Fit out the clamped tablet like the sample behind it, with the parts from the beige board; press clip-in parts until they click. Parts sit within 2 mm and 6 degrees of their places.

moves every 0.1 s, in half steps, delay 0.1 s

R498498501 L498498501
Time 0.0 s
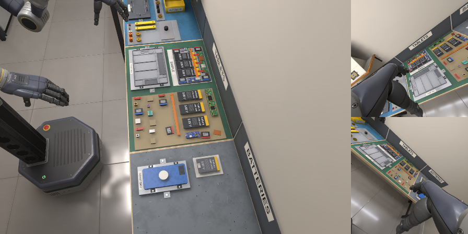C559 R397651357500600500597500524096t515488623i521606624m504606625r487607622l472604602e333663361 L436644449500600500403500476096t515512623i521394624m504394625r487393622l472396602e356646457

B502498500
B508493498
B516485497
B524477495
B530470494
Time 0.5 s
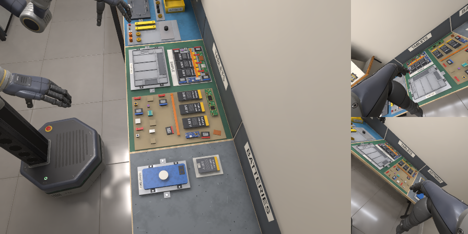C559 R403650353500600500597500523096t515488623i521606624m504606625r487607622l472604602e341663356 L443644445500600500403500477096t515512623i521394624m504394625r487393622l472396602e364646452

R505504493 B536465492
B541461491
B544457491
B546455490
B547454490
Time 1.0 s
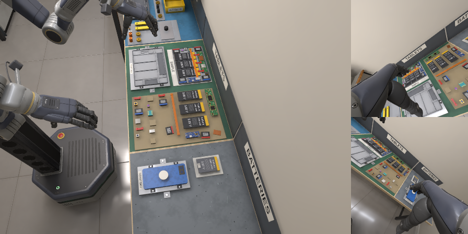C559 R429651333500600500598500520096t515488623i521606624m504606625r487607622l472604602e366663339 L472644424500600500402500480096t515512623i521394624m504394625r487393622l472396602e392646434

B547455490
B546456491
B543459491
B538463492
L493498504 B532469493
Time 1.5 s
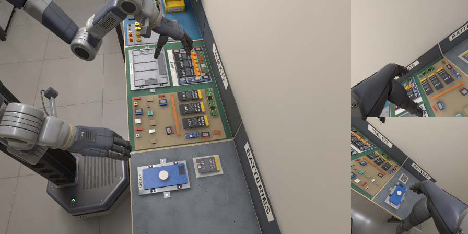C559 R458651309499600500599501516096t515488623i521606624m504606625r487607622l472604602e392663320 L504644398499600500401500484096t515512623i521394624m504394625r487393622l472396602e422646414

B526475494
B519481496
B512488498
hold
hold
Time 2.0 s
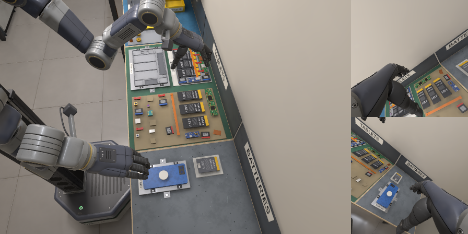C559 R465651303499600500599500515096t515488623i521606624m504606625r487607622l472604602e402663312 L513644391500600500401500485096t515512623i521394624m504394625r487393622l472396602e433646406

hold
hold
hold
hold
R500504500 L500504500
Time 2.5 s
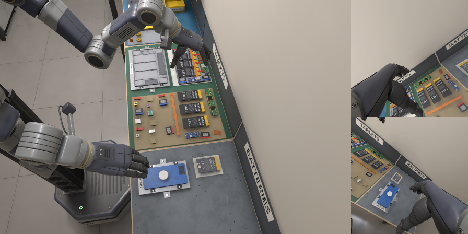C559 R465651303500600500599500515096t515488623i521606624m504606625r487607622l472604602e402663312 L512644391500600500401500485096t515512623i521394624m504394625r487393622l472396602e433646406

R496512502e500512500 L496510502e500512500
R495522503e504528500 L495522503e502526499
R495534503e504538500 L496536502e502536499
R498546501e491540500 L498546501e498542501
R498552501e482540500 L498552501e495546503
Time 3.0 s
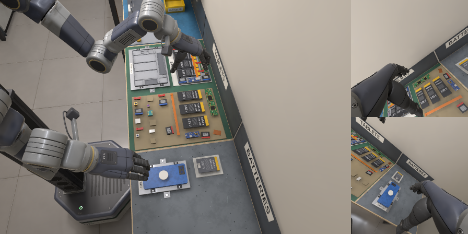C559 R465659303500600500599500515096t515488623i521606624m504606625r487607622l472604602e400670313 L512652391500600500401500485096t515512623i521394624m504394625r487393622l472396602e432654406

R498546501e491540500 L498544501e498542501
R496540502e500540500 L496538502e502540499
R497538499e504542500 L496538502e502540499
R498538501e504542500 L498540501e500540500
R498540501e502540499 L498540501e501540502
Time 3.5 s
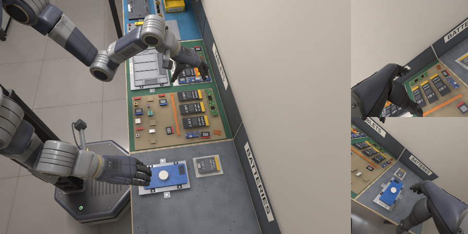C559 R465672303500600500599500515096t515488623i521606624m504606625r487607622l472604602e399682313 L512666392500600500401500485096t515512623i521394624m504394625r487393622l472396602e432665406

R498540501e502540499 L497538499e501540502
R497538499e504542500 L496538500e502540499
R498538501e503542501 L498538501e502540499
R498538501e504540500 L498538501e502538499
R498538501e502540499 L498538501e502538499
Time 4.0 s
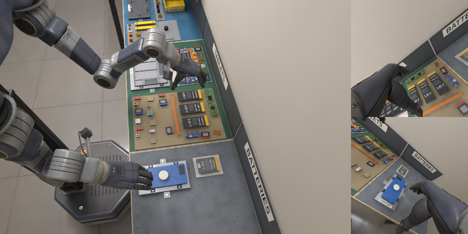C559 R465684303500600500599500515096t515488623i521606624m504606625r487607622l472604602e399693313 L512677391500600500401500485096t515512623i521394624m504394625r487393622l472396602e432677406

R498538501e502540499 L498538501e502538499
R496536502e506540499 L498536501e503538501
R496528502e521542498 L498526501e508534498
R497514499e521528498 L498514501e508522498
Re511510499
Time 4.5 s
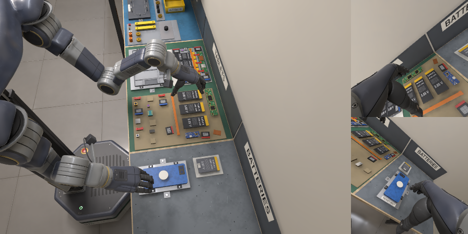C559 R465691303500600500599500515096t515488623i521606624m504606625r487607622l472604602e402703312 L512684391500600500401500485096t515512623i521394624m504394625r487393622l472396602e433686406

R498500501
hold
hold
hold
hold
Li498500500m500512501r500507501l500501500
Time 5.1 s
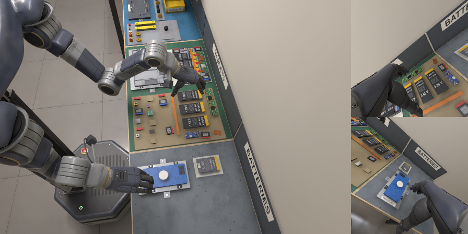C559 R465691303500600500599500515096t515488623i521606624m504606625r487607622l472604602e402703312 L512684391500600500401500485096t515512623i521394624m504394625r487393622l472396602e433686406

Li496500500m500543488r500533498l502518507
Li495500500m501558464r502561474l505549500
Lm502542455r502554453l507562474
Li498500500m502518467r504529453l505542454
Lm501504486r502506473l503513462
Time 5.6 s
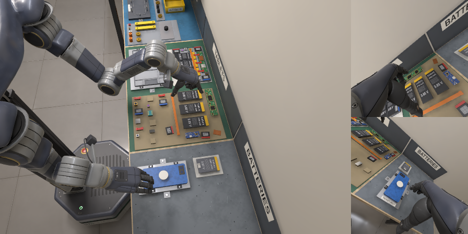C559 R465691303500600500599500515096t515488623i521606624m504606625r487607622l472604602e402703312 L512684391500600500401500485072t515512623i516395624m506455580r490460574l478462571e433686406

Lm500502493r500501491l501500483
Lm500501495r500500495l501500494
Ll500500496
Ll500500498
Ll500500499
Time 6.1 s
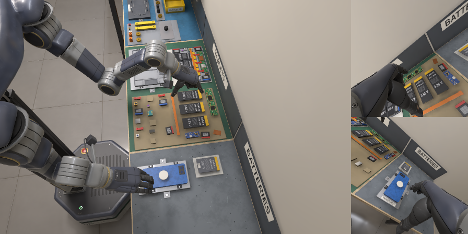C559 R465691303500600500599500515096t515488623i521606624m504606625r487607622l472604602e402703312 L512684391500600500401500485072t515512623i515394624m506457574r490460567l479461560e433686406

Re500500491
hold
hold
hold
Re497500490
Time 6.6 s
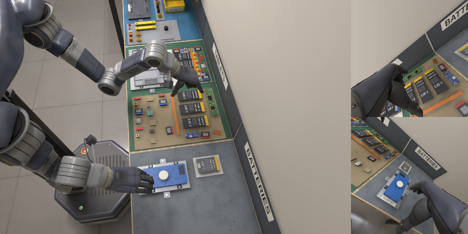C559 R465691303500600500599500516096t515488623i521606624m504606625r487607622l472604602e401703311 L512684391500600500401500485072t515512623i515394624m506457574r490460567l479461560e433686406

hold
hold
Re496498491
hold
hold
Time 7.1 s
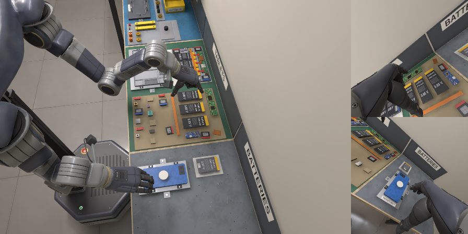C559 R465691303500600500599500515096t515488623i521606624m504606625r487607622l472604602e400703309 L512684391500600500401500485072t515512623i515394624m506457574r490460567l479461560e433686406

Re497500490
hold
Re496500487
hold
Re495498485
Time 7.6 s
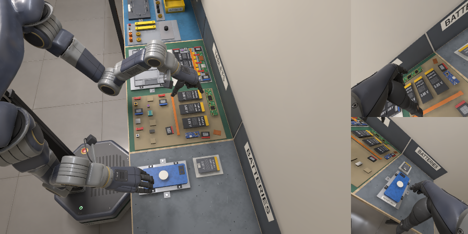C559 R465691303500600500599500515096t515488623i521606624m504606625r487607622l472604602e399703307 L512684391500600500401500485072t515512623i515394624m506457574r490460567l479461560e433686406

R498498501
Re492498479
Re488496472
R498494496 L491502504t500492502i500508502
R500486491e502490432 L481508507t500488501i500511501
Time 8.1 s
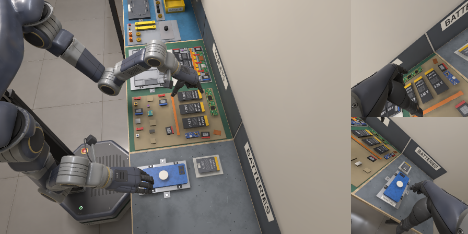C559 R465690303500600500599500515096t515488623i521606624m504606625r487607622l472604602e398702300 L512684392500600500401500485069t515511624i515397624m506457574r490460567l479461560e433686406

R502470481e513476393 L464520513t500488501i500512501
R504450469e528456363 L445534523t500489500i500511500
R507432456e545438361 L428544530t500489500i500512500
R511420450e546420368 L417554535t500489500i500512500
R512412447e529398369 L417556535t500489500i500512500
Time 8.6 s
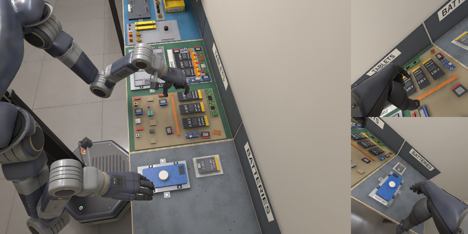C559 R468674292500600500599500515096t515488623i521606624m504606625r487607622l472604602e406689266 L494696399500600500401500485037t515489625i515419625m506457574r490460567l479461560e416697410

R511410445e505384381 L426554530t500490500i500511500
R510416448e495392411 L445546523t500491500i500505500
R509426455e490406436 L465534515t500502500
R507442465e488428459 L484520508t500497499i500507499m500500499r500499498l500500499
R504460476e496456478 L495508503t500497500i500502500m500499500r500499500l500500499
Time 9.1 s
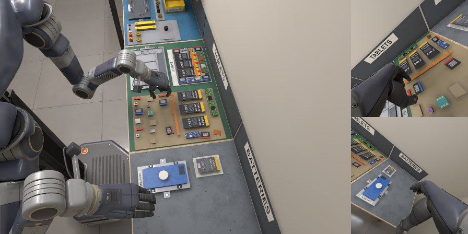C559 R471654279500600500599500515096t515488623i521606624m504606625r487607622l472604602e405662244 L484705403500600500401500485024t515482624i516430625m506457574r490460566l479461559e398702413

R501478488 L498502501t500495499i500503499r500499500
Lt500491499i500508499m500500498r500500498l500500498
R498498501 Lt500499500i500499500m500500501r500501500l500500501
Lm500500501r500500501
R496498502
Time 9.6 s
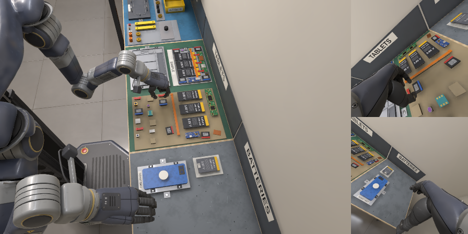C559 R471652278500600500599500515096t515488623i521606624m504606625r487607622l472604602e405659242 L484706403500600500401500485018t515477624i516430625m506456574r490460566l478461559e398702413

Li499498500
hold
R495498503 L496498504
hold
hold
hold
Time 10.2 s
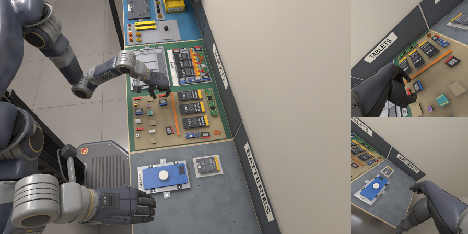C559 R470652278500600500599500515096t515488623i521606624m504606625r487607622l472604602e405659242 L483705403500600500401500485021t515478624i515429625m506456574r490460566l478461560e398702413

L509510500
L517520498
L513524498
L503526501
L498524501
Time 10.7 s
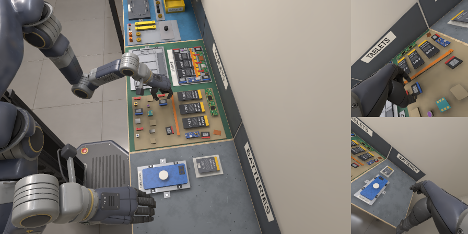C559 R471652278500600500599500515096t515488623i521606624m504606625r487607622l472604602e405659242 L486710403500600500401500485021t515478624i515429625m506456574r490460566l478461560e397702414

L496520502
L498514501
L498508501
L498504501
hold
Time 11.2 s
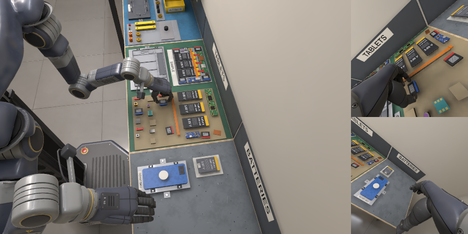C559 R470652278500600500599500515096t515488623i521606624m504606625r487607622l472604602e405659242 L486714403500600500401500485021t515478624i515429625m506456574r490460566l478461560e395703414

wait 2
Lt500492500i500507500
Lt500498500i500501500
Lt500493499i501506499m500500499r500500498l501500498
Lm500500497r500500497l501500497
Lt501493499i501506499r500500497
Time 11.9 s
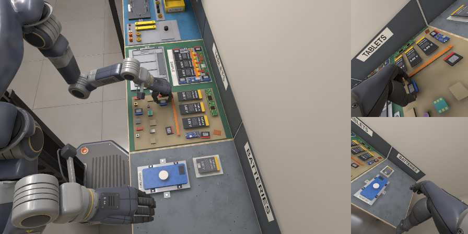C559 R470652278500600500599500515096t515488623i521606624m504606625r487607622l472604602e405659242 L486714403500600500401500485013t515473624i516433625m506456573r490460565l479461558e395703414

Lt500494499i500505499m500500497r500500497l500500498
Lt500495499i500505499m500500497r500500497l500500498
Lt500494499i500507499m500500497r500500497l500500498
Lt501493498i501508498m500500497r500500497l500499498
Lt501491498i501509498m500500497l500499498
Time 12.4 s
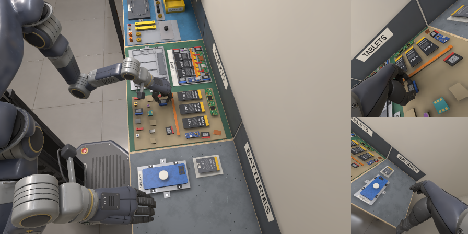C559 R470652278500600500599500515096t515488623i521606624m504606625r487607622l472604602e405659243 L486714403500600500401500485009t515470624i515435625m506456569r490460561l479461555e395703414

L497500504t501490497i502509497m500500497r500499498l500499498
L496496502t501489497i502510497m500500497r500499498l500499498
L496490502
L497480508i501510497m500499498r499499498l500499498
L499470521497500499500
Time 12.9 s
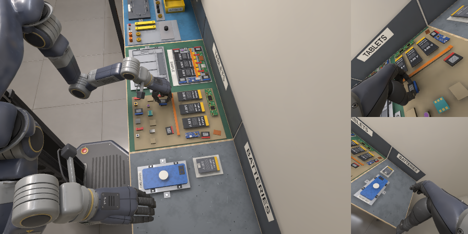C559 R470652278500600500599500515096t515488623i521606624m504606625r487607622l472604602e405659243 L486712403500600500401500485009t515470624i516435625m507456564r490459557l478459552e396702414

L499468543
L496472569497500499500m500500499r500499499
L496484589496500500500
L495494601496500500500
L495504597497500499500
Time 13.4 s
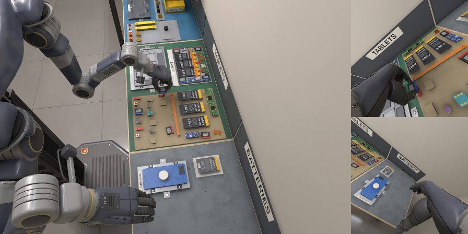C559 R470652278500600500599500515096t515488623i521606624m504606625r487607622l472604602e405659242 L485706422500600497401499485010t515470624i516435625m507455563r490457556l478459551e399702415

L496512582497500499500
L496516560
L497516535499500498500
L496514515
hold
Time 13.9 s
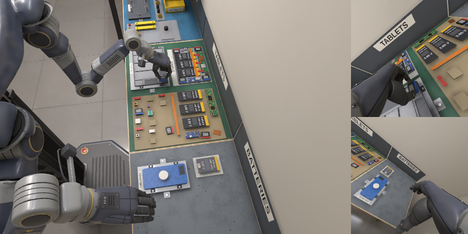C559 R470652278500600500599500515096t515488623i521606624m504606625r487607622l472604602e405659243 L485710436501600495401500485010t515470624i516435625m507455563r490457556l478459551e398702416

L498500501
hold
hold
L497504499500492500500
L497508499500484500500
L497508499500488500500
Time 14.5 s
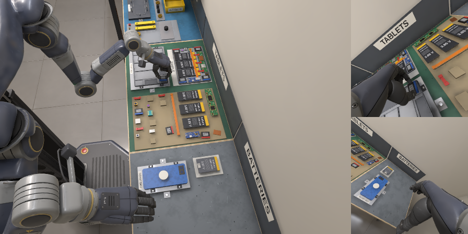C559 R470652278500600500599500515096t515488623i521606624m504606625r487607622l472604602e405659242 L485711436501600495402500479010t515470624i516435625m507455563r490457556l478459551e397702416

L497506499
L498510501
L498516501
L496518502
L496522502
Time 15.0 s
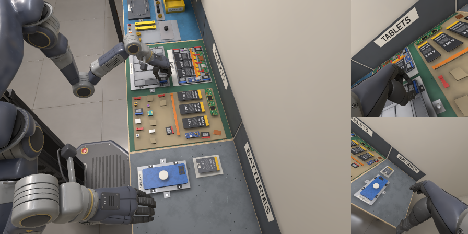C559 R470652278500600500599500515096t515488623i521606624m504606625r487607622l472604602e405659243 L485713436502600495403501477010t515470624i516435625m507455563r490457556l478459551e395702415

L496528502
L496532502
L496532502
hold
hold
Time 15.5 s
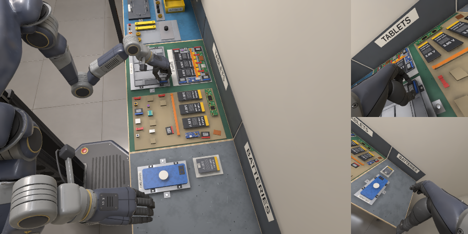C559 R470652278500600500599500515096t515488623i521606624m504606625r487607622l472604602e405659243 L485713436503600496403502477010t515470623i516435624m507455563r490457556l478459551e395702415

L496514502
L496500502t501493498i501506498m500500503r500500502l500501501
L496496502t500501500i499500500m500501506r500501503l501501503
L496496502t500506501i499495501m500501510r500502508l501502507
L496490502t500507501i499494501m500501508r500501505l501501505
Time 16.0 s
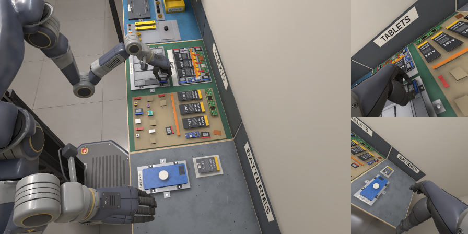C559 R471652278500600500599500515096t515488623i521606624m504606625r487607622l472604602e405659242 L485713436501600495403500477011t515471624i515434625m507456569r490459560l479460554e396703415

L496484500
L492476488500508500500m500500502r500500502l500500502
L484474472502520499500
L473478455502538499500r500500502l500500502
L465484444502552499500r500500502
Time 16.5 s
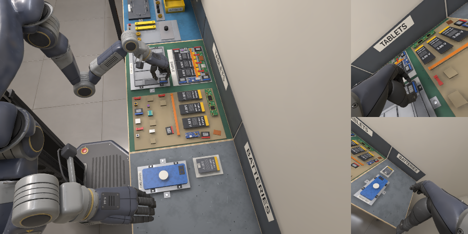C559 R471652278500600500599500515096t515488623i521606624m504606625r487607622l472604602e405659242 L481707428500600496400500498019t515477625i515429625m507457574r490459565l478461559e396702416

L465488444501558497500
L467494447501560497500r500501501
L469496451502560499500
L472498454502560499500
L472500454500560500500i500501500
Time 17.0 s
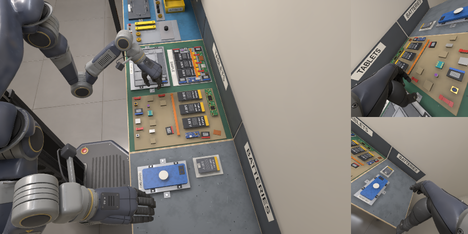C559 R470652278500600500599500515096t515488623i521606624m504606625r487607622l472604602e405659242 L472706414501600498415501552019t515477625i515429625m507457574r490460566l478461559e394703416

L470500454500558500500
L470502454502558499500
L471504452502560499500
L470506448500560500500
L467506447500558500500
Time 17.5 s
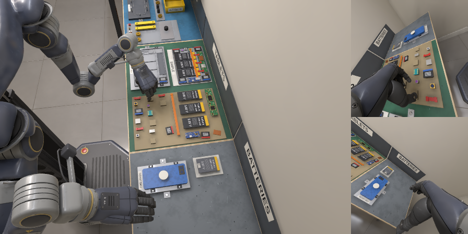C559 R470652278500600500599500515096t515488623i521606624m504606625r487607622l472604602e405659242 L465707400500600499456501590019t515477625i515430625m507457574r490460566l478461559e397702416

L466512445501554502500
L467516447501546502500
L474518462500530500500
L485516479500514500500
L495510494500506500500
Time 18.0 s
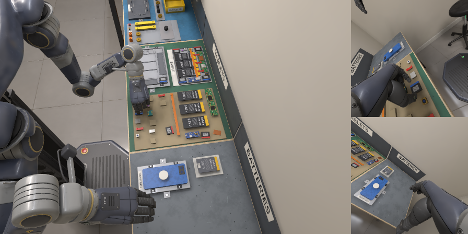C559 R470652278500600500599500515096t515488623i521606624m504606625r487607622l472604602e405659242 L459711390500600500484500599019t515477625i515430625m507457574r490460566l478461559e396702416

hold
L498500501
hold
Lt500499500i500501500
L499504503498498501500t500494499i500505499r500500499
L497510504t500499500i500501500r500499500
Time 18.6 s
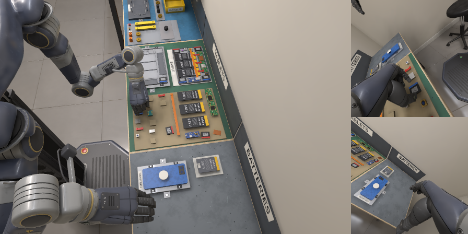C559 R470652278500600500599500515096t515488623i521606624m504606625r487607622l472604602e405659242 L459712389499600500485500599015t515474624i515432625m507457574r490460566l478461559e396702416

L497512504500498500500
L499510503
L498508501
L498506501r500501500
hold
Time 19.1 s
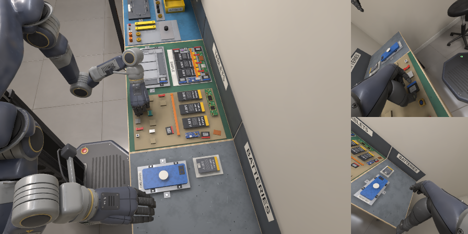C559 R470652278500600500599500515096t515488623i521606624m504606625r487607622l472604602e405659242 L459714390499600500484500599017t515476624i515431625m507457574r490459566l478461559e394703416

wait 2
Lt500491500i500508500
Lt500497499i500502499
Lt501492498i501507498m500500499r500499498l501500499
Lm500500497r500500497l500500498
Lt500494499r500500497l500500497
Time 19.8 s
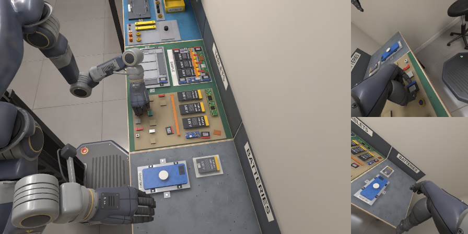C559 R470652278500600500599500515096t515488623i521606624m504606625r487607622l472604602e405659242 L459714390500600500484500599008t516470623i516436624m507457573r490460565l479461558e394703416

Lt500495499i500504499m500500497r500500497
Lt500496499i500504499m500500497r500500497l501499498
Lt500495499i500505499m500500497l501499498
Lt500494499i501506499m500500497r500499497l500499498
L498500501t500493498i501507498m500500497l500500498
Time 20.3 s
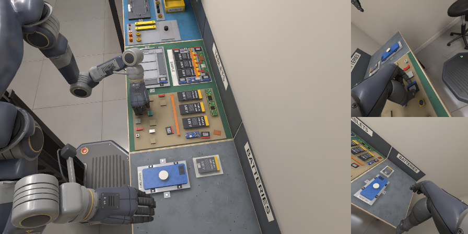C559 R470652278500600500599500515096t515488623i521606624m504606625r487607622l472604602e405659243 L459714390500600500484500599005t515467623i516438624m507457568r490460561l479460555e394703416

Lt500492498i501508498m500500497r500499498l500500498
L498496501t501491497i501509497r500499498l500499498
L496490502m500499498l500499498
L497482508r499499498
L496474520m500499498
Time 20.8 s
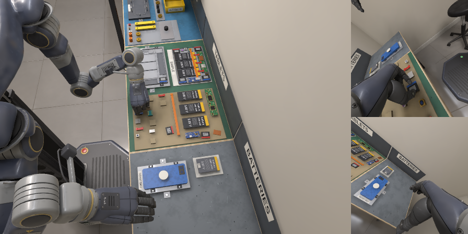C559 R470652278500600500599500515096t515488623i521606624m504606625r487607622l472604602e405659243 L459712390500600500484500599005t516467623i516438624m507456564r490458557l478459552e396702416

L497474530r500499499
L498480537e515496517
L496486538e508496538
L496490540499500503500e504496552
L495492547e502492557
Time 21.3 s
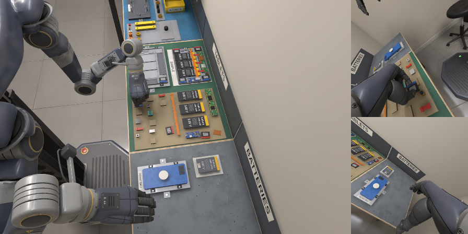C559 R470652278500600500599500515096t515488623i521606624m504606625r487607622l472604602e405659242 L458707399499600500484500599006t516467623i516438624m507455563r490457556l478459551e398702423

L493494562499502503500e497488566
L493496575e493484575
L492500587500500504500e487482576
L490504592e484478571
L491508585500500504500e481478561
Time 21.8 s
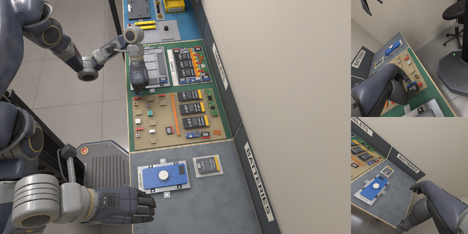C559 R470652278500600500599500515096t515488623i521606624m504606625r487607622l472604602e405659243 L456707420496600499485500599006t516467623i516438624m507455563r490457556l478459551e395697442

L493512571e479478553
L495514547e483484538
L497516526e487492520
L499510512e493496508
hold
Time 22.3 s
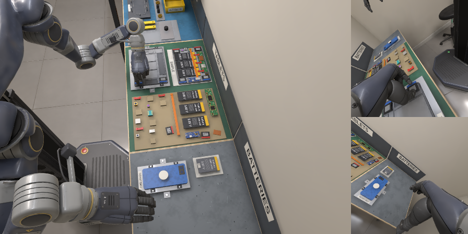C559 R470652278500600500599500515096t515488623i521606624m504606625r487607622l472604602e405659243 L455710431495600499485500599006t516467623i516438624m507455563r490457556l478459551e391694450

hold
L496504502498500501500
L497510504e495498507
L497512504498498501500e492496511
L498510501e492496511
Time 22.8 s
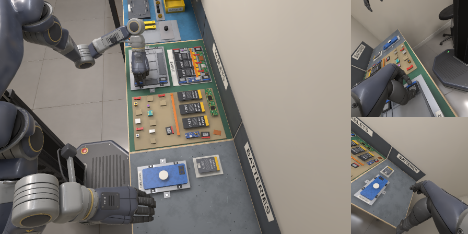C559 R470652278500600500599500515096t515488623i521606624m504606625r487607622l472604602e405659242 L455712431494600499485501599006t516467623i516438624m507455563r490457556l478459551e390693451

L498512501e493496508
L498516501e492496506
L498520501e491498504
L498524501e492498502
L498530501e491500500
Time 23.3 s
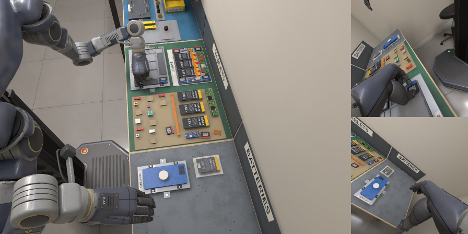C559 R470652278500600500599500515096t515488623i521606624m504606625r487607622l472604602e405659243 L455713431495600498484501599006t516468623i516439624m507455563r490457556l478459551e388692454

L498534501e489502501
hold
hold
hold
L497516504i501508498e496496504
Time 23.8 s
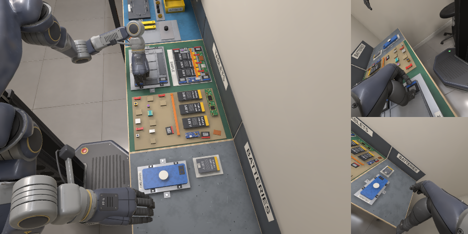C559 R470652278500600500599500515096t515488623i521606624m504606625r487607622l472604602e405659243 L455713431496600499484501599006t516468623i516439624m507455563r490457556l478459551e388691455

L497502504t500494499i501505499m500500502r500500501l500500501e496486520
L498498501t500501501i500499501m499501504r500503503l501501504e496488515
L498498501t499506501i499495501m499501509r500502505l500501505
L496492502t499507501i499494501m500501506l500501503
L499486498t499507501i499494501m500500503r500500503l500500502e502486517
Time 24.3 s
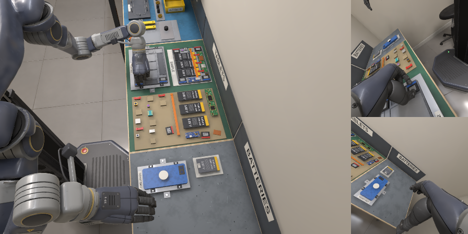C559 R470652278500600500599500515096t515488623i521606624m504606625r487607622l472604602e405659242 L455713431494600498484501599011t515472624i515434625m506457570r490460561l478460556e387689459

L511480486t500503501i500499501m500500502l500500502e512478528
L522478473m500500502r500500502e530480523
L541480453t500499500i500501500m500500502r500500502e549484513
L555484436m500500502r500500502l500500501
L563488426501502497500m500500502r500500502
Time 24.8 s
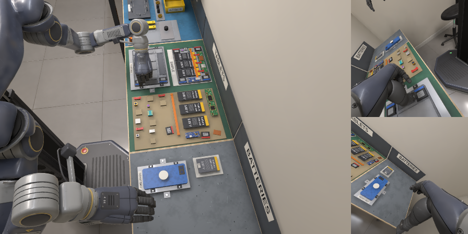C559 R470652279500600500599500515096t515488623i521606624m504606625r487607622l472604602e405659242 L464708422494600498484501599015t515474625i515432626m506457573r490460564l478460558e397684464

L567492424l501501502
L568494421500500496500l501501501
L568496421
L569498423
L569500423500500496500
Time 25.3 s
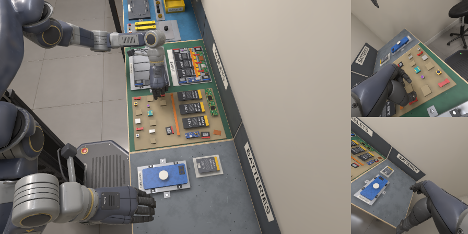C559 R470652278500600500599500515096t515488623i521606624m504606625r487607622l472604602e405659242 L481706402496600499485500599014t515474624i515432626m507457574r490460566l479461559e420679459

L568502421
L569502423500500496500
L569502423
L569504423500500496500
L569508423
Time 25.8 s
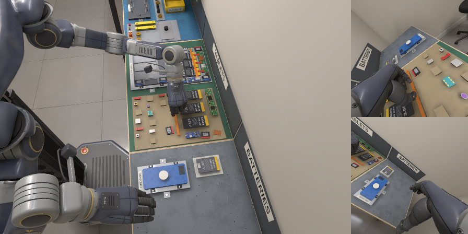C559 R470652278500600500599500515096t515488623i521606624m504606625r487607622l472604602e405659242 L501707381497600500486500599014t515474624i515432626m507457574r490460566l479461559e440671445

L566510427500500496500
L559512435
L549514446
L534514465
L518514482
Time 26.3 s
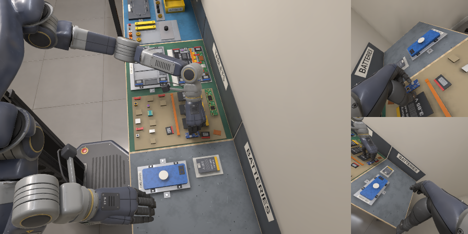C559 R471652278500600500599500515096t515488623i521606624m504606625r487607622l472604602e405659242 L517710362499600500486500599014t515474624i515432626m507457574r490460566l479461559e451663427

L506508495
hold
hold
hold
L497506504502498499500t500499500i500503500
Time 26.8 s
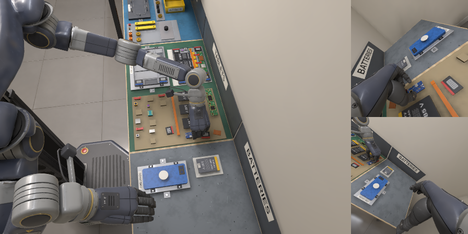C559 R470652278500600500599500515096t515488623i521606624m504606625r487607622l472604602e405659242 L519712361500600500486500599014t515474624i515432626m507457574r490460566l479461559e452663425

L498512505i500501500
L500514504
L499512503
L498508501
L496504502
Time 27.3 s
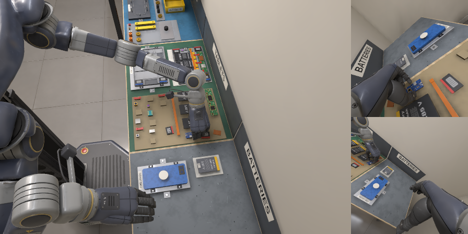C559 R470652278500600500599500515096t515488623i521606624m504606625r487607622l472604602e405659242 L519715362500600501485499599013t515473624i515433626m507457574r490460566l479461559e451664424

hold
hold
hold
Lt500495500i500506500
hold
Lt500495500i501507500
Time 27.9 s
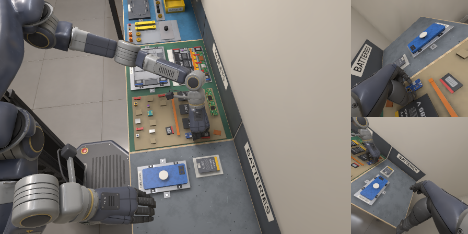C559 R470652278500600500599500515096t515488623i521606624m504606625r487607622l472604602e405659243 L519715362500600500485500599010t515471625i515436626m507457574r490460566l479461559e451664425

Lt500497499i501506498
Lt500493498i501509497m500499498r500500498l500500498
Li501507497m500500497r500500497
Lt501490498i501508498m500500497l500500497
Lm500500497r500499498
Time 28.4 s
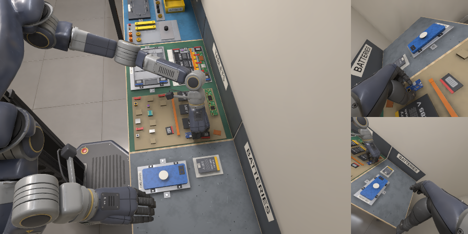C559 R470652278500600500599500515096t515488623i521606624m504606625r487607622l472604602e405659243 L519715362500600500485500599007t515470624i516439625m507457571r490460563l479461557e451664425

Li501508498m500500497r499499498l500499498
Lt501494498i501507498
Lt500493498i501508498m500500498r500499498l500499498
hold
L496502502t501491497i502509497m500500497r500499497l501500498
L497498504t501489497i502510496e504492503
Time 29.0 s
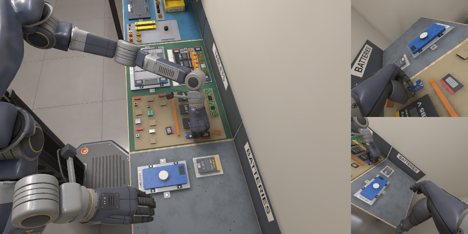C559 R470652278500600500599500515096t515488623i521606624m504606625r487607622l472604602e405659243 L519715361500600500485500599002t515466624i516443625m507456566r490458559l479459553e451664425

L497492504t501488496i502511495m500500497r500499497l500499498
L494482510
L483472520
L468472543m500499498l500500499
L455476567
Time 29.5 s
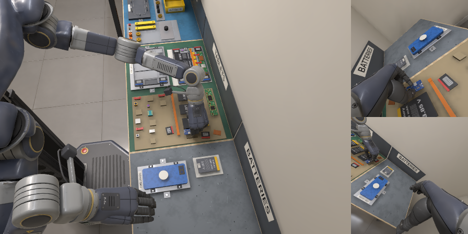C559 R470652278500600500599500515096t515488623i521606624m504606625r487607622l472604602e405659243 L516710366500600501485499599002t515466624i516443624m507456564r490457557l478458552e449664432

L446482583499500503500
L439486589e450526574
L436490590e445524572
L437494592499500503500
L437496592500500504500
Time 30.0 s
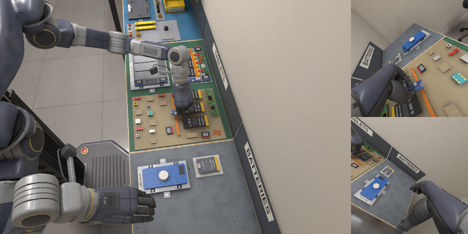C559 R470652278500600500599500515096t515488623i521606624m504606625r487607622l472604602e405659243 L500707390499600500484500599002t515466624i516443624m507455563r490457557l478459551e434673451

L438498591500502504500
L438500591500502504500
L437502592e434516538
L437504594499500503500e432514534
L437506594500500504500e433514527
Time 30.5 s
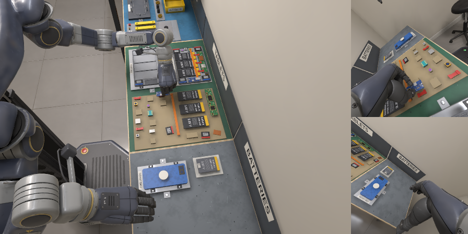C559 R470652278500600500599500515096t515488623i521606624m504606625r487607622l472604602e405659243 L482707417497600499484500599002t515466624i516443624m507455563r490457557l478459551e415679462

L442508585e440512519
L450512574e448508513
L462512557e460506509
L473514536
L485510519
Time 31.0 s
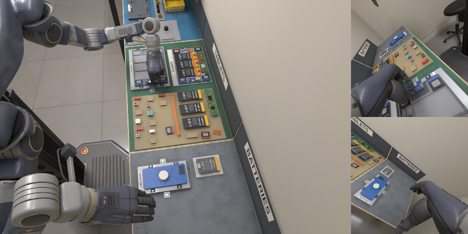C559 R470652279500600500599500515096t515488623i521606624m504606625r487607622l472604602e405659243 L471710432496600499485500599002t515466624i516443624m507455563r490457557l478459551e401682465

hold
hold
hold
hold
L502504499501498506500
L504510498503494510500
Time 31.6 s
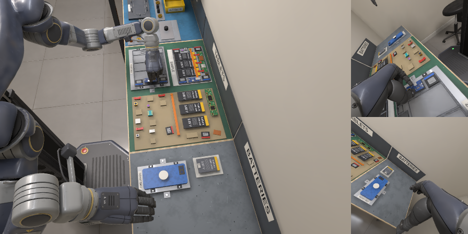C559 R470652278500600500599500515096t515488623i521606624m504606625r487607622l472604602e405659242 L471711433492600500484499599002t515466624i516443624m507455563r490457557l478459551e401682465

L502512499
L498512501
L498514501500498500500
L498516501500496500500
L498518501500496500500
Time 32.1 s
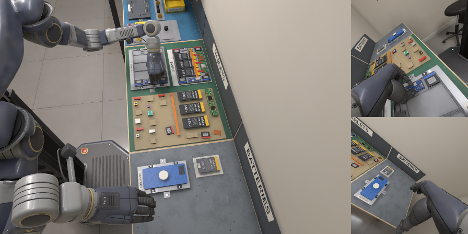C559 R470652278500600500599500515096t515488623i521606624m504606625r487607622l472604602e405659243 L471713432491600500481498598002t515467624i516443624m507455563r490457557l478459551e402682464

L498524501
L499530503500498500500
L497534504501496502500
L497534504
hold
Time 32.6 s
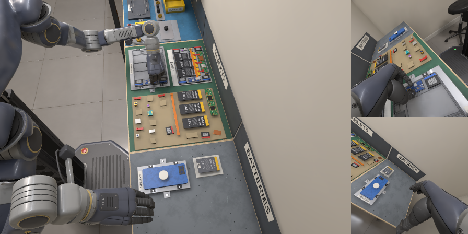C559 R470652278500600500599500515096t515488623i521606624m504606625r487607622l472604602e405659243 L471714432491600501478497597003t515467624i517444624m507455563r490457557l478459551e401683464

hold
L497516504498506501500t502488497i501508498m500500501
L497502504498508501500t501496499i499500500m500502503r500501502l500501501
L497500504498506501500t500505500i498491501m500502507r500502507l501502506
L496498502t500508500i499488501m499501510r500502505l501502505
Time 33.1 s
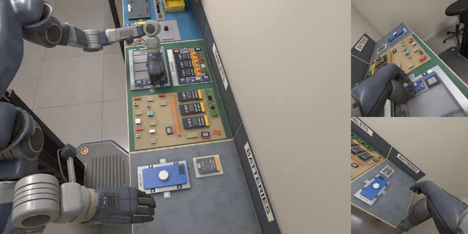C559 R471652279500600500599500515096t515488623i521606624m504606625r487607622l472604602e405659242 L471714433490600500482498598004t515468624i516441624m507457568r490459561l478460555e402682464

L497492499t500510501i499487502
L501486497t500506501i499488502m500499504r500500502l500500502
L514478493502494499500t500502500i499497500
L531474487502486499500i500501500r500500502l500500502
L555478477501472497500r500500502l500500502e532486502
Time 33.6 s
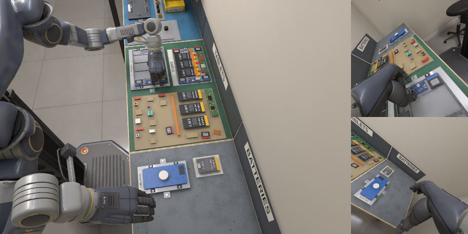C559 R470652278500600500599500515096t515488623i521606624m504606625r487607622l472604602e405659242 L477709430491600500475497597017t515475624i515430626m507457574r490459564l478461558e405681465

L576484469503458496500
L585488464504448496500r500500502
L587492463504440496500
L585494464504438494500
L580496467504438494500
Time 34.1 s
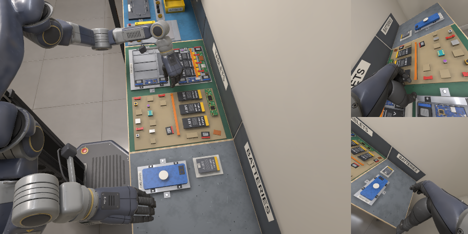C559 R470652278500600500599500515096t515488623i521606624m504606625r487607622l472604602e405659242 L500706421494600500430495571017t515475624i515431626m507457574r490459566l478461559e416679461

L577498466504438494500
L578500468502438495500e544490476
L578502468502438495500
L580504467502438495500
L585506464502438495500
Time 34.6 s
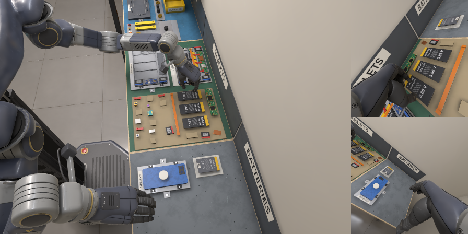C559 R470652278500600500599500515096t515488623i521606624m504606625r487607622l472604602e405659243 L520707413497600499404497527017t515475624i515431626m507457574r490459566l478461559e429676453

L589508462502440495500
L583512465502450495500
L569514472503462496500
L545514482501476497500
L524514490501488497500
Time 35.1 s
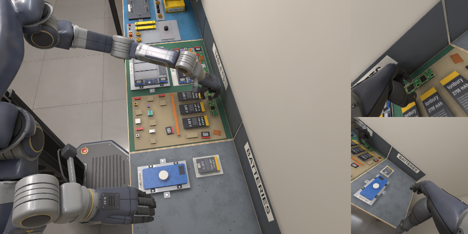C559 R471652278500600500599500515096t515488623i521606624m504606625r487607622l472604602e405659243 L540710404499600500401499487017t515475624i515431626m507457574r490459566l478461559e444669438

L509510500
hold
L496500502
hold
L498500501
L499506503
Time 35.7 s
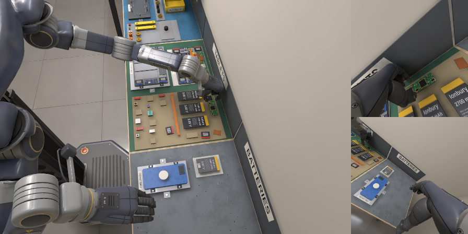C559 R470652278500600500599500515096t515488623i521606624m504606625r487607622l472604602e405659242 L541712404500600500401500485017t515475624i515431626m507457574r490459566l478461559e445669436

L501512502
L499514503499500498500
L498512501
L498508501
L498504501
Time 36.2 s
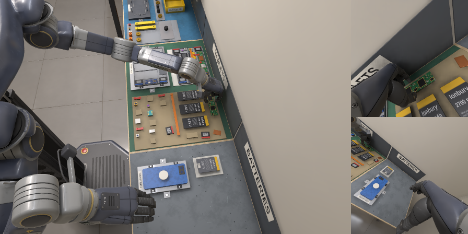C559 R470652278500600500599500515096t515488623i521606624m504606625r487607622l472604602e405659243 L542715404500600500401500485017t515475624i515431626m507457574r490459566l478461559e445670436

hold
hold
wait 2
Lt500497501i500505500
Lt500490501i500506500
Lt500490500i500506499
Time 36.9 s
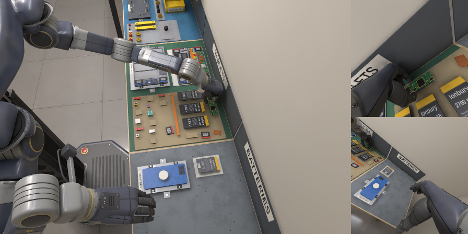C559 R470652278500600500599500515096t515488623i521606624m504606625r487607622l472604602e405659243 L542715404501600500401501485013t515473625i515434626m507457574r490459566l478461559e445670436

Lt500498499
Lt501495497i501510497m500500499r500500498l501500499
Lm500500497r500500497l501500498
Lt501492498i501509498l501500497
Li501506499m500500497r500500497
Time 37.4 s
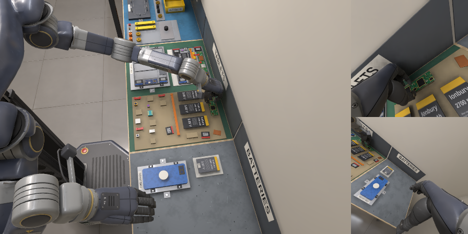C559 R470652278500600500599500515096t515488623i521606624m504606625r487607622l472604602e405659243 L542715404501600500401501485006t516469623i516439624m507457571r490459564l479461557e445670436

Lt500494499i501506499m500500497r500500497l500500498
Lt500493498i501508498m500500497l500500498
Lt500492498i501509497m500500497r499500497l500499498
Lt501490498i502510497m500500497l500499498
L496502502
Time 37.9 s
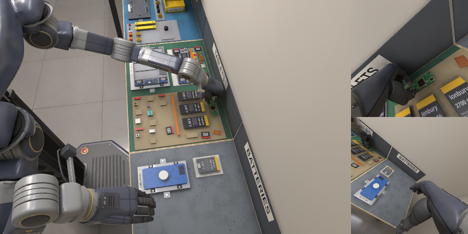C559 R470652278500600500599500515096t515488623i521606624m504606625r487607622l472604602e405659243 L542715404501600500401501485005t516468624i516440625m507456567r490460560l479460554e445670436

L496500502t501489497i502511496m500499497r500499498l500499498
L496494502
L495488503e504492507
L487474511m500499499r500499498l500499499
L474466524
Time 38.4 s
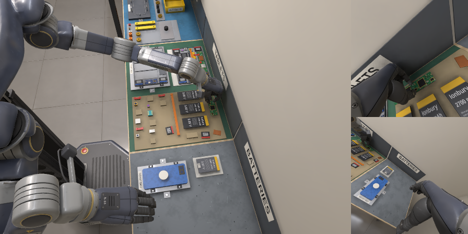C559 R471652278500600500599500515096t515488623i521606624m504606625r487607622l472604602e405659243 L541712405501600500401501485006t516468624i516440625m507455564r490458557l478459552e444669438

L454470546
L437474563
L427480573498500501500
L424486576e432532552
L422492577498500501500e428530547
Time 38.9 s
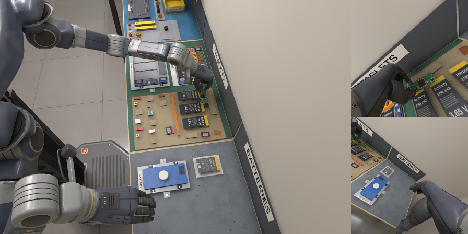C559 R470652278500600500599500515096t515488623i521606624m504606625r487607622l472604602e405659243 L526706419501600499401501485006t516468624i516440625m507455563r490458556l478458551e430677451

L420494578496500502500e423530539
L420496578
L422498577498500501500
L421502580498500501500
L423502579
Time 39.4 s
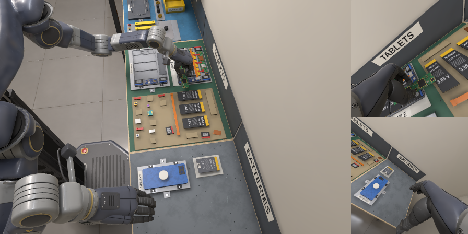C559 R470652278500600500599500515096t515488623i521606624m504606625r487607622l472604602e405659243 L503705442501600497401501485006t516468624i516440625m507455563r490458556l478458551e407686457

L422504577496502502500e423520503
L423508574e427518496
L431510568498500501500e438518488
L443512556e451514487
L462514539
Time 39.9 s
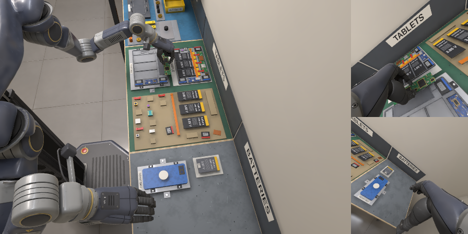C559 R470652279500600500599500515096t515488623i521606624m504606625r487607622l472604602e405659243 L484707461501600495401500485006t516468624i516440625m507455563r490458556l478458551e389691455

L478512522
L489508510
hold
hold
hold
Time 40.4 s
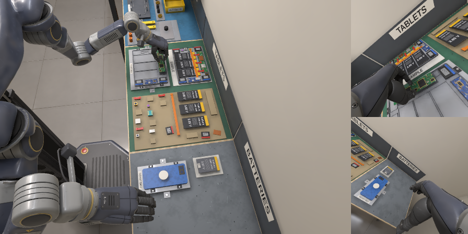C559 R470652279500600500599500515096t515488623i521606624m504606625r487607622l472604602e405659243 L481709464500600495401500485006t516468624i516440625m507455563r490458556l478458551e386692453

L498504501497500499500
L500510500496498497500
L500514500
L498514501
L498510501
L498508501
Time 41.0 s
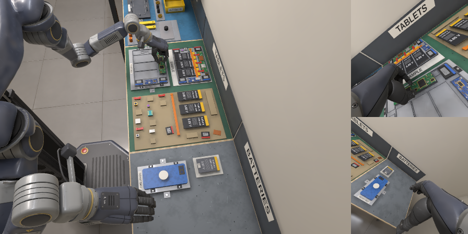C559 R470652278500600500599500515096t515488623i521606624m504606625r487607622l472604602e405659243 L482712464502600494401501484006t516468624i516440625m507455563r490458556l478458551e386693451

L498510501
L497512499
L497516499
L498520501
L498524501
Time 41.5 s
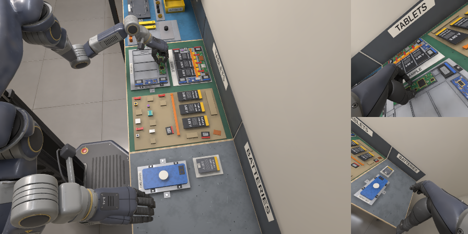C559 R470652278500600500599500515096t515488623i521606624m504606625r487607622l472604602e405659243 L482713464502600494401502484006t516468624i516440625m507455563r490458556l478458551e385694450

L498530501
L498534501
L498538501
hold
hold
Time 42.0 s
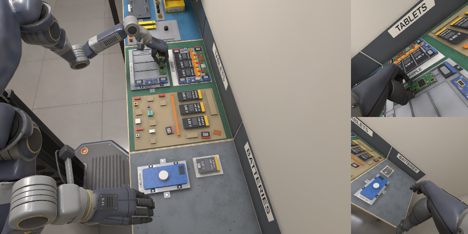C559 R470652278500600500599500515096t515488623i521606624m504606625r487607622l472604602e405659243 L482714464503600494401502484006t516468623i516440625m507455563r490458556l478458551e385694450

hold
L500518500t500490498i501510497m500501500r500499500
L500502500t500496499i500503499m499500502r500501502l500501501
L500500500t499503500i499496500m499501506r500502506l500501504
L497498499t499505501i499493501m500501506r500502508l501502505
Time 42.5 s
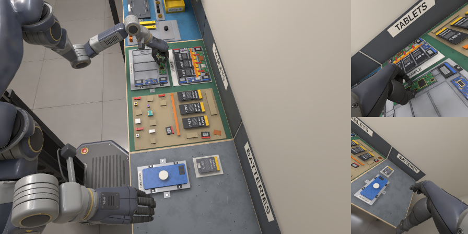C559 R471652279500600500599500515096t515488623i521606624m504606625r487607622l472604602e405659242 L482713464501600493401500484007t516469624i516439624m506456567r490460560l478459554e386694451

L497492499t499505501
L496486497i499494501m500500502r500500504l500500502
L496478482i500498500m500500502l500500502
L492474462m500500502e501498502
L489476434i500501500m500500502
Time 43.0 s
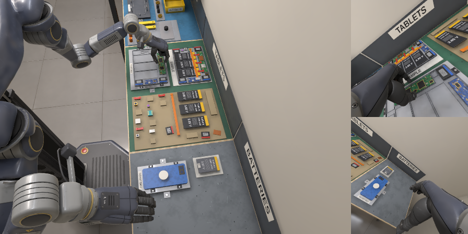C559 R470652279500600500599500515096t515488623i521606624m504606625r487607622l472604602e405659242 L481709458502600494401501484015t515474625i515432625m507456571r490460566l478460558e386694451

L487482411503500501500m500500502l500500501
L485488394m500500502
L483492390503502501500
L483496390503502501500m500500502l501501501e508514467
L484498392503500501500e512510474
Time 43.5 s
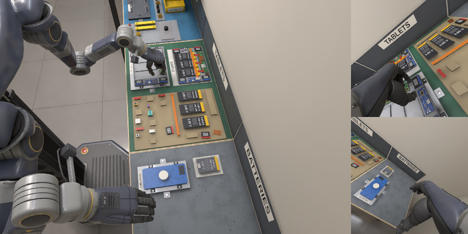C559 R470652278500600500599500515096t515488623i521606624m504606625r487607622l472604602e405659242 L477706429501600497401501485015t515474625i515433626m507456574r490460566l479461559e387698441

L486500391503500501500e517508476
L485504389503500501500e523506479
L483506390503500501500e528502484
L483510394e537500488
L486514404503502501500e538498492
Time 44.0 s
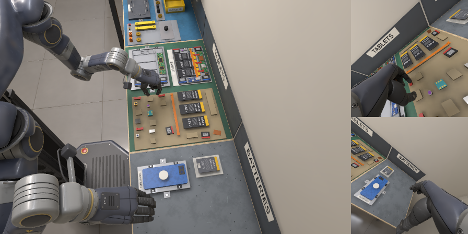C559 R470652278500600500599500515096t515488623i521606624m504606625r487607622l472604602e405659243 L473708399500600499401500485015t515474625i515433626m507456575r490460566l479461560e394699436

L487516420e536498491
L490516445e522498491
L495514471
L496508488
hold
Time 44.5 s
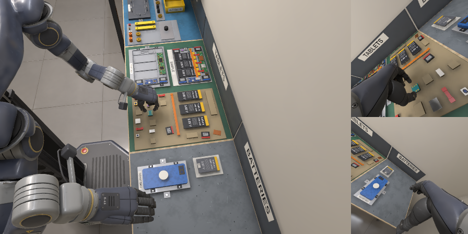C559 R470652278500600500599500515096t515488623i521606624m504606625r487607622l472604602e405659242 L472711388500600500401500485015t515474625i515433626m507456575r490460566l479461560e399699434

hold
hold
L499506503t500496499i500503499
L501512502t501491498i501508498m500500498r500500498l500500499
L499514503t500497499i500503499m499500500r499500500l500499500
L498512501497500499500t501494499i501505499m500500498r500500499l500500499
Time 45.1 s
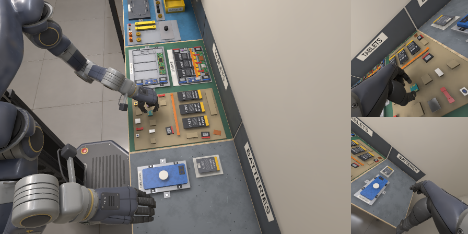C559 R470652278500600500599500515096t515488623i521606624m504606625r487607622l472604602e405659242 L472713388500600500401500485007t515469623i516438624m507456574r490460565l479461559e397700433

L498508501t501491498i501508498m500500497r500500497l500500497
L498504501500500500500t501489497i501510497l501500497
L499502503t499507502i499494502m500500502r500500502l500500502
Lt499509502i499492502m500500502r500500502l500500502
Lt498511502i498491502m500500502r500500502
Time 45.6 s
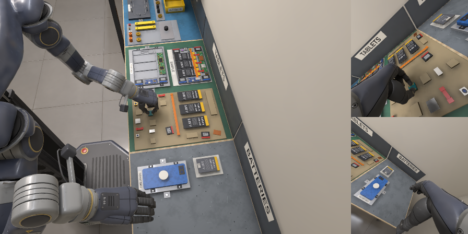C559 R470652278500600500599500515096t515488623i521606624m504606625r487607622l472604602e405659243 L472715388500600499401500485005t516467624i516437625m507456573r490460565l479461559e395700432

Lt499509502i499497501m500500501r500500501l500500501
Li500501500
Lt500499500
Lt500493499i500503500
Lt500490499i500505500
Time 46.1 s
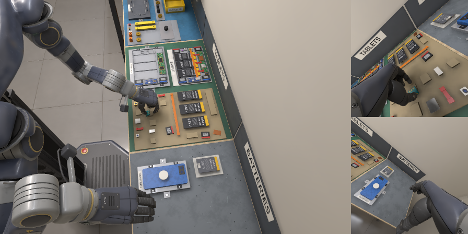C559 R470652278500600500599500515096t515488623i521606624m504606625r487607622l472604602e405659243 L472715388500600499401500485012t514473625i515435626m507457574r490460566l478461560e395700432

Lt500497499i500505500
Li501506500
Lt501495499i501503499
Lt501490498i501506498m500500499r500499498l501500499
Lt502485496i502510496m500500497r500500497l501500497
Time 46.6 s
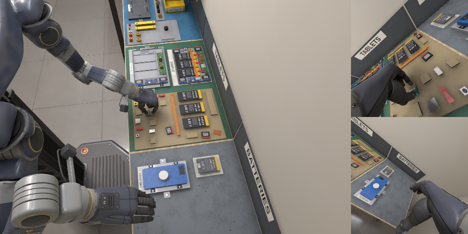C559 R470652278500600500599500515096t515488623i521606624m504606625r487607622l472604602e405659243 L472715388500600499401500485006t514470624i516443625m507456574r490460566l478461560e395700432

Li501508497r500500497
Lt501493499i499500500m500500497r500500497l500500497
Lt501496499i499497501m500500497r500500497
Lt501495499i500498501m500500497r500499498l500499498
Lt501493498i500502500m500500497r500499498
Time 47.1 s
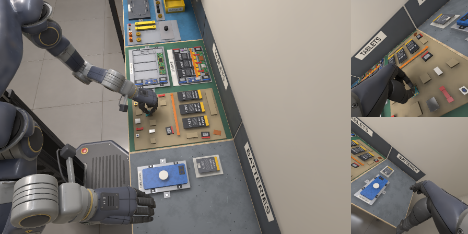C559 R470652278500600500599500515096t515488623i521606624m504606625r487607622l472604602e405659243 L472714388500600499401500485000t515464624i517448623m507456569r490460561l479461556e396700433

Lt501492498i501503499l500499498
Lt501490497i501504498m500499498r500499498
Lt501489497i501504498m500499498l500499498
Lt501488496i500505498m500499498r500499498
L501502502t501491498i500501500m500500498
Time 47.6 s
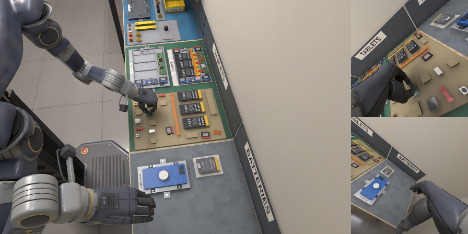C559 R470652278500600500599500515096t515488623i521606624m504606625r487607622l472604602e405659243 L472714388500600499401500485000t515463623i518451622m507455565r490458558l478459553e396700433

Lt500495499i499497501m500501500
L501496502i500498501m500501502r500500501l501501501
L501492502t501494498i500501500
L498484514t501494498i501503499
L496478529t501494498i501505499m500500499
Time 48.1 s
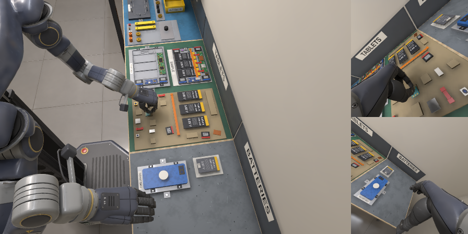C559 R471652278500600500599500515096t515488623i521606624m504606625r487607622l472604602e405659242 L472713389500600499401500485000t515460623i517449623m507456567r490458559l479460553e397700433

L496484522t500502501i499496502m499500508r500502507l500501506
Lt501497500i500501500m499500506r500501506l500501505
Lt500502501i499496501m500500506r500501506l500501505
L498500501
Li499497501
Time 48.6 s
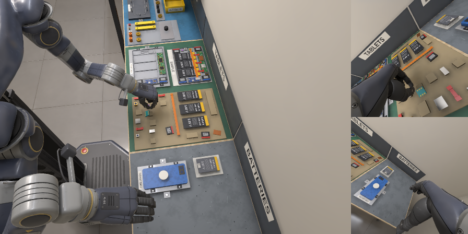C559 R470652278500600500599500515096t515488623i521606624m504606625r487607622l472604602e405659243 L472711392500600499401500485000t515461624i517446625m506456573r491460566l479461559e396700434

hold
hold
hold
L493496499501510497500t500503500i500497500
L488496495501522493500t500511500i499489500
L488496495502532490500t500511500i499489500
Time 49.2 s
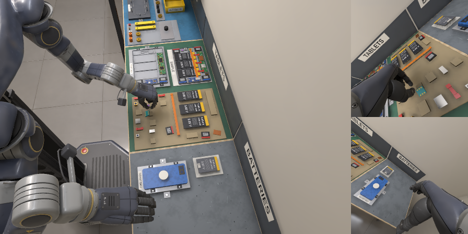C559 R471652278500600500599500515096t515488623i521606624m504606625r487607622l472604602e405659242 L471710391502600500400502493003t515466624i516440625m507456574r491460566l479461560e392701432

L491494496504538489500e467498519
L492496497504542487500e488482566
L490500498506550486500
L487502497509556487500
L487500497513558485500
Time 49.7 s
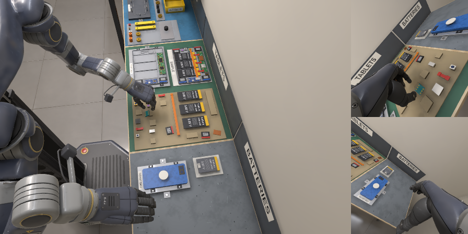C559 R471652278500600500599500515096t515488623i521606624m504606625r487607622l472604602e405659242 L469710390515599502408513537014t515474624i515433626m507456574r491460566l479461560e387695448

L489500496514558484500
L491500496515558486500
L491500496516558487500
L489500496518556487500
L488502495520556486500
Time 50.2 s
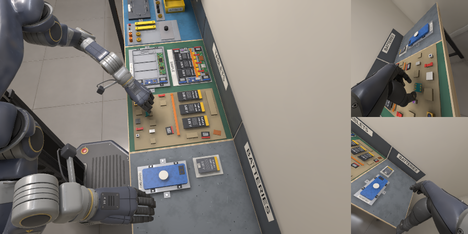C559 R470652278500600500599500515096t515488623i521606624m504606625r487607622l472604602e405659242 L467710389532595506447513584015t515474624i515433626m507456574r491460566l479461560e393679469

L488502495522556487500
L488502495523552488500
L488502495518540491500
L487504493513526494500
L491504496507514496500
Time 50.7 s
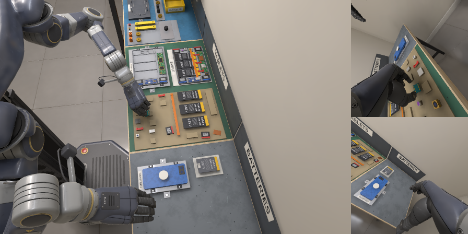C559 R470652278500600500599500515096t515488623i521606624m504606625r487607622l472604602e405659242 L465711387542590508483500599015t515474624i515433626m507456574r491460566l479461560e405664478

hold
hold
hold
L499508503501500493500
L501516502501502488500
L503518501
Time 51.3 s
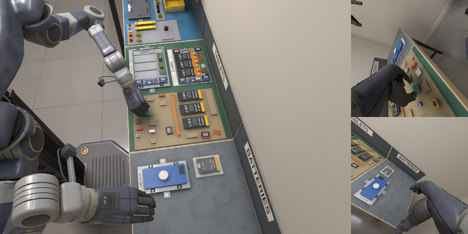C559 R470652278500600500599500515096t515488623i521606624m504606625r487607622l472604602e405659242 L466713387546588508484500599015t515474624i515433626m507456574r491460566l479461560e403665477

L504516503501502497500
L504512503
L503506501
hold
hold
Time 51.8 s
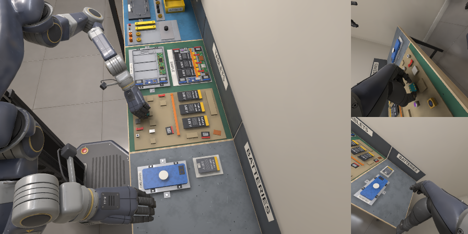C559 R470652278500600500599500515096t515488623i521606624m504606625r487607622l472604602e405659242 L467715387548588508485499599015t515474624i515433626m507456574r491460566l479461560e403666477

hold
Lt500492500i500505500
Lt500491500
Lt500496500i500506500
L498500501t500496500i501506500
Lt501498499i501505499r500500499
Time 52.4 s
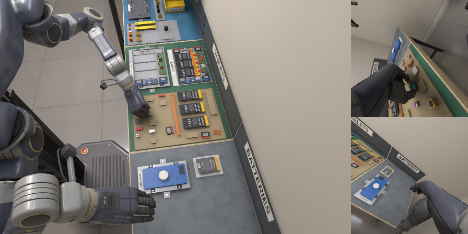C559 R470652278500600500599500515096t515488623i521606624m504606625r487607622l472604602e405659242 L467715387548588508485499599006t515468624i515438626m507456574r491460566l479461560e403666477

Lt501491498i502510497m500500498r500500498l500499498
Lt501490497i502511496m500500497r500500497l501500497
Lt500490497i501510497m500500497r500500497l501500497
Lt501489497i501511497m500500497r500500497l501500497
Lt501488496i502512496m500500497r500500497
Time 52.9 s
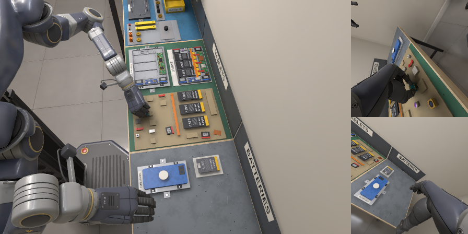C559 R470652278500600500599500515096t515488623i521606624m504606625r487607622l472604602e405659242 L467715387548588508485499599001t515465624i516441625m507456570r491460562l479461556e403666477

Lt501487496i502513495m500500497r499500497l500500498
L499498503m500500497r499500497l500500498
L495492503
L494484510m500500497r500499498l500499498
L495476525498500501500
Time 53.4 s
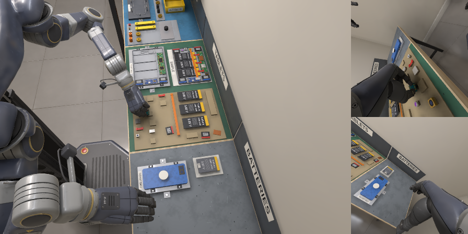C559 R471652278500600500599500515096t515488623i521606624m504606625r487607622l472604602e405659242 L466713389547588508485499599002t515466624i516442625m507456566r490460558l479460553e403664478

L497476553498500505500m500500497r500499498l500499498
L500480580500500509500
L502484597499500512500e465392542
L502486606497500517500t502486495m500499499r500498499l500499499e457404530
L503488608496498520500
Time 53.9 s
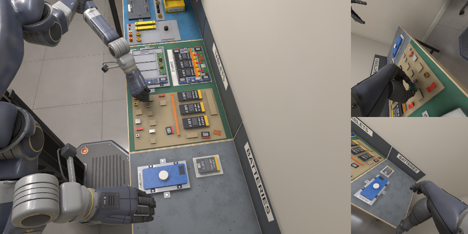C559 R470652279500600500599500515096t515488623i521606624m504606625r487607622l472604602e405659242 L466709410539592507485499599002t515466624i516442625m507456563r490459557l478459551e395641488

L503492608496498520500
L502494606496500520500
L502494606496502522500e476502501
L502496606496502522500e494494501
L503498608497500521500e507492501
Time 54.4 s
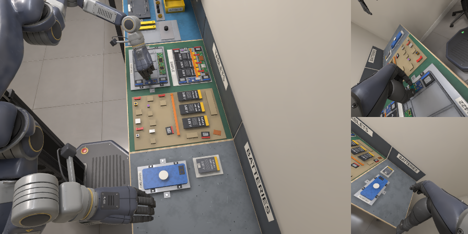C559 R470652279500600500599500515096t515488623i521606624m504606625r487607622l472604602e405659242 L466707443519598503485500599002t515465624i516442625m507455563r490457556l478458551e385639489

L503500608497500521500e516492501
L503500608497500521500e527496500
L503502608498500519500e538498499
L503506608498500519500e546496497
L502508602499500516500e547500495
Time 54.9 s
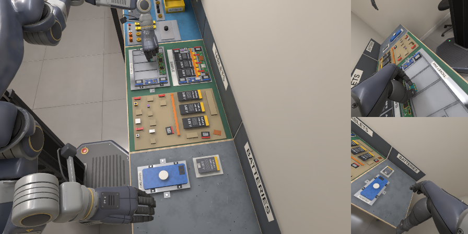C559 R470652279500600500599500515096t515488623i521606624m504606625r487607622l472604602e405659242 L467708469502600500485501599002t515465624i516442625m507455563r490457556l478458551e392638489

L500510589499500512500e548502494
L500512567501500506500
L499512543502500504500
L497510521
L497504508501500502500
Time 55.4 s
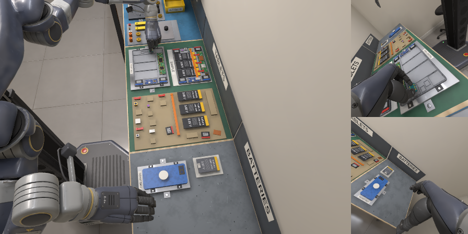C559 R470652279500600500599500515096t515488623i521606624m504606625r487607622l472604602e405659243 L467711485496600499485501599002t515465624i516442625m507455563r490457556l478458551e401639487

hold
hold
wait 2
L499498498
L501498497
hold
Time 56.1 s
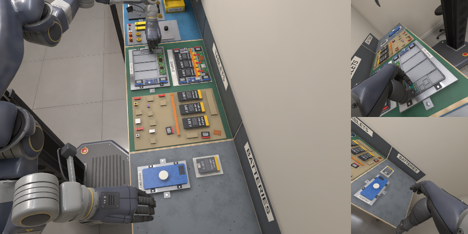C559 R470652279500600500599500515096t515488623i521606624m504606625r487607622l472604602e405659243 L467711485495600499485500599002t515465624i516442625m507455563r490457556l478458551e401639487

hold
hold
L498502501502498504500
L496506502501498506500
L498508501500500504500
L498508501
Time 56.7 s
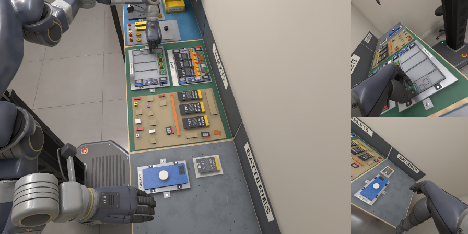C559 R470652279500600500599500515096t515488623i521606624m504606625r487607622l472604602e405659243 L467712486492600499485499599002t515465624i516442625m507455563r490457556l478458551e403640487

L497506499
L497506499
L497506499
hold
hold
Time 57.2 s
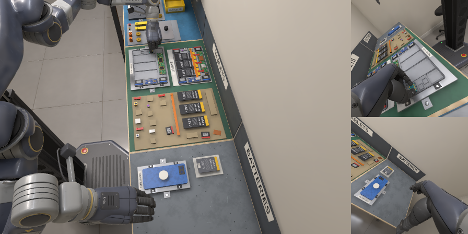C559 R470652278500600500599500515096t515488623i521606624m504606625r487607622l472604602e405659243 L467713486492600499485499599002t515466624i516442625m507455563r490457556l478458551e403640486

L498502501
L498500501
L498494501
L497486499
hold
hold
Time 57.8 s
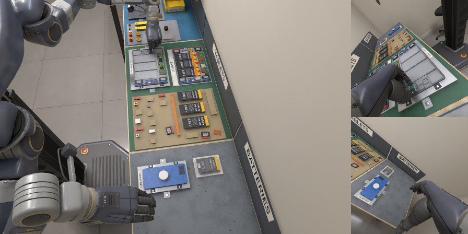C559 R470652279500600500599500515096t515488623i521606624m504606625r487607622l472604602e405659243 L467712486492600499485499599002t516466624i516442625m507455563r490457556l478458551e403640487

hold
hold
L500502500497498508500
L502504499496496515500
L502506499
hold
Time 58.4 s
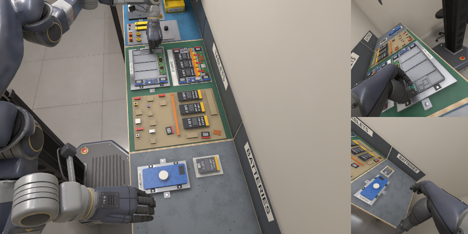C559 R470652279500600500599500515096t515488623i521606624m504606625r487607622l472604602e405659243 L467712486485599497483500599002t516466624i516442625m507455563r490457556l478458551e407641485

L497504499
L497506499
hold
hold
hold
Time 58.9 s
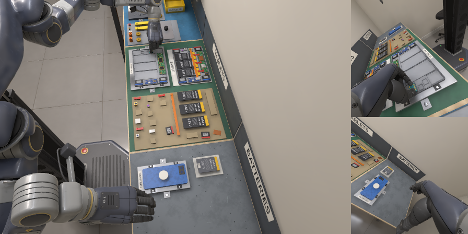C559 R470652279500600500599500515096t515488623i521606624m504606625r487607622l472604602e405659243 L467713486485599498483500599002t516466624i516442625m507455563r490457556l478458551e407641485

Lt501488496i502510496m500500501l500500501
L497500499t500498499i501501499m500500502r500501502
Lt499509500i499491500m499500506r500502505l501502505
L498498501t500513500i499487500m499501506r500502509l501503508
L499490498t500512501i499487501l501502506
L498484496t500509501i500494501m500500502l500500504e502486504
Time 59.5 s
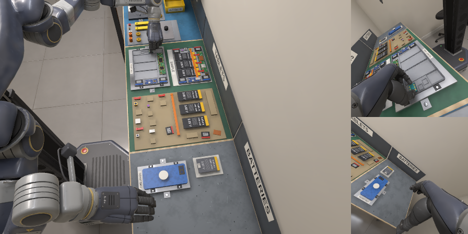C559 R470652279500600500599500515096t515488623i521606624m504606625r487607622l472604602e405659243 L467713486485599498483500599015t515474624i515432625m506456569r490460563l479461557e407641485

L502480481t500503500m500500502r500500502
L507478461m500500502l500500501
L513478433t500499500m500500502
L519482412501498497500m500500502e491488504
L520488401m500500502e492488502
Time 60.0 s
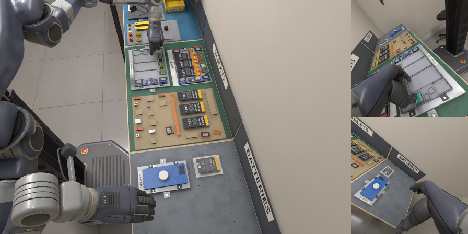C559 R470652279500600500599500515096t515488623i521606624m504606625r487607622l472604602e405659242 L469708475486599498483500599022t515479624i516428626m506456572r490460566l479461560e404637487

L521490395500498496500m500500502e504492500
L522492393500498496500e510498497
L520494394500498496500e520500495
L522496393499498494500e525502492
L520498394499498494500e530504489
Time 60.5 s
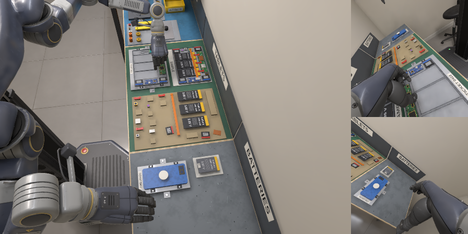C559 R470652279500600500599500515096t515488623i521606624m504606625r487607622l472604602e405659243 L477706443490599499481499598021t515478625i516428626m506456574r490460566l479461560e408636486

L521498395500498496500e536504487
L521498395500498496500e543502483
L521500395499498494500e550496479
L521500395501496493500
L520500394
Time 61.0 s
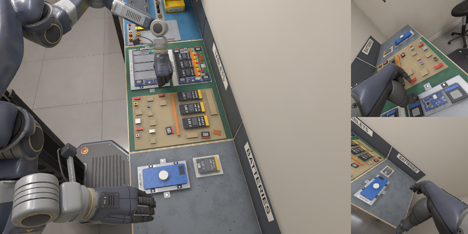C559 R470652279500600500599500515096t515488623i521606624m504606625r487607622l472604602e405659242 L483706417494600499479500598021t515478625i516428626m506456574r490460566l479461560e421635481

L520502394500498496500e566500458
L521504395499498494500e566494453
L521504395499498494500e567496446
L521506395500498496500e566498440
L521508400500498496500e562500436
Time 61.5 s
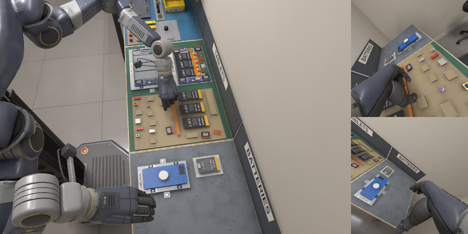C559 R470652278500600500599500515096t515488623i521606624m504606625r487607622l472604602e405659242 L489707388497600500477500597021t515478625i516428626m506456574r490460566l479461560e439634467

L520510410500498496500e555502435
L515512423e543502443
L510512448
L504510471
L501506488499500498500
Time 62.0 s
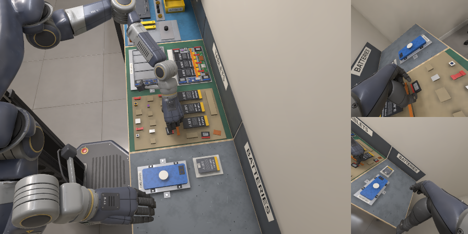C559 R471652278500600500599500515096t515488623i521606624m504606625r487607622l472604602e405659242 L494711367499600500476500597021t515478625i516428626m506456574r490460566l479461560e450635454

hold
hold
hold
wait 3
L497498504
hold
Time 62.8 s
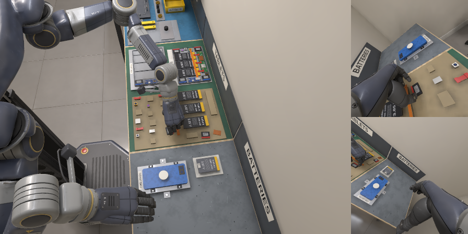C559 R470652278500600500599500515096t515488623i521606624m504606625r487607622l472604602e405659242 L494711367500600500476500597021t515478625i516428626m506456574r490460566l479461560e450635453

hold
hold
L496508502
L496516504
L497518504
L499516503
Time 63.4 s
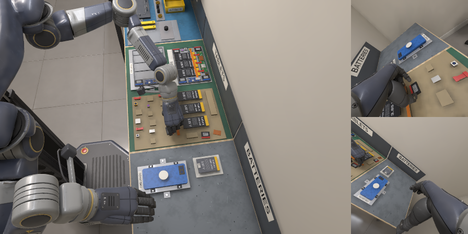C559 R470652278500600500599500515096t515488623i521606624m504606625r487607622l472604602e405659242 L494714367500600500476500597021t515478625i516428626m506456574r490460566l479461560e449637454

L498512501
L496508502
hold
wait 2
Lt500491500i500506500
Lt500490500
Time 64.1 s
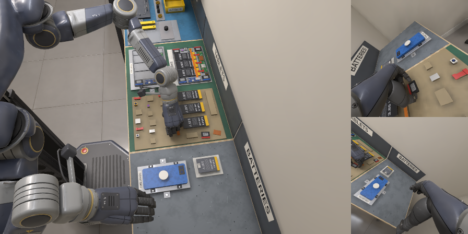C559 R470652278500600500599500515096t515488623i521606624m504606625r487607622l472604602e405659242 L494716367500600500476500597021t515478625i516428626m506456574r490460566l479461560e449639453

Lt500498500i500507500
Lt500496498i500507498r500500499
Lt500493497i500509497m500500498r500500497l500500498
Li501507498m500500497l501500497
Lt501493499i501507499m500500497r500500497
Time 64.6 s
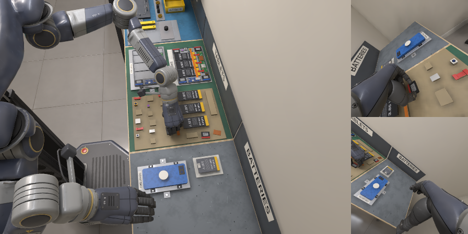C559 R470652278500600500599500515096t515488623i521606624m504606625r487607622l472604602e405659242 L494716367500600500476500597010t515471623i515436624m506456572r490460564l479461558e449639453

Lt501492499i501507499m500500497r500500497l501500497
Lt501491498i501508498m500500497r500500497
Lt500490497i501509497m500500497r500500497l500500498
Lt500489497i501510497m500500497l500499498
Lt501487497i502511497m500500497r500499498l500499498
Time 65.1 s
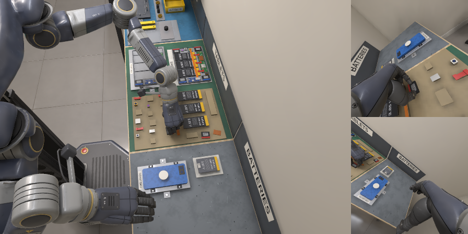C559 R470652278500600500599500515096t515488623i521606624m504606625r487607622l472604602e405659242 L494716367500600500476500597010t515471624i516437625m506456567r491460560l479461554e449639453

L496500502
L498496501i502512496m500500497r499499498l500499498
L496490502
L496482511498498501500
L494476528498496501500i501512496m500499499r500499499l500499499e490478521
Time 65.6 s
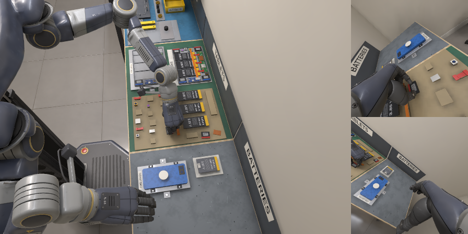C559 R471652278500600500599500515096t515488623i521606624m504606625r487607622l472604602e405659242 L494714368499600499476500597009t515471624i516437625m506456564r490459557l478459552e449638454

L491474554500490500500e474474542
L488478580500482500500e458476559
L486482597500474500500t501487496r500499499e446470567
L483486605500468500500e437468567
L482488607498464501500e428468563
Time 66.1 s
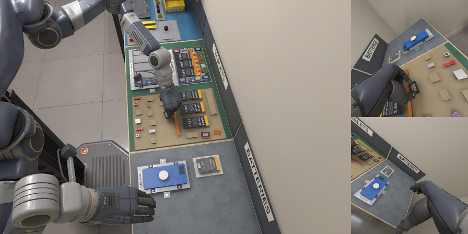C559 R470652278500600500599500515096t515488623i521606624m504606625r487607622l472604602e405659242 L490708392500600499454501589010t515471624i516437625m506455563r490458556l478458551e436629470

L485490608498462501500e428468556
L485494608498460501500e429464547
L484496606500456500500e428460540
L482496607500454500500e434458529
L482496607498454501500e437454522
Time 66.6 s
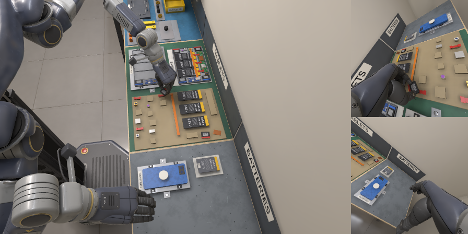C559 R470652279500600500599500515096t515488623i521606624m504606625r487607622l472604602e405659242 L486707422500600497423502563010t515471624i516437625m506455563r490457556l478458551e416619483

L485498608498452501500
L485498608498452501500e445468512
L484500606499454503500e444482513
L484500606499456503500e444494513
L485500608501456502500e444502513
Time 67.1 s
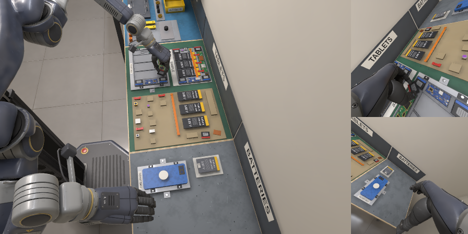C559 R470652279500600500599500515096t515488623i521606624m504606625r487607622l472604602e405659242 L482707451500600496403501524010t515471624i516437625m506455563r490457556l478458551e400612486

L485502608501458502500e451502509
L484504606500462500500e460498505
L484506606500466500500e462502504
L486506601498470501500e470510504
L487508589498476501500e473518504
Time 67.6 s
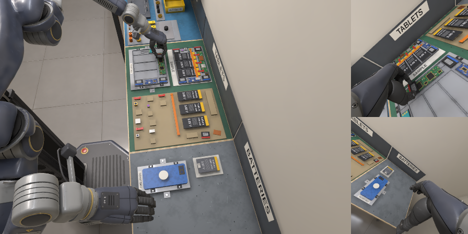C559 R470652279500600500599500515096t515488623i521606624m504606625r487607622l472604602e405659242 L478708479501600495400500491010t515471624i516437625m506455563r490457556l478458551e388613488

L489510568501484502500e476526505
L492510542501492502500e488522504
L496508520502496499500e496512502
L497504508e498506501
Le500500500
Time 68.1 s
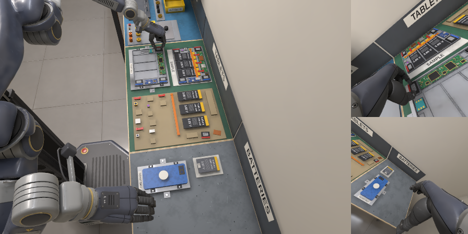C559 R470652279500600500599500515096t515488623i521606624m504606625r487607622l472604602e405659243 L477711488501600495401500485010t515471624i516437625m506455563r490457556l478458551e384618489

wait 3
L499498498
hold
L500498496
hold
hold
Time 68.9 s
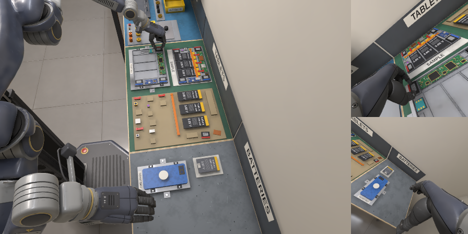C559 R470652279500600500599500515096t515488623i521606624m504606625r487607622l472604602e405659242 L477710487501600495401500485010t515471624i516437625m506455563r490457556l478458551e385618489

L498498501
hold
L498502501500498500500
L498506501499494498500
L498508501
L497508499
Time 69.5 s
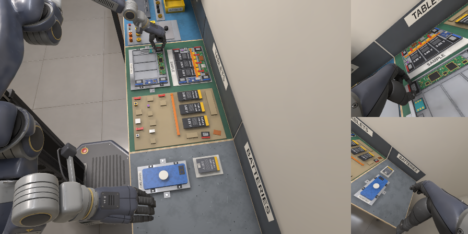C559 R470652279500600500599500515096t515488623i521606624m504606625r487607622l472604602e405659242 L477712488502600495402501482010t515471624i516437625m506455563r490457556l478458551e386617489

L497512499e509500500
L497516499
L497518499
L497522499
L497528499499500503500
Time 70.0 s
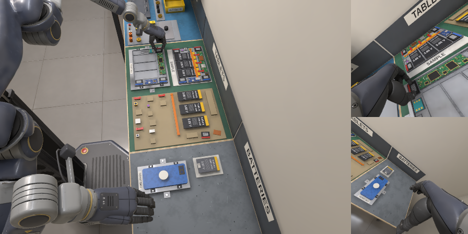C559 R470652278500600500599500515096t515488623i521606624m504606625r487607622l472604602e405659243 L477713488502600496402502482010t515472624i516437625m506455563r490457556l478458551e387618489

L497532499e504524503
L496532500e499526503
L496532500e499522503
hold
hold
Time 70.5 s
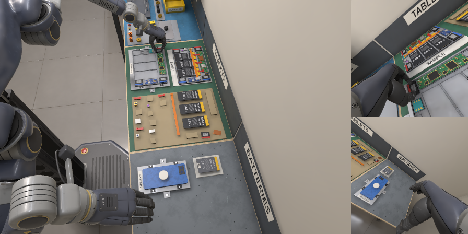C559 R470652278500600500599500515096t515488623i521606624m504606625r487607622l472604602e405659243 L478713488502600496402501482011t515472624i516438624m506455563r490457556l478458551e387619489

L496514500
L496500500t501491498i501506498m500500502r500500502l500501501
L497498499t501500500i500498500m500502504r500501503l501502505
L497496499t500506501i500492501m500501507r500502508
L497490499t500507500i499490501r500501505l501502506
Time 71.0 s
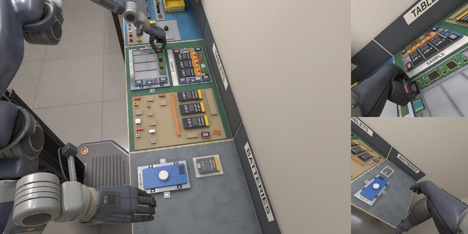C559 R471652279500600500599500515096t515488623i521606624m504606625r487607622l472604602e405659243 L477713488501600495402500482012t515472624i516435625m506457567r490459560l479460555e386619489

L498484496m500500503l500501504
L506480481t500503500i500498500m500500502r500500502
L514478462m500500502r500500502e522478496
L526480436500502500500m500500504r500500502l500500501e530486496
L536484415r500500502e543496496
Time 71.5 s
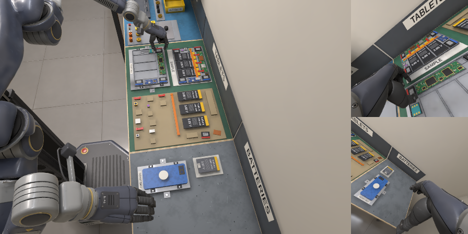C559 R470652279500600500599500515096t515488623i521606624m504606625r487607622l472604602e405659242 L481708480501600495401500483022t515479624i515428625m506457572r490459565l478461559e389615488

L543488402502502499500
L543490398502502499500
L543492398500504500500e560530495
L543494398500504500500e572526487
L542496396502504499500e579526478
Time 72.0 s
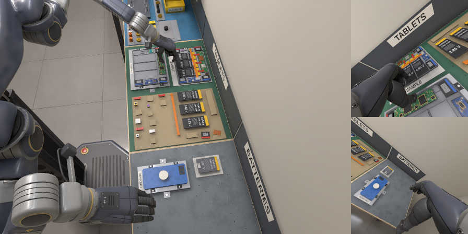C559 R470652279500600500599500515096t515488623i521606624m504606625r487607622l472604602e405659243 L494706449501600496401500486022t515479624i515428625m506457574r490459566l478461560e405620487

L542498396e582528472
L543496398500504500500e582522468
L541498399501504502500e583520461
L541500399503504501500e585522451
L543500398502504499500e585520442
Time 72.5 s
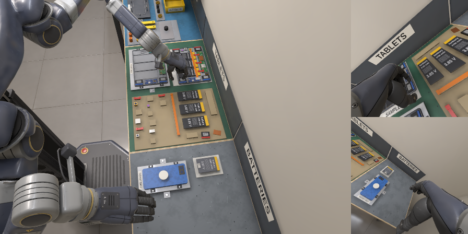C559 R470652279500600500599500515096t515488623i521606624m504606625r487607622l472604602e405659242 L506706421500600498401500490022t515479624i515428625m506457574r490459566l478461560e428626477

L543500398502504499500e580514436
L541500399502504499500e574514429
L541502399e568514426
L542502401500504500500e563516419
L542502401502504499500e557516413
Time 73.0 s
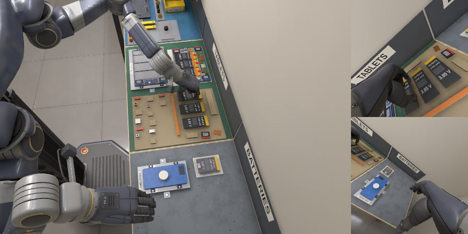C559 R470652278500600500599500515096t515488623i521606624m504606625r487607622l472604602e405659242 L519706394499600499400499493022t515479624i515428625m506457574r490459566l478461560e448630457

L544502400502504499500e550518408
L541506399e542518405
L540508402499502498500e537518399
L537510412499502498500e528518403
L530510427
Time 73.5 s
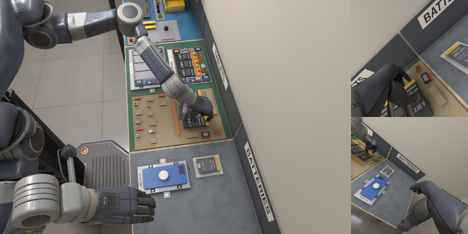C559 R470652278500600500599500515096t515488623i521606624m504606625r487607622l472604602e405659242 L529708369499600500400499495022t515479624i515428625m506457574r490459566l478461560e459635431

L521512449501502497500
L511512472
L504506489
hold
hold
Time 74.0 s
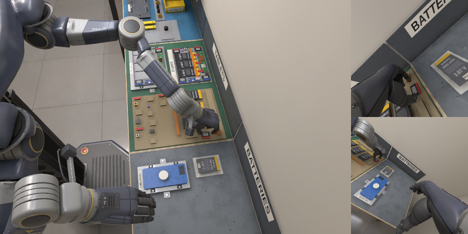C559 R470652278500600500599500515096t515488623i521606624m504606625r487607622l472604602e405659242 L533711361500600500400500496022t515479624i515428625m506457574r490459566l478461560e460638421

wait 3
L497498504
hold
L497498504
hold
hold
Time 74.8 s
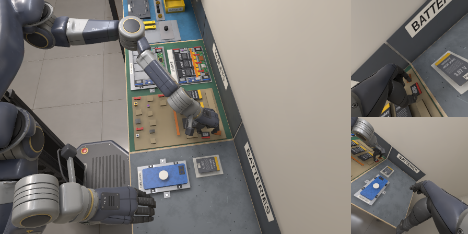C559 R470652278500600500599500515096t515488623i521606624m504606625r487607622l472604602e405659242 L533711362500600500400500496022t515479624i515428625m506457574r490459566l478461560e460637422

L497508504
L498516505
L498520505
L499518503
L498514501498498501500
L498508501
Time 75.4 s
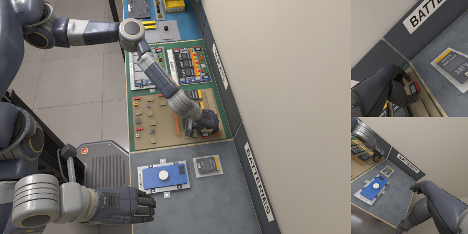C559 R470652278500600500599500515096t515488623i521606624m504606625r487607622l472604602e405659242 L533715362500600500400500496022t515479624i515428625m506457574r490459566l478461560e460640421

L496502502500500500500
hold
hold
hold
Lt500496500i500504500
Lt500489500i500511500
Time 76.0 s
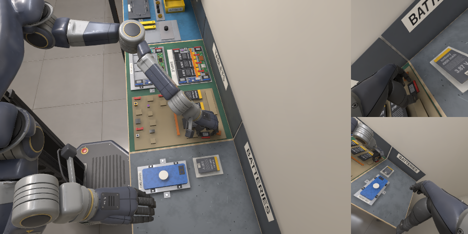C559 R470652278500600500599500515096t515488623i521606624m504606625r487607622l472604602e405659242 L533716362500600500400500496021t515479624i515428625m506457574r490459566l478461560e460641421

Lt500495499i500504499r500500499
Lt501493498i501506498m500500498r500500498l501499498
Lm500500497r500500497
Lt501492499i501508499m500500497r500500497l501500497
Lt500492499i500507499m500500497r500500497l500500498
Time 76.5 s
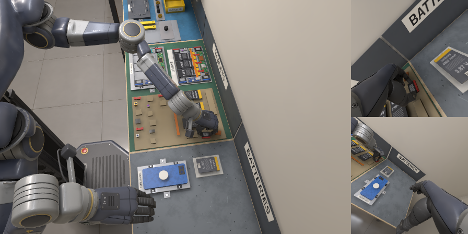C559 R470652278500600500599500515096t515488623i521606624m504606625r487607622l472604602e405659242 L533716362500600500400500496010t516471623i516435624m507456572r490459564l479460558e460641421

Lt500493499i500507499m500500497r500500497l500500498
Lt500491498i501508498m500500497r500500497l500500498
Lt501490497i502509497m500500497r500500497l500499498
Lt501489497i502510497m500500497l500499498
L498500501t501488497i501511497m500500497r500499498l500499498
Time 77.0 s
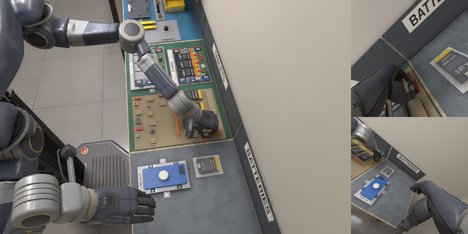C559 R470652278500600500599500515096t515488623i521606624m504606625r487607622l472604602e405659242 L533716362500600500400500496009t516470624i516436625m507456567r490459559l479460554e460641421

L498494501
L496486504m500499498r499499498l500499498
L486478516500504500500e498482528
L476474532500510500500e497476548
L462476555500522500500m500499499r500499499e485476586
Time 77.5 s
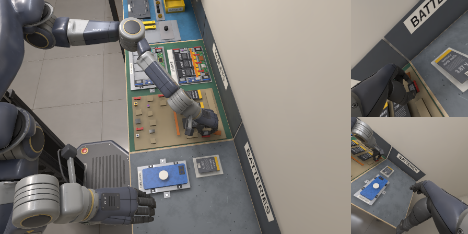C559 R471652278500600500599500515096t515488623i521606624m504606625r487607622l472604602e405659242 L531712365500600500400500499009t516470624i515436625m507455564r490458557l478458551e459637427

L449480572500534500500e472480610
L441484583500544500500e459480619
L437488588500552500500e446480619
L437490585501558502500e439478606
L438494582501560502500e439474589
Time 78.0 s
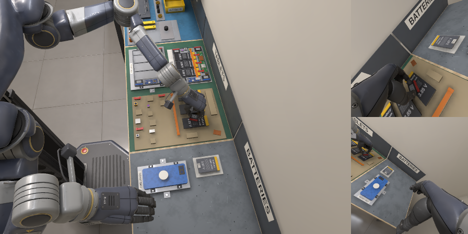C559 R470652278500600500599500515096t515488623i521606624m504606625r487607622l472604602e405660242 L517708385500600501406500535010t516470624i515436625m507455563r490458556l478458551e447631458

L445494577501558502500
L451494572501556502500
L454494568501558502500
L452496569499560503500
L450496570498562501500
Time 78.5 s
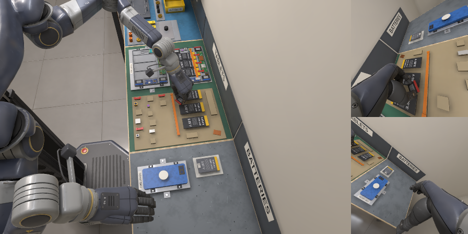C559 R470652278500600500599500515096t515488623i521606624m504606625r487607622l472604602e405659243 L503707405500600502438498578010t516470624i515436625m507455563r490457556l478458551e430636475

L450496570498562501500e459538521
L451498567501562502500e475518513
L453498566502562504500e489508505
L453498566502564504500e496504502
L452498569502564504500e498498501
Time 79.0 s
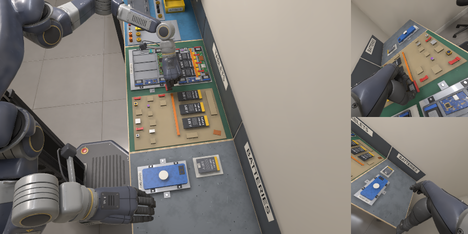C559 R470652278500600500599500515096t515488623i521606624m504606625r487607622l472604602e405659242 L488706425500600502498498600010t516470624i515436625m507455563r490457556l478458551e422642479

L450500570502562504500e500498500
L450500570502562504500e504490500
L450500570502562504500e504484500
L449500572502562504500e507476501
L448502575502562504500e504474503
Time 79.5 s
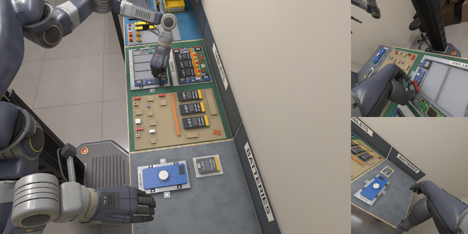C559 R470652279500600500599500515096t515488623i521606624m504606625r487607622l472604602e405659243 L476706442500600503548497588010t516470624i515436625m507455563r490457556l478458551e421638480

L445502577503562505500e496482504
L442502581503560505500e490484507
L441502583502560504500e483482511
L438504587502558504500e471480514
L437506588504554503500e468478516
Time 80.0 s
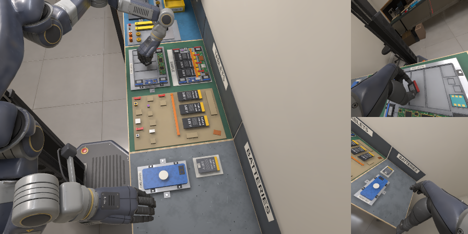C559 R470652279500600500599500515096t515488623i521606624m504606625r487607622l472604602e405659243 L459707466500600504590499543010t516470624i515436625m507455563r490457556l478458551e415633483

L444508580502546504500e462482514
L452506569501536502500e466484513
L464508549501522502500
L477510530501512502500
L489506514
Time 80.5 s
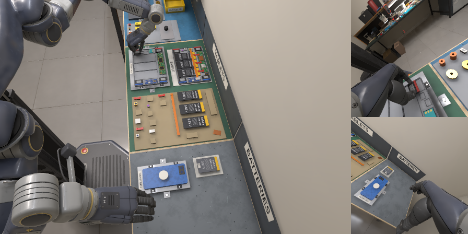C559 R470652279500600500599500515096t515488623i521606624m504606625r487607622l472604602e405659243 L448710482499600504599500515010t516470624i515436625m507455563r490457556l478458551e407630487

hold
hold
hold
L497500499
L497500499502500499500
L500504500503502501500
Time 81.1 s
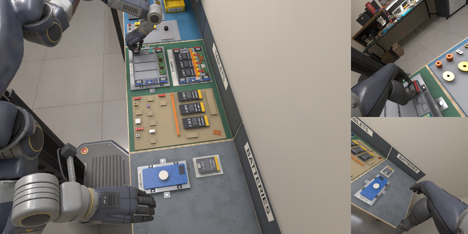C559 R470652279500600500599500515096t515488623i521606624m504606625r487607622l472604602e405659243 L447711483499600505599500515010t516470624i515436625m507455563r490457556l478458551e407630487

L500508500505504502500
L500510500
L499510498
L497512499
L498514501
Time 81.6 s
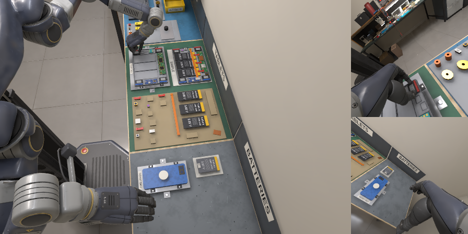C559 R470652279500600500599500515096t515488623i521606624m504606625r487607622l472604602e405659243 L448713483498600508599501513010t516470624i515436625m507455563r490457556l478458551e408632486

L498520501
L498526501
L498530501
L498534501
hold
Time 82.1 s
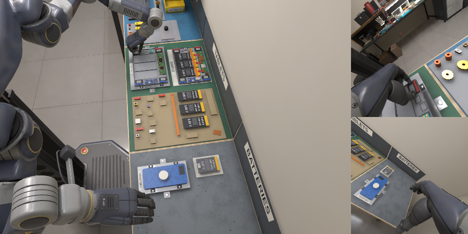C559 R470652278500600500599500515096t515488623i521606624m504606625r487607622l472604602e405659243 L447713483498600508599500513010t516471624i515436625m507455563r490457556l478458551e408632486

hold
L500516500t501489497i502510497
L500502500t500497499i501502499m500500502r500501502l500500501e498496501
L498498501t499509500i500491500m500502506r500501504l501502506e504492500
L498496501t499516501i499485501m499501507r500501506l501502507
L497492499t499518501i499485501m499502508r500501504
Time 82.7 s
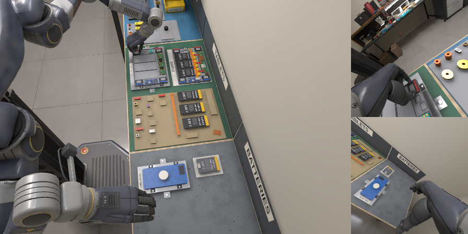C559 R471652279500600500599500515096t515488623i521606624m504606625r487607622l472604602e406659242 L448713483498600507599501513020t515477624i515428625m506456568r490459560l479460556e408631486

L498484496t500510500m500500506l500501503
L509478487500496500500t500503500i500498500r500500502l500500502
L527476473499488498500r500500502
L546480453499478498500r500500502
L560484436499468498500r500500502e550512479
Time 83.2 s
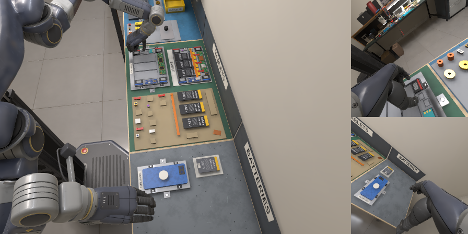C559 R470652279500600500599500515096t515488623i521606624m504606625r487607622l472604602e406659242 L452708479499600507598500520034t515487625i515420625m506456574r490459564l478461560e412631485

L571488427498458496500e555514475
L573492423498450496500e551518472
L572494421498446496500e546522472
L571496422498442496500e538524474
L571498424497440495500e533520477
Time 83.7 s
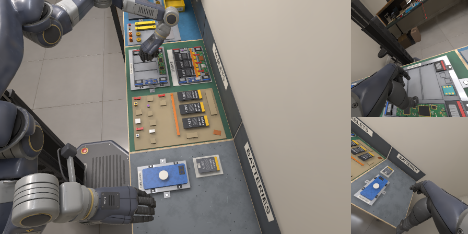C559 R470652279500600500599500515096t515488623i521606624m504606625r487607622l472604602e405660243 L474706456498600505577498564033t515487625i515420625m506456574r490459566l478461560e426636478

L572500426497438495500e533518477
L573502423496438497500e524518477
L573502423496438497500e527514478
L573502423498440496500
L573504423498442496500
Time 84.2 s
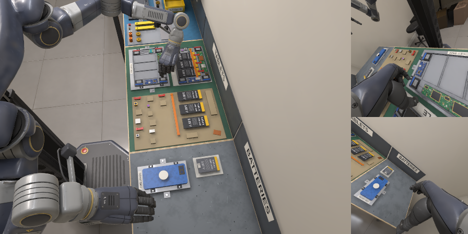C559 R470652278500600500599500515096t515488623i521606624m504606625r487607622l472604602e405659242 L494706435498600502529499596033t515487625i515420625m506456574r490459566l478461560e434640471

L574506425498446496500
L571510427498452496500e529512468
L563512433498462496500e529508465
L555514444499472498500e532504462
L538516463501482497500e525508470
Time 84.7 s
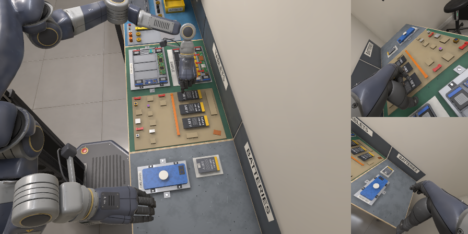C559 R470652278500600500599500515096t515488623i521606624m504606625r487607622l472604602e405660243 L513709416498600499489500599033t515487625i515420625m506456574r490459566l478461560e442643462

L520514481501492497500
L505506493
L499502498
hold
hold
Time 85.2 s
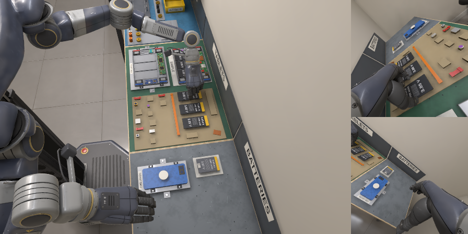C559 R470652278500600500599500515096t515488623i521606624m504606625r487607622l472604602e405659243 L516711413499600500485500599033t515487625i515420625m506456574r490459566l478461560e444644459

L496504502
L495510503
L495512503
L497512504
L498508501
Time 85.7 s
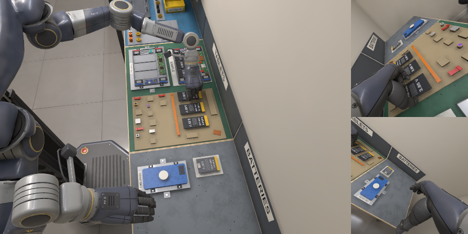C559 R470652278500600500599500515096t515488623i521606624m504606625r487607622l472604602e405659243 L515714413499600500486500599033t515487625i515420625m506456574r490459566l478461560e444646459

L497506499
hold
hold
hold
Lt500491500i500509500
Lt500498500i500502500
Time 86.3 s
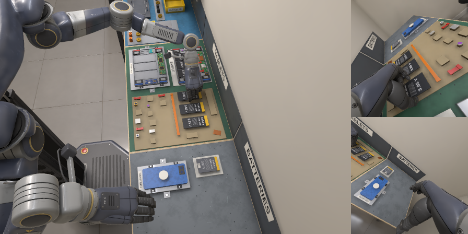C559 R470652278500600500599500515096t515488623i521606624m504606625r487607622l472604602e405659243 L515715413499600500486500599029t515484625i515423626m506456574r490459566l478461560e444646459

Lt501493499i501507499m500500499r500500499l501500499
Lt501493499m500500497r500500498l501500498
Lt501492499i501507499r500500497l500500497
Lt500492499i500507499m500500497r500500497
Lt500492499i500507499m500500497l500500498
L496502502500498500500t500492499i500508499m500500497r500499498l500499498
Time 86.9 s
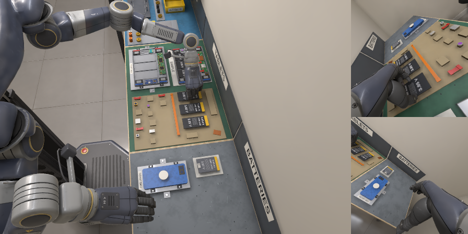C559 R470652278500600500599500515096t515488623i521606624m504606625r487607622l472604602e405659243 L515714413499600500486500599021t515478624i515428625m507456571r490459562l478460557e444646459

Lt500491499i501509499m500500497r500499498l501499498
Lt501490498i501510498m500500497r500499498l500499498
L499502503t501489498i501511498r500499498l500500498
L499500503t501488497i501512497m500500498r500499498l500500498
L498496501t501487497i502513497r500499498
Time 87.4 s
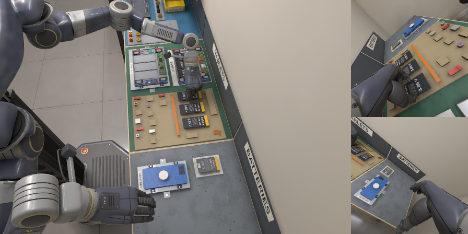C559 R470652278500600500599500515096t515488623i521606624m504606625r487607622l472604602e405659243 L515714413499600500485500599021t515478624i515428625m507456566r490458559l478459554e443646459

L498490501t501486497i502514497m500499498r500500498l500499498
L491480504
L478470513
L456466524t502485496i502515496m500500499r499499499e467476546
L435470539
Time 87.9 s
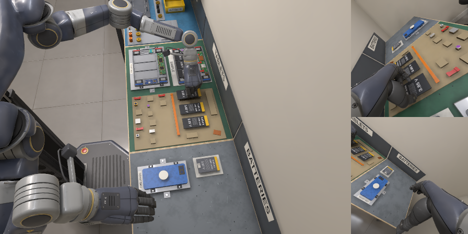C559 R471652278500600500599500515096t515488623i521606624m504606625r487607622l472604602e405659243 L511709416499600500485500599021t515478624i515429625m507455564r490458557l478458551e439643466

L417478548
L409484555499500503500
L404490555e418494555
L404496555500502504500e414492547
L404500555e412496539
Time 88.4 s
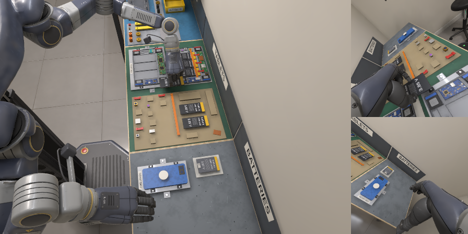C559 R470652279500600500599500515096t515488623i521606624m504606625r487607622l472604602e405659243 L486705430498600500485500599021t516478624i516429625m507455563r490457556l478458551e416640482

L407504556500500504500e411494533
L411508551e416500524
L422512546499500503500e428500516
L441514534
L463514521
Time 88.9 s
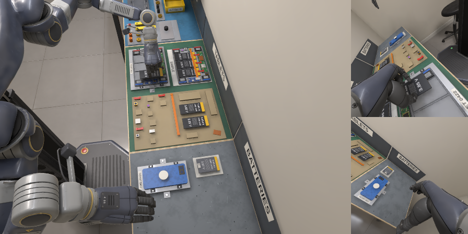C559 R470652279500600500599500515096t515488623i521606624m504606625r487607622l472604602e405659243 L466707442496600499485500599021t516478624i516429625m507455563r490457556l478458551e394640488

L482512509
L493506504
hold
hold
hold
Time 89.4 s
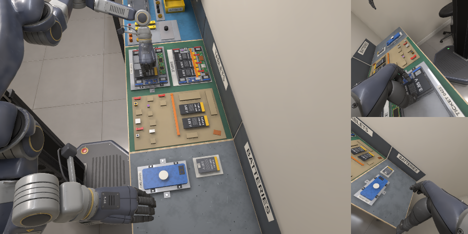C559 R470652279500600500599500515096t515488623i521606624m504606625r487607622l472604602e405659243 L462710444495600499485500599021t516478624i516429625m507455563r490457556l478458551e392641488

hold
L499500498
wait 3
L499504498
L499508498503502501500
L497510499
L498510501
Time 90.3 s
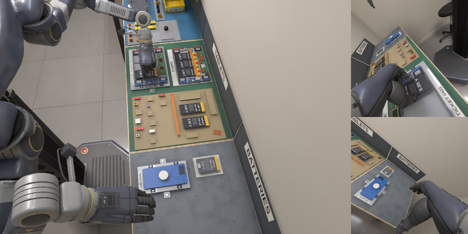C559 R470652279500600500599500515096t515488623i521606624m504606625r487607622l472604602e405659243 L462712444495600501486499599021t516478624i516429625m507455563r490457556l478458551e393642488

L498508501
L498508501
L498510501
L497514499
L497516499
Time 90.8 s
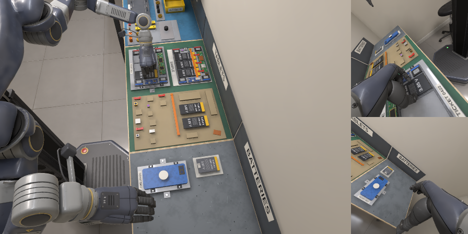C559 R470652278500600500599500515096t515488623i521606624m504606625r487607622l472604602e405659243 L462714443495600500486499599022t516480624i516430624m507455563r490457556l478458551e393643488

L498520501
L499522503
hold
hold
L497510504t500484497i500510498
L497498504t500493499i500502500m500501504r500502503l500500501e499490503
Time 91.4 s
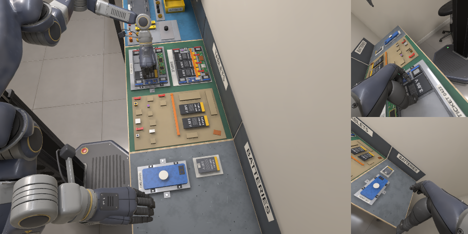C559 R470652278500600500599500515096t515488623i521606624m504606625r487607622l472604602e405660243 L463714443495600500486499599023t516481624i516431624m507455563r490457556l478458551e393644488

L497496504t499502500i499493501m500500507r500502507l501502505
Lt499507501i499490501m500501510r500502508l501502507
L497492499t499508501i499489501
L499484498t500505500i500494500l500501504
L512476487r500500502l500500502
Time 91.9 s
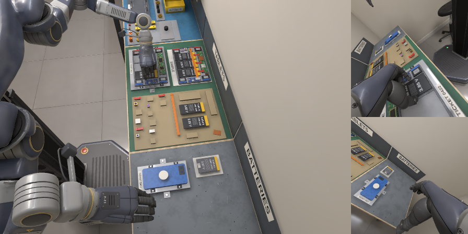C559 R470652279500600500599500515096t515488623i521606624m504606625r487607622l472604602e405659242 L462712444495600501486499599032t515486625i515420626m507457574r490460565l479461558e393642488

L527474473i500501500
L547478456499500498500e555488493
L564482441
L573488432
L578492427501500497500
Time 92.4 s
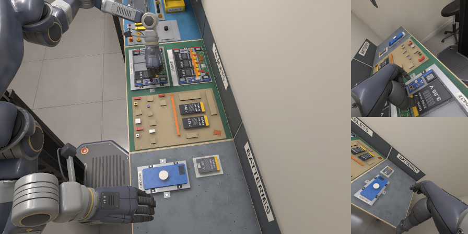C559 R470652279500600500599500515096t515488623i521606624m504606625r487607622l472604602e405659242 L475707433495600500486499599033t515487624i515420625m507457574r490460566l478461560e409640485

L578494427e588504461
L578496427498500496500e587500454
L578500427e583504447
L578504427500498496500e582504441
L578506427e580510431
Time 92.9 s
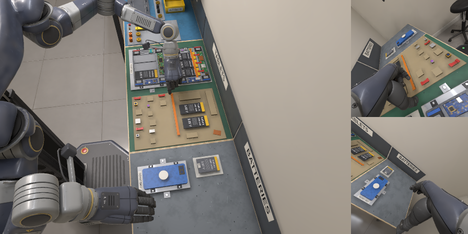C559 R470652278500600500599500515096t515488623i521606624m504606625r487607622l472604602e405659243 L497706413497600500486500599033t515487624i515420625m507457574r490460566l478461560e433641472

L577508430e571512424
L567512437498500496500e563508426
L556514447
L538514468
L521514483
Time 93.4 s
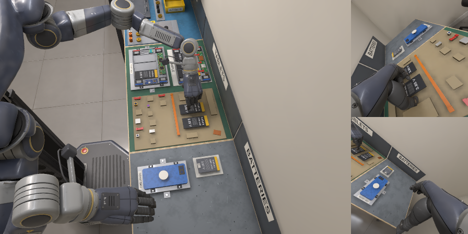C559 R471652278500600500599500515096t515488623i521606624m504606625r487607622l472604602e405659242 L516710396498600500485500599033t515487624i515420625m507457574r490460566l478461560e448644453

L506510495
hold
hold
hold
hold
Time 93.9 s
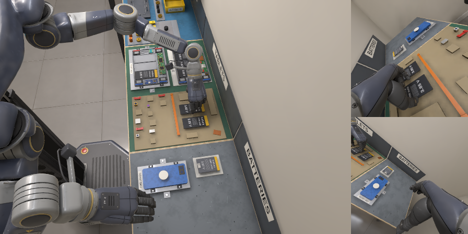C559 R470652278500600500599500515096t515488623i521606624m504606625r487607622l472604602e405659242 L518711394499600500485500599033t515487624i515420625m507457574r490460566l478461560e449645452

L498498501
L498502501
L497506504
L497510504
L497512504
L496510502
L496506502
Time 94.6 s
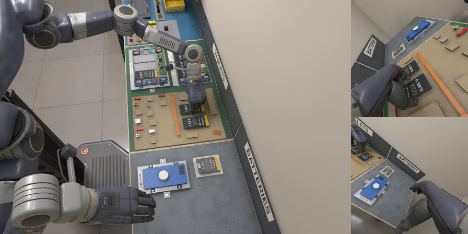C559 R470652278500600500599500515096t515488623i521606624m504606625r487607622l472604602e405659242 L518714395499600500485500599033t515487624i515420625m507457574r490460566l478461560e449646451

L498502501
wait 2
L496500502
hold
Lt500492500i500509500
Lt500488500i500512500
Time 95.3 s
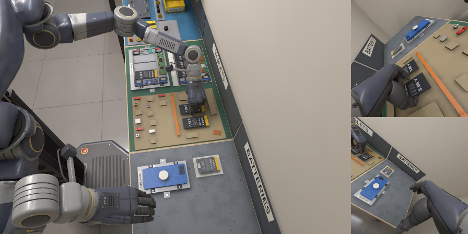C559 R470652278500600500599500515096t515488623i521606624m504606625r487607622l472604602e405659242 L518715395499600500485500599031t515485624i515422626m507457574r490460566l478461560e449647451

Lt500498500i500501500
Lt500494499i501505499m500500499r500500498l501500499
L498502501t500490498i501510498m500500497r500500497l501500497
Lt500489498i501511498
Lt501490499i501510499m500500497r500500497l500500497
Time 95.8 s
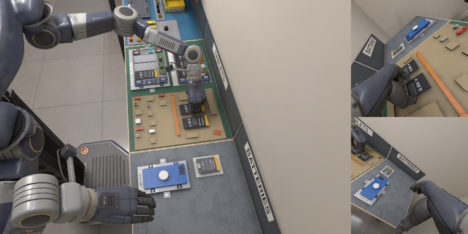C559 R470652278500600500599500515096t515488623i521606624m504606625r487607622l472604602e405659242 L518714395499600500485500599021t515479624i515429625m507457572r490460564l479461557e449646451

Lt501490498i501510498m500500497r500500497
Lt501488498i501511498m500500497l500500498
L496498502i502512497m500500497r500500497l501499498
L496492502t501486497i502513497m500500497l501499498
L493482508
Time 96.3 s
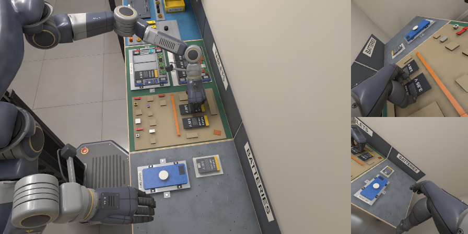C559 R471652278500600500599500515096t515488623i521606624m504606625r487607622l472604602e405660242 L517714395499600500485500599021t515479624i516429625m507456567r490460560l479460554e449646451

L482472518t501484496i501515496m500500497r500499498l500499498
L465468538e474482547
L446470558498500501500e457480566
L434478573m500499498r500499498l500499499e443488573
L429486581e433492572
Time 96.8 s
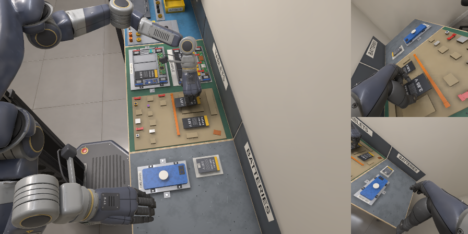C559 R470652278500600500599500515096t515488623i521606624m504606625r487607622l472604602e405660242 L507707407499600499485501599021t515479624i515429625m507456564r490459557l478459552e439642466

L429488581501500502500
L428492579
L426496580500500504500e424498549
L426498580e423496543
L427498581r500499499l500500499e420496538
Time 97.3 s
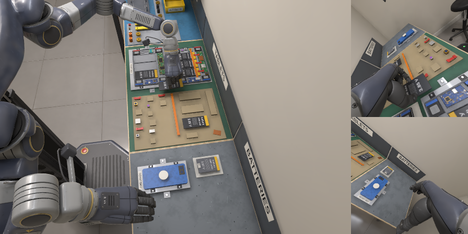C559 R470652278500600500599500515096t515488623i521606624m504606625r487607622l472604602e405659243 L489705426497600499485500599021t515479624i515429625m507455563r490458556l478458551e417641482

L427500581499500503500e420498531
L427504581e423496525
L426506580
L432508574501500502500
L441510565
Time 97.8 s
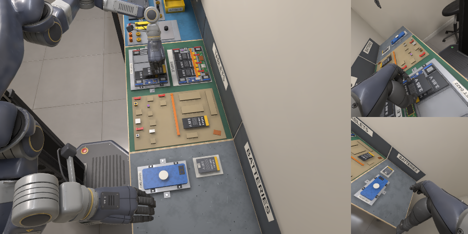C559 R470652279500600500599500515096t515488623i521606624m504606625r487607622l472604602e405659243 L469706448497600499485501599021t515479624i515429625m507455563r490457556l478458551e395641488

L455512549e462500504
L471512530501502502500e483498502
L485510514e496502500
L494504505501500502500
hold
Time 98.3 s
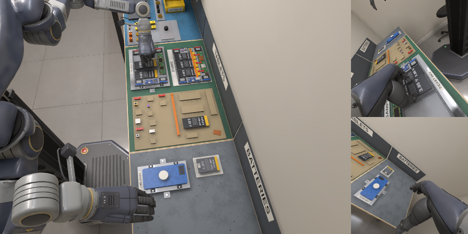C559 R470652279500600500599500515096t515488623i521606624m504606625r487607622l472604602e405659243 L460710458495600499486500599021t515479624i515429625m507455563r490457556l478458551e389642488

hold
hold
L497504499501502502500
L497510499502502504500
L499512498504502503500
L499510498
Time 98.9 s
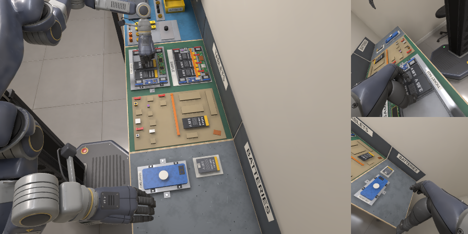C559 R470652279500600500599500515096t515488623i521606624m504606625r487607622l472604602e405659243 L460711458493600500486499599021t515479624i515429625m507455563r490457556l478458551e390642488

L497508499500500500500
L498508501
L498510501
L497514499
L497518499
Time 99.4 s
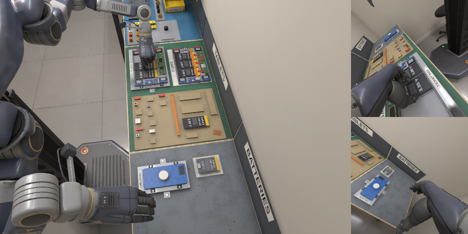C559 R470652278500600500599500515096t515488623i521606624m504606625r487607622l472604602e405659243 L460713458493600500486499599022t515479624i515430625m507455563r490457556l478458551e390643488

L498522501
hold
Le504502500
hold
hold
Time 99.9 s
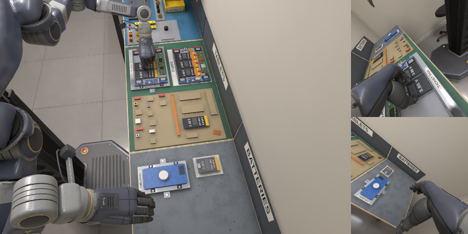C559 R470652278500600500599500515096t515488623i521606624m504606625r487607622l472604602e406660243 L460714458494600500486499599023t515481624i515431624m507455563r490457556l478458551e391643488

L497510504
L497498504t501487498i502507499m500500503r500501502l500501501
L497496504t500497500i500497501m500502507r500502506l501502505
Lt500505500i500491500m500500508r500503507l501501506
L496492500t499508500i499490500m500500506r500501507l501502507
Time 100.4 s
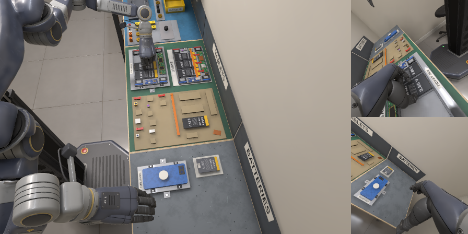C559 R471652279500600500599500515096t515488623i521606624m504606625r487607622l472604602e406659242 L460713458493600500486499599022t516479624i515428625m507457569r490460561l478460555e390643488

L498484496i499490500m499500505
L509478482t500503500i500496500r500500502
L523476466m500500502r500500502l500500501e527486500
L541478444i500501500e547488496
L554482424499500498500e563496491
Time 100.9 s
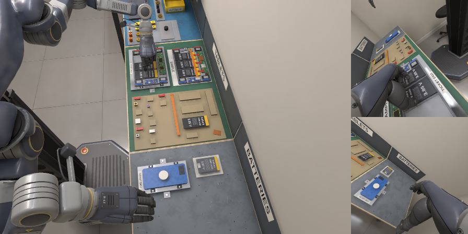C559 R470652279500600500599500515096t515488623i521606624m504606625r487607622l472604602e405659242 L465708451493600501486498599033t515486624i515419625m506457574r490460566l479461559e396640488

L562488413e569502486
L564492410500500496500e575502480
L564494410e577502475
L563494411500498496500e580500469
L563496412e580502462
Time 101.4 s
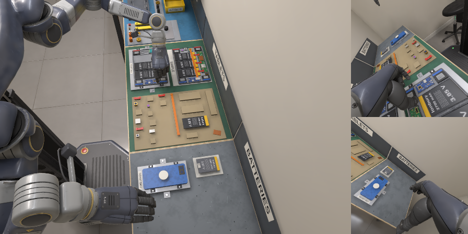C559 R470652279500600500599500515096t515488623i521606624m504606625r487607622l472604602e405659242 L482706429495600501487499599033t515486624i515420625m506456574r490460566l479461560e416640482

L563498412498500496500e579504456
L564500410498500496500e577506448
L564500410500498496500e572504444
L563502411500498496500e572508435
L563504411500500496500e569508427
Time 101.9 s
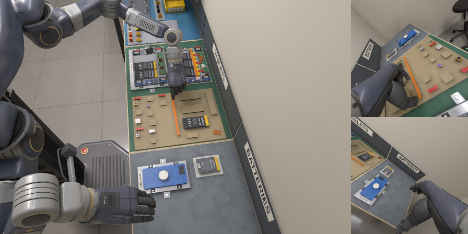C559 R470652278500600500599500515096t515488623i521606624m504606625r487607622l472604602e405659243 L500706405497600501485499599033t515486624i515420625m506456574r490460566l479461560e438641467

L563506411e565504420
L562508413498500496500e560506414
L557510422e552510411
L547512434e539510418
L531514455
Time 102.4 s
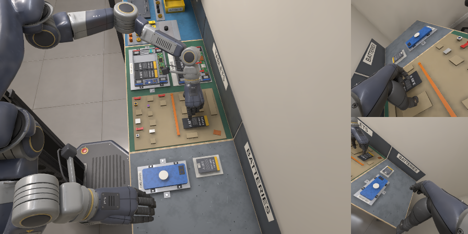C559 R471652278500600500599500515096t515488623i521606624m504606625r487607622l472604602e405659243 L518709380499600500486500599033t515486624i515420625m506456574r490460566l479461560e453643444

L517514476
L505508493
hold
L499498503501498497500
hold
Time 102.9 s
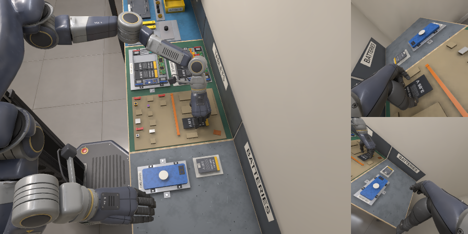C559 R470652278500600500599500515096t515488623i521606624m504606625r487607622l472604602e405659243 L521711376500600500485500599033t515486624i515420625m506456574r490460566l479461560e455644439

hold
L496498502
hold
L497502504
L497508504498500501500
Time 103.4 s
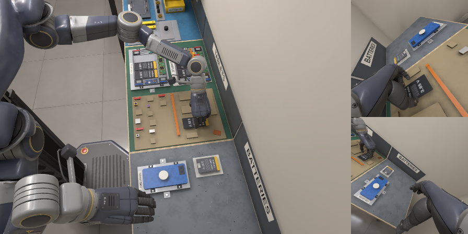C559 R470652278500600500599500515096t515488623i521606624m504606625r487607622l472604602e405659243 L521711376500600500485500599033t515486624i515420625m506456574r490460566l479461560e455644440

L496512502
L496512502
L496510502
L496506502
L498502501
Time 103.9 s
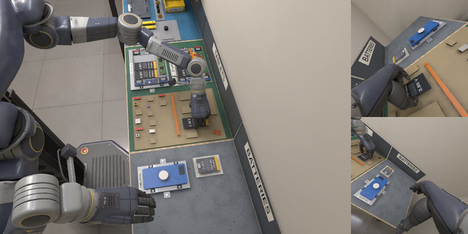C559 R470652278500600500599500515096t515488623i521606624m504606625r487607622l472604602e405659243 L521714377499600500485500599033t515486624i515420625m506456574r490460566l479461560e454647439

hold
hold
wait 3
L496498504
hold
hold
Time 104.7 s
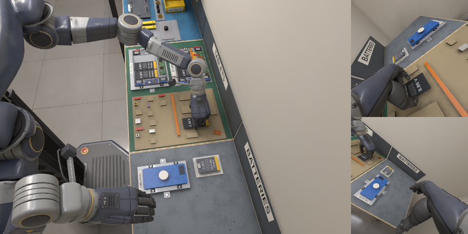C559 R470652278500600500599500515096t515488623i521606624m504606625r487607622l472604602e405659243 L521715377500600500485500599033t515486624i515420625m506456574r490460566l479461560e454647439

hold
Lt500496500i500504500
Lt500488500i500512500
Lt500496500i500506500
Lt500496500i501504500m500500499r500500499l500500499
Lt500491499i501508499m500500497r500500497l500500498
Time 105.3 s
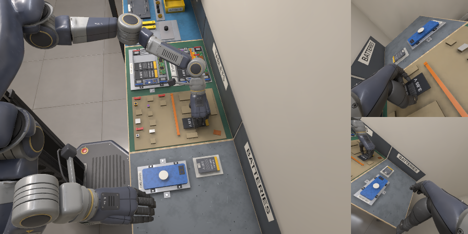C559 R470652278500600500599500515096t515488623i521606624m504606625r487607622l472604602e405659243 L521714377500600500485500599024t515480624i515427625m506456574r490460566l479461559e454646439

L498502501t500490499i501509499l501500497
Lt501490498i501510498m500500497r500500497
Lt501489498i501510498m500500497r500500497l501499498
Lt501488497i502511497m500500497r500500497l500500498
Lt501487497i502513497m500500497r500500497l500500498
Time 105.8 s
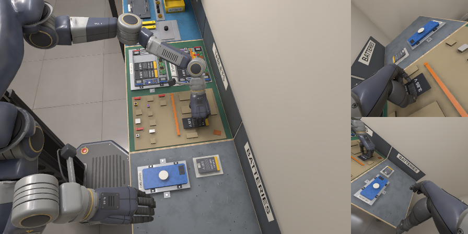C559 R470652278500600500599500515096t515488623i521606624m504606625r487607622l472604602e405659243 L521714377500600500485500599020t515478624i515429625m507456569r490460562l479460556e454646439

L496496502
L496488504t501485497i502515497m500500497r500499498l500499498
L487476518t501484496i501516496m500500497r500499498l500499498
L477470534
L461472560m500499498r499499498l500499498e473484567
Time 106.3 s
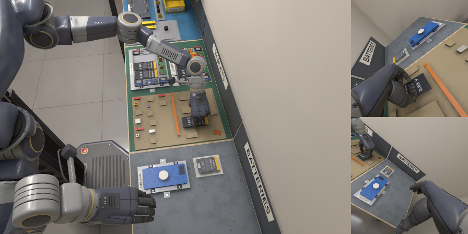C559 R471652278500600500599500515096t515488623i521606624m504606625r487607622l472604602e405659243 L518710380500600500485500599020t515478624i515429625m507456564r491459558l479460553e452645445

L448476580498500501500e457484584
L440482590e447490587
L437488594r500499499l500499499e438494582
L438490596501502502500e434494573
L437492594e432496565
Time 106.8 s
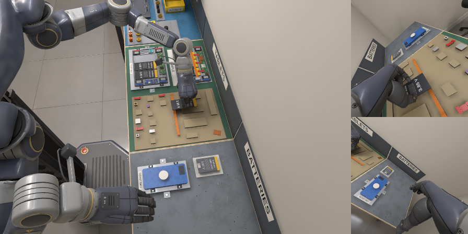C559 R470652278500600500599500515096t515488623i521606624m504606625r487607622l472604602e405659243 L505706401500600499485501599021t515478624i515429625m507455563r490458556l478458551e437642468

L436494595500500504500e428500558
L436496595e429498551
L437498594e428496545
L437498594e428498539
L437498594499500503500e427500532
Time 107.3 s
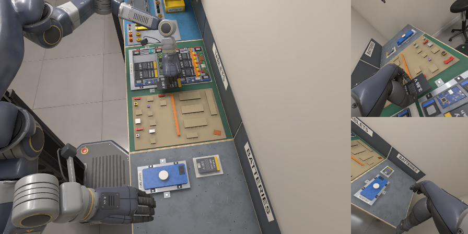C559 R470652279500600500599500515096t515488623i521606624m504606625r487607622l472604602e405659243 L486705430498600499485500599021t515478624i515429625m507455563r490458556l478458551e415641482

L437500594e430500526
L437502594e432500521
L437504594502500504500e437498516
L437506594e441498512
L441506592e448498508
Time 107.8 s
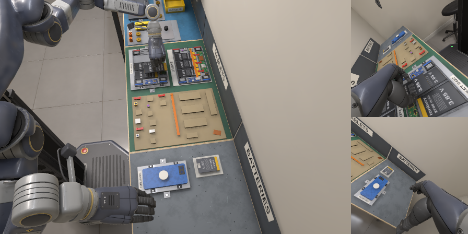C559 R470652279500600500599500515096t515488623i521606624m504606625r487607622l472604602e405660243 L470706453496600499485500599021t515478624i515429625m507455563r490458556l478458551e396641488

L446508583e455498505
L451512572e468500503
L464512549
L480510528501500502500
L492506511
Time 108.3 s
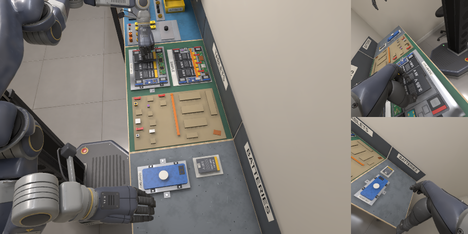C559 R470652279500600500599500515096t515488623i521606624m504606625r487607622l472604602e405659243 L458709472495600499485500599021t515478624i515429625m507455563r490458556l478458551e387641488

hold
hold
hold
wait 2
L501498497
hold
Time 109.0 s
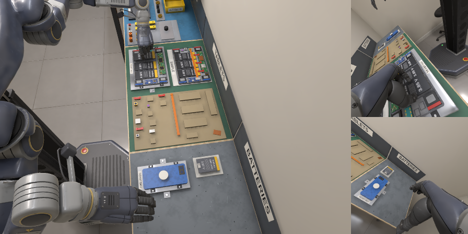C559 R470652279500600500599500515096t515488623i521606624m504606625r487607622l472604602e405659243 L458710473495600499485500599021t515478624i515429625m507455563r490458556l478458551e387642488

hold
hold
L497504499496504497500
L496510500496504496500
L496512500
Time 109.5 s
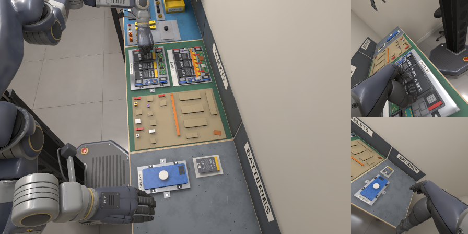C559 R470652279500600500599500515096t515488623i521606624m504606625r487607622l472604602e405659243 L458711472497600497487502599021t515478624i515429625m507455563r490458556l478458551e387643488

L498510501499502498500
L498508501
L499506498500500500500
L499510498
L497512499
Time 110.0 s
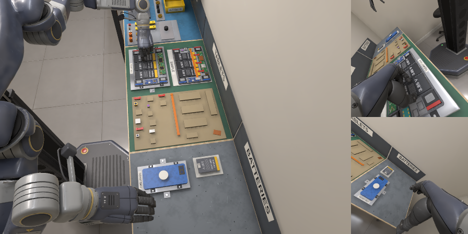C559 R470652279500600500599500515096t515488623i521606624m504606625r487607622l472604602e405659243 L458713472497600497487503599021t515479624i515429625m507455563r490458556l478458551e387645488

L497518499
L498524501
L498524501
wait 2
L497518504
L497512504e503496501
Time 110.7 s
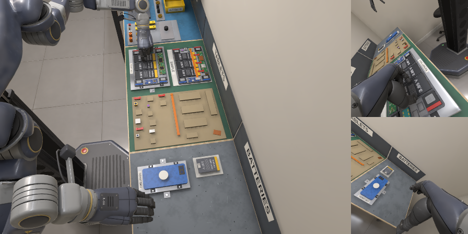C559 R470652278500600500599500515096t515488623i521606624m504606625r487607622l472604602e405660243 L458713472498600497487503599022t515480624i515430624m507455563r490458556l478458551e388645488

L497506504
L497504504
L497502504
L497504504
L496508502
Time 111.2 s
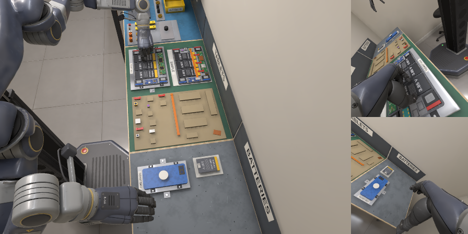C559 R470652279500600500599500515096t515488623i521606624m504606625r487607622l472604602e405659243 L458713473497600497487503599021t516479624i515429625m507455563r490458556l478458551e388644488

L496512502
hold
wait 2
L498506501t501485497i502513497l500501501
L497500499t500493499i501505499m500501504r500501504l501502502
Lt499503500i500496500m500500506r500502508l500501505
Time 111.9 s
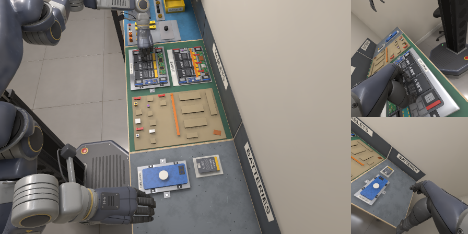C559 R470652278500600500599500515096t515488623i521606624m504606625r487607622l472604602e405659243 L458713473497600497487502599021t516479624i515429625m507455563r490458556l478459551e388644488

L497498499t499506500i500492500m500502508l501501505
L497492499t499507500i500492500m500501507l500501503
L498486496t499507501i500495501m500500505r500500502l500500502
L500480482t500503500r500500502l500500502
L499476462t501500500r500500502e493484504
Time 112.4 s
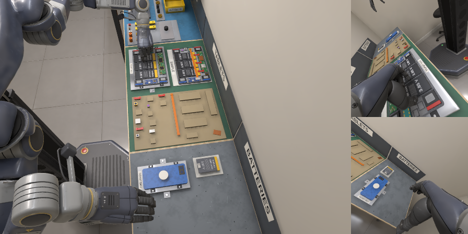C559 R470652279500600500599500515096t515488623i521606624m504606625r487607622l472604602e405659243 L458711471497600497487502599033t514486625i515421626m507457574r490460565l478460557e387643488

L497478436i500501500e490488503
L497482414t500499500l500500501e494496501
L499486400e500500500
L499490395501498497500e506502499
L500494393l501501501e513500500
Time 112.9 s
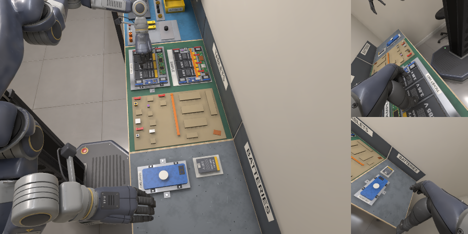C559 R470652279500600500599500515096t515488623i521606624m504606625r487607622l472604602e405659243 L458707451497600498487502599031t515485624i515422626m507456574r490460566l478460559e386642488

L498496394e524500499
L499498395e535500498
L499500395501500497500
L498500394
L498500394501498497500e562502489
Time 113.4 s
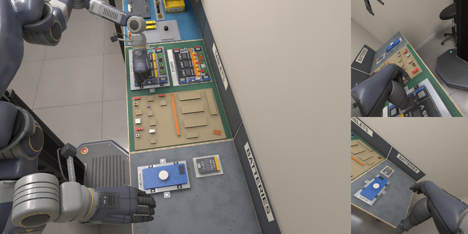C559 R470652279500600500599500515096t515488623i521606624m504606625r487607622l472604602e405659243 L458706419499600499487501599031t515485624i515422626m507456574r490460566l479461560e396642488

L499502395e571500485
L499504395e580498478
L499506395e586500470
L498508398e589500462
L499512409499498498500e580506458
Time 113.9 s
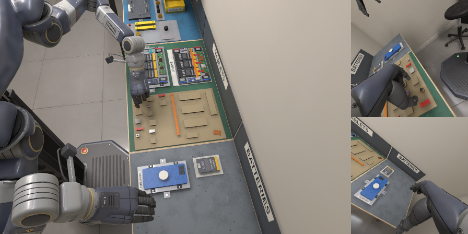C559 R470652278500600500599500515096t515488623i521606624m504606625r487607622l472604602e405659243 L459708390499600500486500599031t515485624i515422626m507456574r490460566l479461560e419641481

L498514425
L499514449
L499512471
L497506490
L497502499
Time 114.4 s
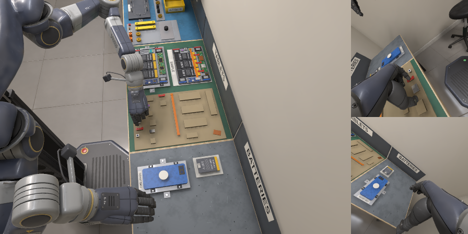C559 R470652278500600500599500515096t515488623i521606624m504606625r487607622l472604602e405659243 L459711377500600500485500599031t515485624i515422626m507456574r490460566l479461560e429644474

hold
hold
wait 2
L497498504502500499500
L497500504
hold
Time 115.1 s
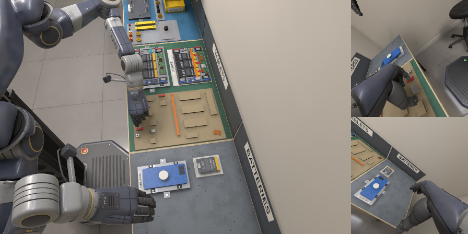C559 R470652278500600500599500515096t515488623i521606624m504606625r487607622l472604602e405659243 L459711378500600500485500599031t515485624i515422626m507456574r490460566l479461560e429643474

hold
hold
L498504501t500492500i500509500
L497510499t500488500i500513500
L497508499t500489500i500506500
Lt500497500i500505500
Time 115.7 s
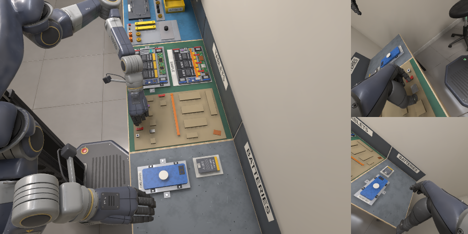C559 R470652278500600500599500515096t515488623i521606624m504606625r487607622l472604602e405659243 L459713377500600500485500599016t515475624i515432626m507456574r490460566l479461560e429644474

hold
L498500501t500498499i501508498m500500499r500500499l500500499
Lt500497500i500501500m499500500r500499500l500499500
Lt500496499i500504499r500500499l500500499
L498504501t501492498i501508498m500500497r500500497l500500498
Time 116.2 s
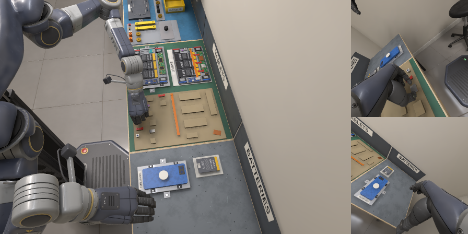C559 R470652278500600500599500515096t515488623i521606624m504606625r487607622l472604602e405659243 L459713377500600500485500599011t515472624i515436625m506456574r490460566l479461559e429645474

L498510501t500500501i500498500m500500501r500501500l500500501
L498510501m500500501r500500501l500500501
Lt499504501
L498502501
hold
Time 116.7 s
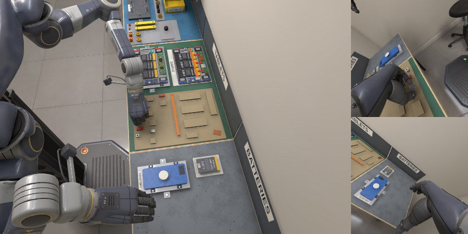C559 R470652278500600500599500515096t515488623i521606624m504606625r487607622l472604602e405659243 L459715377500600500485500599012t515472624i515435625m506456574r490460566l478461559e429646473

hold
hold
Lt500495500i500504500
hold
Lt500495500i500504500
Lt501498499
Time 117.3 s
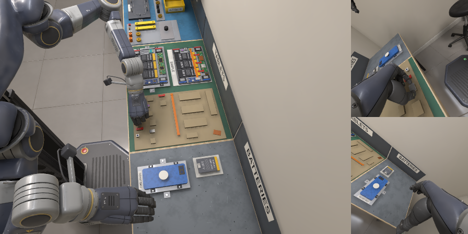C559 R470652278500600500599500515096t515488623i521606624m504606625r487607622l472604602e405659243 L459715377500600500485500599008t515469625i515437626m506456574r490460566l478461559e429646473

Lt501494498i501507498m500500498r500500499l500500499
Lm500500497r500500497l500500498
Lt501494499i501506498m500500497l501500497
Lt500495499i500505499m500500497r500500497
Lt500494499i500505499m500500497r500500497l501499498
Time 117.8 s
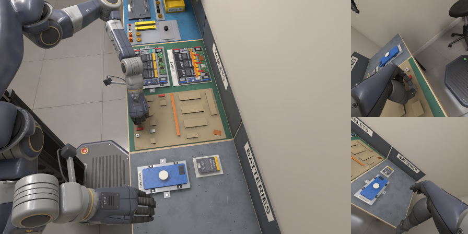C559 R470652278500600500599500515096t515488623i521606624m504606625r487607622l472604602e405659243 L459715377500600500485500599001t516465623i516442624m506456571r490460563l479461557e429646473

Lt501493498i501506498m500500497l500499498
Lt501491497i501507497m500500497r500499498l500500498
L499500503t501490497i501508497m500500497r500499498l500500498
Lt501489497i501509497m500500497r500499498l500499498
L498496501m500500497r500499497l500499498
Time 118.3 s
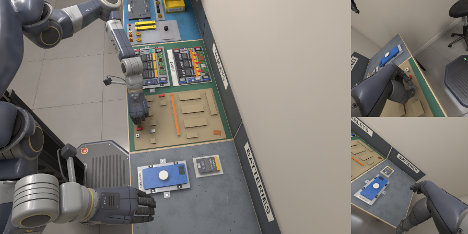C559 R470652278500600500599500515096t515488623i521606624m504606625r487607622l472604602e405659243 L459715378500600500485500599001t515465624i516442624m506456566r490459559l479460554e429646473

L498490501
L502482508m500499498l500499498
L505476524t501490496r499499499
L512476546498500501500e471482523
L519478569
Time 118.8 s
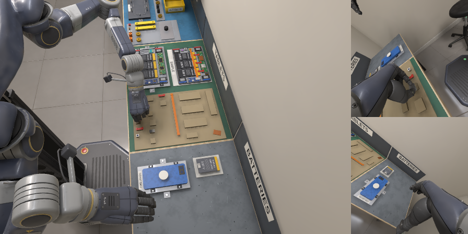C559 R470652278500600500599500515096t515488623i521606624m504606625r487607622l472604602e405659243 L460711381500600500485500599001t515464624i516442625m506455563r490458557l478458551e425643477

L526482588499498503500
L528488596
L527490598501498502500e447498524
L529492597501498502500e459498516
L530496599501498502500e466498513
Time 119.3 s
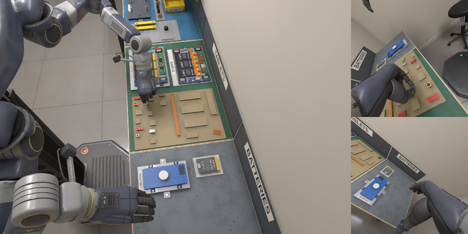C559 R470652279500600500599500515096t515488623i521606624m504606625r487607622l472604602e405659243 L467707406498600499483500599001t515464623i516442625m506455563r490458556l478458551e410642484

L530498599499498503500e473502509
L530498599e480504505
L530500599501498502500e490500503
L529504597e500500500
L529504597501498502500e504502498
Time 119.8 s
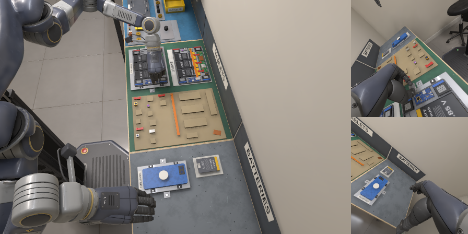C559 R470652279500600500599500515096t515488623i521606624m504606625r487607622l472604602e405659243 L476707433496600499481501598001t515464623i516442625m506455563r490458556l478458551e405643486

L527506589e513502496
L523510578e515502495
L516512559501500502500
L509512536
L504510516
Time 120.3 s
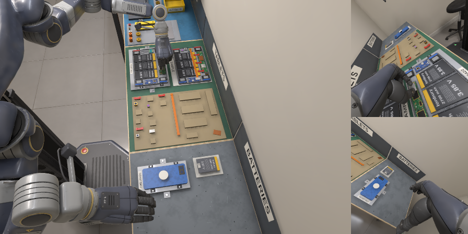C559 R470652279500600500599500515096t515488623i521606624m504606625r487607622l472604602e405659243 L482710454495600498481501598001t515464623i516442625m506455563r490458556l478458551e409644484

L501504506
hold
hold
L497498499
L497500499
L498506501501504502500
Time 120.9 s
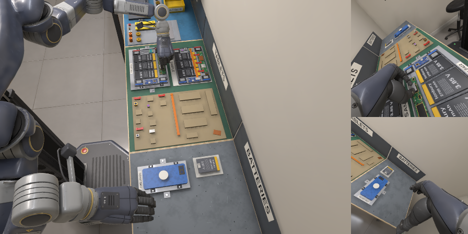C559 R470652279500600500599500515096t515488623i521606624m504606625r487607622l472604602e405659243 L482710455495600499481500598001t515464623i516442625m506455563r490458556l478458551e409644484

L499508503502504504500
L498508501
L498508501
L498512501
L497512499
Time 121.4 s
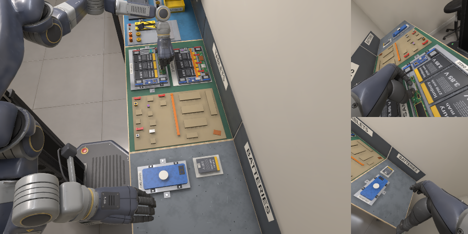C559 R470652279500600500599500515096t515488623i521606624m504606625r487607622l472604602e405659243 L482712455493600499482499598001t516464623i516442625m506455563r490458556l478458551e411645483

L497516499500502500500
L498520501
L496524502
L496526502
L497526504
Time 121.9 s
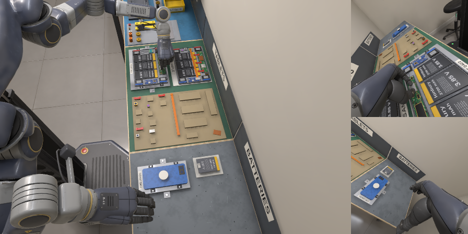C559 R470652278500600500599500515096t515488623i521606624m504606625r487607622l472604602e405659243 L482713455494600499483500599002t516466623i516443624m506455563r490458556l478458551e411646483

hold
hold
L497512504t500490497i501507497l500500501
L497500504t500498499i500499499m500501504r500501504e499492503
L497498504t499507501i499491501m500503507l500501504
L496496502t499511501i499488501m500501506r500502507l501502505
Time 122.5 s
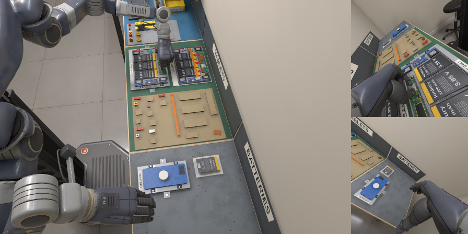C559 R471652279500600500599500515096t515488623i521606624m504606625r487607622l472604602e406660242 L483713455493600499483499599002t516465623i516441624m506457567r490459559l478459553e411645483

L496490500t499513502i499488502
L498484496t500507501i500494501m500500502r500501505
L510478484500496500500t500502500i500499500m500500502r500500502l500500502
L521476467500492500500m500500502r500500502
L537480444502486499500m500500502l500500502e525490492
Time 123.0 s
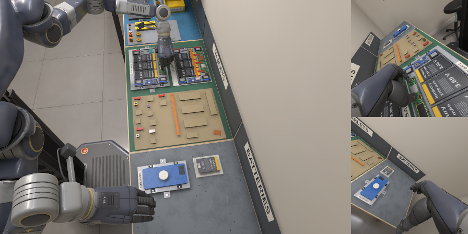C559 R470652279500600500599500515096t515488623i521606624m504606625r487607622l472604602e405659242 L485709452493600499480499598018t515476624i515430625m506457572r490460566l478460558e412644483

L547486425502480499500m500500502e534490487
L555490414501472497500e541490484
L559492412501468497500m500499502l501501501
L559492412503464496500
L558494411503462496500e546488475
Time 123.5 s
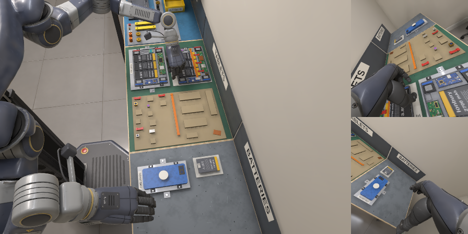C559 R470652279500600500599500515096t515488623i521606624m504606625r487607622l472604602e405659243 L500706430494600500455498590018t515476624i515430625m507457574r490460567l479461560e423641479

L560498410501460497500e554478469
L560500410501458497500e561470461
L561500411502458495500e565464452
L561500411502458495500e567460442
L559502412503458496500e571458427
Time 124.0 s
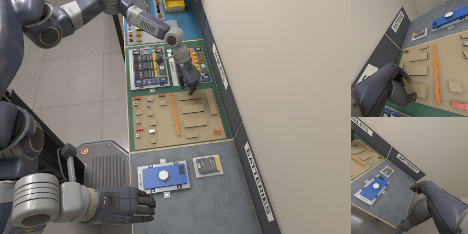C559 R470652278500600500599500515096t515488623i521606624m504606625r487607622l472604602e405660243 L517706405496600499425498566018t515476624i515430625m507456575r490460567l479461560e440632467

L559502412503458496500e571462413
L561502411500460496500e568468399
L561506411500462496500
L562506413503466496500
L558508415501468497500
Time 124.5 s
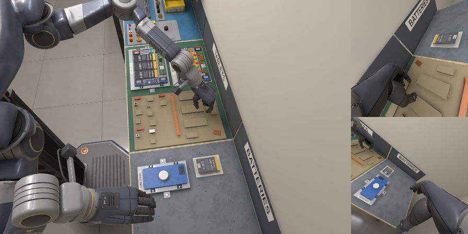C559 R470652278500600500599500515096t515488623i521606624m504606625r487607622l472604602e405659243 L534707380499600500407499536018t515476624i515430625m507456575r490460567l479461560e457627440

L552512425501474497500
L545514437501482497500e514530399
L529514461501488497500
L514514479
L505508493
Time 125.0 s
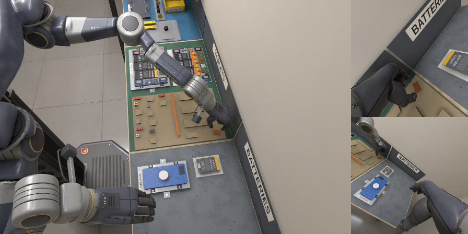C559 R470652278500600500599500515096t515488623i521606624m504606625r487607622l472604602e405659243 L545711366500600500402500521018t515476624i515430625m507456575r490460567l479461560e461633417

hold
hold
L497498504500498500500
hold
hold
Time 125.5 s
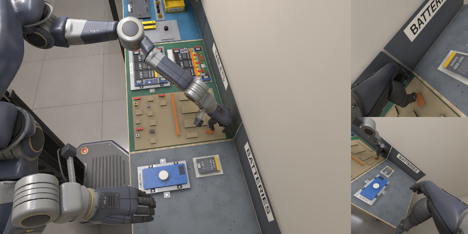C559 R470652278500600500599500515096t515488623i521606624m504606625r487607622l472604602e405659243 L545712365500600500402500520018t515476624i515430625m507456575r490460567l479461560e461634416

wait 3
L496498502
hold
hold
L490494503
L484492504
L473492504
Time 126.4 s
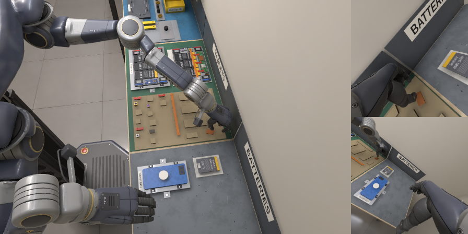C559 R470652278500600500599500515096t515488623i521606624m504606625r487607622l472604602e405659243 L544711365500600500402500520018t515476624i515430625m507456575r490460567l479461560e461632418

L465496506
L468500507
L479504506
L488502504
hold
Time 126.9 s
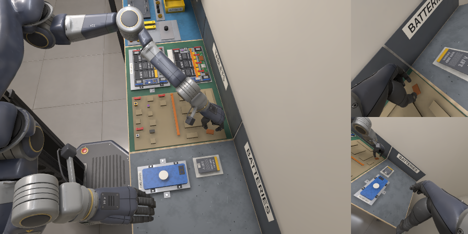C559 R470652278500600500599500515096t515488623i521606624m504606625r487607622l472604602e405659243 L538711366500600500402500520018t515476624i515430625m507456575r490460567l479461560e460629423

hold
L498508501
L498518501
L498520501e501510488
L496518502
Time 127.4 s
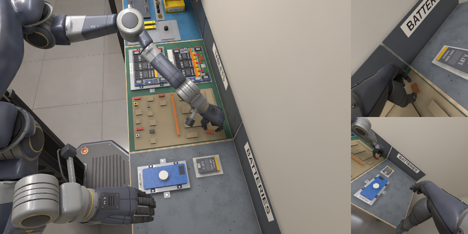C559 R470652278500600500599500515096t515488623i521606624m504606625r487607622l472604602e405659243 L538714366500600500402500520018t515476624i515430625m507456575r490460567l479461560e461630422

L498512501
L496508502
hold
L496500502
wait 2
Lt500495500i500507500
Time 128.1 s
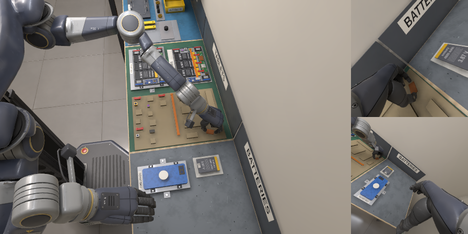C559 R470652278500600500599500515096t515488623i521606624m504606625r487607622l472604602e405659242 L538717366500600500402500520018t515476624i515430625m507456575r490460567l479461560e461631422

Li500509500
Li500504500
Lt501500500
Lt501495499i501506499m500500499r500499499l500500499
Lt501493498i501508498m500500497r500500497l500500498
Ll500500497
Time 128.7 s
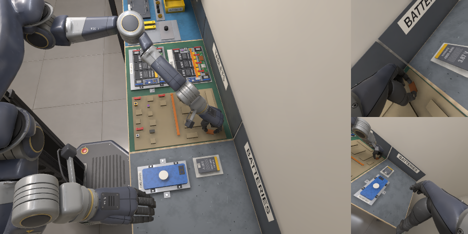C559 R470652278500600500599500515096t515488623i521606624m504606625r487607622l472604602e405659242 L538716366500600500402500520009t516470624i515436625m507456573r490460565l479461559e461631422

Lt500494499i501507498m500500497r500500497
Lt500494499i501507498m500500497r500500497l501499497
Lt500493498i501508498m500500497r500500497
Lt500492498i501509498m500500497r500500497l500499498
L498500501t500491497i501510497m500500497r500499497l500499498
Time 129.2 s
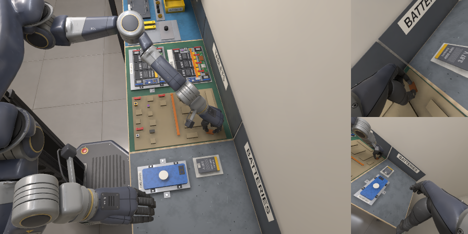C559 R470652278500600500599500515096t515488623i521606624m504606625r487607622l472604602e405659242 L538716366500600500402500520007t516469624i516438625m507456568r490460560l479460554e461631422

Lt501489497i502511496m500500497l500499498
L496496502i502511496m500500497r500499498l500499498
L496488502
L494480510500502500500m500499497r500499498l500499498
L486474525500504500500
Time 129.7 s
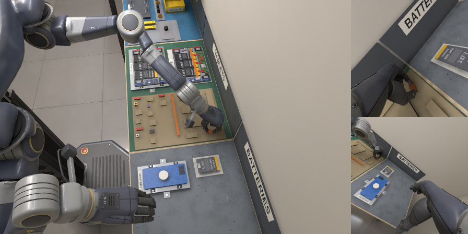C559 R471652278500600500599500515096t515488623i521606624m504606625r487607622l472604602e405659242 L538714367500600500402500521007t515469624i516439625m507456564r490459558l478458552e460630423

L473474545500508500500
L462476566500514500500r500499499e483468578
L454480583501520502500e472468592
L449484590499526503500e464480598
L447488591498530501500e452494605
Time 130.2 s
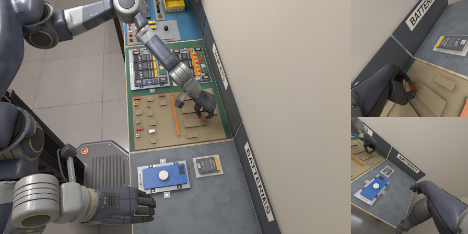C559 R470652278500600500599500515096t515488623i521606624m504606625r487607622l472604602e405659243 L528709385499600500407499536007t515469624i516439625m507455563r490458556l478458551e454622445

L446490594498534501500e443514605
L446492594499536503500e434530600
L448494593499536503500
L447496591499538503500
L447496591499540503500
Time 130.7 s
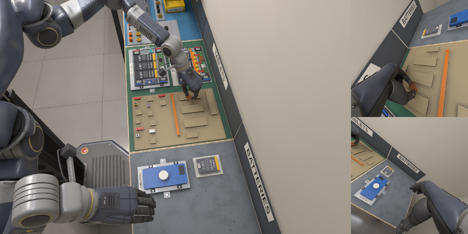C559 R470652278500600500599500515096t515488623i521606624m504606625r487607622l472604602e405660243 L512707412498600500426498567007t515469624i516439625m507455563r490458556l478458551e436630471

L448496593498542501500e431546550
L446498594498540501500e437538539
L446500594499540503500e451528527
L448500593499540503500
L448502593499538503500
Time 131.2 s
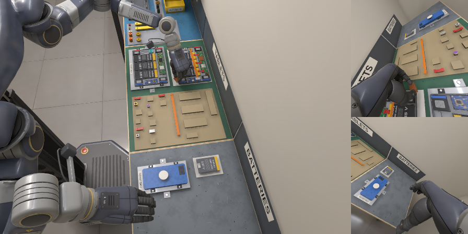C559 R470652279500600500599500515096t515488623i521606624m504606625r487607622l472604602e405660243 L498706438497600499455500589007t515469624i516439625m507455563r490458556l478458551e419639481

L448502593501534502500e472510512
L448504593501532502500e478502509
L448506593499530503500e483502506
L451508585498526501500e485502505
L457510575500520500500
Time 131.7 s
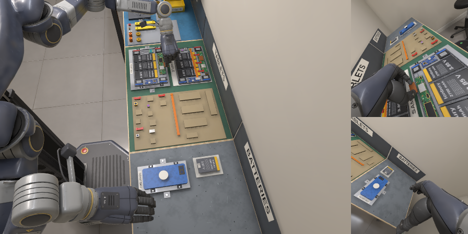C559 R470652279500600500599500515096t515488623i521606624m504606625r487607622l472604602e405660243 L484708462496600498480501598007t515469624i516439625m507455563r490458556l478458551e411641484

L468510556501514502500
L479510535
L489508519
hold
hold
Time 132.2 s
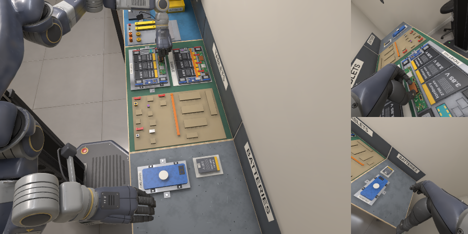C559 R470652279500600500599500515096t515488623i521606624m504606625r487607622l472604602e405659243 L480710469495600499485500599007t515469624i516439625m507455563r490458556l478458551e410643484

L499498498500502500500
hold
hold
L499504498503496501500
L499508498503494501500
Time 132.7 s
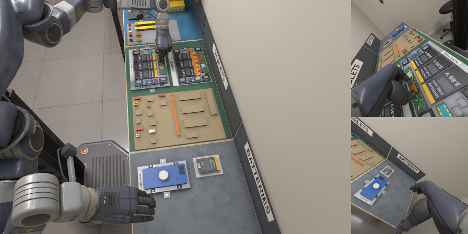C559 R470652279500600500599500515096t515488623i521606624m504606625r487607622l472604602e405659243 L481710469495600499484500599007t515469624i516439625m507455563r490458556l478458551e410643484

L497508499
L497508499
L497510499
L497512499
L498514501
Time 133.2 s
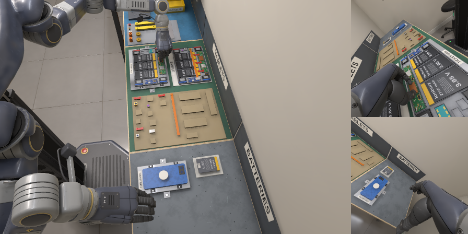C559 R470652278500600500599500515096t515488623i521606624m504606625r487607622l472604602e405659243 L480712469495600500483499599007t515469624i516439624m507455563r490458556l478458551e410644484

L498520501
L498524501
L498528501
hold
hold
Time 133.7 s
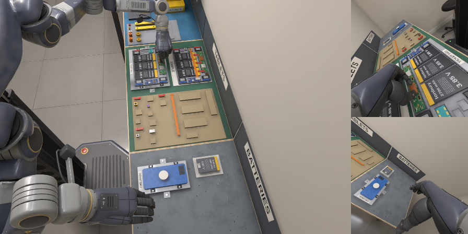C559 R470652278500600500599500515096t515488623i521606624m504606625r487607622l472604602e405660243 L481713468495600500483499599008t515470624i516440624m507455563r490458556l478458551e410645484

L497512504r499499500e504498500
L497500504t500491498i500506499m500500502r500500502l500501501e501492502
L498498501t500499499i500498500m500501504r500501503l501502505
L498496501t500505500i499493501m500503508r500502507l500501505
L498492501i499492501m499501509r500501504l501502507
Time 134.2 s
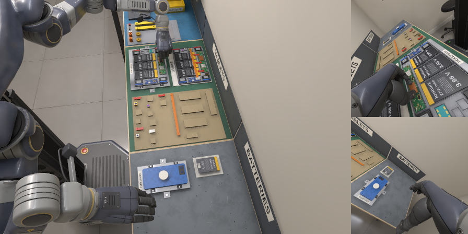C559 R471652279500600500599500515096t515488623i521606624m504606625r487607622l472604602e405659243 L481713469494600500483499599008t515470623i516437625m507457567r490459560l478460555e410643484

L496484500t499505501
L480482501i500498500r500500502
L463482507499500498500l500500501
L441488512500502496500i500501500m500500501r500500502e442492518
L427494514499504494500r500500502e426492517
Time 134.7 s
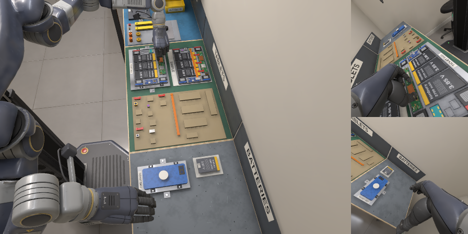C559 R470652279500600500599500515096t515488623i521606624m504606625r487607622l472604602e405659243 L473709470496600500484499599016t515475624i515431625m506457574r490459564l479461559e401642487

L425500515499504494500
L435506513500502496500
L456510506499502498500r500501501
L475510504
L489506501
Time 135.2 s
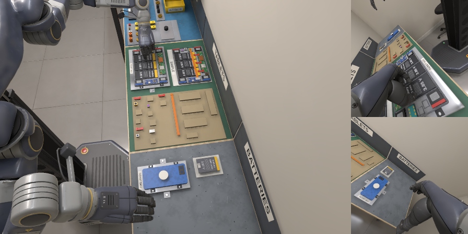C559 R470652279500600500599500515096t515488623i521606624m504606625r487607622l472604602e405659243 L459711473500600499486500599016t515475624i515431626m506457574r490460566l479461560e387643488

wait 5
L499500498
hold
hold
hold
L497504499502500499500t501497499i500503499
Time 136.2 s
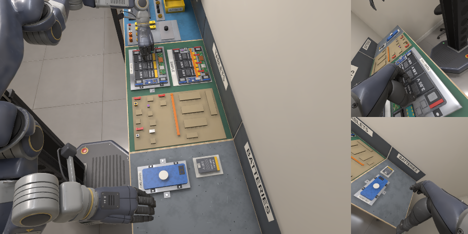C559 R470652279500600500599500515096t515488623i521606624m504606625r487607622l472604602e405659243 L459711473500600500486500599016t515475624i515431626m506457574r490460566l479461560e386643488

L497508499t501492498i501508498m500500499r500499498l500500499
L497510499t501498500i500502500m500499500r500499500l501500500
L500510500t500495499i500505499m500500499r500500499l500500499
L500512500t501491498i501509498m500500497r500500497l501500497
L498514501t499500500i499500500m500500501r500500501l500500501e504500500
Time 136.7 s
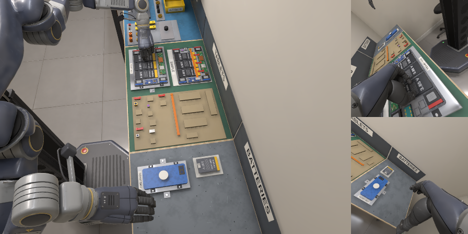C559 R470652278500600500599500515096t515488623i521606624m504606625r487607622l472604602e405659243 L459713473500600500486500599003t516466623i516440624m506457572r490460564l479461557e387644488

L498518501t500497500i500503500m500499500r499500500l500499500
L498522501t500495499i500504499m500500497r500500497l500499498
L498524501t500498500i500501500m500500497r500500497
Lt500500501i500499500m500500497r500500497
Lt500502501i500497501m500500497r500500497l500499498
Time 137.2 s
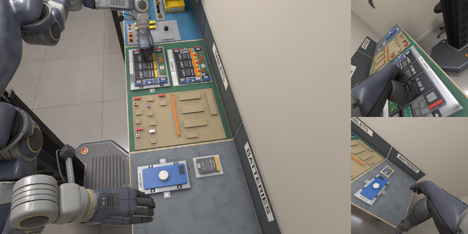C559 R470652278500600500599500515096t515488623i521606624m504606625r487607622l472604602e405660243 L459713473500600501486499599002t516466623i516441623m506456569r490460561l479460556e387644488

Lt499503501i499496501r500499498
L498520501t499504502i499495502m500500499r500499500
L496508502m500500502l501501501
L498496501t499505502i499494502m500500503r500500502l501501502
L498488501r500500502
L497482499m500500502r500500502l500500502
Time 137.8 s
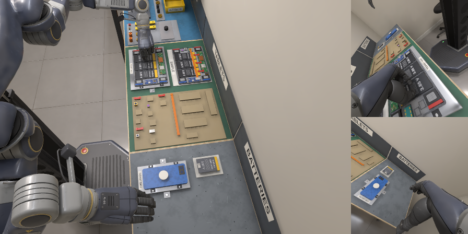C559 R471652279500600500599500515096t515488623i521606624m504606625r487607622l472604602e405659243 L459713473500600500486499599007t515469624i516437625m506456570r490459562l479460556e387643488

L497476486t500503500i500498500m500501503r500501503l500501504
L496474470m500501503r500501503l500501503e497484504
L499482476m500500502r500500502
Lm500499502r500500501
L499500498
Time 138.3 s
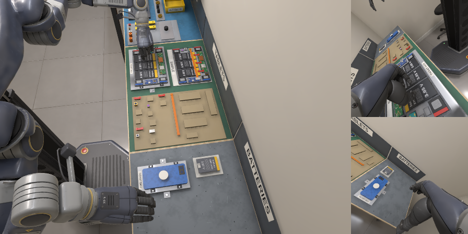C559 R470652278500600500599500515096t515488623i521606624m504606625r487607622l472604602e405659242 L459708469500600500486500599012t515473624i516434625m507457574r490460565l479461559e385641489

hold
hold
L497498499t500502501i499496501
Lt500512502i499486502
Lt500522502i499472501
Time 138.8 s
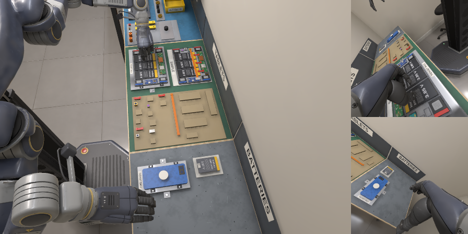C559 R470652279500600500599500515096t515488623i521606624m504606625r487607622l472604602e405659243 L459708469500600500486500599019t515476625i515428626m507456575r490460566l479461559e385641489

Lt500532499i499469499
Lt501525497i501479497
Lt500518496i501488497
hold
Lt500504499
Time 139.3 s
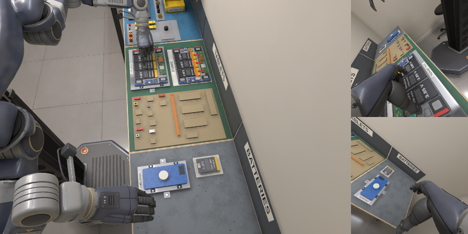C559 R470652279500600500599500515096t515488623i521606624m504606625r487607622l472604602e405659243 L459708469500600500486500599070t515511623i515396624m507456575r490460566l479461559e385641489

hold
L499498498t500492502i500507502
L500492491t500484501i500517499
L498486479t500485499i500517496
L499486453t500489495i500513490
L500488428t500490489i501512484e498494501
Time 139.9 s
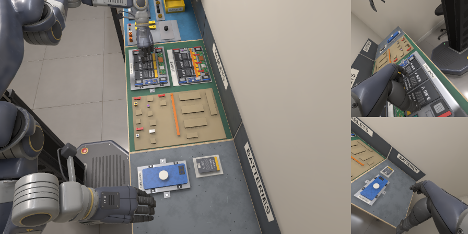C559 R470652279500600500599500515096t515488623i521606624m504606625r487607622l472604602e405659243 L459706465500600500486500599047t515496623i515413622m507456575r490460566l479461559e385640489

L500492406t501489485i501510488e503496501
L500496393t501490487i501510493e513502500
L500500388497500499500t501488493i501509499e520506499
L500502388t501490497i501505500e530504498
L500504388t501489499i500505500e538508496
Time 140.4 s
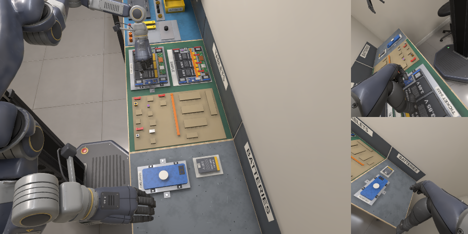C559 R470652279500600500599500515096t515488623i521606624m504606625r487607622l472604602e405659243 L460705438500600500486500599021t516479607i517430608m507456575r490460566l479461559e390640489

L498504389497500499500t500498500i500501500e548508494
L498506389t500503500i501503499m500500498r500500499l500500499e558504491
L500508388t500502500i500503500m499500500r500500501l500500501e567508487
L500508388497500499500t500498500r500500501l500500501e575508480
L501510390t501496500m500500501e582508472
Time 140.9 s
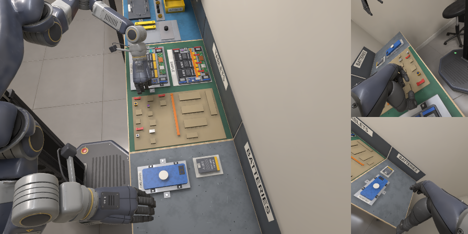C559 R470652279500600500599500515096t515488623i521606624m504606625r487607622l472604602e405659243 L460707404500600498486501599014t517475607i517435608m506456574r490460566l479461560e407642485

L499512391497498499500t500499499i500502499e584506467
L498512389t500497498i501505498m500500498r500500498l500500498e589508455
L499514391t500501500i500501500m500500501r499500500l500500499e591508445
L500516393497500499500t500497499i500502499m500500499r500500499e588514434
L500518402t500499501i499498501m500500501r500500501e574518434
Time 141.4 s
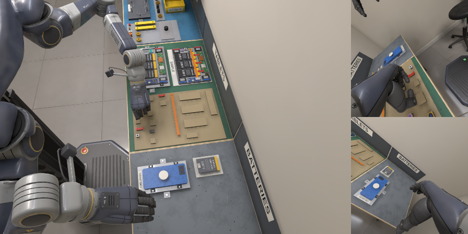C559 R470652278500600500599500515096t515488623i521606624m504606625r487607622l472604602e405659242 L461711377500600498486502599010t517472606i518437607m506457574r490460565l478461559e432644472

L500518415i500498501e561518438
L500518442
L497516468
L498508487
hold
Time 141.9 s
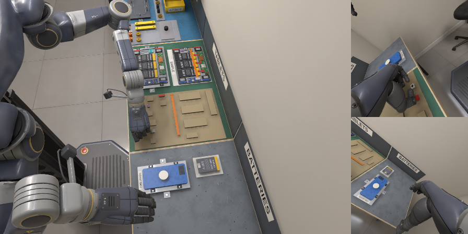C559 R470652278500600500599500515096t515488623i521606624m504606625r487607622l472604602e405659242 L461716359500600497486503599010t517470606i518435608m506457574r490460566l478461559e442648461

hold
hold
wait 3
L497500504
hold
hold
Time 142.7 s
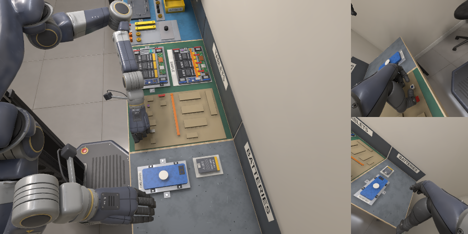C559 R470652278500600500599500515096t515488623i521606624m504606625r487607622l472604602e405660242 L461716360500600497486503599010t517470606i518435608m506457574r490460566l478461559e441648461

L498498501
hold
L498500501
L499506498500502500500
L499512498
L497512499
L498508501
L498506501
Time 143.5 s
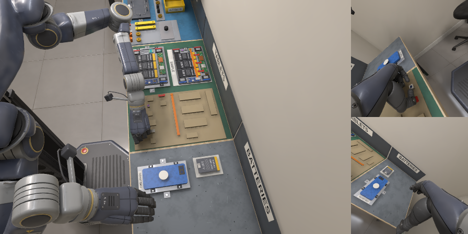C559 R470652278500600500599500515096t515488623i521606624m504606625r487607622l472604602e405660242 L461718359500600497487503599010t517470606i518435608m506457574r490460566l478461559e442649460

hold
hold
hold
Lt500495500i500505500
hold
Li500505500
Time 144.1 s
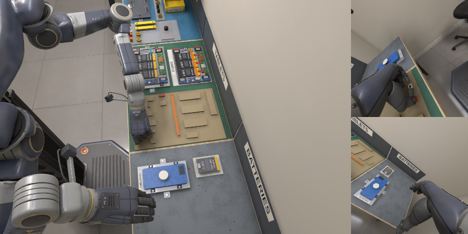C559 R470652278500600500599500515096t515488623i521606624m504606625r487607622l472604602e405660242 L461719359500600497487503599004t517466606i518439608m506457574r490460566l478461559e442650460

Li501505500
Lt500499500i501505500
Lt501499500i501506500
Lt500501500i500501499
Lt500498498i500503497m500500499r500500498l501500499
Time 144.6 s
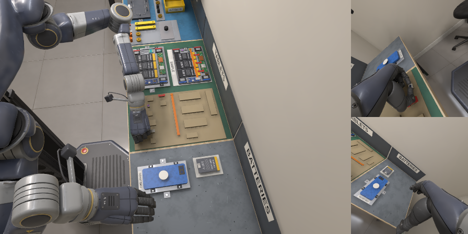C559 R470652278500600500599500515096t515488623i521606624m504606625r487607622l472604602e405660242 L461719359500600497487503599001t517467607i519444608m506457574r490460566l478461559e442650460

Lt501496497i501504497m500500497r500500497l501499497
Lt501495497r500500497
Lt501494497i501506497m500500497r500500497l501500497
Lm500500497r500500497l500500498
Lm500500497r500500497l500500498
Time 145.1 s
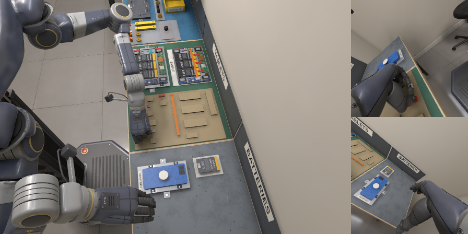C559 R470652278500600500599500515096t515488623i521606624m504606625r487607622l472604602e405660242 L461719359500600497487503599001t518466606i519443608m506457570r490460562l479461555e442650460

hold
Lt500495497m500500497r500499497l500499498
L497498504
L497490504m500500497r500499498l500499498
L498484510
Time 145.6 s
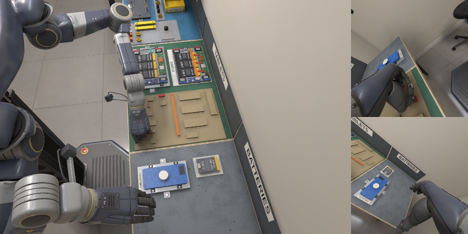C559 R470652278500600500599500515096t515488623i521606624m504606625r487607622l472604602e405660242 L461717360500600497486503599001t518466606i518443608m506457565r490459558l478459552e441649460

L498478528t500494497m500499498r499499498l500499498
L498478555e466482544
L499482583e445478561
L497486602m500499499r500498499e427484568
L497490611e413488568
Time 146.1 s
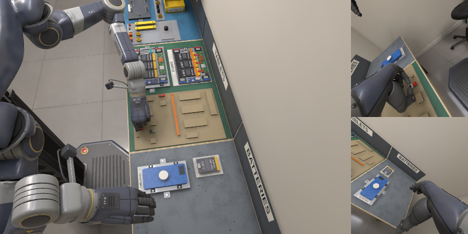C559 R470652278500600500599500515096t515488623i521606624m504606625r487607622l472604602e405660243 L461713377501600497486503599002t517466606i518443608m506455564r490458556l478458551e429645473

L497492611e408498557
L497494611e409502546
L500496612500500500500e413498537
L500496612e420494529
L498498613e428496521
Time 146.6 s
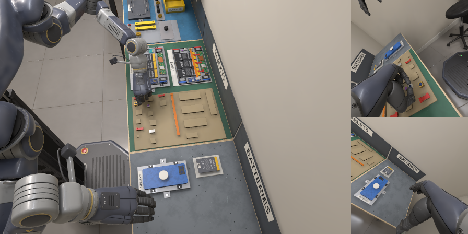C559 R470652278500600500599500515096t515488623i521606624m504606625r487607622l472604602e405660243 L461711410501600496486504599002t517466606i518443608m506455563r490457556l478458550e404644485

L498498613e435502513
L498500613e444502508
L500500612e456496506
L500502612e464494505
L500502612e479496502
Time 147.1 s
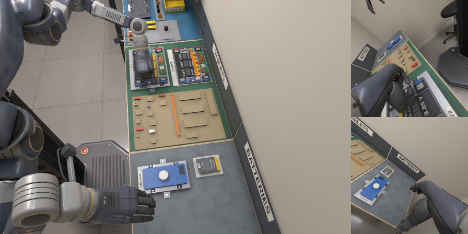C559 R470652279500600500599500515096t515488623i521606624m504606625r487607622l472604602e405659243 L461712438501600496486504599002t517466606i518443608m506455563r490457556l478458550e389644488

L498502613e485498501
L498502613e494496501
L500504612e503496501
L499506610e513498500
L500508603e521502498
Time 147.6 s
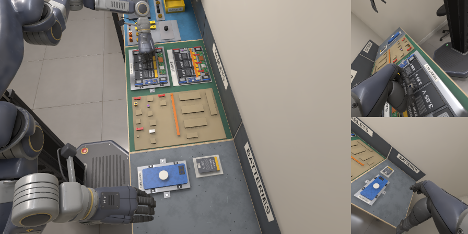C559 R470652279500600500599500515096t515488623i521606624m504606625r487607622l472604602e405660242 L461713472501600496486504599002t517466606i518443608m506455563r490457556l478458550e388644488

L500510594e528502497
L497512575503498501500e526502498
L497510548e520500499
L499508525
hold
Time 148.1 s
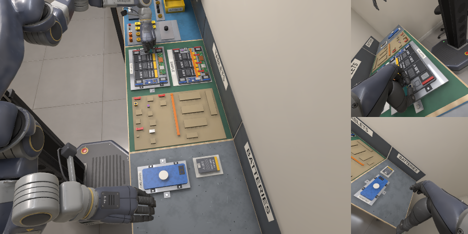C559 R470652279500600500599500515096t515488623i521606624m504606625r487607622l472604602e405660242 L461716487500600496485504599002t517466606i518443608m506455563r490457556l478458550e394644487

L498500501500500500500
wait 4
L499500498
hold
hold
L499498498
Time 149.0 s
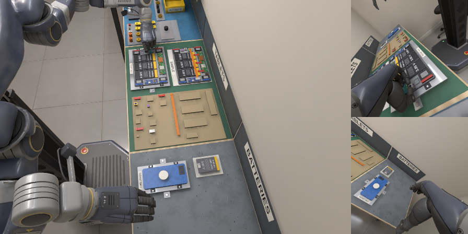C559 R470652279500600500599500515096t515488623i521606624m504606625r487607622l472604602e405659242 L461716486500600496485504599002t517466606i518443608m506455563r490457556l478458550e394644487

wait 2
L497502499500496500500
L497506499500492500500
L499506498500494500500
L499506498
L499506498
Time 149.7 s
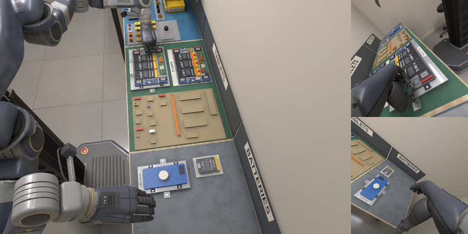C559 R470652279500600500599500515096t515488623i521606624m504606625r487607622l472604602e405659242 L461717486500600496482504598002t517466606i518443608m506455563r490457556l478458550e393645487

L497506499
L497506499
hold
hold
L499502498t500495497i501505498
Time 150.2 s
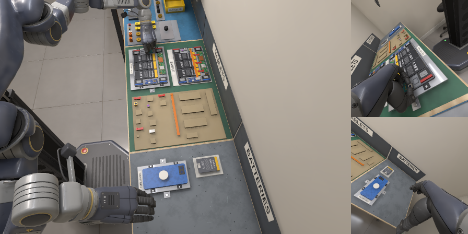C559 R470652279500600500599500515096t515488623i521606624m504606625r487607622l472604602e406660242 L461718486500600496482504598002t517466606i518443608m506455563r490457556l478458550e393646487

L499500498t500498499i500502499
Lt500501500i500499500
Lt500502500i500498500
L497494499t500504500i500496500
L498486496500498500500t500505502i499495500
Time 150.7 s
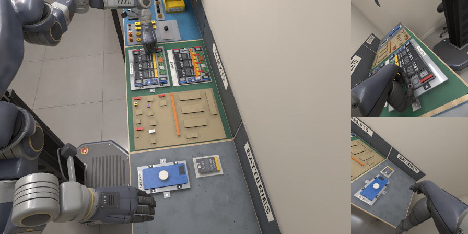C559 R470652279500600500599500515096t515488623i521606624m504606625r487607622l472604602e406660242 L461718486500600496482504598005t517468606i518441608m506455563r490457556l478458550e393646487

L499476480t500504500i499494499m500501504r500501502l500501501
L502474459500496500500t500501500i499496500m500502507r500502506l501502505e482486504
L506476432500492500500m500502508r500502504l500501504e475488504
L508482409500488500500i500499500m500500506r500503504l501501506e470494502
L509488393500486500500m500500504r500501505e471498501
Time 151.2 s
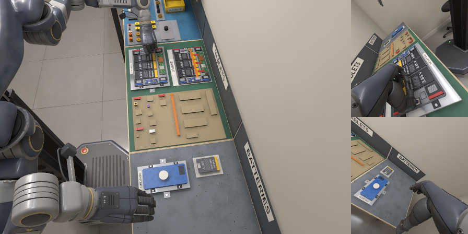C559 R470652279500600500599500515096t515488623i521606624m504606625r487607622l472604602e405659243 L463712469500600497474503597010t517471607i518435608m506457572r490460561l478460557e387643488

L510490390499482498500l501501504e480498501
L510494390499480498500r500499503l500500502e487500500
L509496388500480500500r500500502l500500501e498496501
L509498388500478500500e512494501
L509498388499478498500e521494501
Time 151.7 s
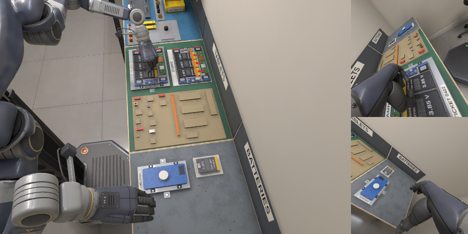C559 R470652279500600500599500515096t515488623i521606624m504606625r487607622l472604602e405659243 L466711442501600498458503591010t517471607i518435608m506457573r490460566l479461559e386642488

L510500390499480498500e537486502
L510504390499480498500m500500501e558476500
L510506390500480500500
L509508393500482500500
L507510403497486499500
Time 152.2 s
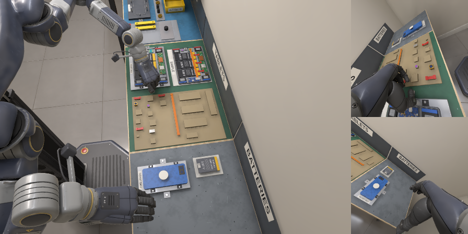C559 R470652279500600500599500515096t515488623i521606624m504606625r487607622l472604602e406659242 L469712412502600498443502582010t517471607i518435608m506457574r490460566l479461559e404635487

L505512417497488499500
L504514442497492499500
L502514468499496498500
L499510489
L499502498
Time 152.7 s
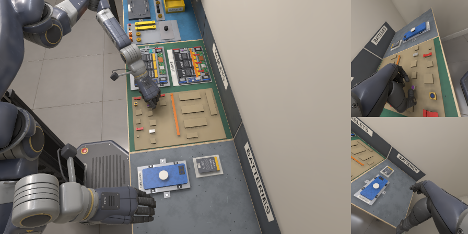C559 R470652278500600500599500515096t515488623i521606624m504606625r487607622l472604602e405659242 L470716398502600497438504579010t517471607i518435608m506457574r490460566l479461559e414640483

Le504496498
hold
hold
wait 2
L496500502
hold
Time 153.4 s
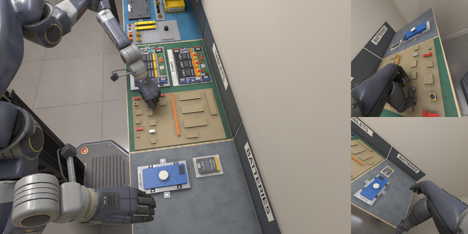C559 R470652278500600500599500515096t515488623i521606624m504606625r487607622l472604602e405660243 L470716398502600497438504579010t517471607i518435608m506457574r490460566l479461559e415640483

L496500502
hold
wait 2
L498504501
L498510501500498500500
L497512499
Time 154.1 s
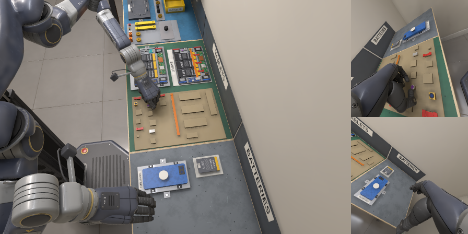C559 R470652278500600500599500515096t515488623i521606624m504606625r487607622l472604602e405659243 L470717398502600497438504578010t517471607i518435608m506457574r490460566l479461559e414641483

L498510501
L498508501
hold
hold
L498500501
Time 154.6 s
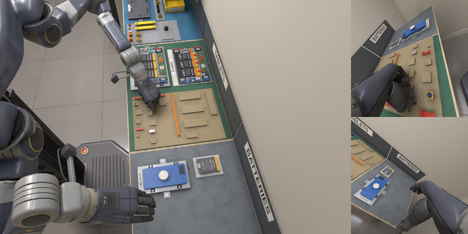C559 R470652278500600500599500515096t515488623i521606624m504606625r487607622l472604602e405659243 L470719398502600497438504578010t517471607i518435608m506457574r490460566l479461559e414642483

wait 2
Lt500496500i500504500
Lt500495500i500505500
hold
Li500505500
Lt500499500i500505500
Lt500499500i500505500
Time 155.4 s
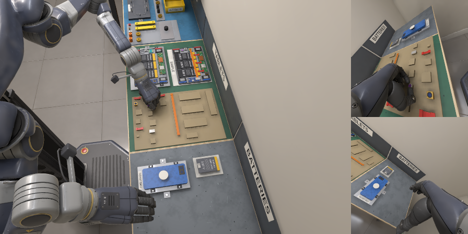C559 R470652278500600500599500515096t515488623i521606624m504606625r487607622l472604602e405659243 L470719398502600497438504578002t517466607i518441608m506457574r490460566l479461559e414643483

Lt500500499i500501500
Li500502498m500499499r500500499
Lt501497498i501503498m500500497r500500497l500500498
Lm500500497
Lt501496498i501504498m500500497r500500497l501500497
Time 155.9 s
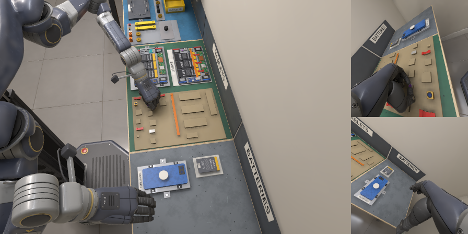C559 R470652278500600500599500515096t515488623i521606624m504606625r487607622l472604602e405659243 L470719398502600497438504578001t517466606i519443607m506457572r490460564l478461558e414642483

Lt501495498i501505498m500500497r500500497
Li501506498m500500497r500500497l501499498
L497498499m500500497r500500497l501499498
L497494499m500500497r500500497l500500498
L497486504m500500497l500500498
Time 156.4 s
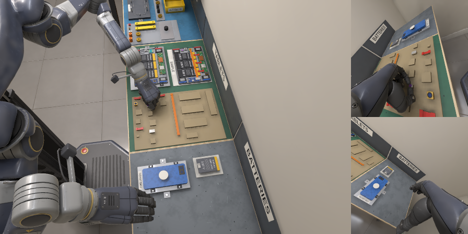C559 R470652278500600500599500515096t515488623i521606624m504606625r487607622l472604602e405659243 L470719398502600497438504578001t518466606i519443608m506457567r490460560l479460554e414642483

L496478520
L493476539m500499497r500499498l500499498
L488478566
L484482589
L482488603m500499499r499499499l500499499
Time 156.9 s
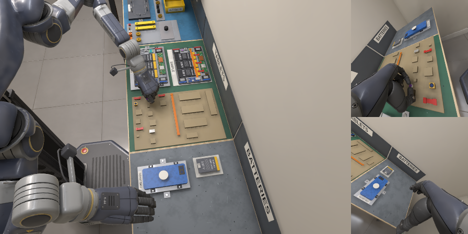C559 R470652278500600500599500515096t515488623i521606624m504606625r487607622l472604602e405659243 L468713409503600497437504578002t518466606i519444608m506456563r491460557l479459552e403632487

L482492607
L482494607
L482496607r500498499e421522499
L482498607501502502500e436514496
L482500607e445516494
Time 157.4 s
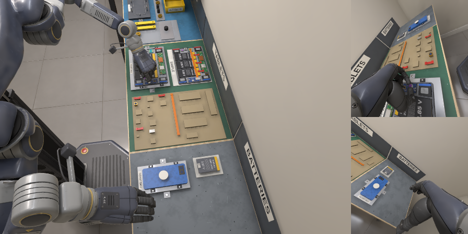C559 R470652279500600500599500515096t515488623i521606624m504606625r487607622l472604602e406660242 L463712441502600497437504578002t518466606i519444608m506455563r490457556l478458551e379637489

L483502609e456516493
L480502608e465514493
L480504608e479512495
L483508605e494512496
L485510595e501514497
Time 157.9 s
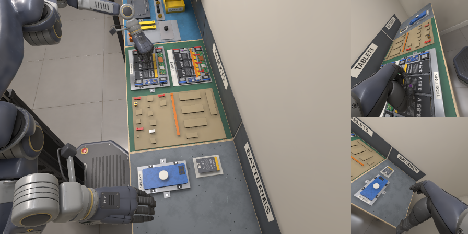C559 R470652279500600500599500515096t515488623i521606624m504606625r487607622l472604602e406659243 L458713471502600497438504578002t518466606i519444608m506455563r490457556l478458551e371641487

L487512581e506510499
L491512554e509508500
L495512530e509508500
L497508513e504502500
hold
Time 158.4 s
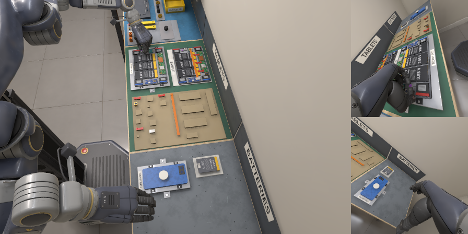C559 R470652279500600500599500515096t515488623i521606624m504606625r487607622l472604602e405659243 L456716484502600497438504578002t518466606i519444608m506455563r490457556l478458551e372644487

hold
L497498499
hold
hold
hold
L499498498
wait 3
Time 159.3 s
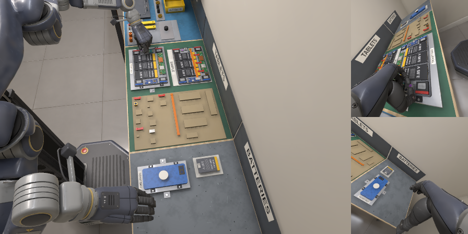C559 R470652279500600500599500515096t515488623i521606624m504606625r487607622l472604602e405659243 L456716484502600497438503578002t518466606i519444608m506455563r490457556l478458551e372643487

L500504500499500498500
L502508499
L502508499
L500506500
L497506499
L497506499
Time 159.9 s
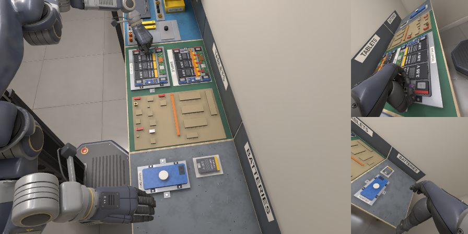C559 R470652279500600500599500515096t515488623i521606624m504606625r487607622l472604602e405659243 L457718484502600497438504578002t518466606i519444608m506455563r490457556l478458551e373645487

hold
hold
hold
hold
L497500499
L497492499
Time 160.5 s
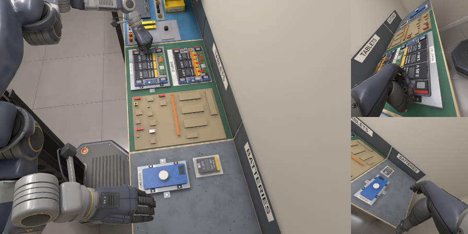C559 R470652279500600500599500515096t515488623i521606624m504606625r487607622l472604602e405659243 L457718484502600497438504578002t518466606i519444608m506455563r490457556l478458551e373645486

L498486501
L500488500
hold
hold
hold
L497502499498500501500
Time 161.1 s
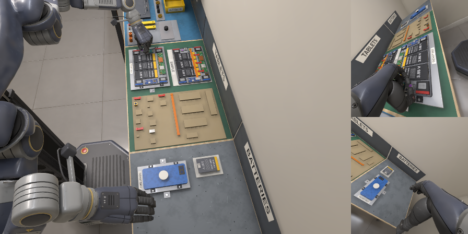C559 R470652279500600500599500515096t515488623i521606624m504606625r487607622l472604602e405659243 L457716484502600497438504578002t518466606i519444608m506455563r490457556l478458551e373644487

L497504499i501506496
L497506499
L497506499
L497506499
L497506499
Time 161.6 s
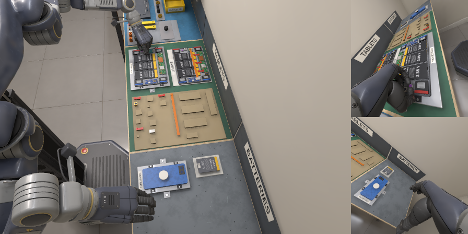C559 R470652279500600500599500515096t515488623i521606624m504606625r487607622l472604602e405659243 L457718484502600496438504578002t518466606i519444608m506455563r490457556l478458551e373646486

hold
hold
L500500500t500498499i500503498
Lt500500501i500501500
Lt500502500i500498500
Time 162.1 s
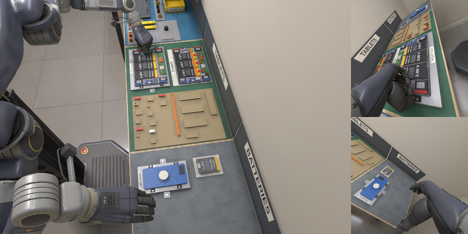C559 R470652279500600500599500515096t515488623i521606624m504606625r487607622l472604602e405659243 L457718484502600496438504578002t518466606i519443608m506455563r490457556l478458551e373646486

L497498499t500503500i500497500
L497492499t500505501i500495500
L498484496t499507502i499492500m500501503r500501502l500501501e497482504
L497478481500502500500t500503500i499494500m500501506r500502506l500500503
L497476463500504500500t500501499r500501504l500501503
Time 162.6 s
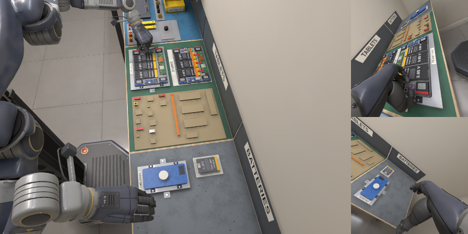C559 R470652279500600500599500515096t515488623i521606624m504606625r487607622l472604602e405659243 L457715483502600496438504579012t518473607i518435608m506456566r490459558l478459552e372643487

L497478436500508500500t500499499i499499500m500500506r500503504l501502505
L496482412502512499500m500500505r500501505l501502504e494488501
L496486399500516500500m500501505l500500503e502484504
L496490394500520500500r500499503l500500502e513488504
L497494392500522500500l500500502e522496504
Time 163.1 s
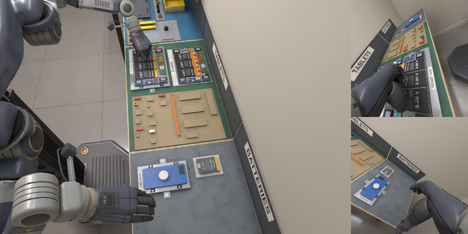C559 R470652279500600500599500515096t515488623i521606624m504606625r487607622l472604602e406659243 L456711460501600497449504586011t518472606i517434608m506457574r490460565l478460558e372640487

L497494392500522500500r500500501e530498505
L495498393499524498500e538498505
L495500393499524498500e549500504
L497500392500522500500e560502504
L495502393500522500500e569506499
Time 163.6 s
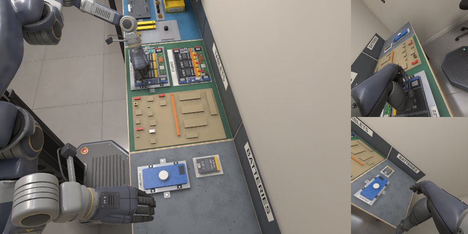C559 R470652279500600500599500515096t515488623i521606624m504606625r487607622l472604602e405660243 L456711430501600497469503595011t518472606i517434608m506457574r490460566l478461559e384639489

L496506394499522498500e576506495
L497508396499518498500e580506491
L495510406500514500500e574512487
L496512421498510501500e566510485
L496514448497506499500
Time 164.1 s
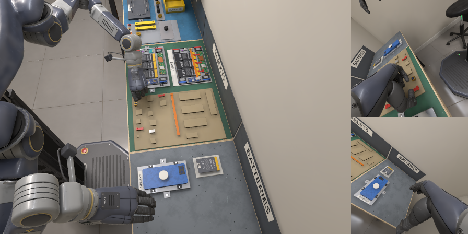C559 R470652278500600500599500515096t515488623i521606624m504606625r487607622l472604602e405659243 L456714404500600497484503599011t518472606i517434608m506457574r490460566l478461559e405641486

L497514472499504498500
L498508487
hold
hold
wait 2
L496504502500498500500
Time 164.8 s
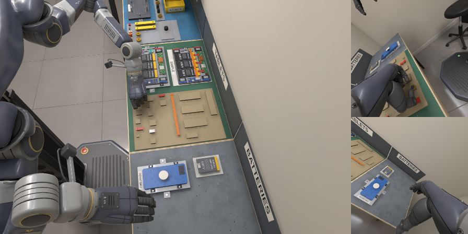C559 R470652278500600500599500515096t515488623i521606624m504606625r487607622l472604602e405659243 L456716400501600496485504599011t518472606i517434608m506457574r490460566l478461559e408642485

L496510502500496500500
L496512502
L498510501
L500506500
L500504500
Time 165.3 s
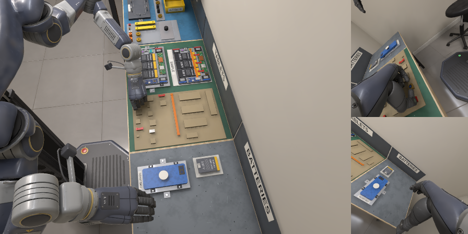C559 R470652278500600500599500515096t515488623i521606624m504606625r487607622l472604602e405659243 L455718400501600496484504599011t518472606i517434608m506457574r490460566l478461559e408644485

hold
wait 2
Lt500495500i501505500
hold
Li501505500
Lt500498500i500505500
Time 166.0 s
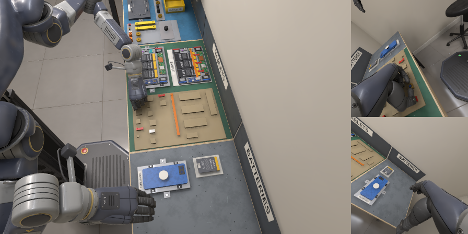C559 R470652278500600500599500515096t515488623i521606624m504606625r487607622l472604602e405659243 L455719400501600496484504599004t518467607i518439608m506457574r490460566l478461559e408644485

Li500505500
Lt500498500i500505500
Lt500501499i500501499
Lt501498498i501503497m500500498r500500498l501500499
Lm500500497r500500497l501500497
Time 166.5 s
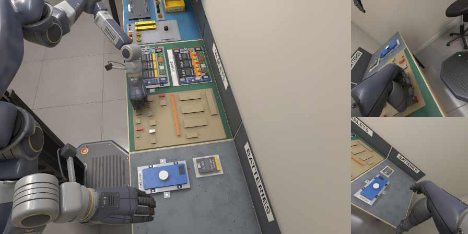C559 R470652278500600500599500515096t515488623i521606624m504606625r487607622l472604602e405659243 L455718400501600496484504599003t518467606i518442608m506457574r490460566l478461559e408644485

Lt500495498i501504498m500500497r500500497
Li501505498m500500497r500500497l500500497
Lt500495498i501506498m500500497r500500497
Lm500500497r500500497l500499498
L498496501
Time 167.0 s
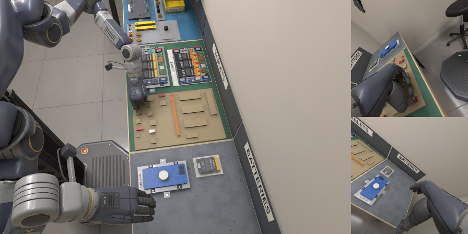C559 R470652278500600500599500515096t515488623i521606624m504606625r487607622l472604602e405659243 L455718400501600496484504599002t518467606i519442608m507457569r490460561l479460555e408644485

L498490501m500500497r500499497l501499498
L504482509500496500500
L513474522500488500500m500500497l500499498
L524472539500472500500
L537478555500452500500m500499498r499499498l500499498e467462514
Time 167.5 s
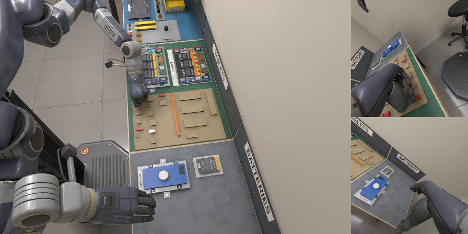C559 R470652278500600500599500515096t515488623i521606624m504606625r487607622l472604602e405659243 L459713404501600497473503596002t518467607i519442608m507457564r490459558l479459552e404641486

L542486562502440499500e470456513
L540492558503436501500e479460508
L538494553500434500500m500499499r500498499e488462504
L535496552500434500500e486482503
L532498551500434500500e475516504
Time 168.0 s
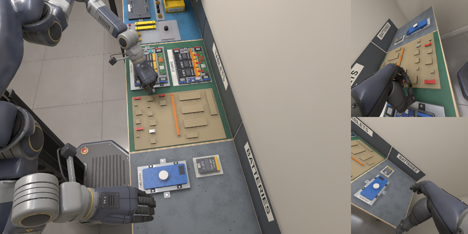C559 R470652278500600500599500515096t515488623i521606624m504606625r487607622l472604602e405660242 L470711420502600498424502565003t518467607i519442608m507455563r490457556l478458551e398631489

L534500550500434500500e470554499
L537502551499434498500
L539502556501434497500
L541506560502436499500
L542512562502440499500
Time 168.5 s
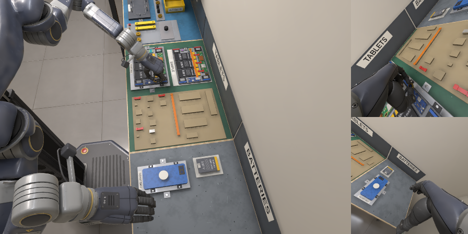C559 R470652279500600500599500515096t515488623i521606624m504606625r487607622l472604602e405659243 L479712433503600499401503515003t518467607i519442608m507455563r490457555l478458551e392649487

L537516551500454500500e513544485
L523516533500472500500e513522491
L511512517502488499500
hold
L498500501
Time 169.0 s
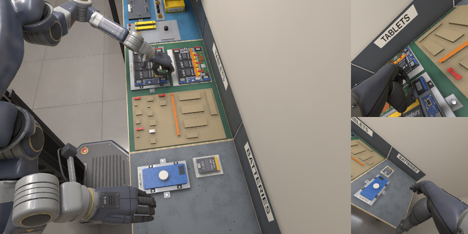C559 R470652279500600500599500515096t515488623i521606624m504606625r487607622l472604602e405660243 L486716443503600501401503485003t518467607i519442608m507455563r490457555l478458551e394655484

hold
hold
L499504503498496501500
L500506504497494499500
L499506503
L498506501
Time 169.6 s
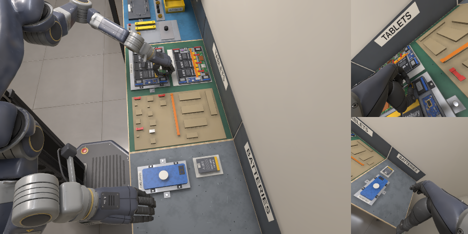C559 R470652279500600500599500515096t515488623i521606624m504606625r487607622l472604602e405660243 L486717444503600500402503483003t518467607i519442608m507455563r490457555l478458551e393656484

L498508501
L498508501
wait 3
L498502501t500498499i500503499
L498500501t500499500i500501500
Lt500502500i500498500
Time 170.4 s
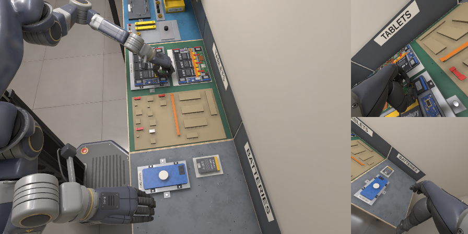C559 R470652278500600500599500515096t515488623i521606624m504606625r487607622l472604602e405660243 L487718444504600499402504483003t518467607i519442608m507455563r490457555l478458551e393657483

Lt500503501i500497500
L497494499t500505500i500495500
L498484496t500502500i499495500m500501502r500501502l500501501
L502476486m500501505
L506472468500502500500t500499500m500502507r500502506l501502505
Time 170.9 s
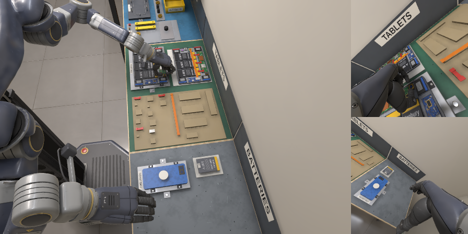C559 R470652279500600500599500515096t515488623i521606624m504606625r487607622l472604602e405659243 L487715443504600500402503483010t518471607i518436608m507456565r490458557l478459552e394656484

L512476443500504500500m500501507r500501504l500501503e548496494
L517482422500504500500m500500506r500501507l500501506
L521486409502506499500
L522492402502508499500m500499502r500501503l501501504e584516462
L522496402500508500500m500500501r500500502e584512458
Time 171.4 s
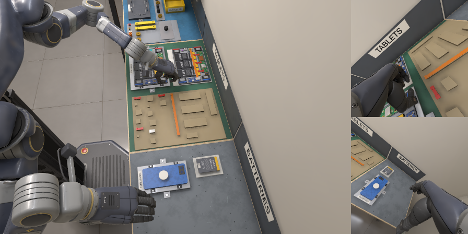C559 R470652278500600500599500515096t515488623i521606624m504606625r487607622l472604602e406659242 L493711419503600500401503489009t518470607i518436608m507456573r490460565l479461559e411659478

L522500402500506500500r500500501e581512453
L520506402500506500500e577514444
L519510403500506500500e571514440
L519512417502506499500e559512444
L515516432e545512451
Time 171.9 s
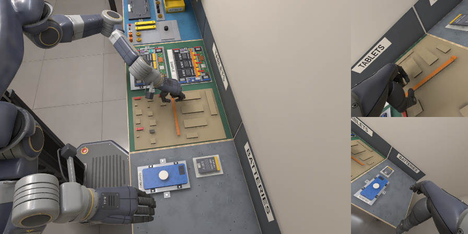C559 R470652278500600500599500515096t515488623i521606624m504606625r487607622l472604602e405660243 L498713396503600501400503494009t518470607i518436608m507457574r490460566l479461560e432662463

L509516455499502498500e526510467
L502514477
L499508494
L498502501
hold
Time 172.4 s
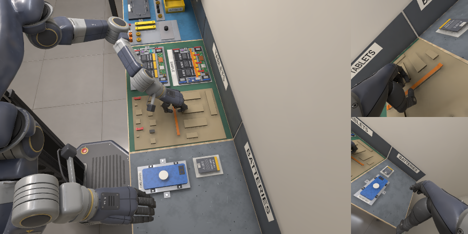C559 R470652278500600500599500515096t515488623i521606624m504606625r487607622l472604602e405659243 L500716389504600500400504495009t518470607i518436608m507457574r490460566l479461560e435664458

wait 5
L500506504t500498499i500502499
L500514504500498500500t500495498i501505498m500500499r500500498l500499498
L499516503t500498499i500502499m499500500r499500500l500499500
L498512501t500500501m500500501r500500501l500500501
L498510501t500502501r500500501
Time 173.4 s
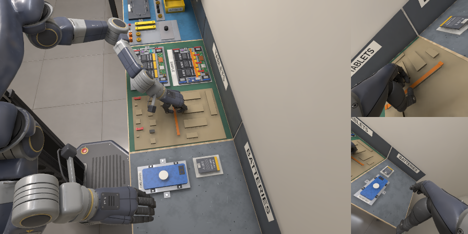C559 R470652278500600500599500515096t515488623i521606624m504606625r487607622l472604602e405660243 L500719389503600500400503494005t518467606i518439607m506457574r490460566l479461559e435665458

L499506503i500499501
hold
L498500501
hold
hold
Lt499496500i500504500
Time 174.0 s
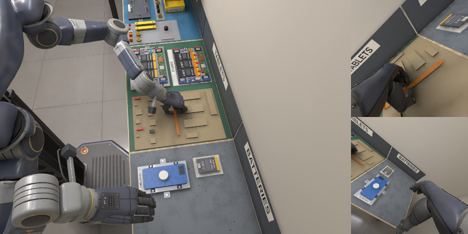C559 R470652278500600500599500515096t515488623i521606624m504606625r487607622l472604602e405660243 L500720389503600500400503494007t518469607i518438608m507457574r490460566l479461560e434666458

Lt500495500i501505500
Li501505500
Lt500501500i500505500
Lt500502499i500505500
Li500505499
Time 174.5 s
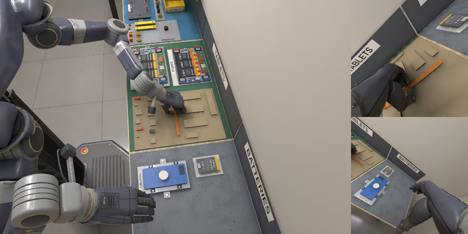C559 R470652278500600500599500515096t515488623i521606624m504606625r487607622l472604602e405660243 L500720389503600500400504494001t517467607i519445608m507457574r490460566l479461560e434666458

Lt500498499i500501499m500500499l500500499
Lt500496499i500501498m500500497r500500497l500500498
Li500502499l501500497
Lm500500497r500500497
Lm500500497r500500497l501500497
hold
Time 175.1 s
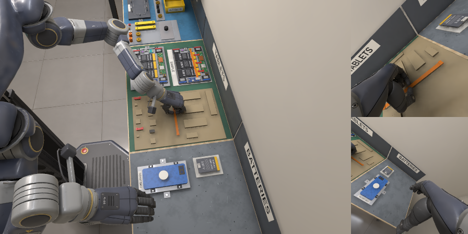C559 R470652278500600500599500515096t515488623i521606624m504606625r487607622l472604602e405660243 L500720389503600500400504494000t517466607i519446608m507457570r490460562l479461556e434666458

Lm500500498r500499498l500499498
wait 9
L499498503
hold
L498496501
L498494501
hold
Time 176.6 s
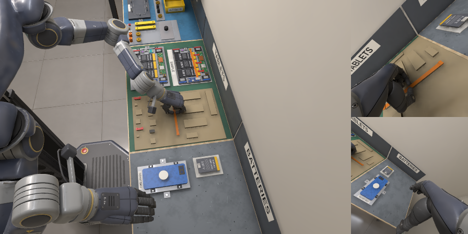C559 R470652278500600500599500515096t515488623i521606624m504606625r487607622l472604602e405660243 L500719389503600501400503494000t517466607i519446608m507457568r490459560l479460555e434666458

L498492501
L498494501t501497499i501503498m500499499
L498494501
L498492501
hold
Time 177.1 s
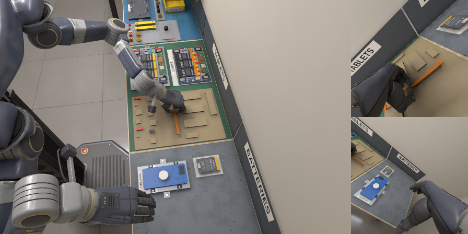C559 R470652278500600500599500515096t515488623i521606624m504606625r487607622l472604602e405660243 L500718389503600500400503494000t518466607i519446608m507456567r490459560l479460555e435665458

hold
hold
L498496501t500494497i500505497r500499499
L498492501t500493497i501506497m500500498r500499498l500499498
L498486501m500500497r500499497
L497480504t500496498i501504498e507486505
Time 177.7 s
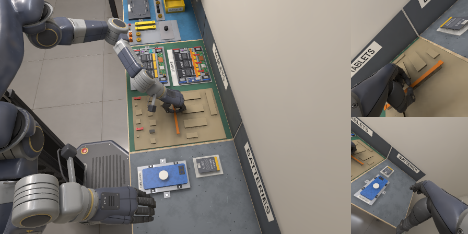C559 R470652278500600500599500515096t515488623i521606624m504606625r487607622l472604602e405660243 L500717389503600500400504494000t518465607i519446608m507456566r490458559l479459553e435664458

L493474513t500496498m499500500r499500500
L488474526l500500501
L481476543
L474478560m500500502r500500501
L468482574e443484556
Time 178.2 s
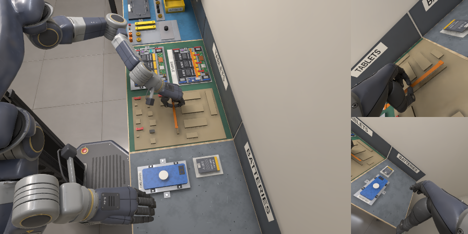C559 R470652278500600500599500515096t515488623i521606624m504606625r487607622l472604602e405660242 L497710398504600500400504494000t518465607i519446608m506456566r490458559l478459553e429662466

L464486585e431480559
L463488588500502500500e422480559
L463490588e417480553
L463492588e413478546
L463494588e411476538
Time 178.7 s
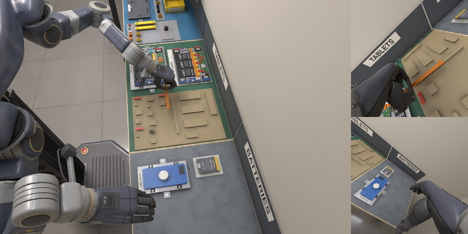C559 R470652278500600500599500515096t515488623i521606624m504606625r487607622l472604602e405659242 L488707419504600500400504495000t518465607i519446608m506456567r490458559l478459554e407656481

L463496588e411474531
L463496588e411470524
L463500588e413466519
L465502587
L467504581
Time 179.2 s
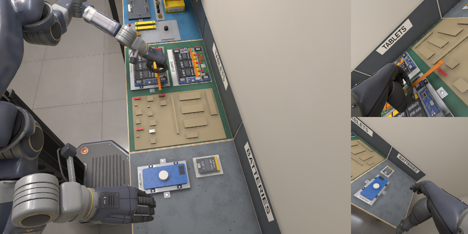C559 R470652279500600500599500515096t515488623i521606624m504606625r487607622l472604602e405660243 L477707445504600500400504495000t518465607i519446608m506456567r490458559l478459554e383648487

L469506576
L474508560
L480510546
L488510529
L493510517e492490502
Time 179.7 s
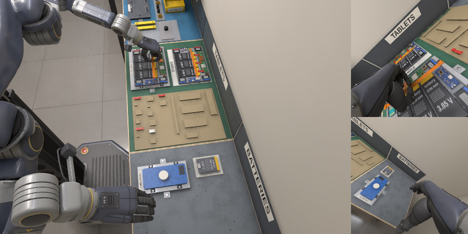C559 R470652279500600500599500515096t515488623i521606624m504606625r487607622l472604602e405659243 L471709460504600500400504495000t518465607i519446608m506456567r490458559l478459554e371643487

L496506506
L498502501500502500500
hold
L497498499500500500500
L497500499
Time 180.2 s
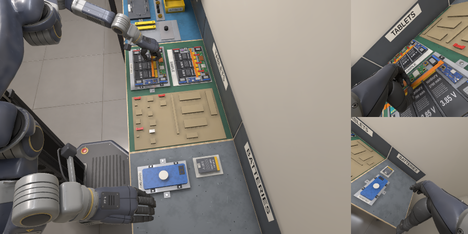C559 R470652279500600500599500515096t515488623i521606624m504606625r487607622l472604602e406659243 L471710461504600500400504495000t518465607i519446608m506456567r490458559l478459554e371642487

L499508498503498501500
L501516497505496502500
L501518497504496500500
L500518500
L498516501
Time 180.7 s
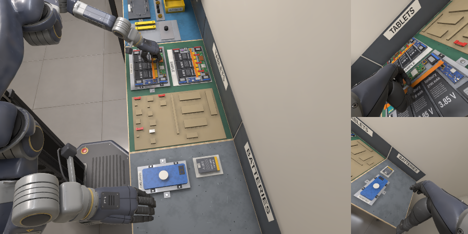C559 R470652279500600500599500515096t515488623i521606624m504606625r487607622l472604602e406659243 L471714461503600503400503493000t518465607i519446608m506456567r490458559l478459554e372646486

L498514501
L498510501
L497506499
hold
hold
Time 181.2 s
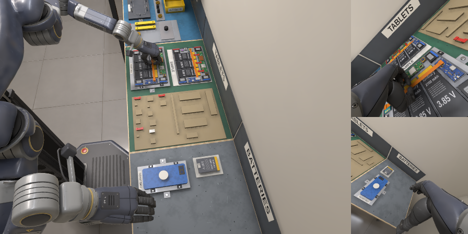C559 R470652279500600500599500515096t515488623i521606624m504606625r487607622l472604602e406660243 L471717461503600503400503493000t518465607i519446608m506456567r490458559l478459554e372648486

hold
L500500500
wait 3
L500500500
L500504500
L498506501
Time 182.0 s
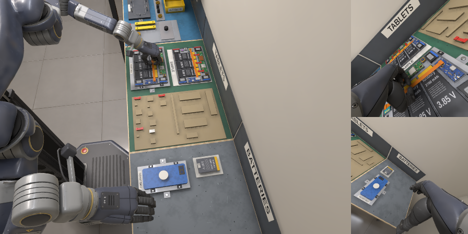C559 R470652279500600500599500515096t515488623i521606624m504606625r487607622l472604602e406659243 L472717461503600503400503493000t518466607i519447608m506456567r490458559l478459554e372649486

L498504501
L498504501
hold
hold
L498500501
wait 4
L498500501
hold
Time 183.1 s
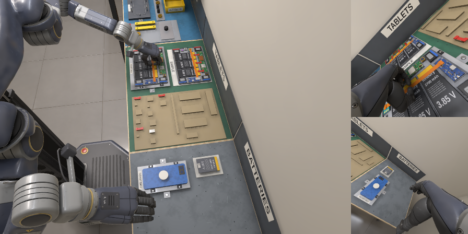C559 R470652279500600500599500515096t515488623i521606624m504606625r487607622l472604602e406659243 L472717461503600503400503493000t518466607i519447608m506456567r490458559l478459554e372649485

hold
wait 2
Lt500497499i500502499
Lt500499500i500501500
Lt500501500i500499500
Lt500503500i500497500
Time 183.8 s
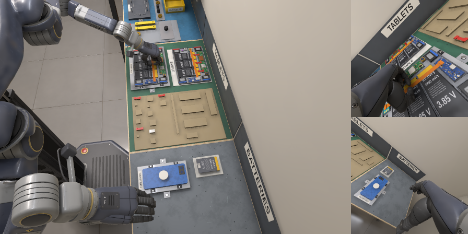C559 R470652279500600500599500515096t515488623i521606624m504606625r487607622l472604602e406659243 L472717461503600503400503493000t518466607i519446608m506456567r490458559l478459554e372649485

Lt500505502i500495500
Lt500507502i499492500m500500501r500500501l500501501
Lt500506501m500501504r500502503l500500502
L497500499t500505500m500501505r500501505l500500502
Lt499503499m500500505r500501505
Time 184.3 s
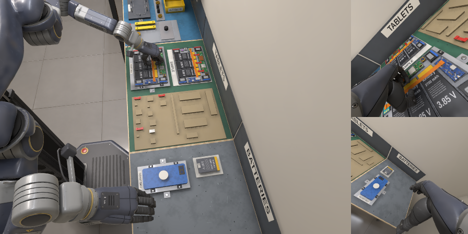C559 R470652279500600500599500515096t515488623i521606624m504606625r487607622l472604602e406659243 L472717461503600503400503493010t518472607i518438608m506457571r490460562l478459555e372649485

Lm500500503r500500502l500500502
L497496499t500500499r500500502
L499492498t500498500m500500501l501502503
L500490500t500495500
Lt500499500i500502499
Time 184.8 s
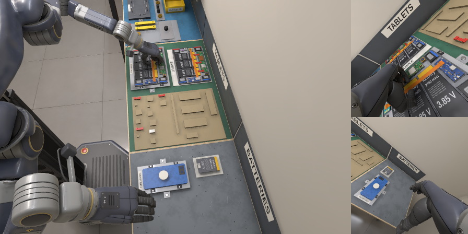C559 R470652279500600500599500515096t515488623i521606624m504606625r487607622l472604602e406659243 L472716461503600503400503493009t517471606i518437608m506457574r490460566l478461559e372648486

Lt500497499i500504498m500500499r500500498l501500499
Lt500500499i500501500m500500501r501500500l500500501
Lt500497499i500502499m500500499r500500499l500499500
L497498499497496499500t500496501i500504501m500500501r500500501l500500501
L496498500495488498500
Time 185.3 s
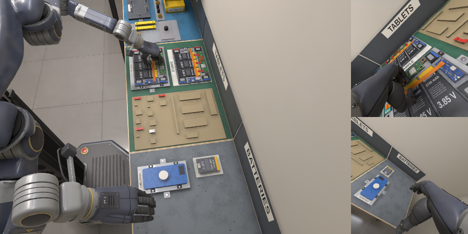C559 R470652279500600500599500515096t515488623i521606624m504606625r487607622l472604602e406659243 L472716461503600502400503492004t517468606i518441607m506457573r490460565l479461559e372648485

L494500501495486498500t500496501i500504501
Lt500497500i500505500
L497500499500498500500t500497500i501505500
Li500505499
Lt500497500
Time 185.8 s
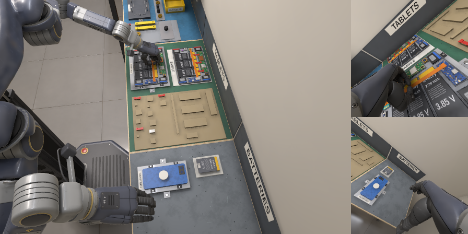C559 R470652279500600500599500515096t515488623i521606624m504606625r487607622l472604602e406659243 L471716461504600500401504486000t517463607i519448608m506457574r490460566l479461560e370651484

Lt500496500i500501500
L498504501t500495500
L498510501t500498499
L498514501t501498498i501504498m500500499r500500499l500500499
L497516499t501496497i501506497m500500497r500500497l500500498
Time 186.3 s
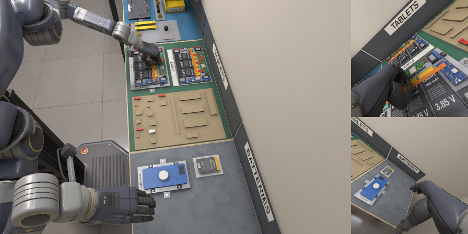C559 R470652278500600500599500515096t515488623i521606624m504606625r487607622l472604602e406659243 L471718461504600500401504486000t517460606i519449607m506457574r490460565l478461559e370652484

L497518499t501493496i501508496l501500497
Lt501492497m500500497r500500497
Lm500500497r500500497l501499497
Lm500500497r500500497
Lm500500497r500500497l500500498
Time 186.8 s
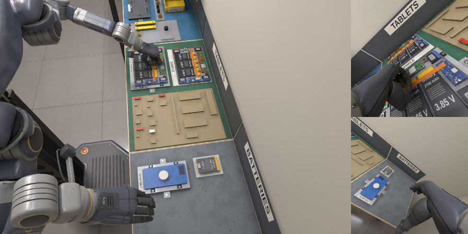C559 R470652278500600500599500515096t515488623i521606624m504606625r487607622l472604602e406660243 L471718461504600500401504486000t517460605i521450606m506457569r490460561l479460555e370653484

L496518502m500500497r500500497l500500498
L496522502m500500497l500500498
L497528499m500500497r500499498l500499498
L498532501
L496536502m500499498l500499499
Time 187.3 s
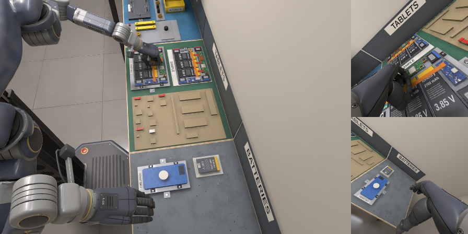C559 R470652278500600500599500515096t515488623i521606624m504606625r487607622l472604602e406660243 L471718461505600500401505486000t517460604i521450605m506457564r490459557l479459552e370653484

L496542502r499499499l500499499
L496544502m500499499
Lm500499499r500499499l500499499
Lr500498499
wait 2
L496516502t502494500i500505500m500500501l500500501
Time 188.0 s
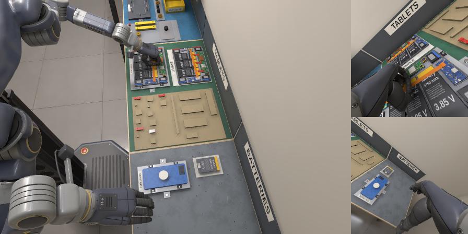C559 R469652278500600500599500515096t515488623i521606624m504606625r487607622l472604602e406660243 L471718461506600500401506486000t517460603i521450604m506455563r490457556l478458551e370654483

L496494502t501502503i499497502m500501505r500501504l500500502
L500486500t500510501i497487502m500502508r500504506l501503505e503484505
L498480496t500515501i497482501m500500506r500502508l501503507
L496476479t499513501i497486501m500500506r500501506
L496476462t500507501m500500505l500500504
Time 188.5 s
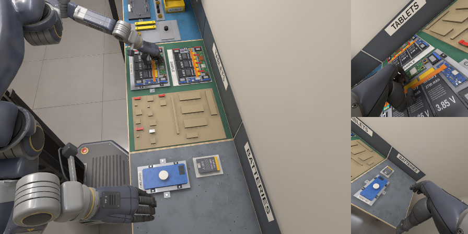C559 R470652279500600500599500515096t515488623i521606624m504606625r487607622l472604602e406659243 L471714458504600500401504486015t517474606i517432608m506456572r490460565l479461558e371651485

L502480436r500500502
L504484415
L504488402e555542490
L503492395e567544487
L503496394e575548480
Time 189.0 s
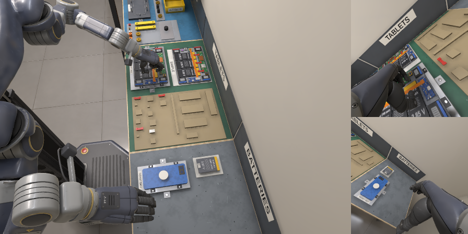C559 R470652279500600500599500515096t515488623i521606624m504606625r487607622l472604602e406659242 L473711434504600500401504486016t517475606i517431608m506457574r490460566l478461560e382661482

L503498394e584548471
L503498394e589548462
L503500394e590546453
L503502395e590544444
L502504396e589538433
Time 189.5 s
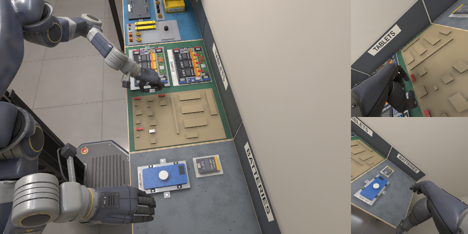C559 R470652278500600500599500515096t515488623i521606624m504606625r487607622l472604602e406659242 L474711405504600500401504486016t517475606i517431608m506457574r490460566l478461560e406673471

L502504396e586532426
L503506395e580530418
L503508394e572524412
L502510396500500500500e565516411
L501514408e552510420
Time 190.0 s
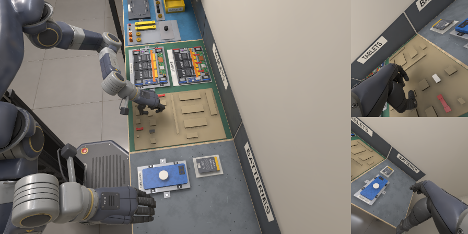C559 R470652278500600500599500515096t515488623i521606624m504606625r487607622l472604602e405659243 L475712379503600501401503485016t517475606i517431608m506457574r490460566l478461560e427680449

L500514424e538506434
L499514449e521504458
L500514473
L499508489
hold
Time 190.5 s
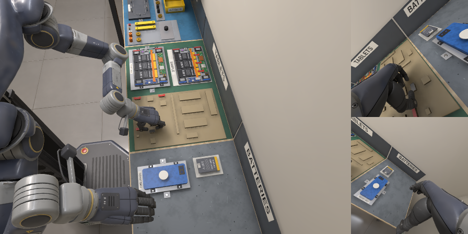C559 R470652278500600500599500515096t515488623i521606624m504606625r487607622l472604602e405659243 L476716366503600501401503485016t517475606i517431608m506457574r490460566l478461560e433682438

hold
hold
L499504503
L500510504499498498500
L499512503
L498510501
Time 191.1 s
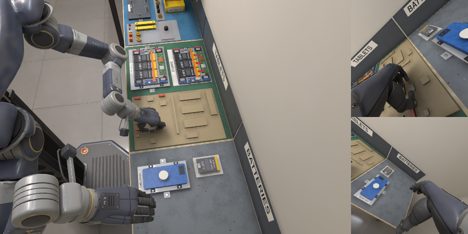C559 R470652278500600500599500515096t515488623i521606624m504606625r487607622l472604602e405659243 L476718366504600500401504484016t517475606i517431608m506457574r490460566l478461560e432682438

L498508501
hold
hold
L498500501
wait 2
Lt500496500i500504500
Lt500495500i500505500
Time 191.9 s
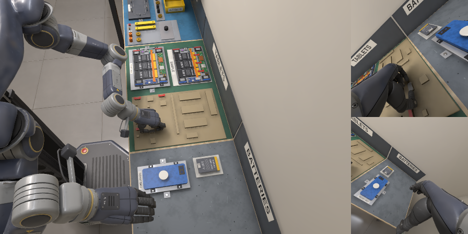C559 R470652278500600500599500515096t515488623i521606624m504606625r487607622l472604602e405659243 L476719366504600500401504485015t517474606i517432608m506457574r490460566l478461560e432683438

Li500505500
Li501505500
Lt500498500i501505500
Lt500502499i500501499
Lt500499498i500503498m500500498r500500498l501500498
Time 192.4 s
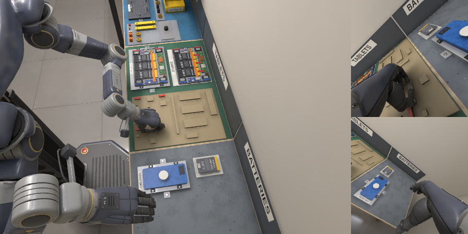C559 R470652278500600500599500515096t515488623i521606624m504606625r487607622l472604602e405659243 L476719366504600500401504484009t517471607i518437609m506457574r490460566l478461560e432683438

Lt500497498i500503497m500500497r500500497
Lm500500497r500500497l501500497
Lt501496499i501505499m500500497r500500497
Lt500497499m500500497r500500497l501500498
Li501506498m500500497r500500497l500500498
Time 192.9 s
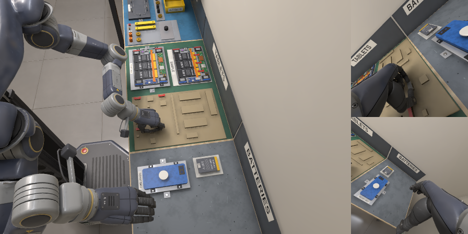C559 R470652278500600500599500515096t515488623i521606624m504606625r487607622l472604602e405659243 L476719366504600500401504485009t518470606i518437608m506456570r490460562l479461557e432683438

hold
Lm500500497r500500497l500500498
L499494503
L498486505m500500497r500499497l500499498
L497478517
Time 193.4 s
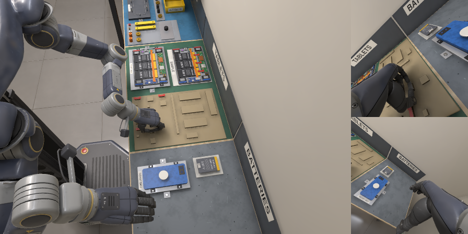C559 R470652278500600500599500515096t515488623i521606624m504606625r487607622l472604602e405659243 L476718367504600500401504485009t518471607i518437608m506456566r490460558l479460553e432682438

L496474533t500496498m500499498l500499498
L496474560e480490550
L496480582m500499498r499499499l500499499e464488572
L497484596e448488580
L497488600e437486581
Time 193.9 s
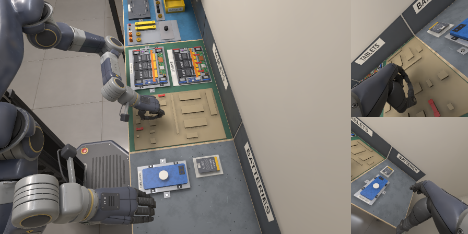C559 R470652278500600500599500515096t515488623i521606624m504606625r487607622l472604602e405659243 L476712386504600500401504485010t518471607i518437608m506455563r490458556l478459551e424680453

L497492602r500498499e430480580
L498496604e426474575
L497498605501500502500e420468569
L496500603e420464563
L497502602500500500500
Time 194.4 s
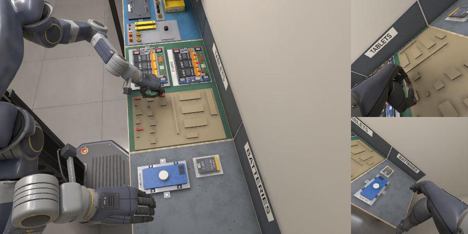C559 R470652278500600500599500515096t515488623i521606624m504606625r487607622l472604602e405660243 L475711412503600500401503485010t518471607i518437608m506455563r490457555l478458551e403672473

L497506600
L497508589
L496510573
L498512550e467478514
L498512528
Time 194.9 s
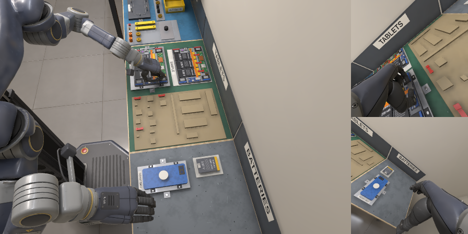C559 R470652279500600500599500515096t515488623i521606624m504606625r487607622l472604602e405660243 L475714434504600500401504485010t518471607i518437608m506455563r490457555l478458551e386665480

L499508512
hold
hold
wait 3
L499498498500502500500
hold
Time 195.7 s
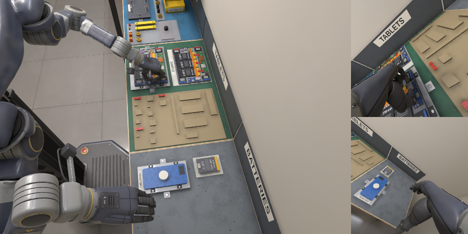C559 R470652279500600500599500515096t515488623i521606624m504606625r487607622l472604602e405659243 L475715434503600500401503485010t518471607i518437608m506455563r490457555l478458551e385664480

hold
L497500499
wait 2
L498504501496500500500
L496508502494500501500
L496508502496500500500
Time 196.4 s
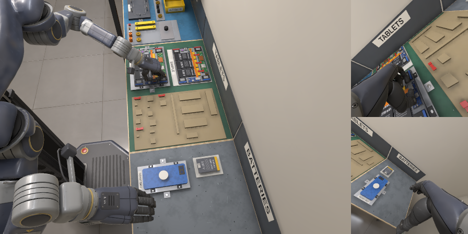C559 R470652278500600500599500515096t515488623i521606624m504606625r487607622l472604602e405660243 L474716434503600498401503486010t518471607i518437608m506455563r490457555l478458551e384664480

L498506501
L498504501
L498502501
L498502501
hold
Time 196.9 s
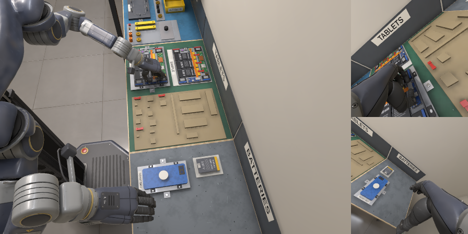C559 R470652278500600500599500515096t515488623i521606624m504606625r487607622l472604602e405659243 L474717434503600497401503486010t518471607i518437608m506455563r490457555l478458551e383665480

hold
Lt500498499i501503499
Lt500500501i500501500
Lt500502500i500498500
Lt500503501i500497500
Lt499505501i499495500
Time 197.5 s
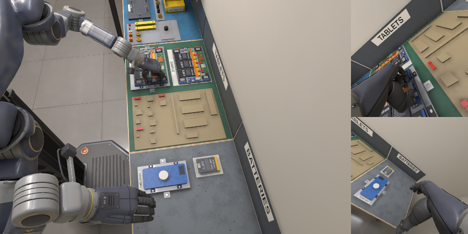C559 R470652278500600500599500515096t515488623i521606624m504606625r487607622l472604602e405660243 L475717434503600497401503486011t518471607i518435608m506455563r490457555l478458551e383665480

Lt499504501
Lt499505500
hold
Lt500505501
hold
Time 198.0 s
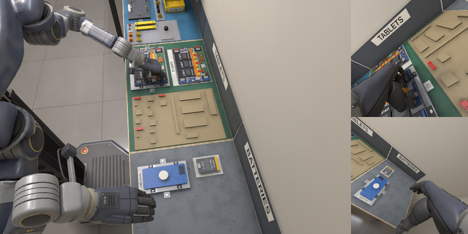C559 R470652278500600500599500515096t515488623i521606624m504606625r487607622l472604602e405660243 L474717434503600497401503486017t517475606i517432608m506455563r490457555l478458551e383665480

L498496501
L497490499
L499488498t501500500m500500501r500501501l500500501
Lt500497500m500501505r500502504l501502503
Lt500497499m500501506l501502505
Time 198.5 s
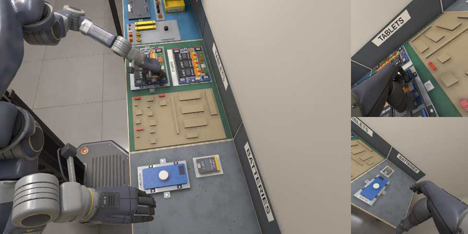C559 R470652279500600500599500515096t515488623i521606624m504606625r487607622l472604602e406660243 L474716434503600497401503486018t518477607i517432608m506456564r490458557l478459552e384664480

L498498501m500500506r500501506l500501503
Lm500500506l500500502
Lm500500505r500500502l500500502
Lt500497500i501505499m500500504r500501504l501501504
L500500500504500500500t500489500i501511499m500500502
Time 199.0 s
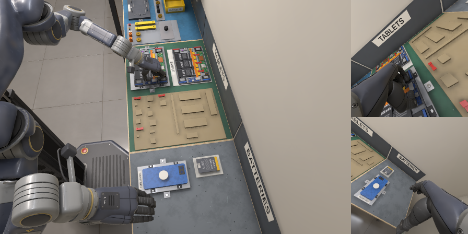C559 R470652279500600500599500515096t515488623i521606624m504606625r487607622l472604602e405659243 L474715434503600497401503486014t517474606i517433608m506456573r490459563l478461557e384664480

L501500502506498499500t500498500i500502499
Lt501500500i500502500
L497500499t500495500i500504500
Lt500501499i501504499m500500499r500500499
L498500501t499499500i500502500m499500500r500499500
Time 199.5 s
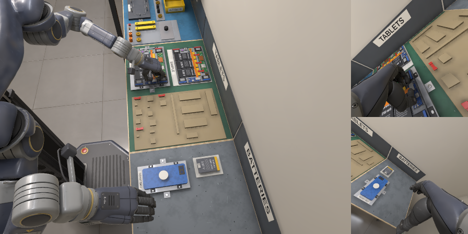C559 R470652278500600500599500515096t515488623i521606624m504606625r487607622l472604602e405659243 L475716434504600500401504485004t518467607i518440608m506456574r490460566l479461559e384665480

Lt500498500i500502500
Lm500500501r500500501
L498500501t500496500
L498502501t500499499i500502499m501500500r500500499
L497510499500492500500t501497498i501505498m500500497r500500497l500499498
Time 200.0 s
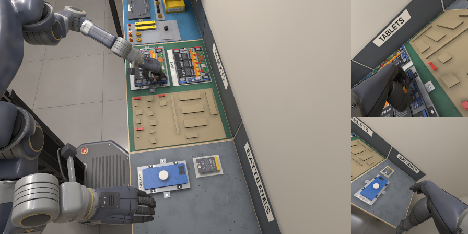C559 R470652279500600500599500515096t515488623i521606624m504606625r487607622l472604602e406660243 L475716435504600500401504485000t517465606i518443608m506456574r490460566l479461560e384665480

L497516499500484500500t500501500i500501500m499500500r499500500l500499500
L497518499500486500500t500498499i500502499m499500500r500500499l500500499
L498520501501488502500t501496499i501503499m500500497r500499498l500500498
L498520501t501495499i501504499r500500497l501500497
Lr500500497
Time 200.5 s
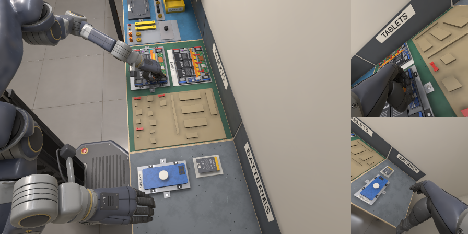C559 R470652278500600500599500515096t515488623i521606624m504606625r487607622l472604602e406660243 L475718435504600501404504474000t517461603i520446604m506456571r490459563l478461557e385670477

L495516498m500500497r500500497l501499498
Lm500500497l501499498
L495514498501502502500r500500498l500500498
L495504498501512502500t500503502i499497502m500500501r500501500l501500500
L495492498499522503500t500513504i498487504m500500505r500500502l501501502
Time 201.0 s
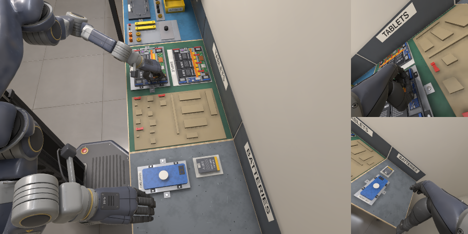C559 R470652278500600500599500515096t515488623i521606624m504606625r487607622l472604602e406660243 L475717435504600501403504477000t518459603i520447604m506456567r490460560l479460554e385669478

L497486499501518502500t499518504i497481503m500500503r500500502l501502503
L499482498t499516503i497483502m500500502r500500502l500501505e508480512
L504482482500502500500t499510502m500500504r500500502l500499503
L512482467t499504500r500500502l500499502
L522490446r500500502l500500501
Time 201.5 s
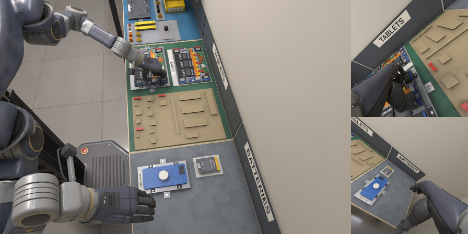C559 R470652278500600500599500515096t515488623i521606624m504606625r487607622l472604602e405659243 L476713431503600500401503485023t517479608i516426608m506457574r490460564l479461559e389666479

L531500433r500500502
L530508431e572524470
L524510441e562518471
L515510459e538514479
L508510476
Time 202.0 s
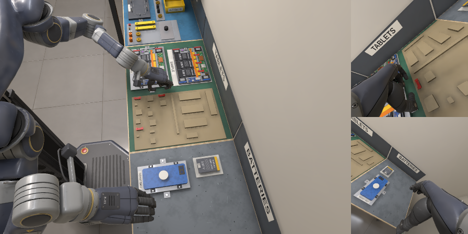C559 R471652278500600500599500515096t515488623i521606624m504606625r487607622l472604602e405659243 L484715415503600501401503485023t516480607i516426608m506457575r490460566l479461560e406672472

L503506492
hold
hold
hold
L498504501
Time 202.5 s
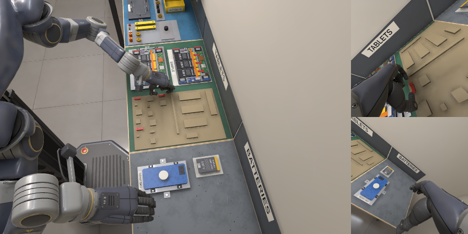C559 R470652278500600500599500515096t515488623i521606624m504606625r487607622l472604602e405660243 L484716414503600501401503485023t516480607i516426608m506457575r490460566l479461560e407672471

L499510503499500498500
L497512504
L496512502
L498508501
L500506500
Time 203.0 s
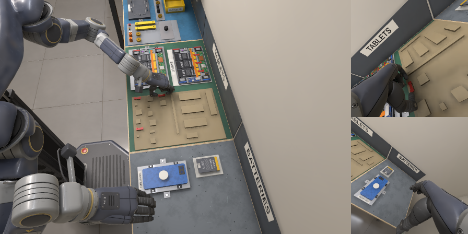C559 R470652278500600500599500515096t515488623i521606624m504606625r487607622l472604602e405659243 L484719414504600500401504485023t516480607i516426608m506457575r490460566l479461560e405673471

hold
L498500501
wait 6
Lt501495500i501505500
hold
L496500502i501505500
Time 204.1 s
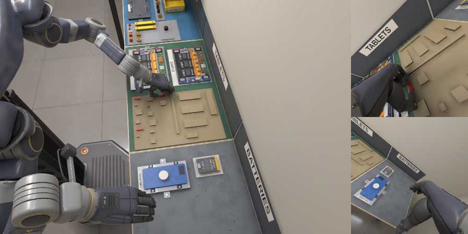C559 R470652278500600500599500515096t515488623i521606624m504606625r487607622l472604602e405659243 L484719414504600500401504485018t517476607i517430608m506457575r490460566l479461560e405674471

Li500505500
L498498501t500499500i500505500
Lt500502499i500501499m500500499
Lt500499498i501502498m500500498r500500499l500500498
Lt500497498m500500497r500500497
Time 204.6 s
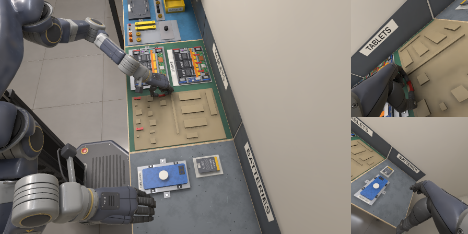C559 R470652278500600500599500515096t515488623i521606624m504606625r487607622l472604602e405660243 L484719414504600500401504485016t517476606i518433607m506457573r490460565l479461559e405674471

Lt500495499i500505499m500500497l501500497
Lt500496499m500500497r500500497
Li501507498m500500497r500500497l501499497
Li501506498m500500497r500500497
Lm500500497r500500497l500500498
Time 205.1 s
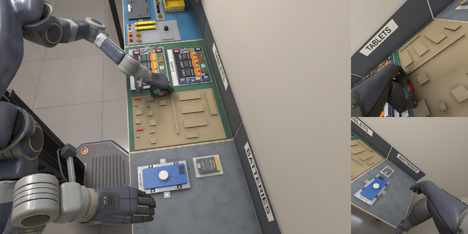C559 R470652278500600500599500515096t515488623i521606624m504606625r487607622l472604602e405659243 L484719414504600500401504485016t517475607i517433608m506456568r491460560l479460555e405674471

L498496501m500500497r500500497l500500498
L498490501
L497480508m500500497r499499498l500499498
L494470519
L491468540
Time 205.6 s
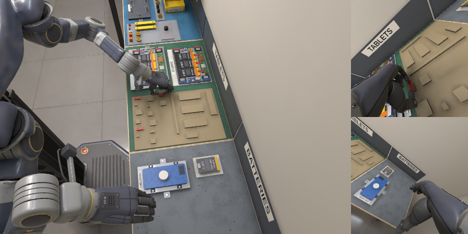C559 R470652278500600500599500515096t515488623i521606624m504606625r487607622l472604602e405660243 L484715417504600500401504485016t517475607i517433608m506456564r490459557l479460552e404672472

L489474568m500499498r500498499l500499499e458466537
L487482589
L484490598
L484500593
L487510581e445470519
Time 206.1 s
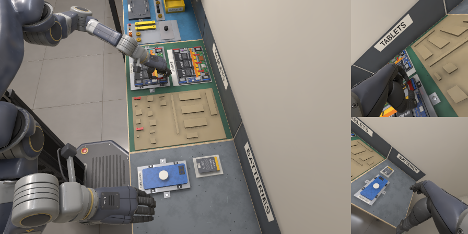C559 R470652279500600500599500515096t515488623i521606624m504606625r487607622l472604602e405660243 L480712438504600500401504485016t517475607i517433608m506455562r490458556l478459551e388663481

L490514561e463476512
L494516537e479492502
L496514515
hold
hold
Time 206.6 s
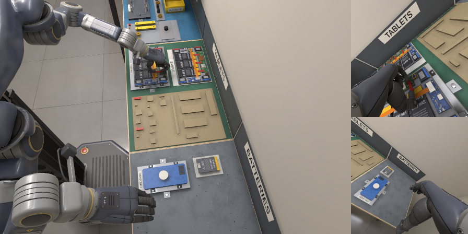C559 R470652279500600500599500515096t515488623i521606624m504606625r487607622l472604602e405659243 L479715448504600500401504485016t517475607i517433608m506455562r490458556l478459551e382661482

hold
hold
L496502500495504498500
L496506502490506494500
L497506504
L496506500
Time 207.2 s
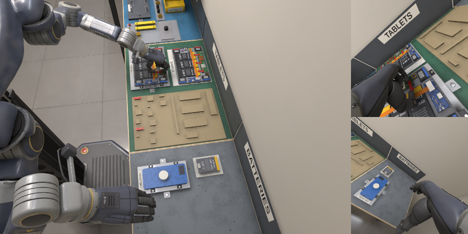C559 R470652279500600500599500515096t515488623i521606624m504606625r487607622l472604602e405660243 L479716448506600496401506487016t517475607i517433608m506455562r490458556l478459551e379661482

hold
L500502500
hold
hold
hold
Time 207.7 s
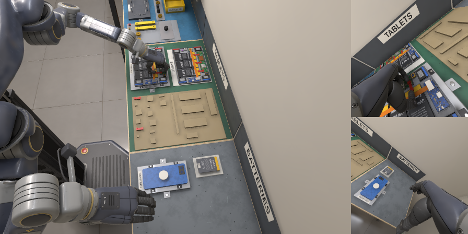C559 R470652279500600500599500515096t515488623i521606624m504606625r487607622l472604602e405659243 L479717448506600496401506487016t517475607i517433608m506455562r490458556l478459551e379661481

Lt500498499i501503499
Lt500501500i500501500
Lt500502500i500498500
Lt499503500i499497500
Lt499503500i499494500m500501502r500501502l500501501
Li499496500m500501506r500500504l500501503
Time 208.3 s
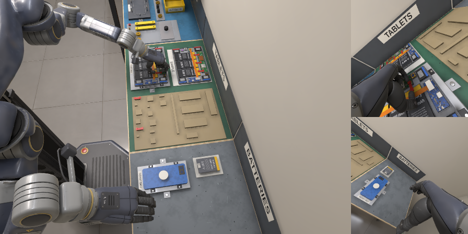C559 R470652279500600500599500515096t515488623i521606624m504606625r487607622l472604602e405659243 L479717448506600496401506487021t517478607i517429608m506456563r490458557l478459551e379661481

Lm500501509r500501503
Lm500501507r500501506l501501505
Li500500499m500500505
Lm500499503r500501505l500500503
L497494499m500499502r500500502l500500502
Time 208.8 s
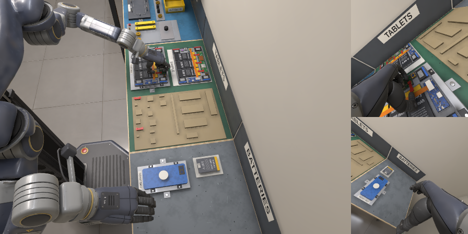C559 R470652279500600500599500515096t515488623i521606624m504606625r487607622l472604602e405659243 L479717448506600496401506487022t516479607i517427608m506457573r490459564l479461557e379661481

L497488499r500500502l500500502
L498488501
hold
hold
hold
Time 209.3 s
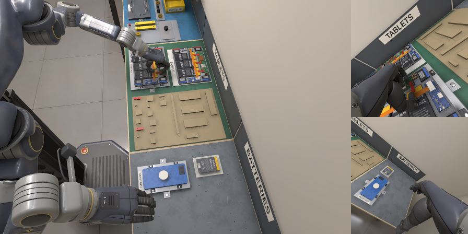C559 R470652279500600500599500515096t515488623i521606624m504606625r487607622l472604602e405660243 L479715448506600496401506487022t516479607i517427607m506456574r490460566l478461559e379660482

L500500500504498503500t501491499i501508500
L500500500507496505500t501494500i500501500
L498500501507496505500t500496499i500503499m500500499r500500499l501500499
L498500501t500498500i500505500m500500501r500501500l501500500
L498500501t500495500i500504501m500500501
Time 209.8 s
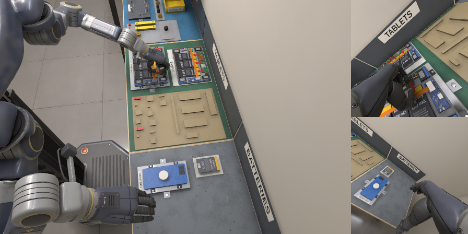C559 R470652279500600500599500515096t515488623i521606624m504606625r487607622l472604602e405659243 L479715448503600500401503485012t517472606i517434607m506456574r490460566l479461559e382661482

Lt501499500i501504501
L498502501t501498500i501504500
Lr500499500
Lt500498500i500502500
L497502499t500499499i500503499m500500499r500499499
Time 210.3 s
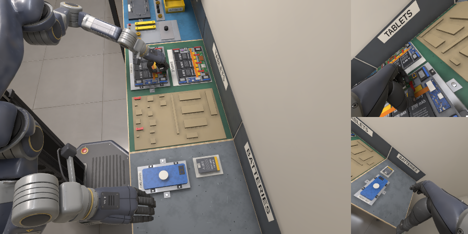C559 R470652279500600500599500515096t515488623i521606624m504606625r487607622l472604602e405659243 L479716448503600500401503485007t518469606i518438608m506456575r490460566l479461559e382661482

L497508499500494500500t500499500i499500500m500500499r499500500
L497516499500490500500t500499499i500502499
L500516500500490500500t500499500i500499500m500500501
L498518501500494500500t500500501m500500501
L498518501500496500500i499498502r501500500
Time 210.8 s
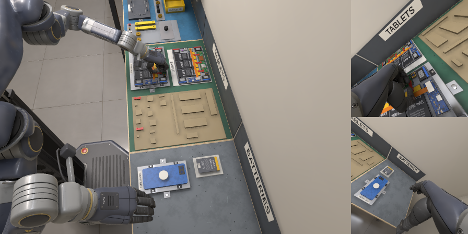C559 R470652278500600500599500515096t515488623i521606624m504606625r487607622l472604602e405659243 L479717448504600500402504479004t517467604i518439606m506456574r490460566l479461559e382664480

hold
hold
L499506503499508503500t501507504i499493503
L501494502499514503500t500516503i498484502
L501488502501510502500t499518503i497482502
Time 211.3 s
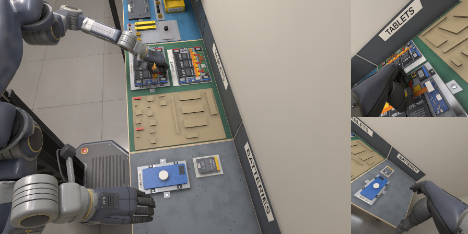C559 R470652278500600500599500515096t515488623i521606624m504606625r487607622l472604602e405660243 L479717448503600500401503483013t517472607i517433608m506456574r491460566l479460559e382663481

L496484497500504500500t499515501i498489500
L492476484t499503499i500500499
L489474465t500497499i501504499e513496503
L486478440t500495499e523508497
L482484420i500502500e532524488
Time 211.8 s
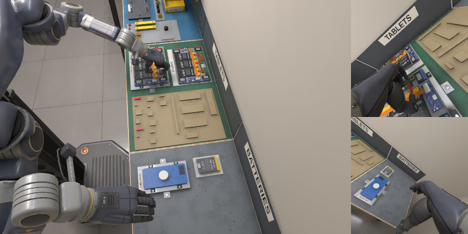C559 R470652279500600500599500515096t515488623i521606624m504606625r487607622l472604602e405659243 L477711438503600500401503485025t516481607i517426608m506456574r491460566l479460559e384662482

L478490408e542534481
L477494400t500499500e552538474
L476496398e560540468
L476498398e567542460
L477500400e570544452
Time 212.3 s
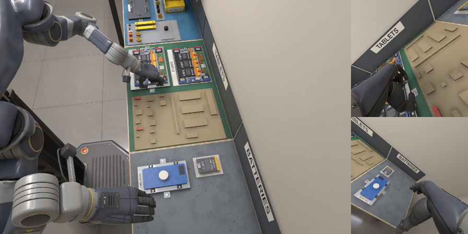C559 R470652278500600500599500515096t515488623i521606624m504606625r487607622l472604602e405660243 L472710413503600500401503485023t516480606i516426608m506456574r491460566l479460559e399672474

L477502400e572542442
L475504401
L475506401
L477508400502500499500
L476512403e555530414
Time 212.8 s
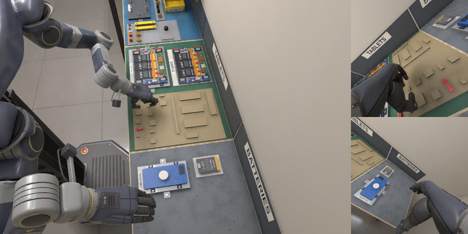C559 R470652278500600500599500515096t515488623i521606624m504606625r487607622l472604602e405659243 L465712383503600501401504485023t516480606i516426608m506456574r491460566l479460559e417684454

L479514414e543520425
L483516430e528516439
L486516454e513512460
L492514475e505506479
L496508491
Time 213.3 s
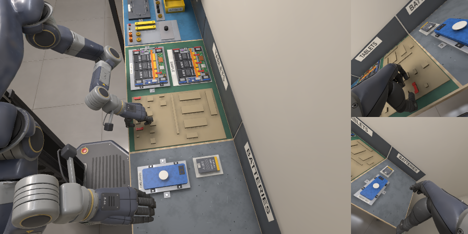C559 R470652278500600500599500515096t515488623i521606624m504606625r487607622l472604602e405659243 L462716369504600501401504485023t516480606i516426608m506456574r491460566l479460559e424688440

hold
hold
hold
L498504501
L500510500498500501500
L500512500
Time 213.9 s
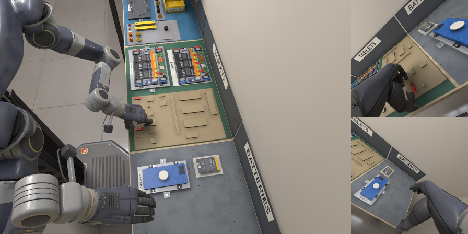C559 R470652278500600500599500515096t515488623i521606624m504606625r487607622l472604602e405659243 L462717369503600500401503485023t516480606i516426608m506456574r491460566l479460559e423688440

L498512501
L497508504
L499504503
L498502501
hold
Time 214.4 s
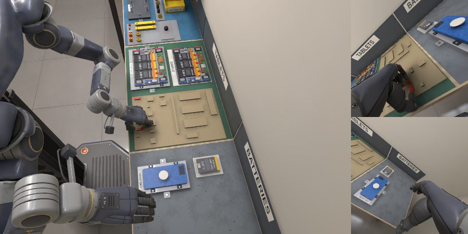C559 R470652278500600500599500515096t515488623i521606624m504606625r487607622l472604602e405659243 L462719369503600500401503485023t516480606i516426608m506456574r491460566l479460559e422688440

hold
hold
Lt501497500i501505500
hold
Lt501496500i501505500
Lt500497500i500505500
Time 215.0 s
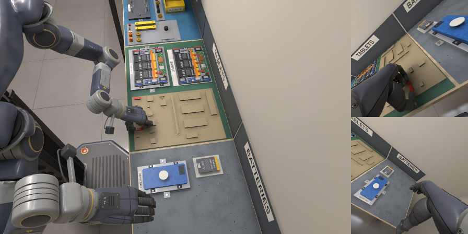C559 R470652278500600500599500515096t515488623i521606624m504606625r487607622l472604602e405659243 L462719369503600500401503485018t517477606i517431608m506456574r491460566l479460559e422688440

Lt500497500i500505500
Lt499500500i500501500
Lt500499499i501502499m500500499r499500499
Lt500497498i501504497m500500497r500500497l500500497
Lr500500497
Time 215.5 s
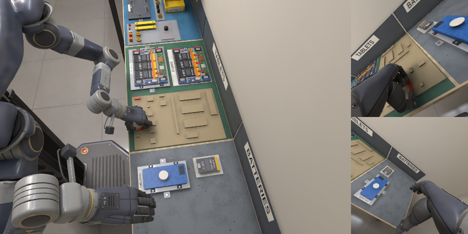C559 R470652278500600500599500515096t515488623i521606624m504606625r487607622l472604602e405659243 L462719369503600500401503485016t517475607i518433608m506456572r490460564l479460558e422688440

Lt500495499i500506498m500500497r500500497
Li501507498m500500497r500500497l501500498
Lm500500497r500500497l501499498
Lt500496498m500500497r500500497l500499498
L498496501
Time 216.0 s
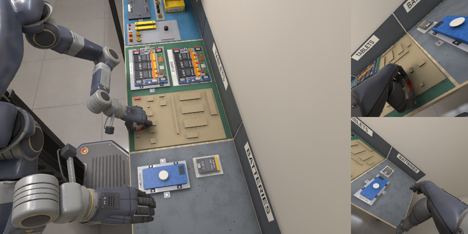C559 R470652278500600500599500515096t515488623i521606624m504606625r487607622l472604602e405659243 L462719369503600500401503485016t517475607i517433608m506456568r490460560l479460554e422688440

L498490501m500500497r500499497l500500498
L498482510
L502476526m500500497l500499498
L507476550m500500497r499499498
L511480575e476480568
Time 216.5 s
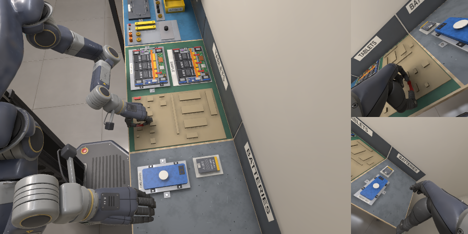C559 R470652278500600500599500515096t515488623i521606624m504606625r487607622l472604602e405659243 L463715374503600500401503485016t517475607i518433608m506456564r490459557l478459552e421687445

L513484594m500499499r499499499l500499499e463470586
L514486603e448464589
L514490603e440460586
L516492604e433456581
L516494604e429452572
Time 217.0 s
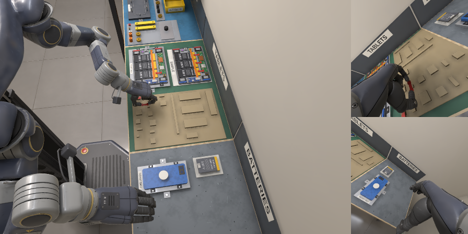C559 R470652278500600500599500515096t515488623i521606624m504606625r487607622l472604602e405660243 L467711401503600500401503485016t517475607i518433608m506455563r490458556l478458551e406677468

L514496605e426450562
L514498605e425450551
L516500604e429450542
L516500604e437450534
L516500604e445452528
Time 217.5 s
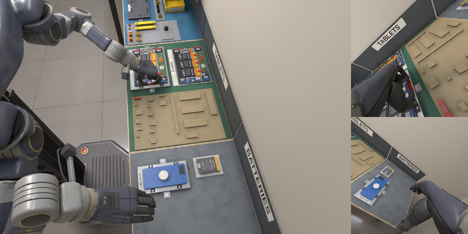C559 R470652279500600500599500515096t515488623i521606624m504606625r487607622l472604602e405660243 L472711430503600500401503485016t518475607i518433608m506455563r490458556l478458551e387663481

L516502604e453454522
L516504604e460456518
L515508597e473460513
L513510583e480468510
L509510563e489480505
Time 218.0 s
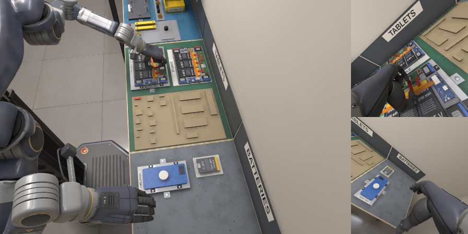C559 R470652279500600500599500515096t515488623i521606624m504606625r487607622l472604602e405659243 L476713456503600500401503485016t518475607i518433608m506455563r490458556l478458551e377652485

L504510538502500499500e495492503
L501508520
hold
L498500501
hold
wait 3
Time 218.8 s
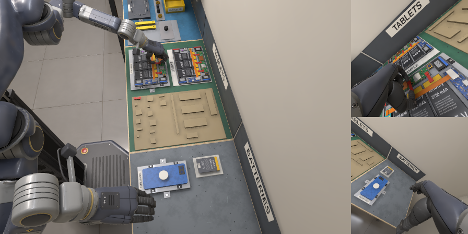C559 R470652279500600500599500515096t515488623i521606624m504606625r487607622l472604602e406660242 L477715462503600501401503485016t518475607i518433608m506455563r490458556l478458551e377651486

L499500498
hold
L499500498
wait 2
L496502500495502498500
L494506501489502496500
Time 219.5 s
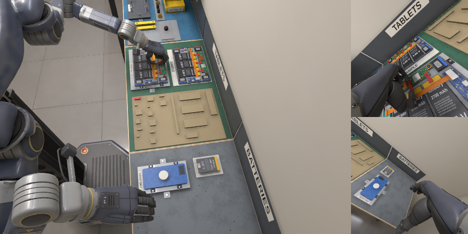C559 R470652279500600500599500515096t515488623i521606624m504606625r487607622l472604602e406660242 L477716462504600498401504486016t518475607i518433608m506455563r490458556l478458551e376651485

L496508502
L498506501
L498502501499500498500
L498502501
hold
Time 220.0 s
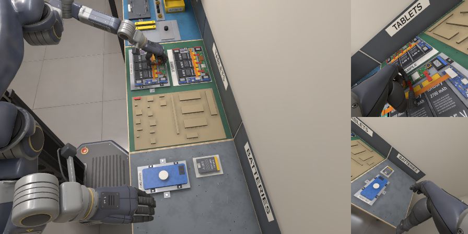C559 R470652279500600500599500515096t515488623i521606624m504606625r487607622l472604602e406660242 L477717462505600495401505486016t518475607i518433608m506455563r490458556l478458551e375652485

hold
Lt499497498i500505498r500499500
Lt500499500i500502500
Lt500501500i500499500r500501500
Lt500503500i500498500r500501500
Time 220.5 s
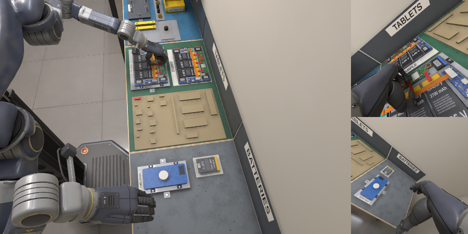C559 R470652279500600500599500515096t515488623i521606624m504606625r487607622l472604602e406660242 L477717462505600495401505486017t518476607i517433608m506455563r490458556l478458551e375652485

Lt500504500i500496500
L499498498t499503500i499495500m500501503r500501502l500501501
hold
Ll500501501
Lm500500505r500501503l500500503
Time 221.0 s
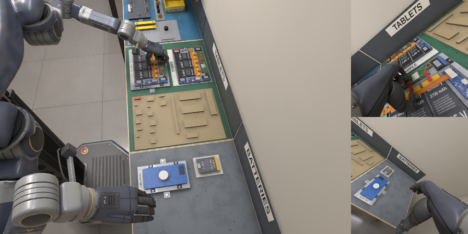C559 R470652279500600500599500515096t515488623i521606624m504606625r487607622l472604602e406660242 L477717462505600495401505486023t517479607i516427608m506456566r490460558l478459552e375652485

Lm500500506r500499505l501502505
Lm500500506r500499504l501501503
L498492501t500499499m500500504r500501503l500500502
L497486499r500501503l500500502
L497490499r500500502
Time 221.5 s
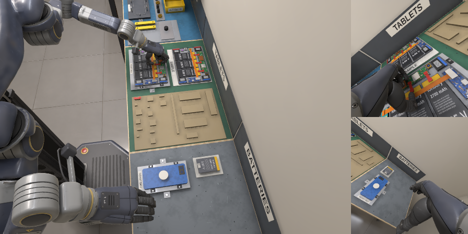C559 R470652279500600500599500515096t515488623i521606624m504606625r487607622l472604602e406660242 L477716462505600495401505486022t517479606i516427608m506456573r490460564l478460557e375651485

Lm500500501r500500502
Ll501500501
Lr500500501
Lt501496500i501505499l501501501
L498500501505500502500t501491501i501509500l500501501
L501500502511498504500t500498500i500503499m500500499
L501500502i500502500m499500500
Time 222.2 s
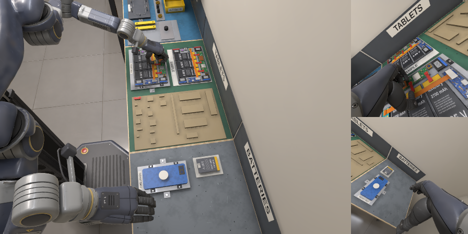C559 R470652279500600500599500515096t515488623i521606624m504606625r487607622l472604602e406660242 L477715462504600499401504485012t517473607i517434608m506457574r490460566l479461559e376651485

Lt500500499i501505500m499500500
L497502499t500498500i500505500m500500501
Lt500496500i500504500
L500502500t500496501i500502500
L500502500t500496500
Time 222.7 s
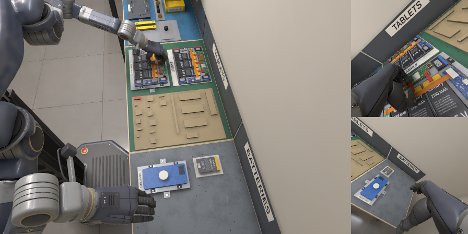C559 R470652279500600500599500515096t515488623i521606624m504606625r487607622l472604602e406660242 L477716462504600500401504485009t517471606i518438608m506457574r490460566l478461559e376652485

L497508499500496500500t500499500
L497516499500494500500t501499498i501504498m500500499r500500499l500500499
L497518499500492500500t501496498i501506497m500500497r500500497l501500497
L497520499501494502500t501494498i501507497
L498518501501496502500m500500497r500500497l501499497
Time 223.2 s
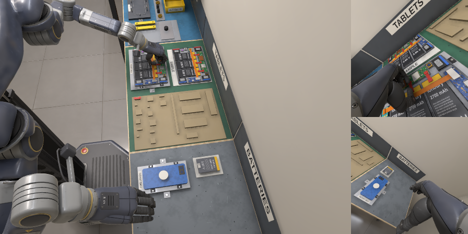C559 R470652278500600500599500515096t515488623i521606624m504606625r487607622l472604602e406660243 L477718462504600500402504480003t517467603i519442605m506457572r490460564l479461558e376655484

L498516501i500503500m500500497r500500497l501499497
Lt501499502i500501502m500500497
Lt501501502i500499502m500500497r500500497l500500498
Lt500502503i499498503
L496504500499506503500t500505504i499494503m500500501r500499500l501500500e501484506
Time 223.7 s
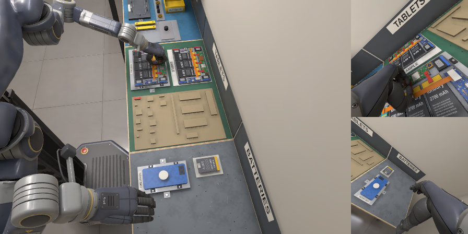C559 R470652278500600500599500515096t515488623i521606624m504606625r487607622l472604602e406660243 L477718462505600501402505479000t517463603i519444604m506457567r490460559l479460554e376656484

L496492500499512503500t500512504i498488504m500501503r500499504l501501502e501470511
L497486499t499513502i497484502m500502504r500501504l500501505e502478508
L496482497t499513502m500499505e501484506
L493476486t499507501i499494500r500500502
L486474471l500500502
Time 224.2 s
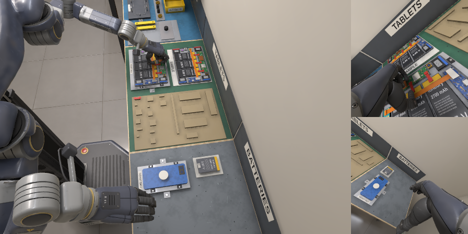C559 R470652279500600500599500515096t515488623i521606624m504606625r487607622l472604602e406659242 L477715461503600500401503485021t517478607i517428607m506457573r490461564l479461558e376651486

L475476445r500499502
L469482424t500500499
L465490412
L461496408e509536487
L459500404500502500500e517540485
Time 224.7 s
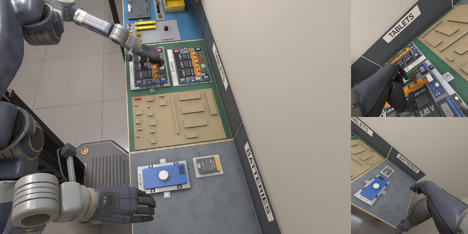C559 R470652279500600500599500515096t515488623i521606624m504606625r487607622l472604602e406659243 L468710441504600500401504484023t516480606i516427608m506456574r490460566l479461560e376658483

L461504403e526548480
L461508405e532554475
L461512410e537554470
L465516421
L471518434
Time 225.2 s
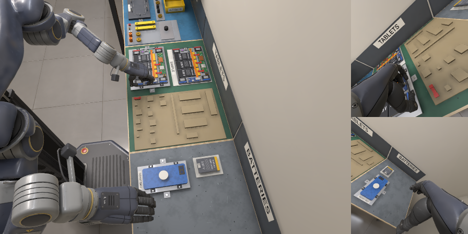C559 R470652278500600500599500515096t515488623i521606624m504606625r487607622l472604602e406660242 L459713416504600500401504485023t516480606i516427608m506456574r490460566l479461560e384672476

L480518456
L488518477
hold
hold
L498500501
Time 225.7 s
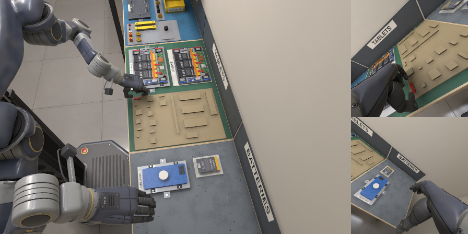C559 R470652278500600500599500515096t515488623i521606624m504606625r487607622l472604602e406659242 L456716409504600500401504485023t516480606i516427608m506456574r490460566l479461560e387676472

hold
hold
L498506501
L497510504500498500500
L497512504
L498510501
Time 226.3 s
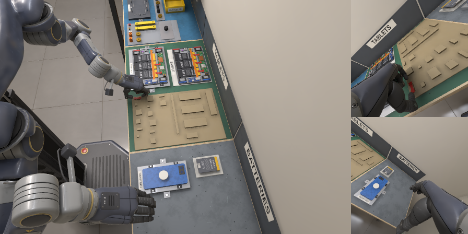C559 R470652278500600500599500515096t515488623i521606624m504606625r487607622l472604602e406660242 L456718410503600501401503484023t516480606i516427608m506456574r490460566l479461560e386676472

L500508500
L498504501
L498502501
hold
hold
hold
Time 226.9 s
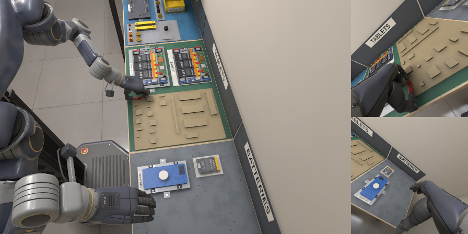C559 R470652278500600500599500515096t515488623i521606624m504606625r487607622l472604602e406660242 L456719410503600500401503484023t516480606i516427608m506456574r490460566l479461560e386676472

hold
hold
hold
L497500504
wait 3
Lt501495500i501505500
hold
Li501505500
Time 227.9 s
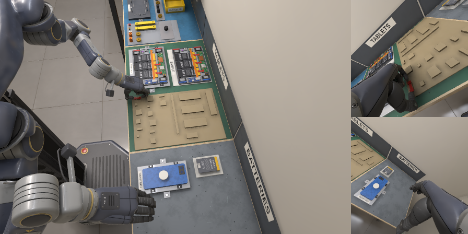C559 R470652278500600500599500515096t515488623i521606624m504606625r487607622l472604602e406660242 L456720410503600500401503484017t517476606i517431608m506456574r490460566l479461560e386676473

Lt500498500i500505500
Li500505500
Lt500502500i500501500
Lt500498499i501503498m500500498r500500498l500499498
Lt500497499i501503498m500500497r500500497l501500497
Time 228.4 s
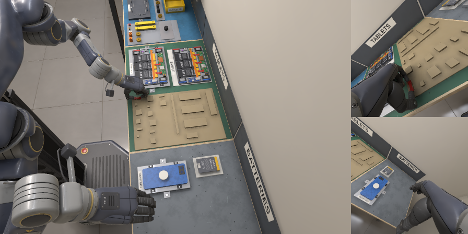C559 R470652278500600500599500515096t515488623i521606624m504606625r487607622l472604602e406660242 L456719410503600500401503484016t517476606i518433608m506456573r490460565l479461559e386676473

Lt500496499i501504499m500500497l501500497
Lt500496498i500506498m500500497r500500497l501500497
Lm500500497r500500497
Lt500496499i501506498m500500497l500500498
Lm500500497r499500497l500500498
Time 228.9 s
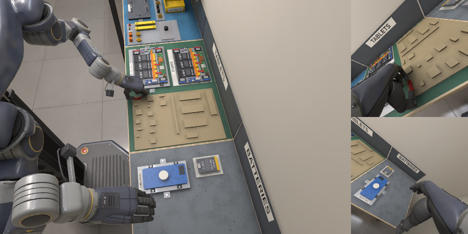C559 R470652278500600500599500515096t515488623i521606624m504606625r487607622l472604602e406660242 L456719410503600500401503484016t517475607i517433608m506456568r491460560l479461555e386676473

L498496501
L498490501m500500497r500499497l500499498
L501482506
L504476521t500496498m500500497l500499498
L512474546m500499498r499499499l500499499
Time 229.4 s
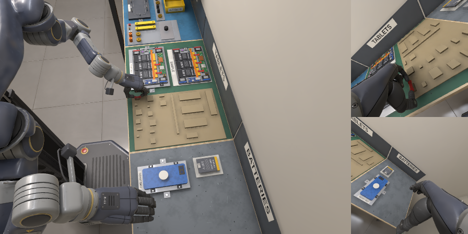C559 R470652278500600500599500515096t515488623i521606624m504606625r487607622l472604602e406660242 L457715413503600500401503484016t517475607i518433608m506456564r490459557l478459552e385675474

L518476572
L523482587
L525488595r500498499l500499499
L527490598
L528492600e470434524
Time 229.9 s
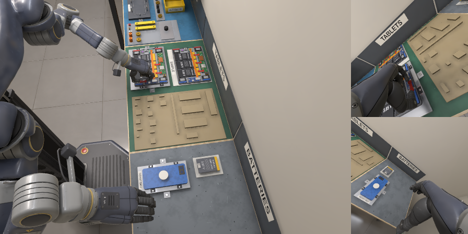C559 R470652279500600500599500515096t515488623i521606624m504606625r487607622l472604602e406660242 L463712435503600500401503484016t517475607i518433608m506455563r490457556l478458551e375660482

L528496600e478434522
L528500600
L528502600500502500500
L527504598
L525506590
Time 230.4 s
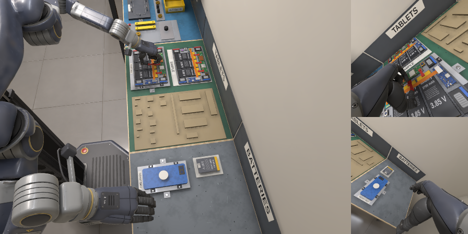C559 R470652279500600500599500515096t515488623i521606624m504606625r487607622l472604602e406660243 L472712465503600500401503485016t517475607i518433608m506455563r490457556l478458551e372644487

L522508579e511470508
L514512560e510478506
L507514537e506490504
L502510517e503500501
Le500502500
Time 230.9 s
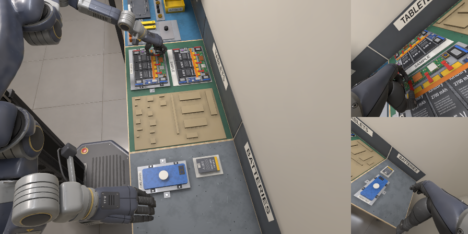C559 R470652279500600500599500515096t515488623i521606624m504606625r487607622l472604602e406659243 L475715477503600500401503486016t517475607i518433608m506455563r490457556l478458551e375639488

hold
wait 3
L499500498
hold
L499498498
hold
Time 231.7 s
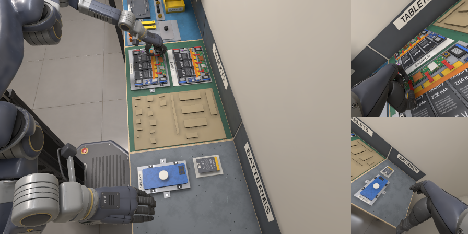C559 R470652279500600500599500515096t515488623i521606624m504606625r487607622l472604602e406660243 L475715476503600500401503485016t517475607i518433608m506455563r490457556l478458551e375639488

hold
L496504500496494496500
L495508503491488496500
L495506503492492497500
L496504502
L497504499
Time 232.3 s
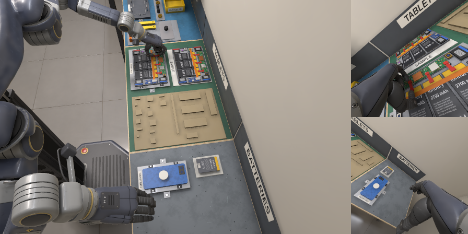C559 R470652279500600500599500515096t515488623i521606624m504606625r487607622l472604602e406659243 L475716477505600496402505480016t517475607i518433608m506455563r490457556l478458551e373642487

L499502498
hold
hold
Lt500498499i500503499
Lt501500500i500501500
Lt500502500i500498500
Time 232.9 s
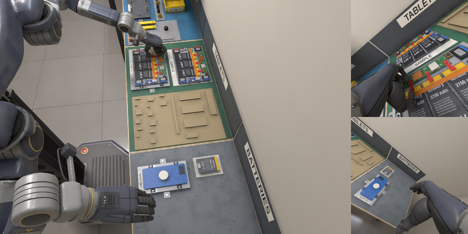C559 R470652279500600500599500515096t515488623i521606624m504606625r487607622l472604602e406660243 L475717477505600496402504480016t518475607i517433608m506455563r490457556l478458551e373642487

Lt500503500i500497500
Lt499504500i499494500m500500501r500500501l500500501
Lm500501505r500502504l500502504
Lm500500506r500501503l500501503
Lt500500499i500500499m500500506r500502506l501501504
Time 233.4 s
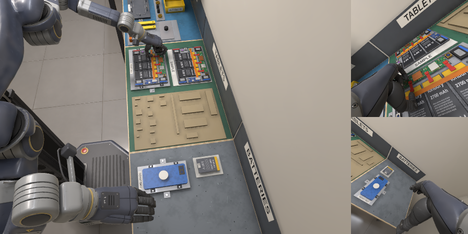C559 R470652279500600500599500515096t515488623i521606624m504606625r487607622l472604602e406660243 L475717477505600496402504480023t517479607i517427608m506456567r490458559l478459554e373642487

Lm500500506r500500504
Lm500501505r500500504l501502504
L497496499r500500502
L497490499r500500502l500501503
L498488501r500500502
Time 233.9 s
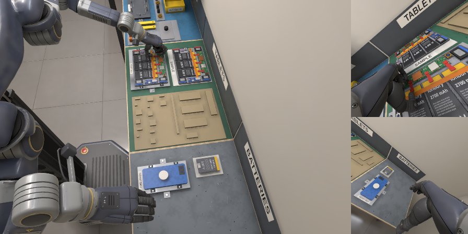C559 R470652279500600500599500515096t515488623i521606624m504606625r487607622l472604602e406660243 L474716476505600496402504480022t517479606i517428607m506456574r490459564l479461558e372642487

L498492501
Lr500501501
hold
hold
L500500500505506502500t501492500i501508500
L502500499510510502500t500494501i500501500
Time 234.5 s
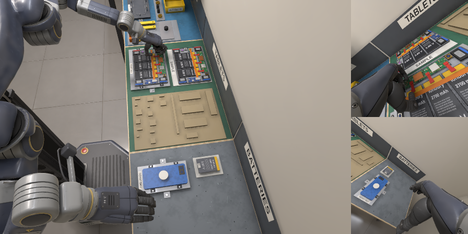C559 R470652279500600500599500515096t515488623i521606624m504606625r487607622l472604602e406660243 L475715477505600497402504482020t517478606i517430607m506456574r490460566l478461559e373641487

Lt500497499i501503499m500500499r500500499l501500499
L499500498t500497500i500505500m500500501r500500501l501500500
Lt500494500i500504501m500500501r500500501
L497502499t500498501i500504501
Lt500498500i500503500
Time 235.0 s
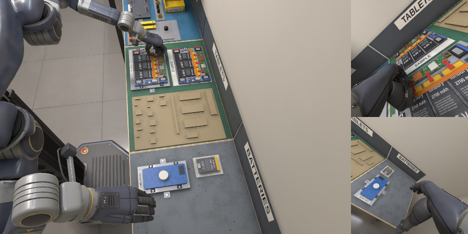C559 R470652279500600500599500515096t515488623i521606624m504606625r487607622l472604602e406660243 L475716477504600500401504485009t517470607i517435608m506457574r490460566l479461559e374641488

Lt500499500
L500500500i500501500
L500502500t501499499i501504499m500500499r500500499
L497508499501496502500t500499500i500501500m499500500e504506500
L497514499501490502500t500498499i500502499m500500499e504514498
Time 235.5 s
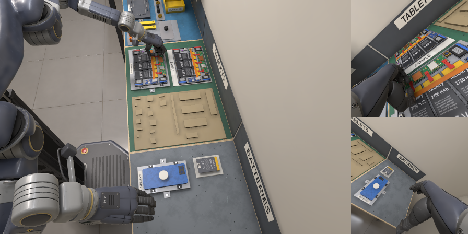C559 R470652279500600500599500515096t515488623i521606624m504606625r487607622l472604602e406660242 L475717477504600500401504483005t518468606i518439607m506457574r490460566l479461559e374641488

L499516498500490500500t500499500i500499500m500500501
L499518498500492500500
Li500498502
Lt501501502i499498502
L500516500t501502503i499498503
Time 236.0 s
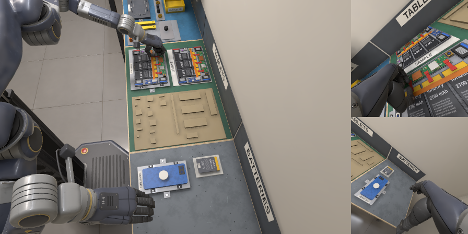C559 R470652278500600500599500515096t515488623i521606624m504606625r487607622l472604602e406660243 L475717477504600501403504478003t517466604i518439606m506457575r490460566l479461559e374644487

hold
Lt501508504i498492503
L500506500498508501500t501517504i497482502
L500494500498514501500t499527508i495469508
L498488501501510502500t499531515i497467516m500500499
L495486498500506500500t498533515i500488514
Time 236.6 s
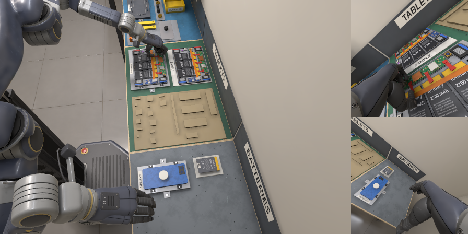C559 R471652279500600500599500515096t515488623i521606624m504606625r487607622l472604602e406660243 L476716477504600500401504484033t517484610i514415614m506457575r490460566l479461559e375639488

L490476489500506500500t498521511i502500508
L485472479501512502500t501517504i501506502
L491454451502524499500t501499501e502456504
L490448422500536500500t500492500e509446504
L487452403500546500500t499492500
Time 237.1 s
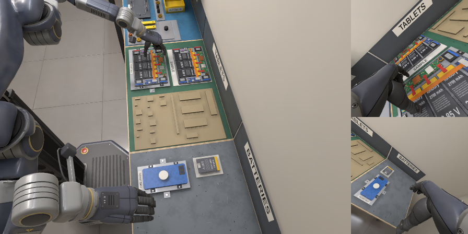C559 R470652279500600500599500515096t515488623i521606624m504606625r487607622l472604602e406659242 L474707469503600500400503498056t516504625i515409625m506457574r490460566l479461559e375629489

L486458397501554502500
L486464395501560502500t500498500
L486468395501562502500
L486472393501562502500e544504503
L486474391501560502500e556506501
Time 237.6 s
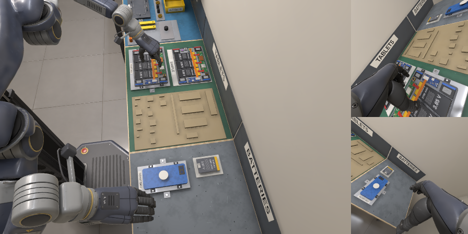C559 R470652279500600500599500515096t515488623i521606624m504606625r487607622l472604602e406660242 L470696437502600500416501555050t515497624i515409625m506457574r490460566l479461559e383625489

L486474391501558502500e567506500
L485476394499552503500e573506495
L486482404498542501500e572502491
L487484417498532501500
L492486439500520500500
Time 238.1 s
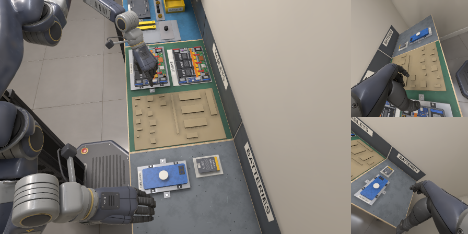C559 R470652279500600500599500515096t515488623i521606624m504606625r487607622l472604602e405659243 L467690412501600500446500584050t515497624i515409625m506457574r490460566l479461559e402625488

L494494461500510500500
L496496482
hold
hold
hold
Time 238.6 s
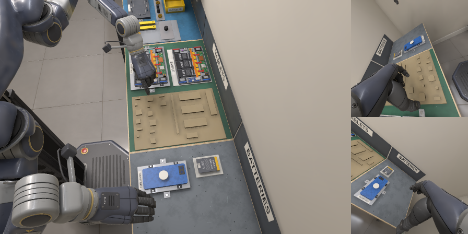C559 R470652278500600500599500515096t515488623i521606624m504606625r487607622l472604602e405659243 L466689405500600500452500588050t515497624i515409625m506457574r490460566l479461559e406625487

hold
hold
hold
hold
hold
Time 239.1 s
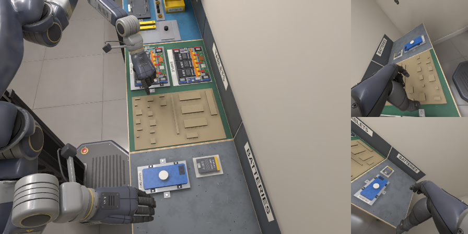C559 R470652278500600500599500515096t515488623i521606624m504606625r487607622l472604602e405660243 L467689405500600500452500588050t515497624i515409625m506457574r490460566l479461559e406625487

hold
hold
hold
hold
hold
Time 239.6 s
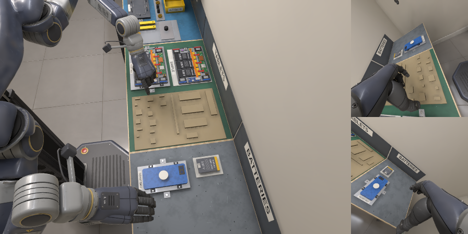C559 R470652278500600500599500515096t515488623i521606624m504606625r487607622l472604602e405660243 L467689405500600500452500588050t515497624i515409625m506457574r490460566l479461559e406625487

done
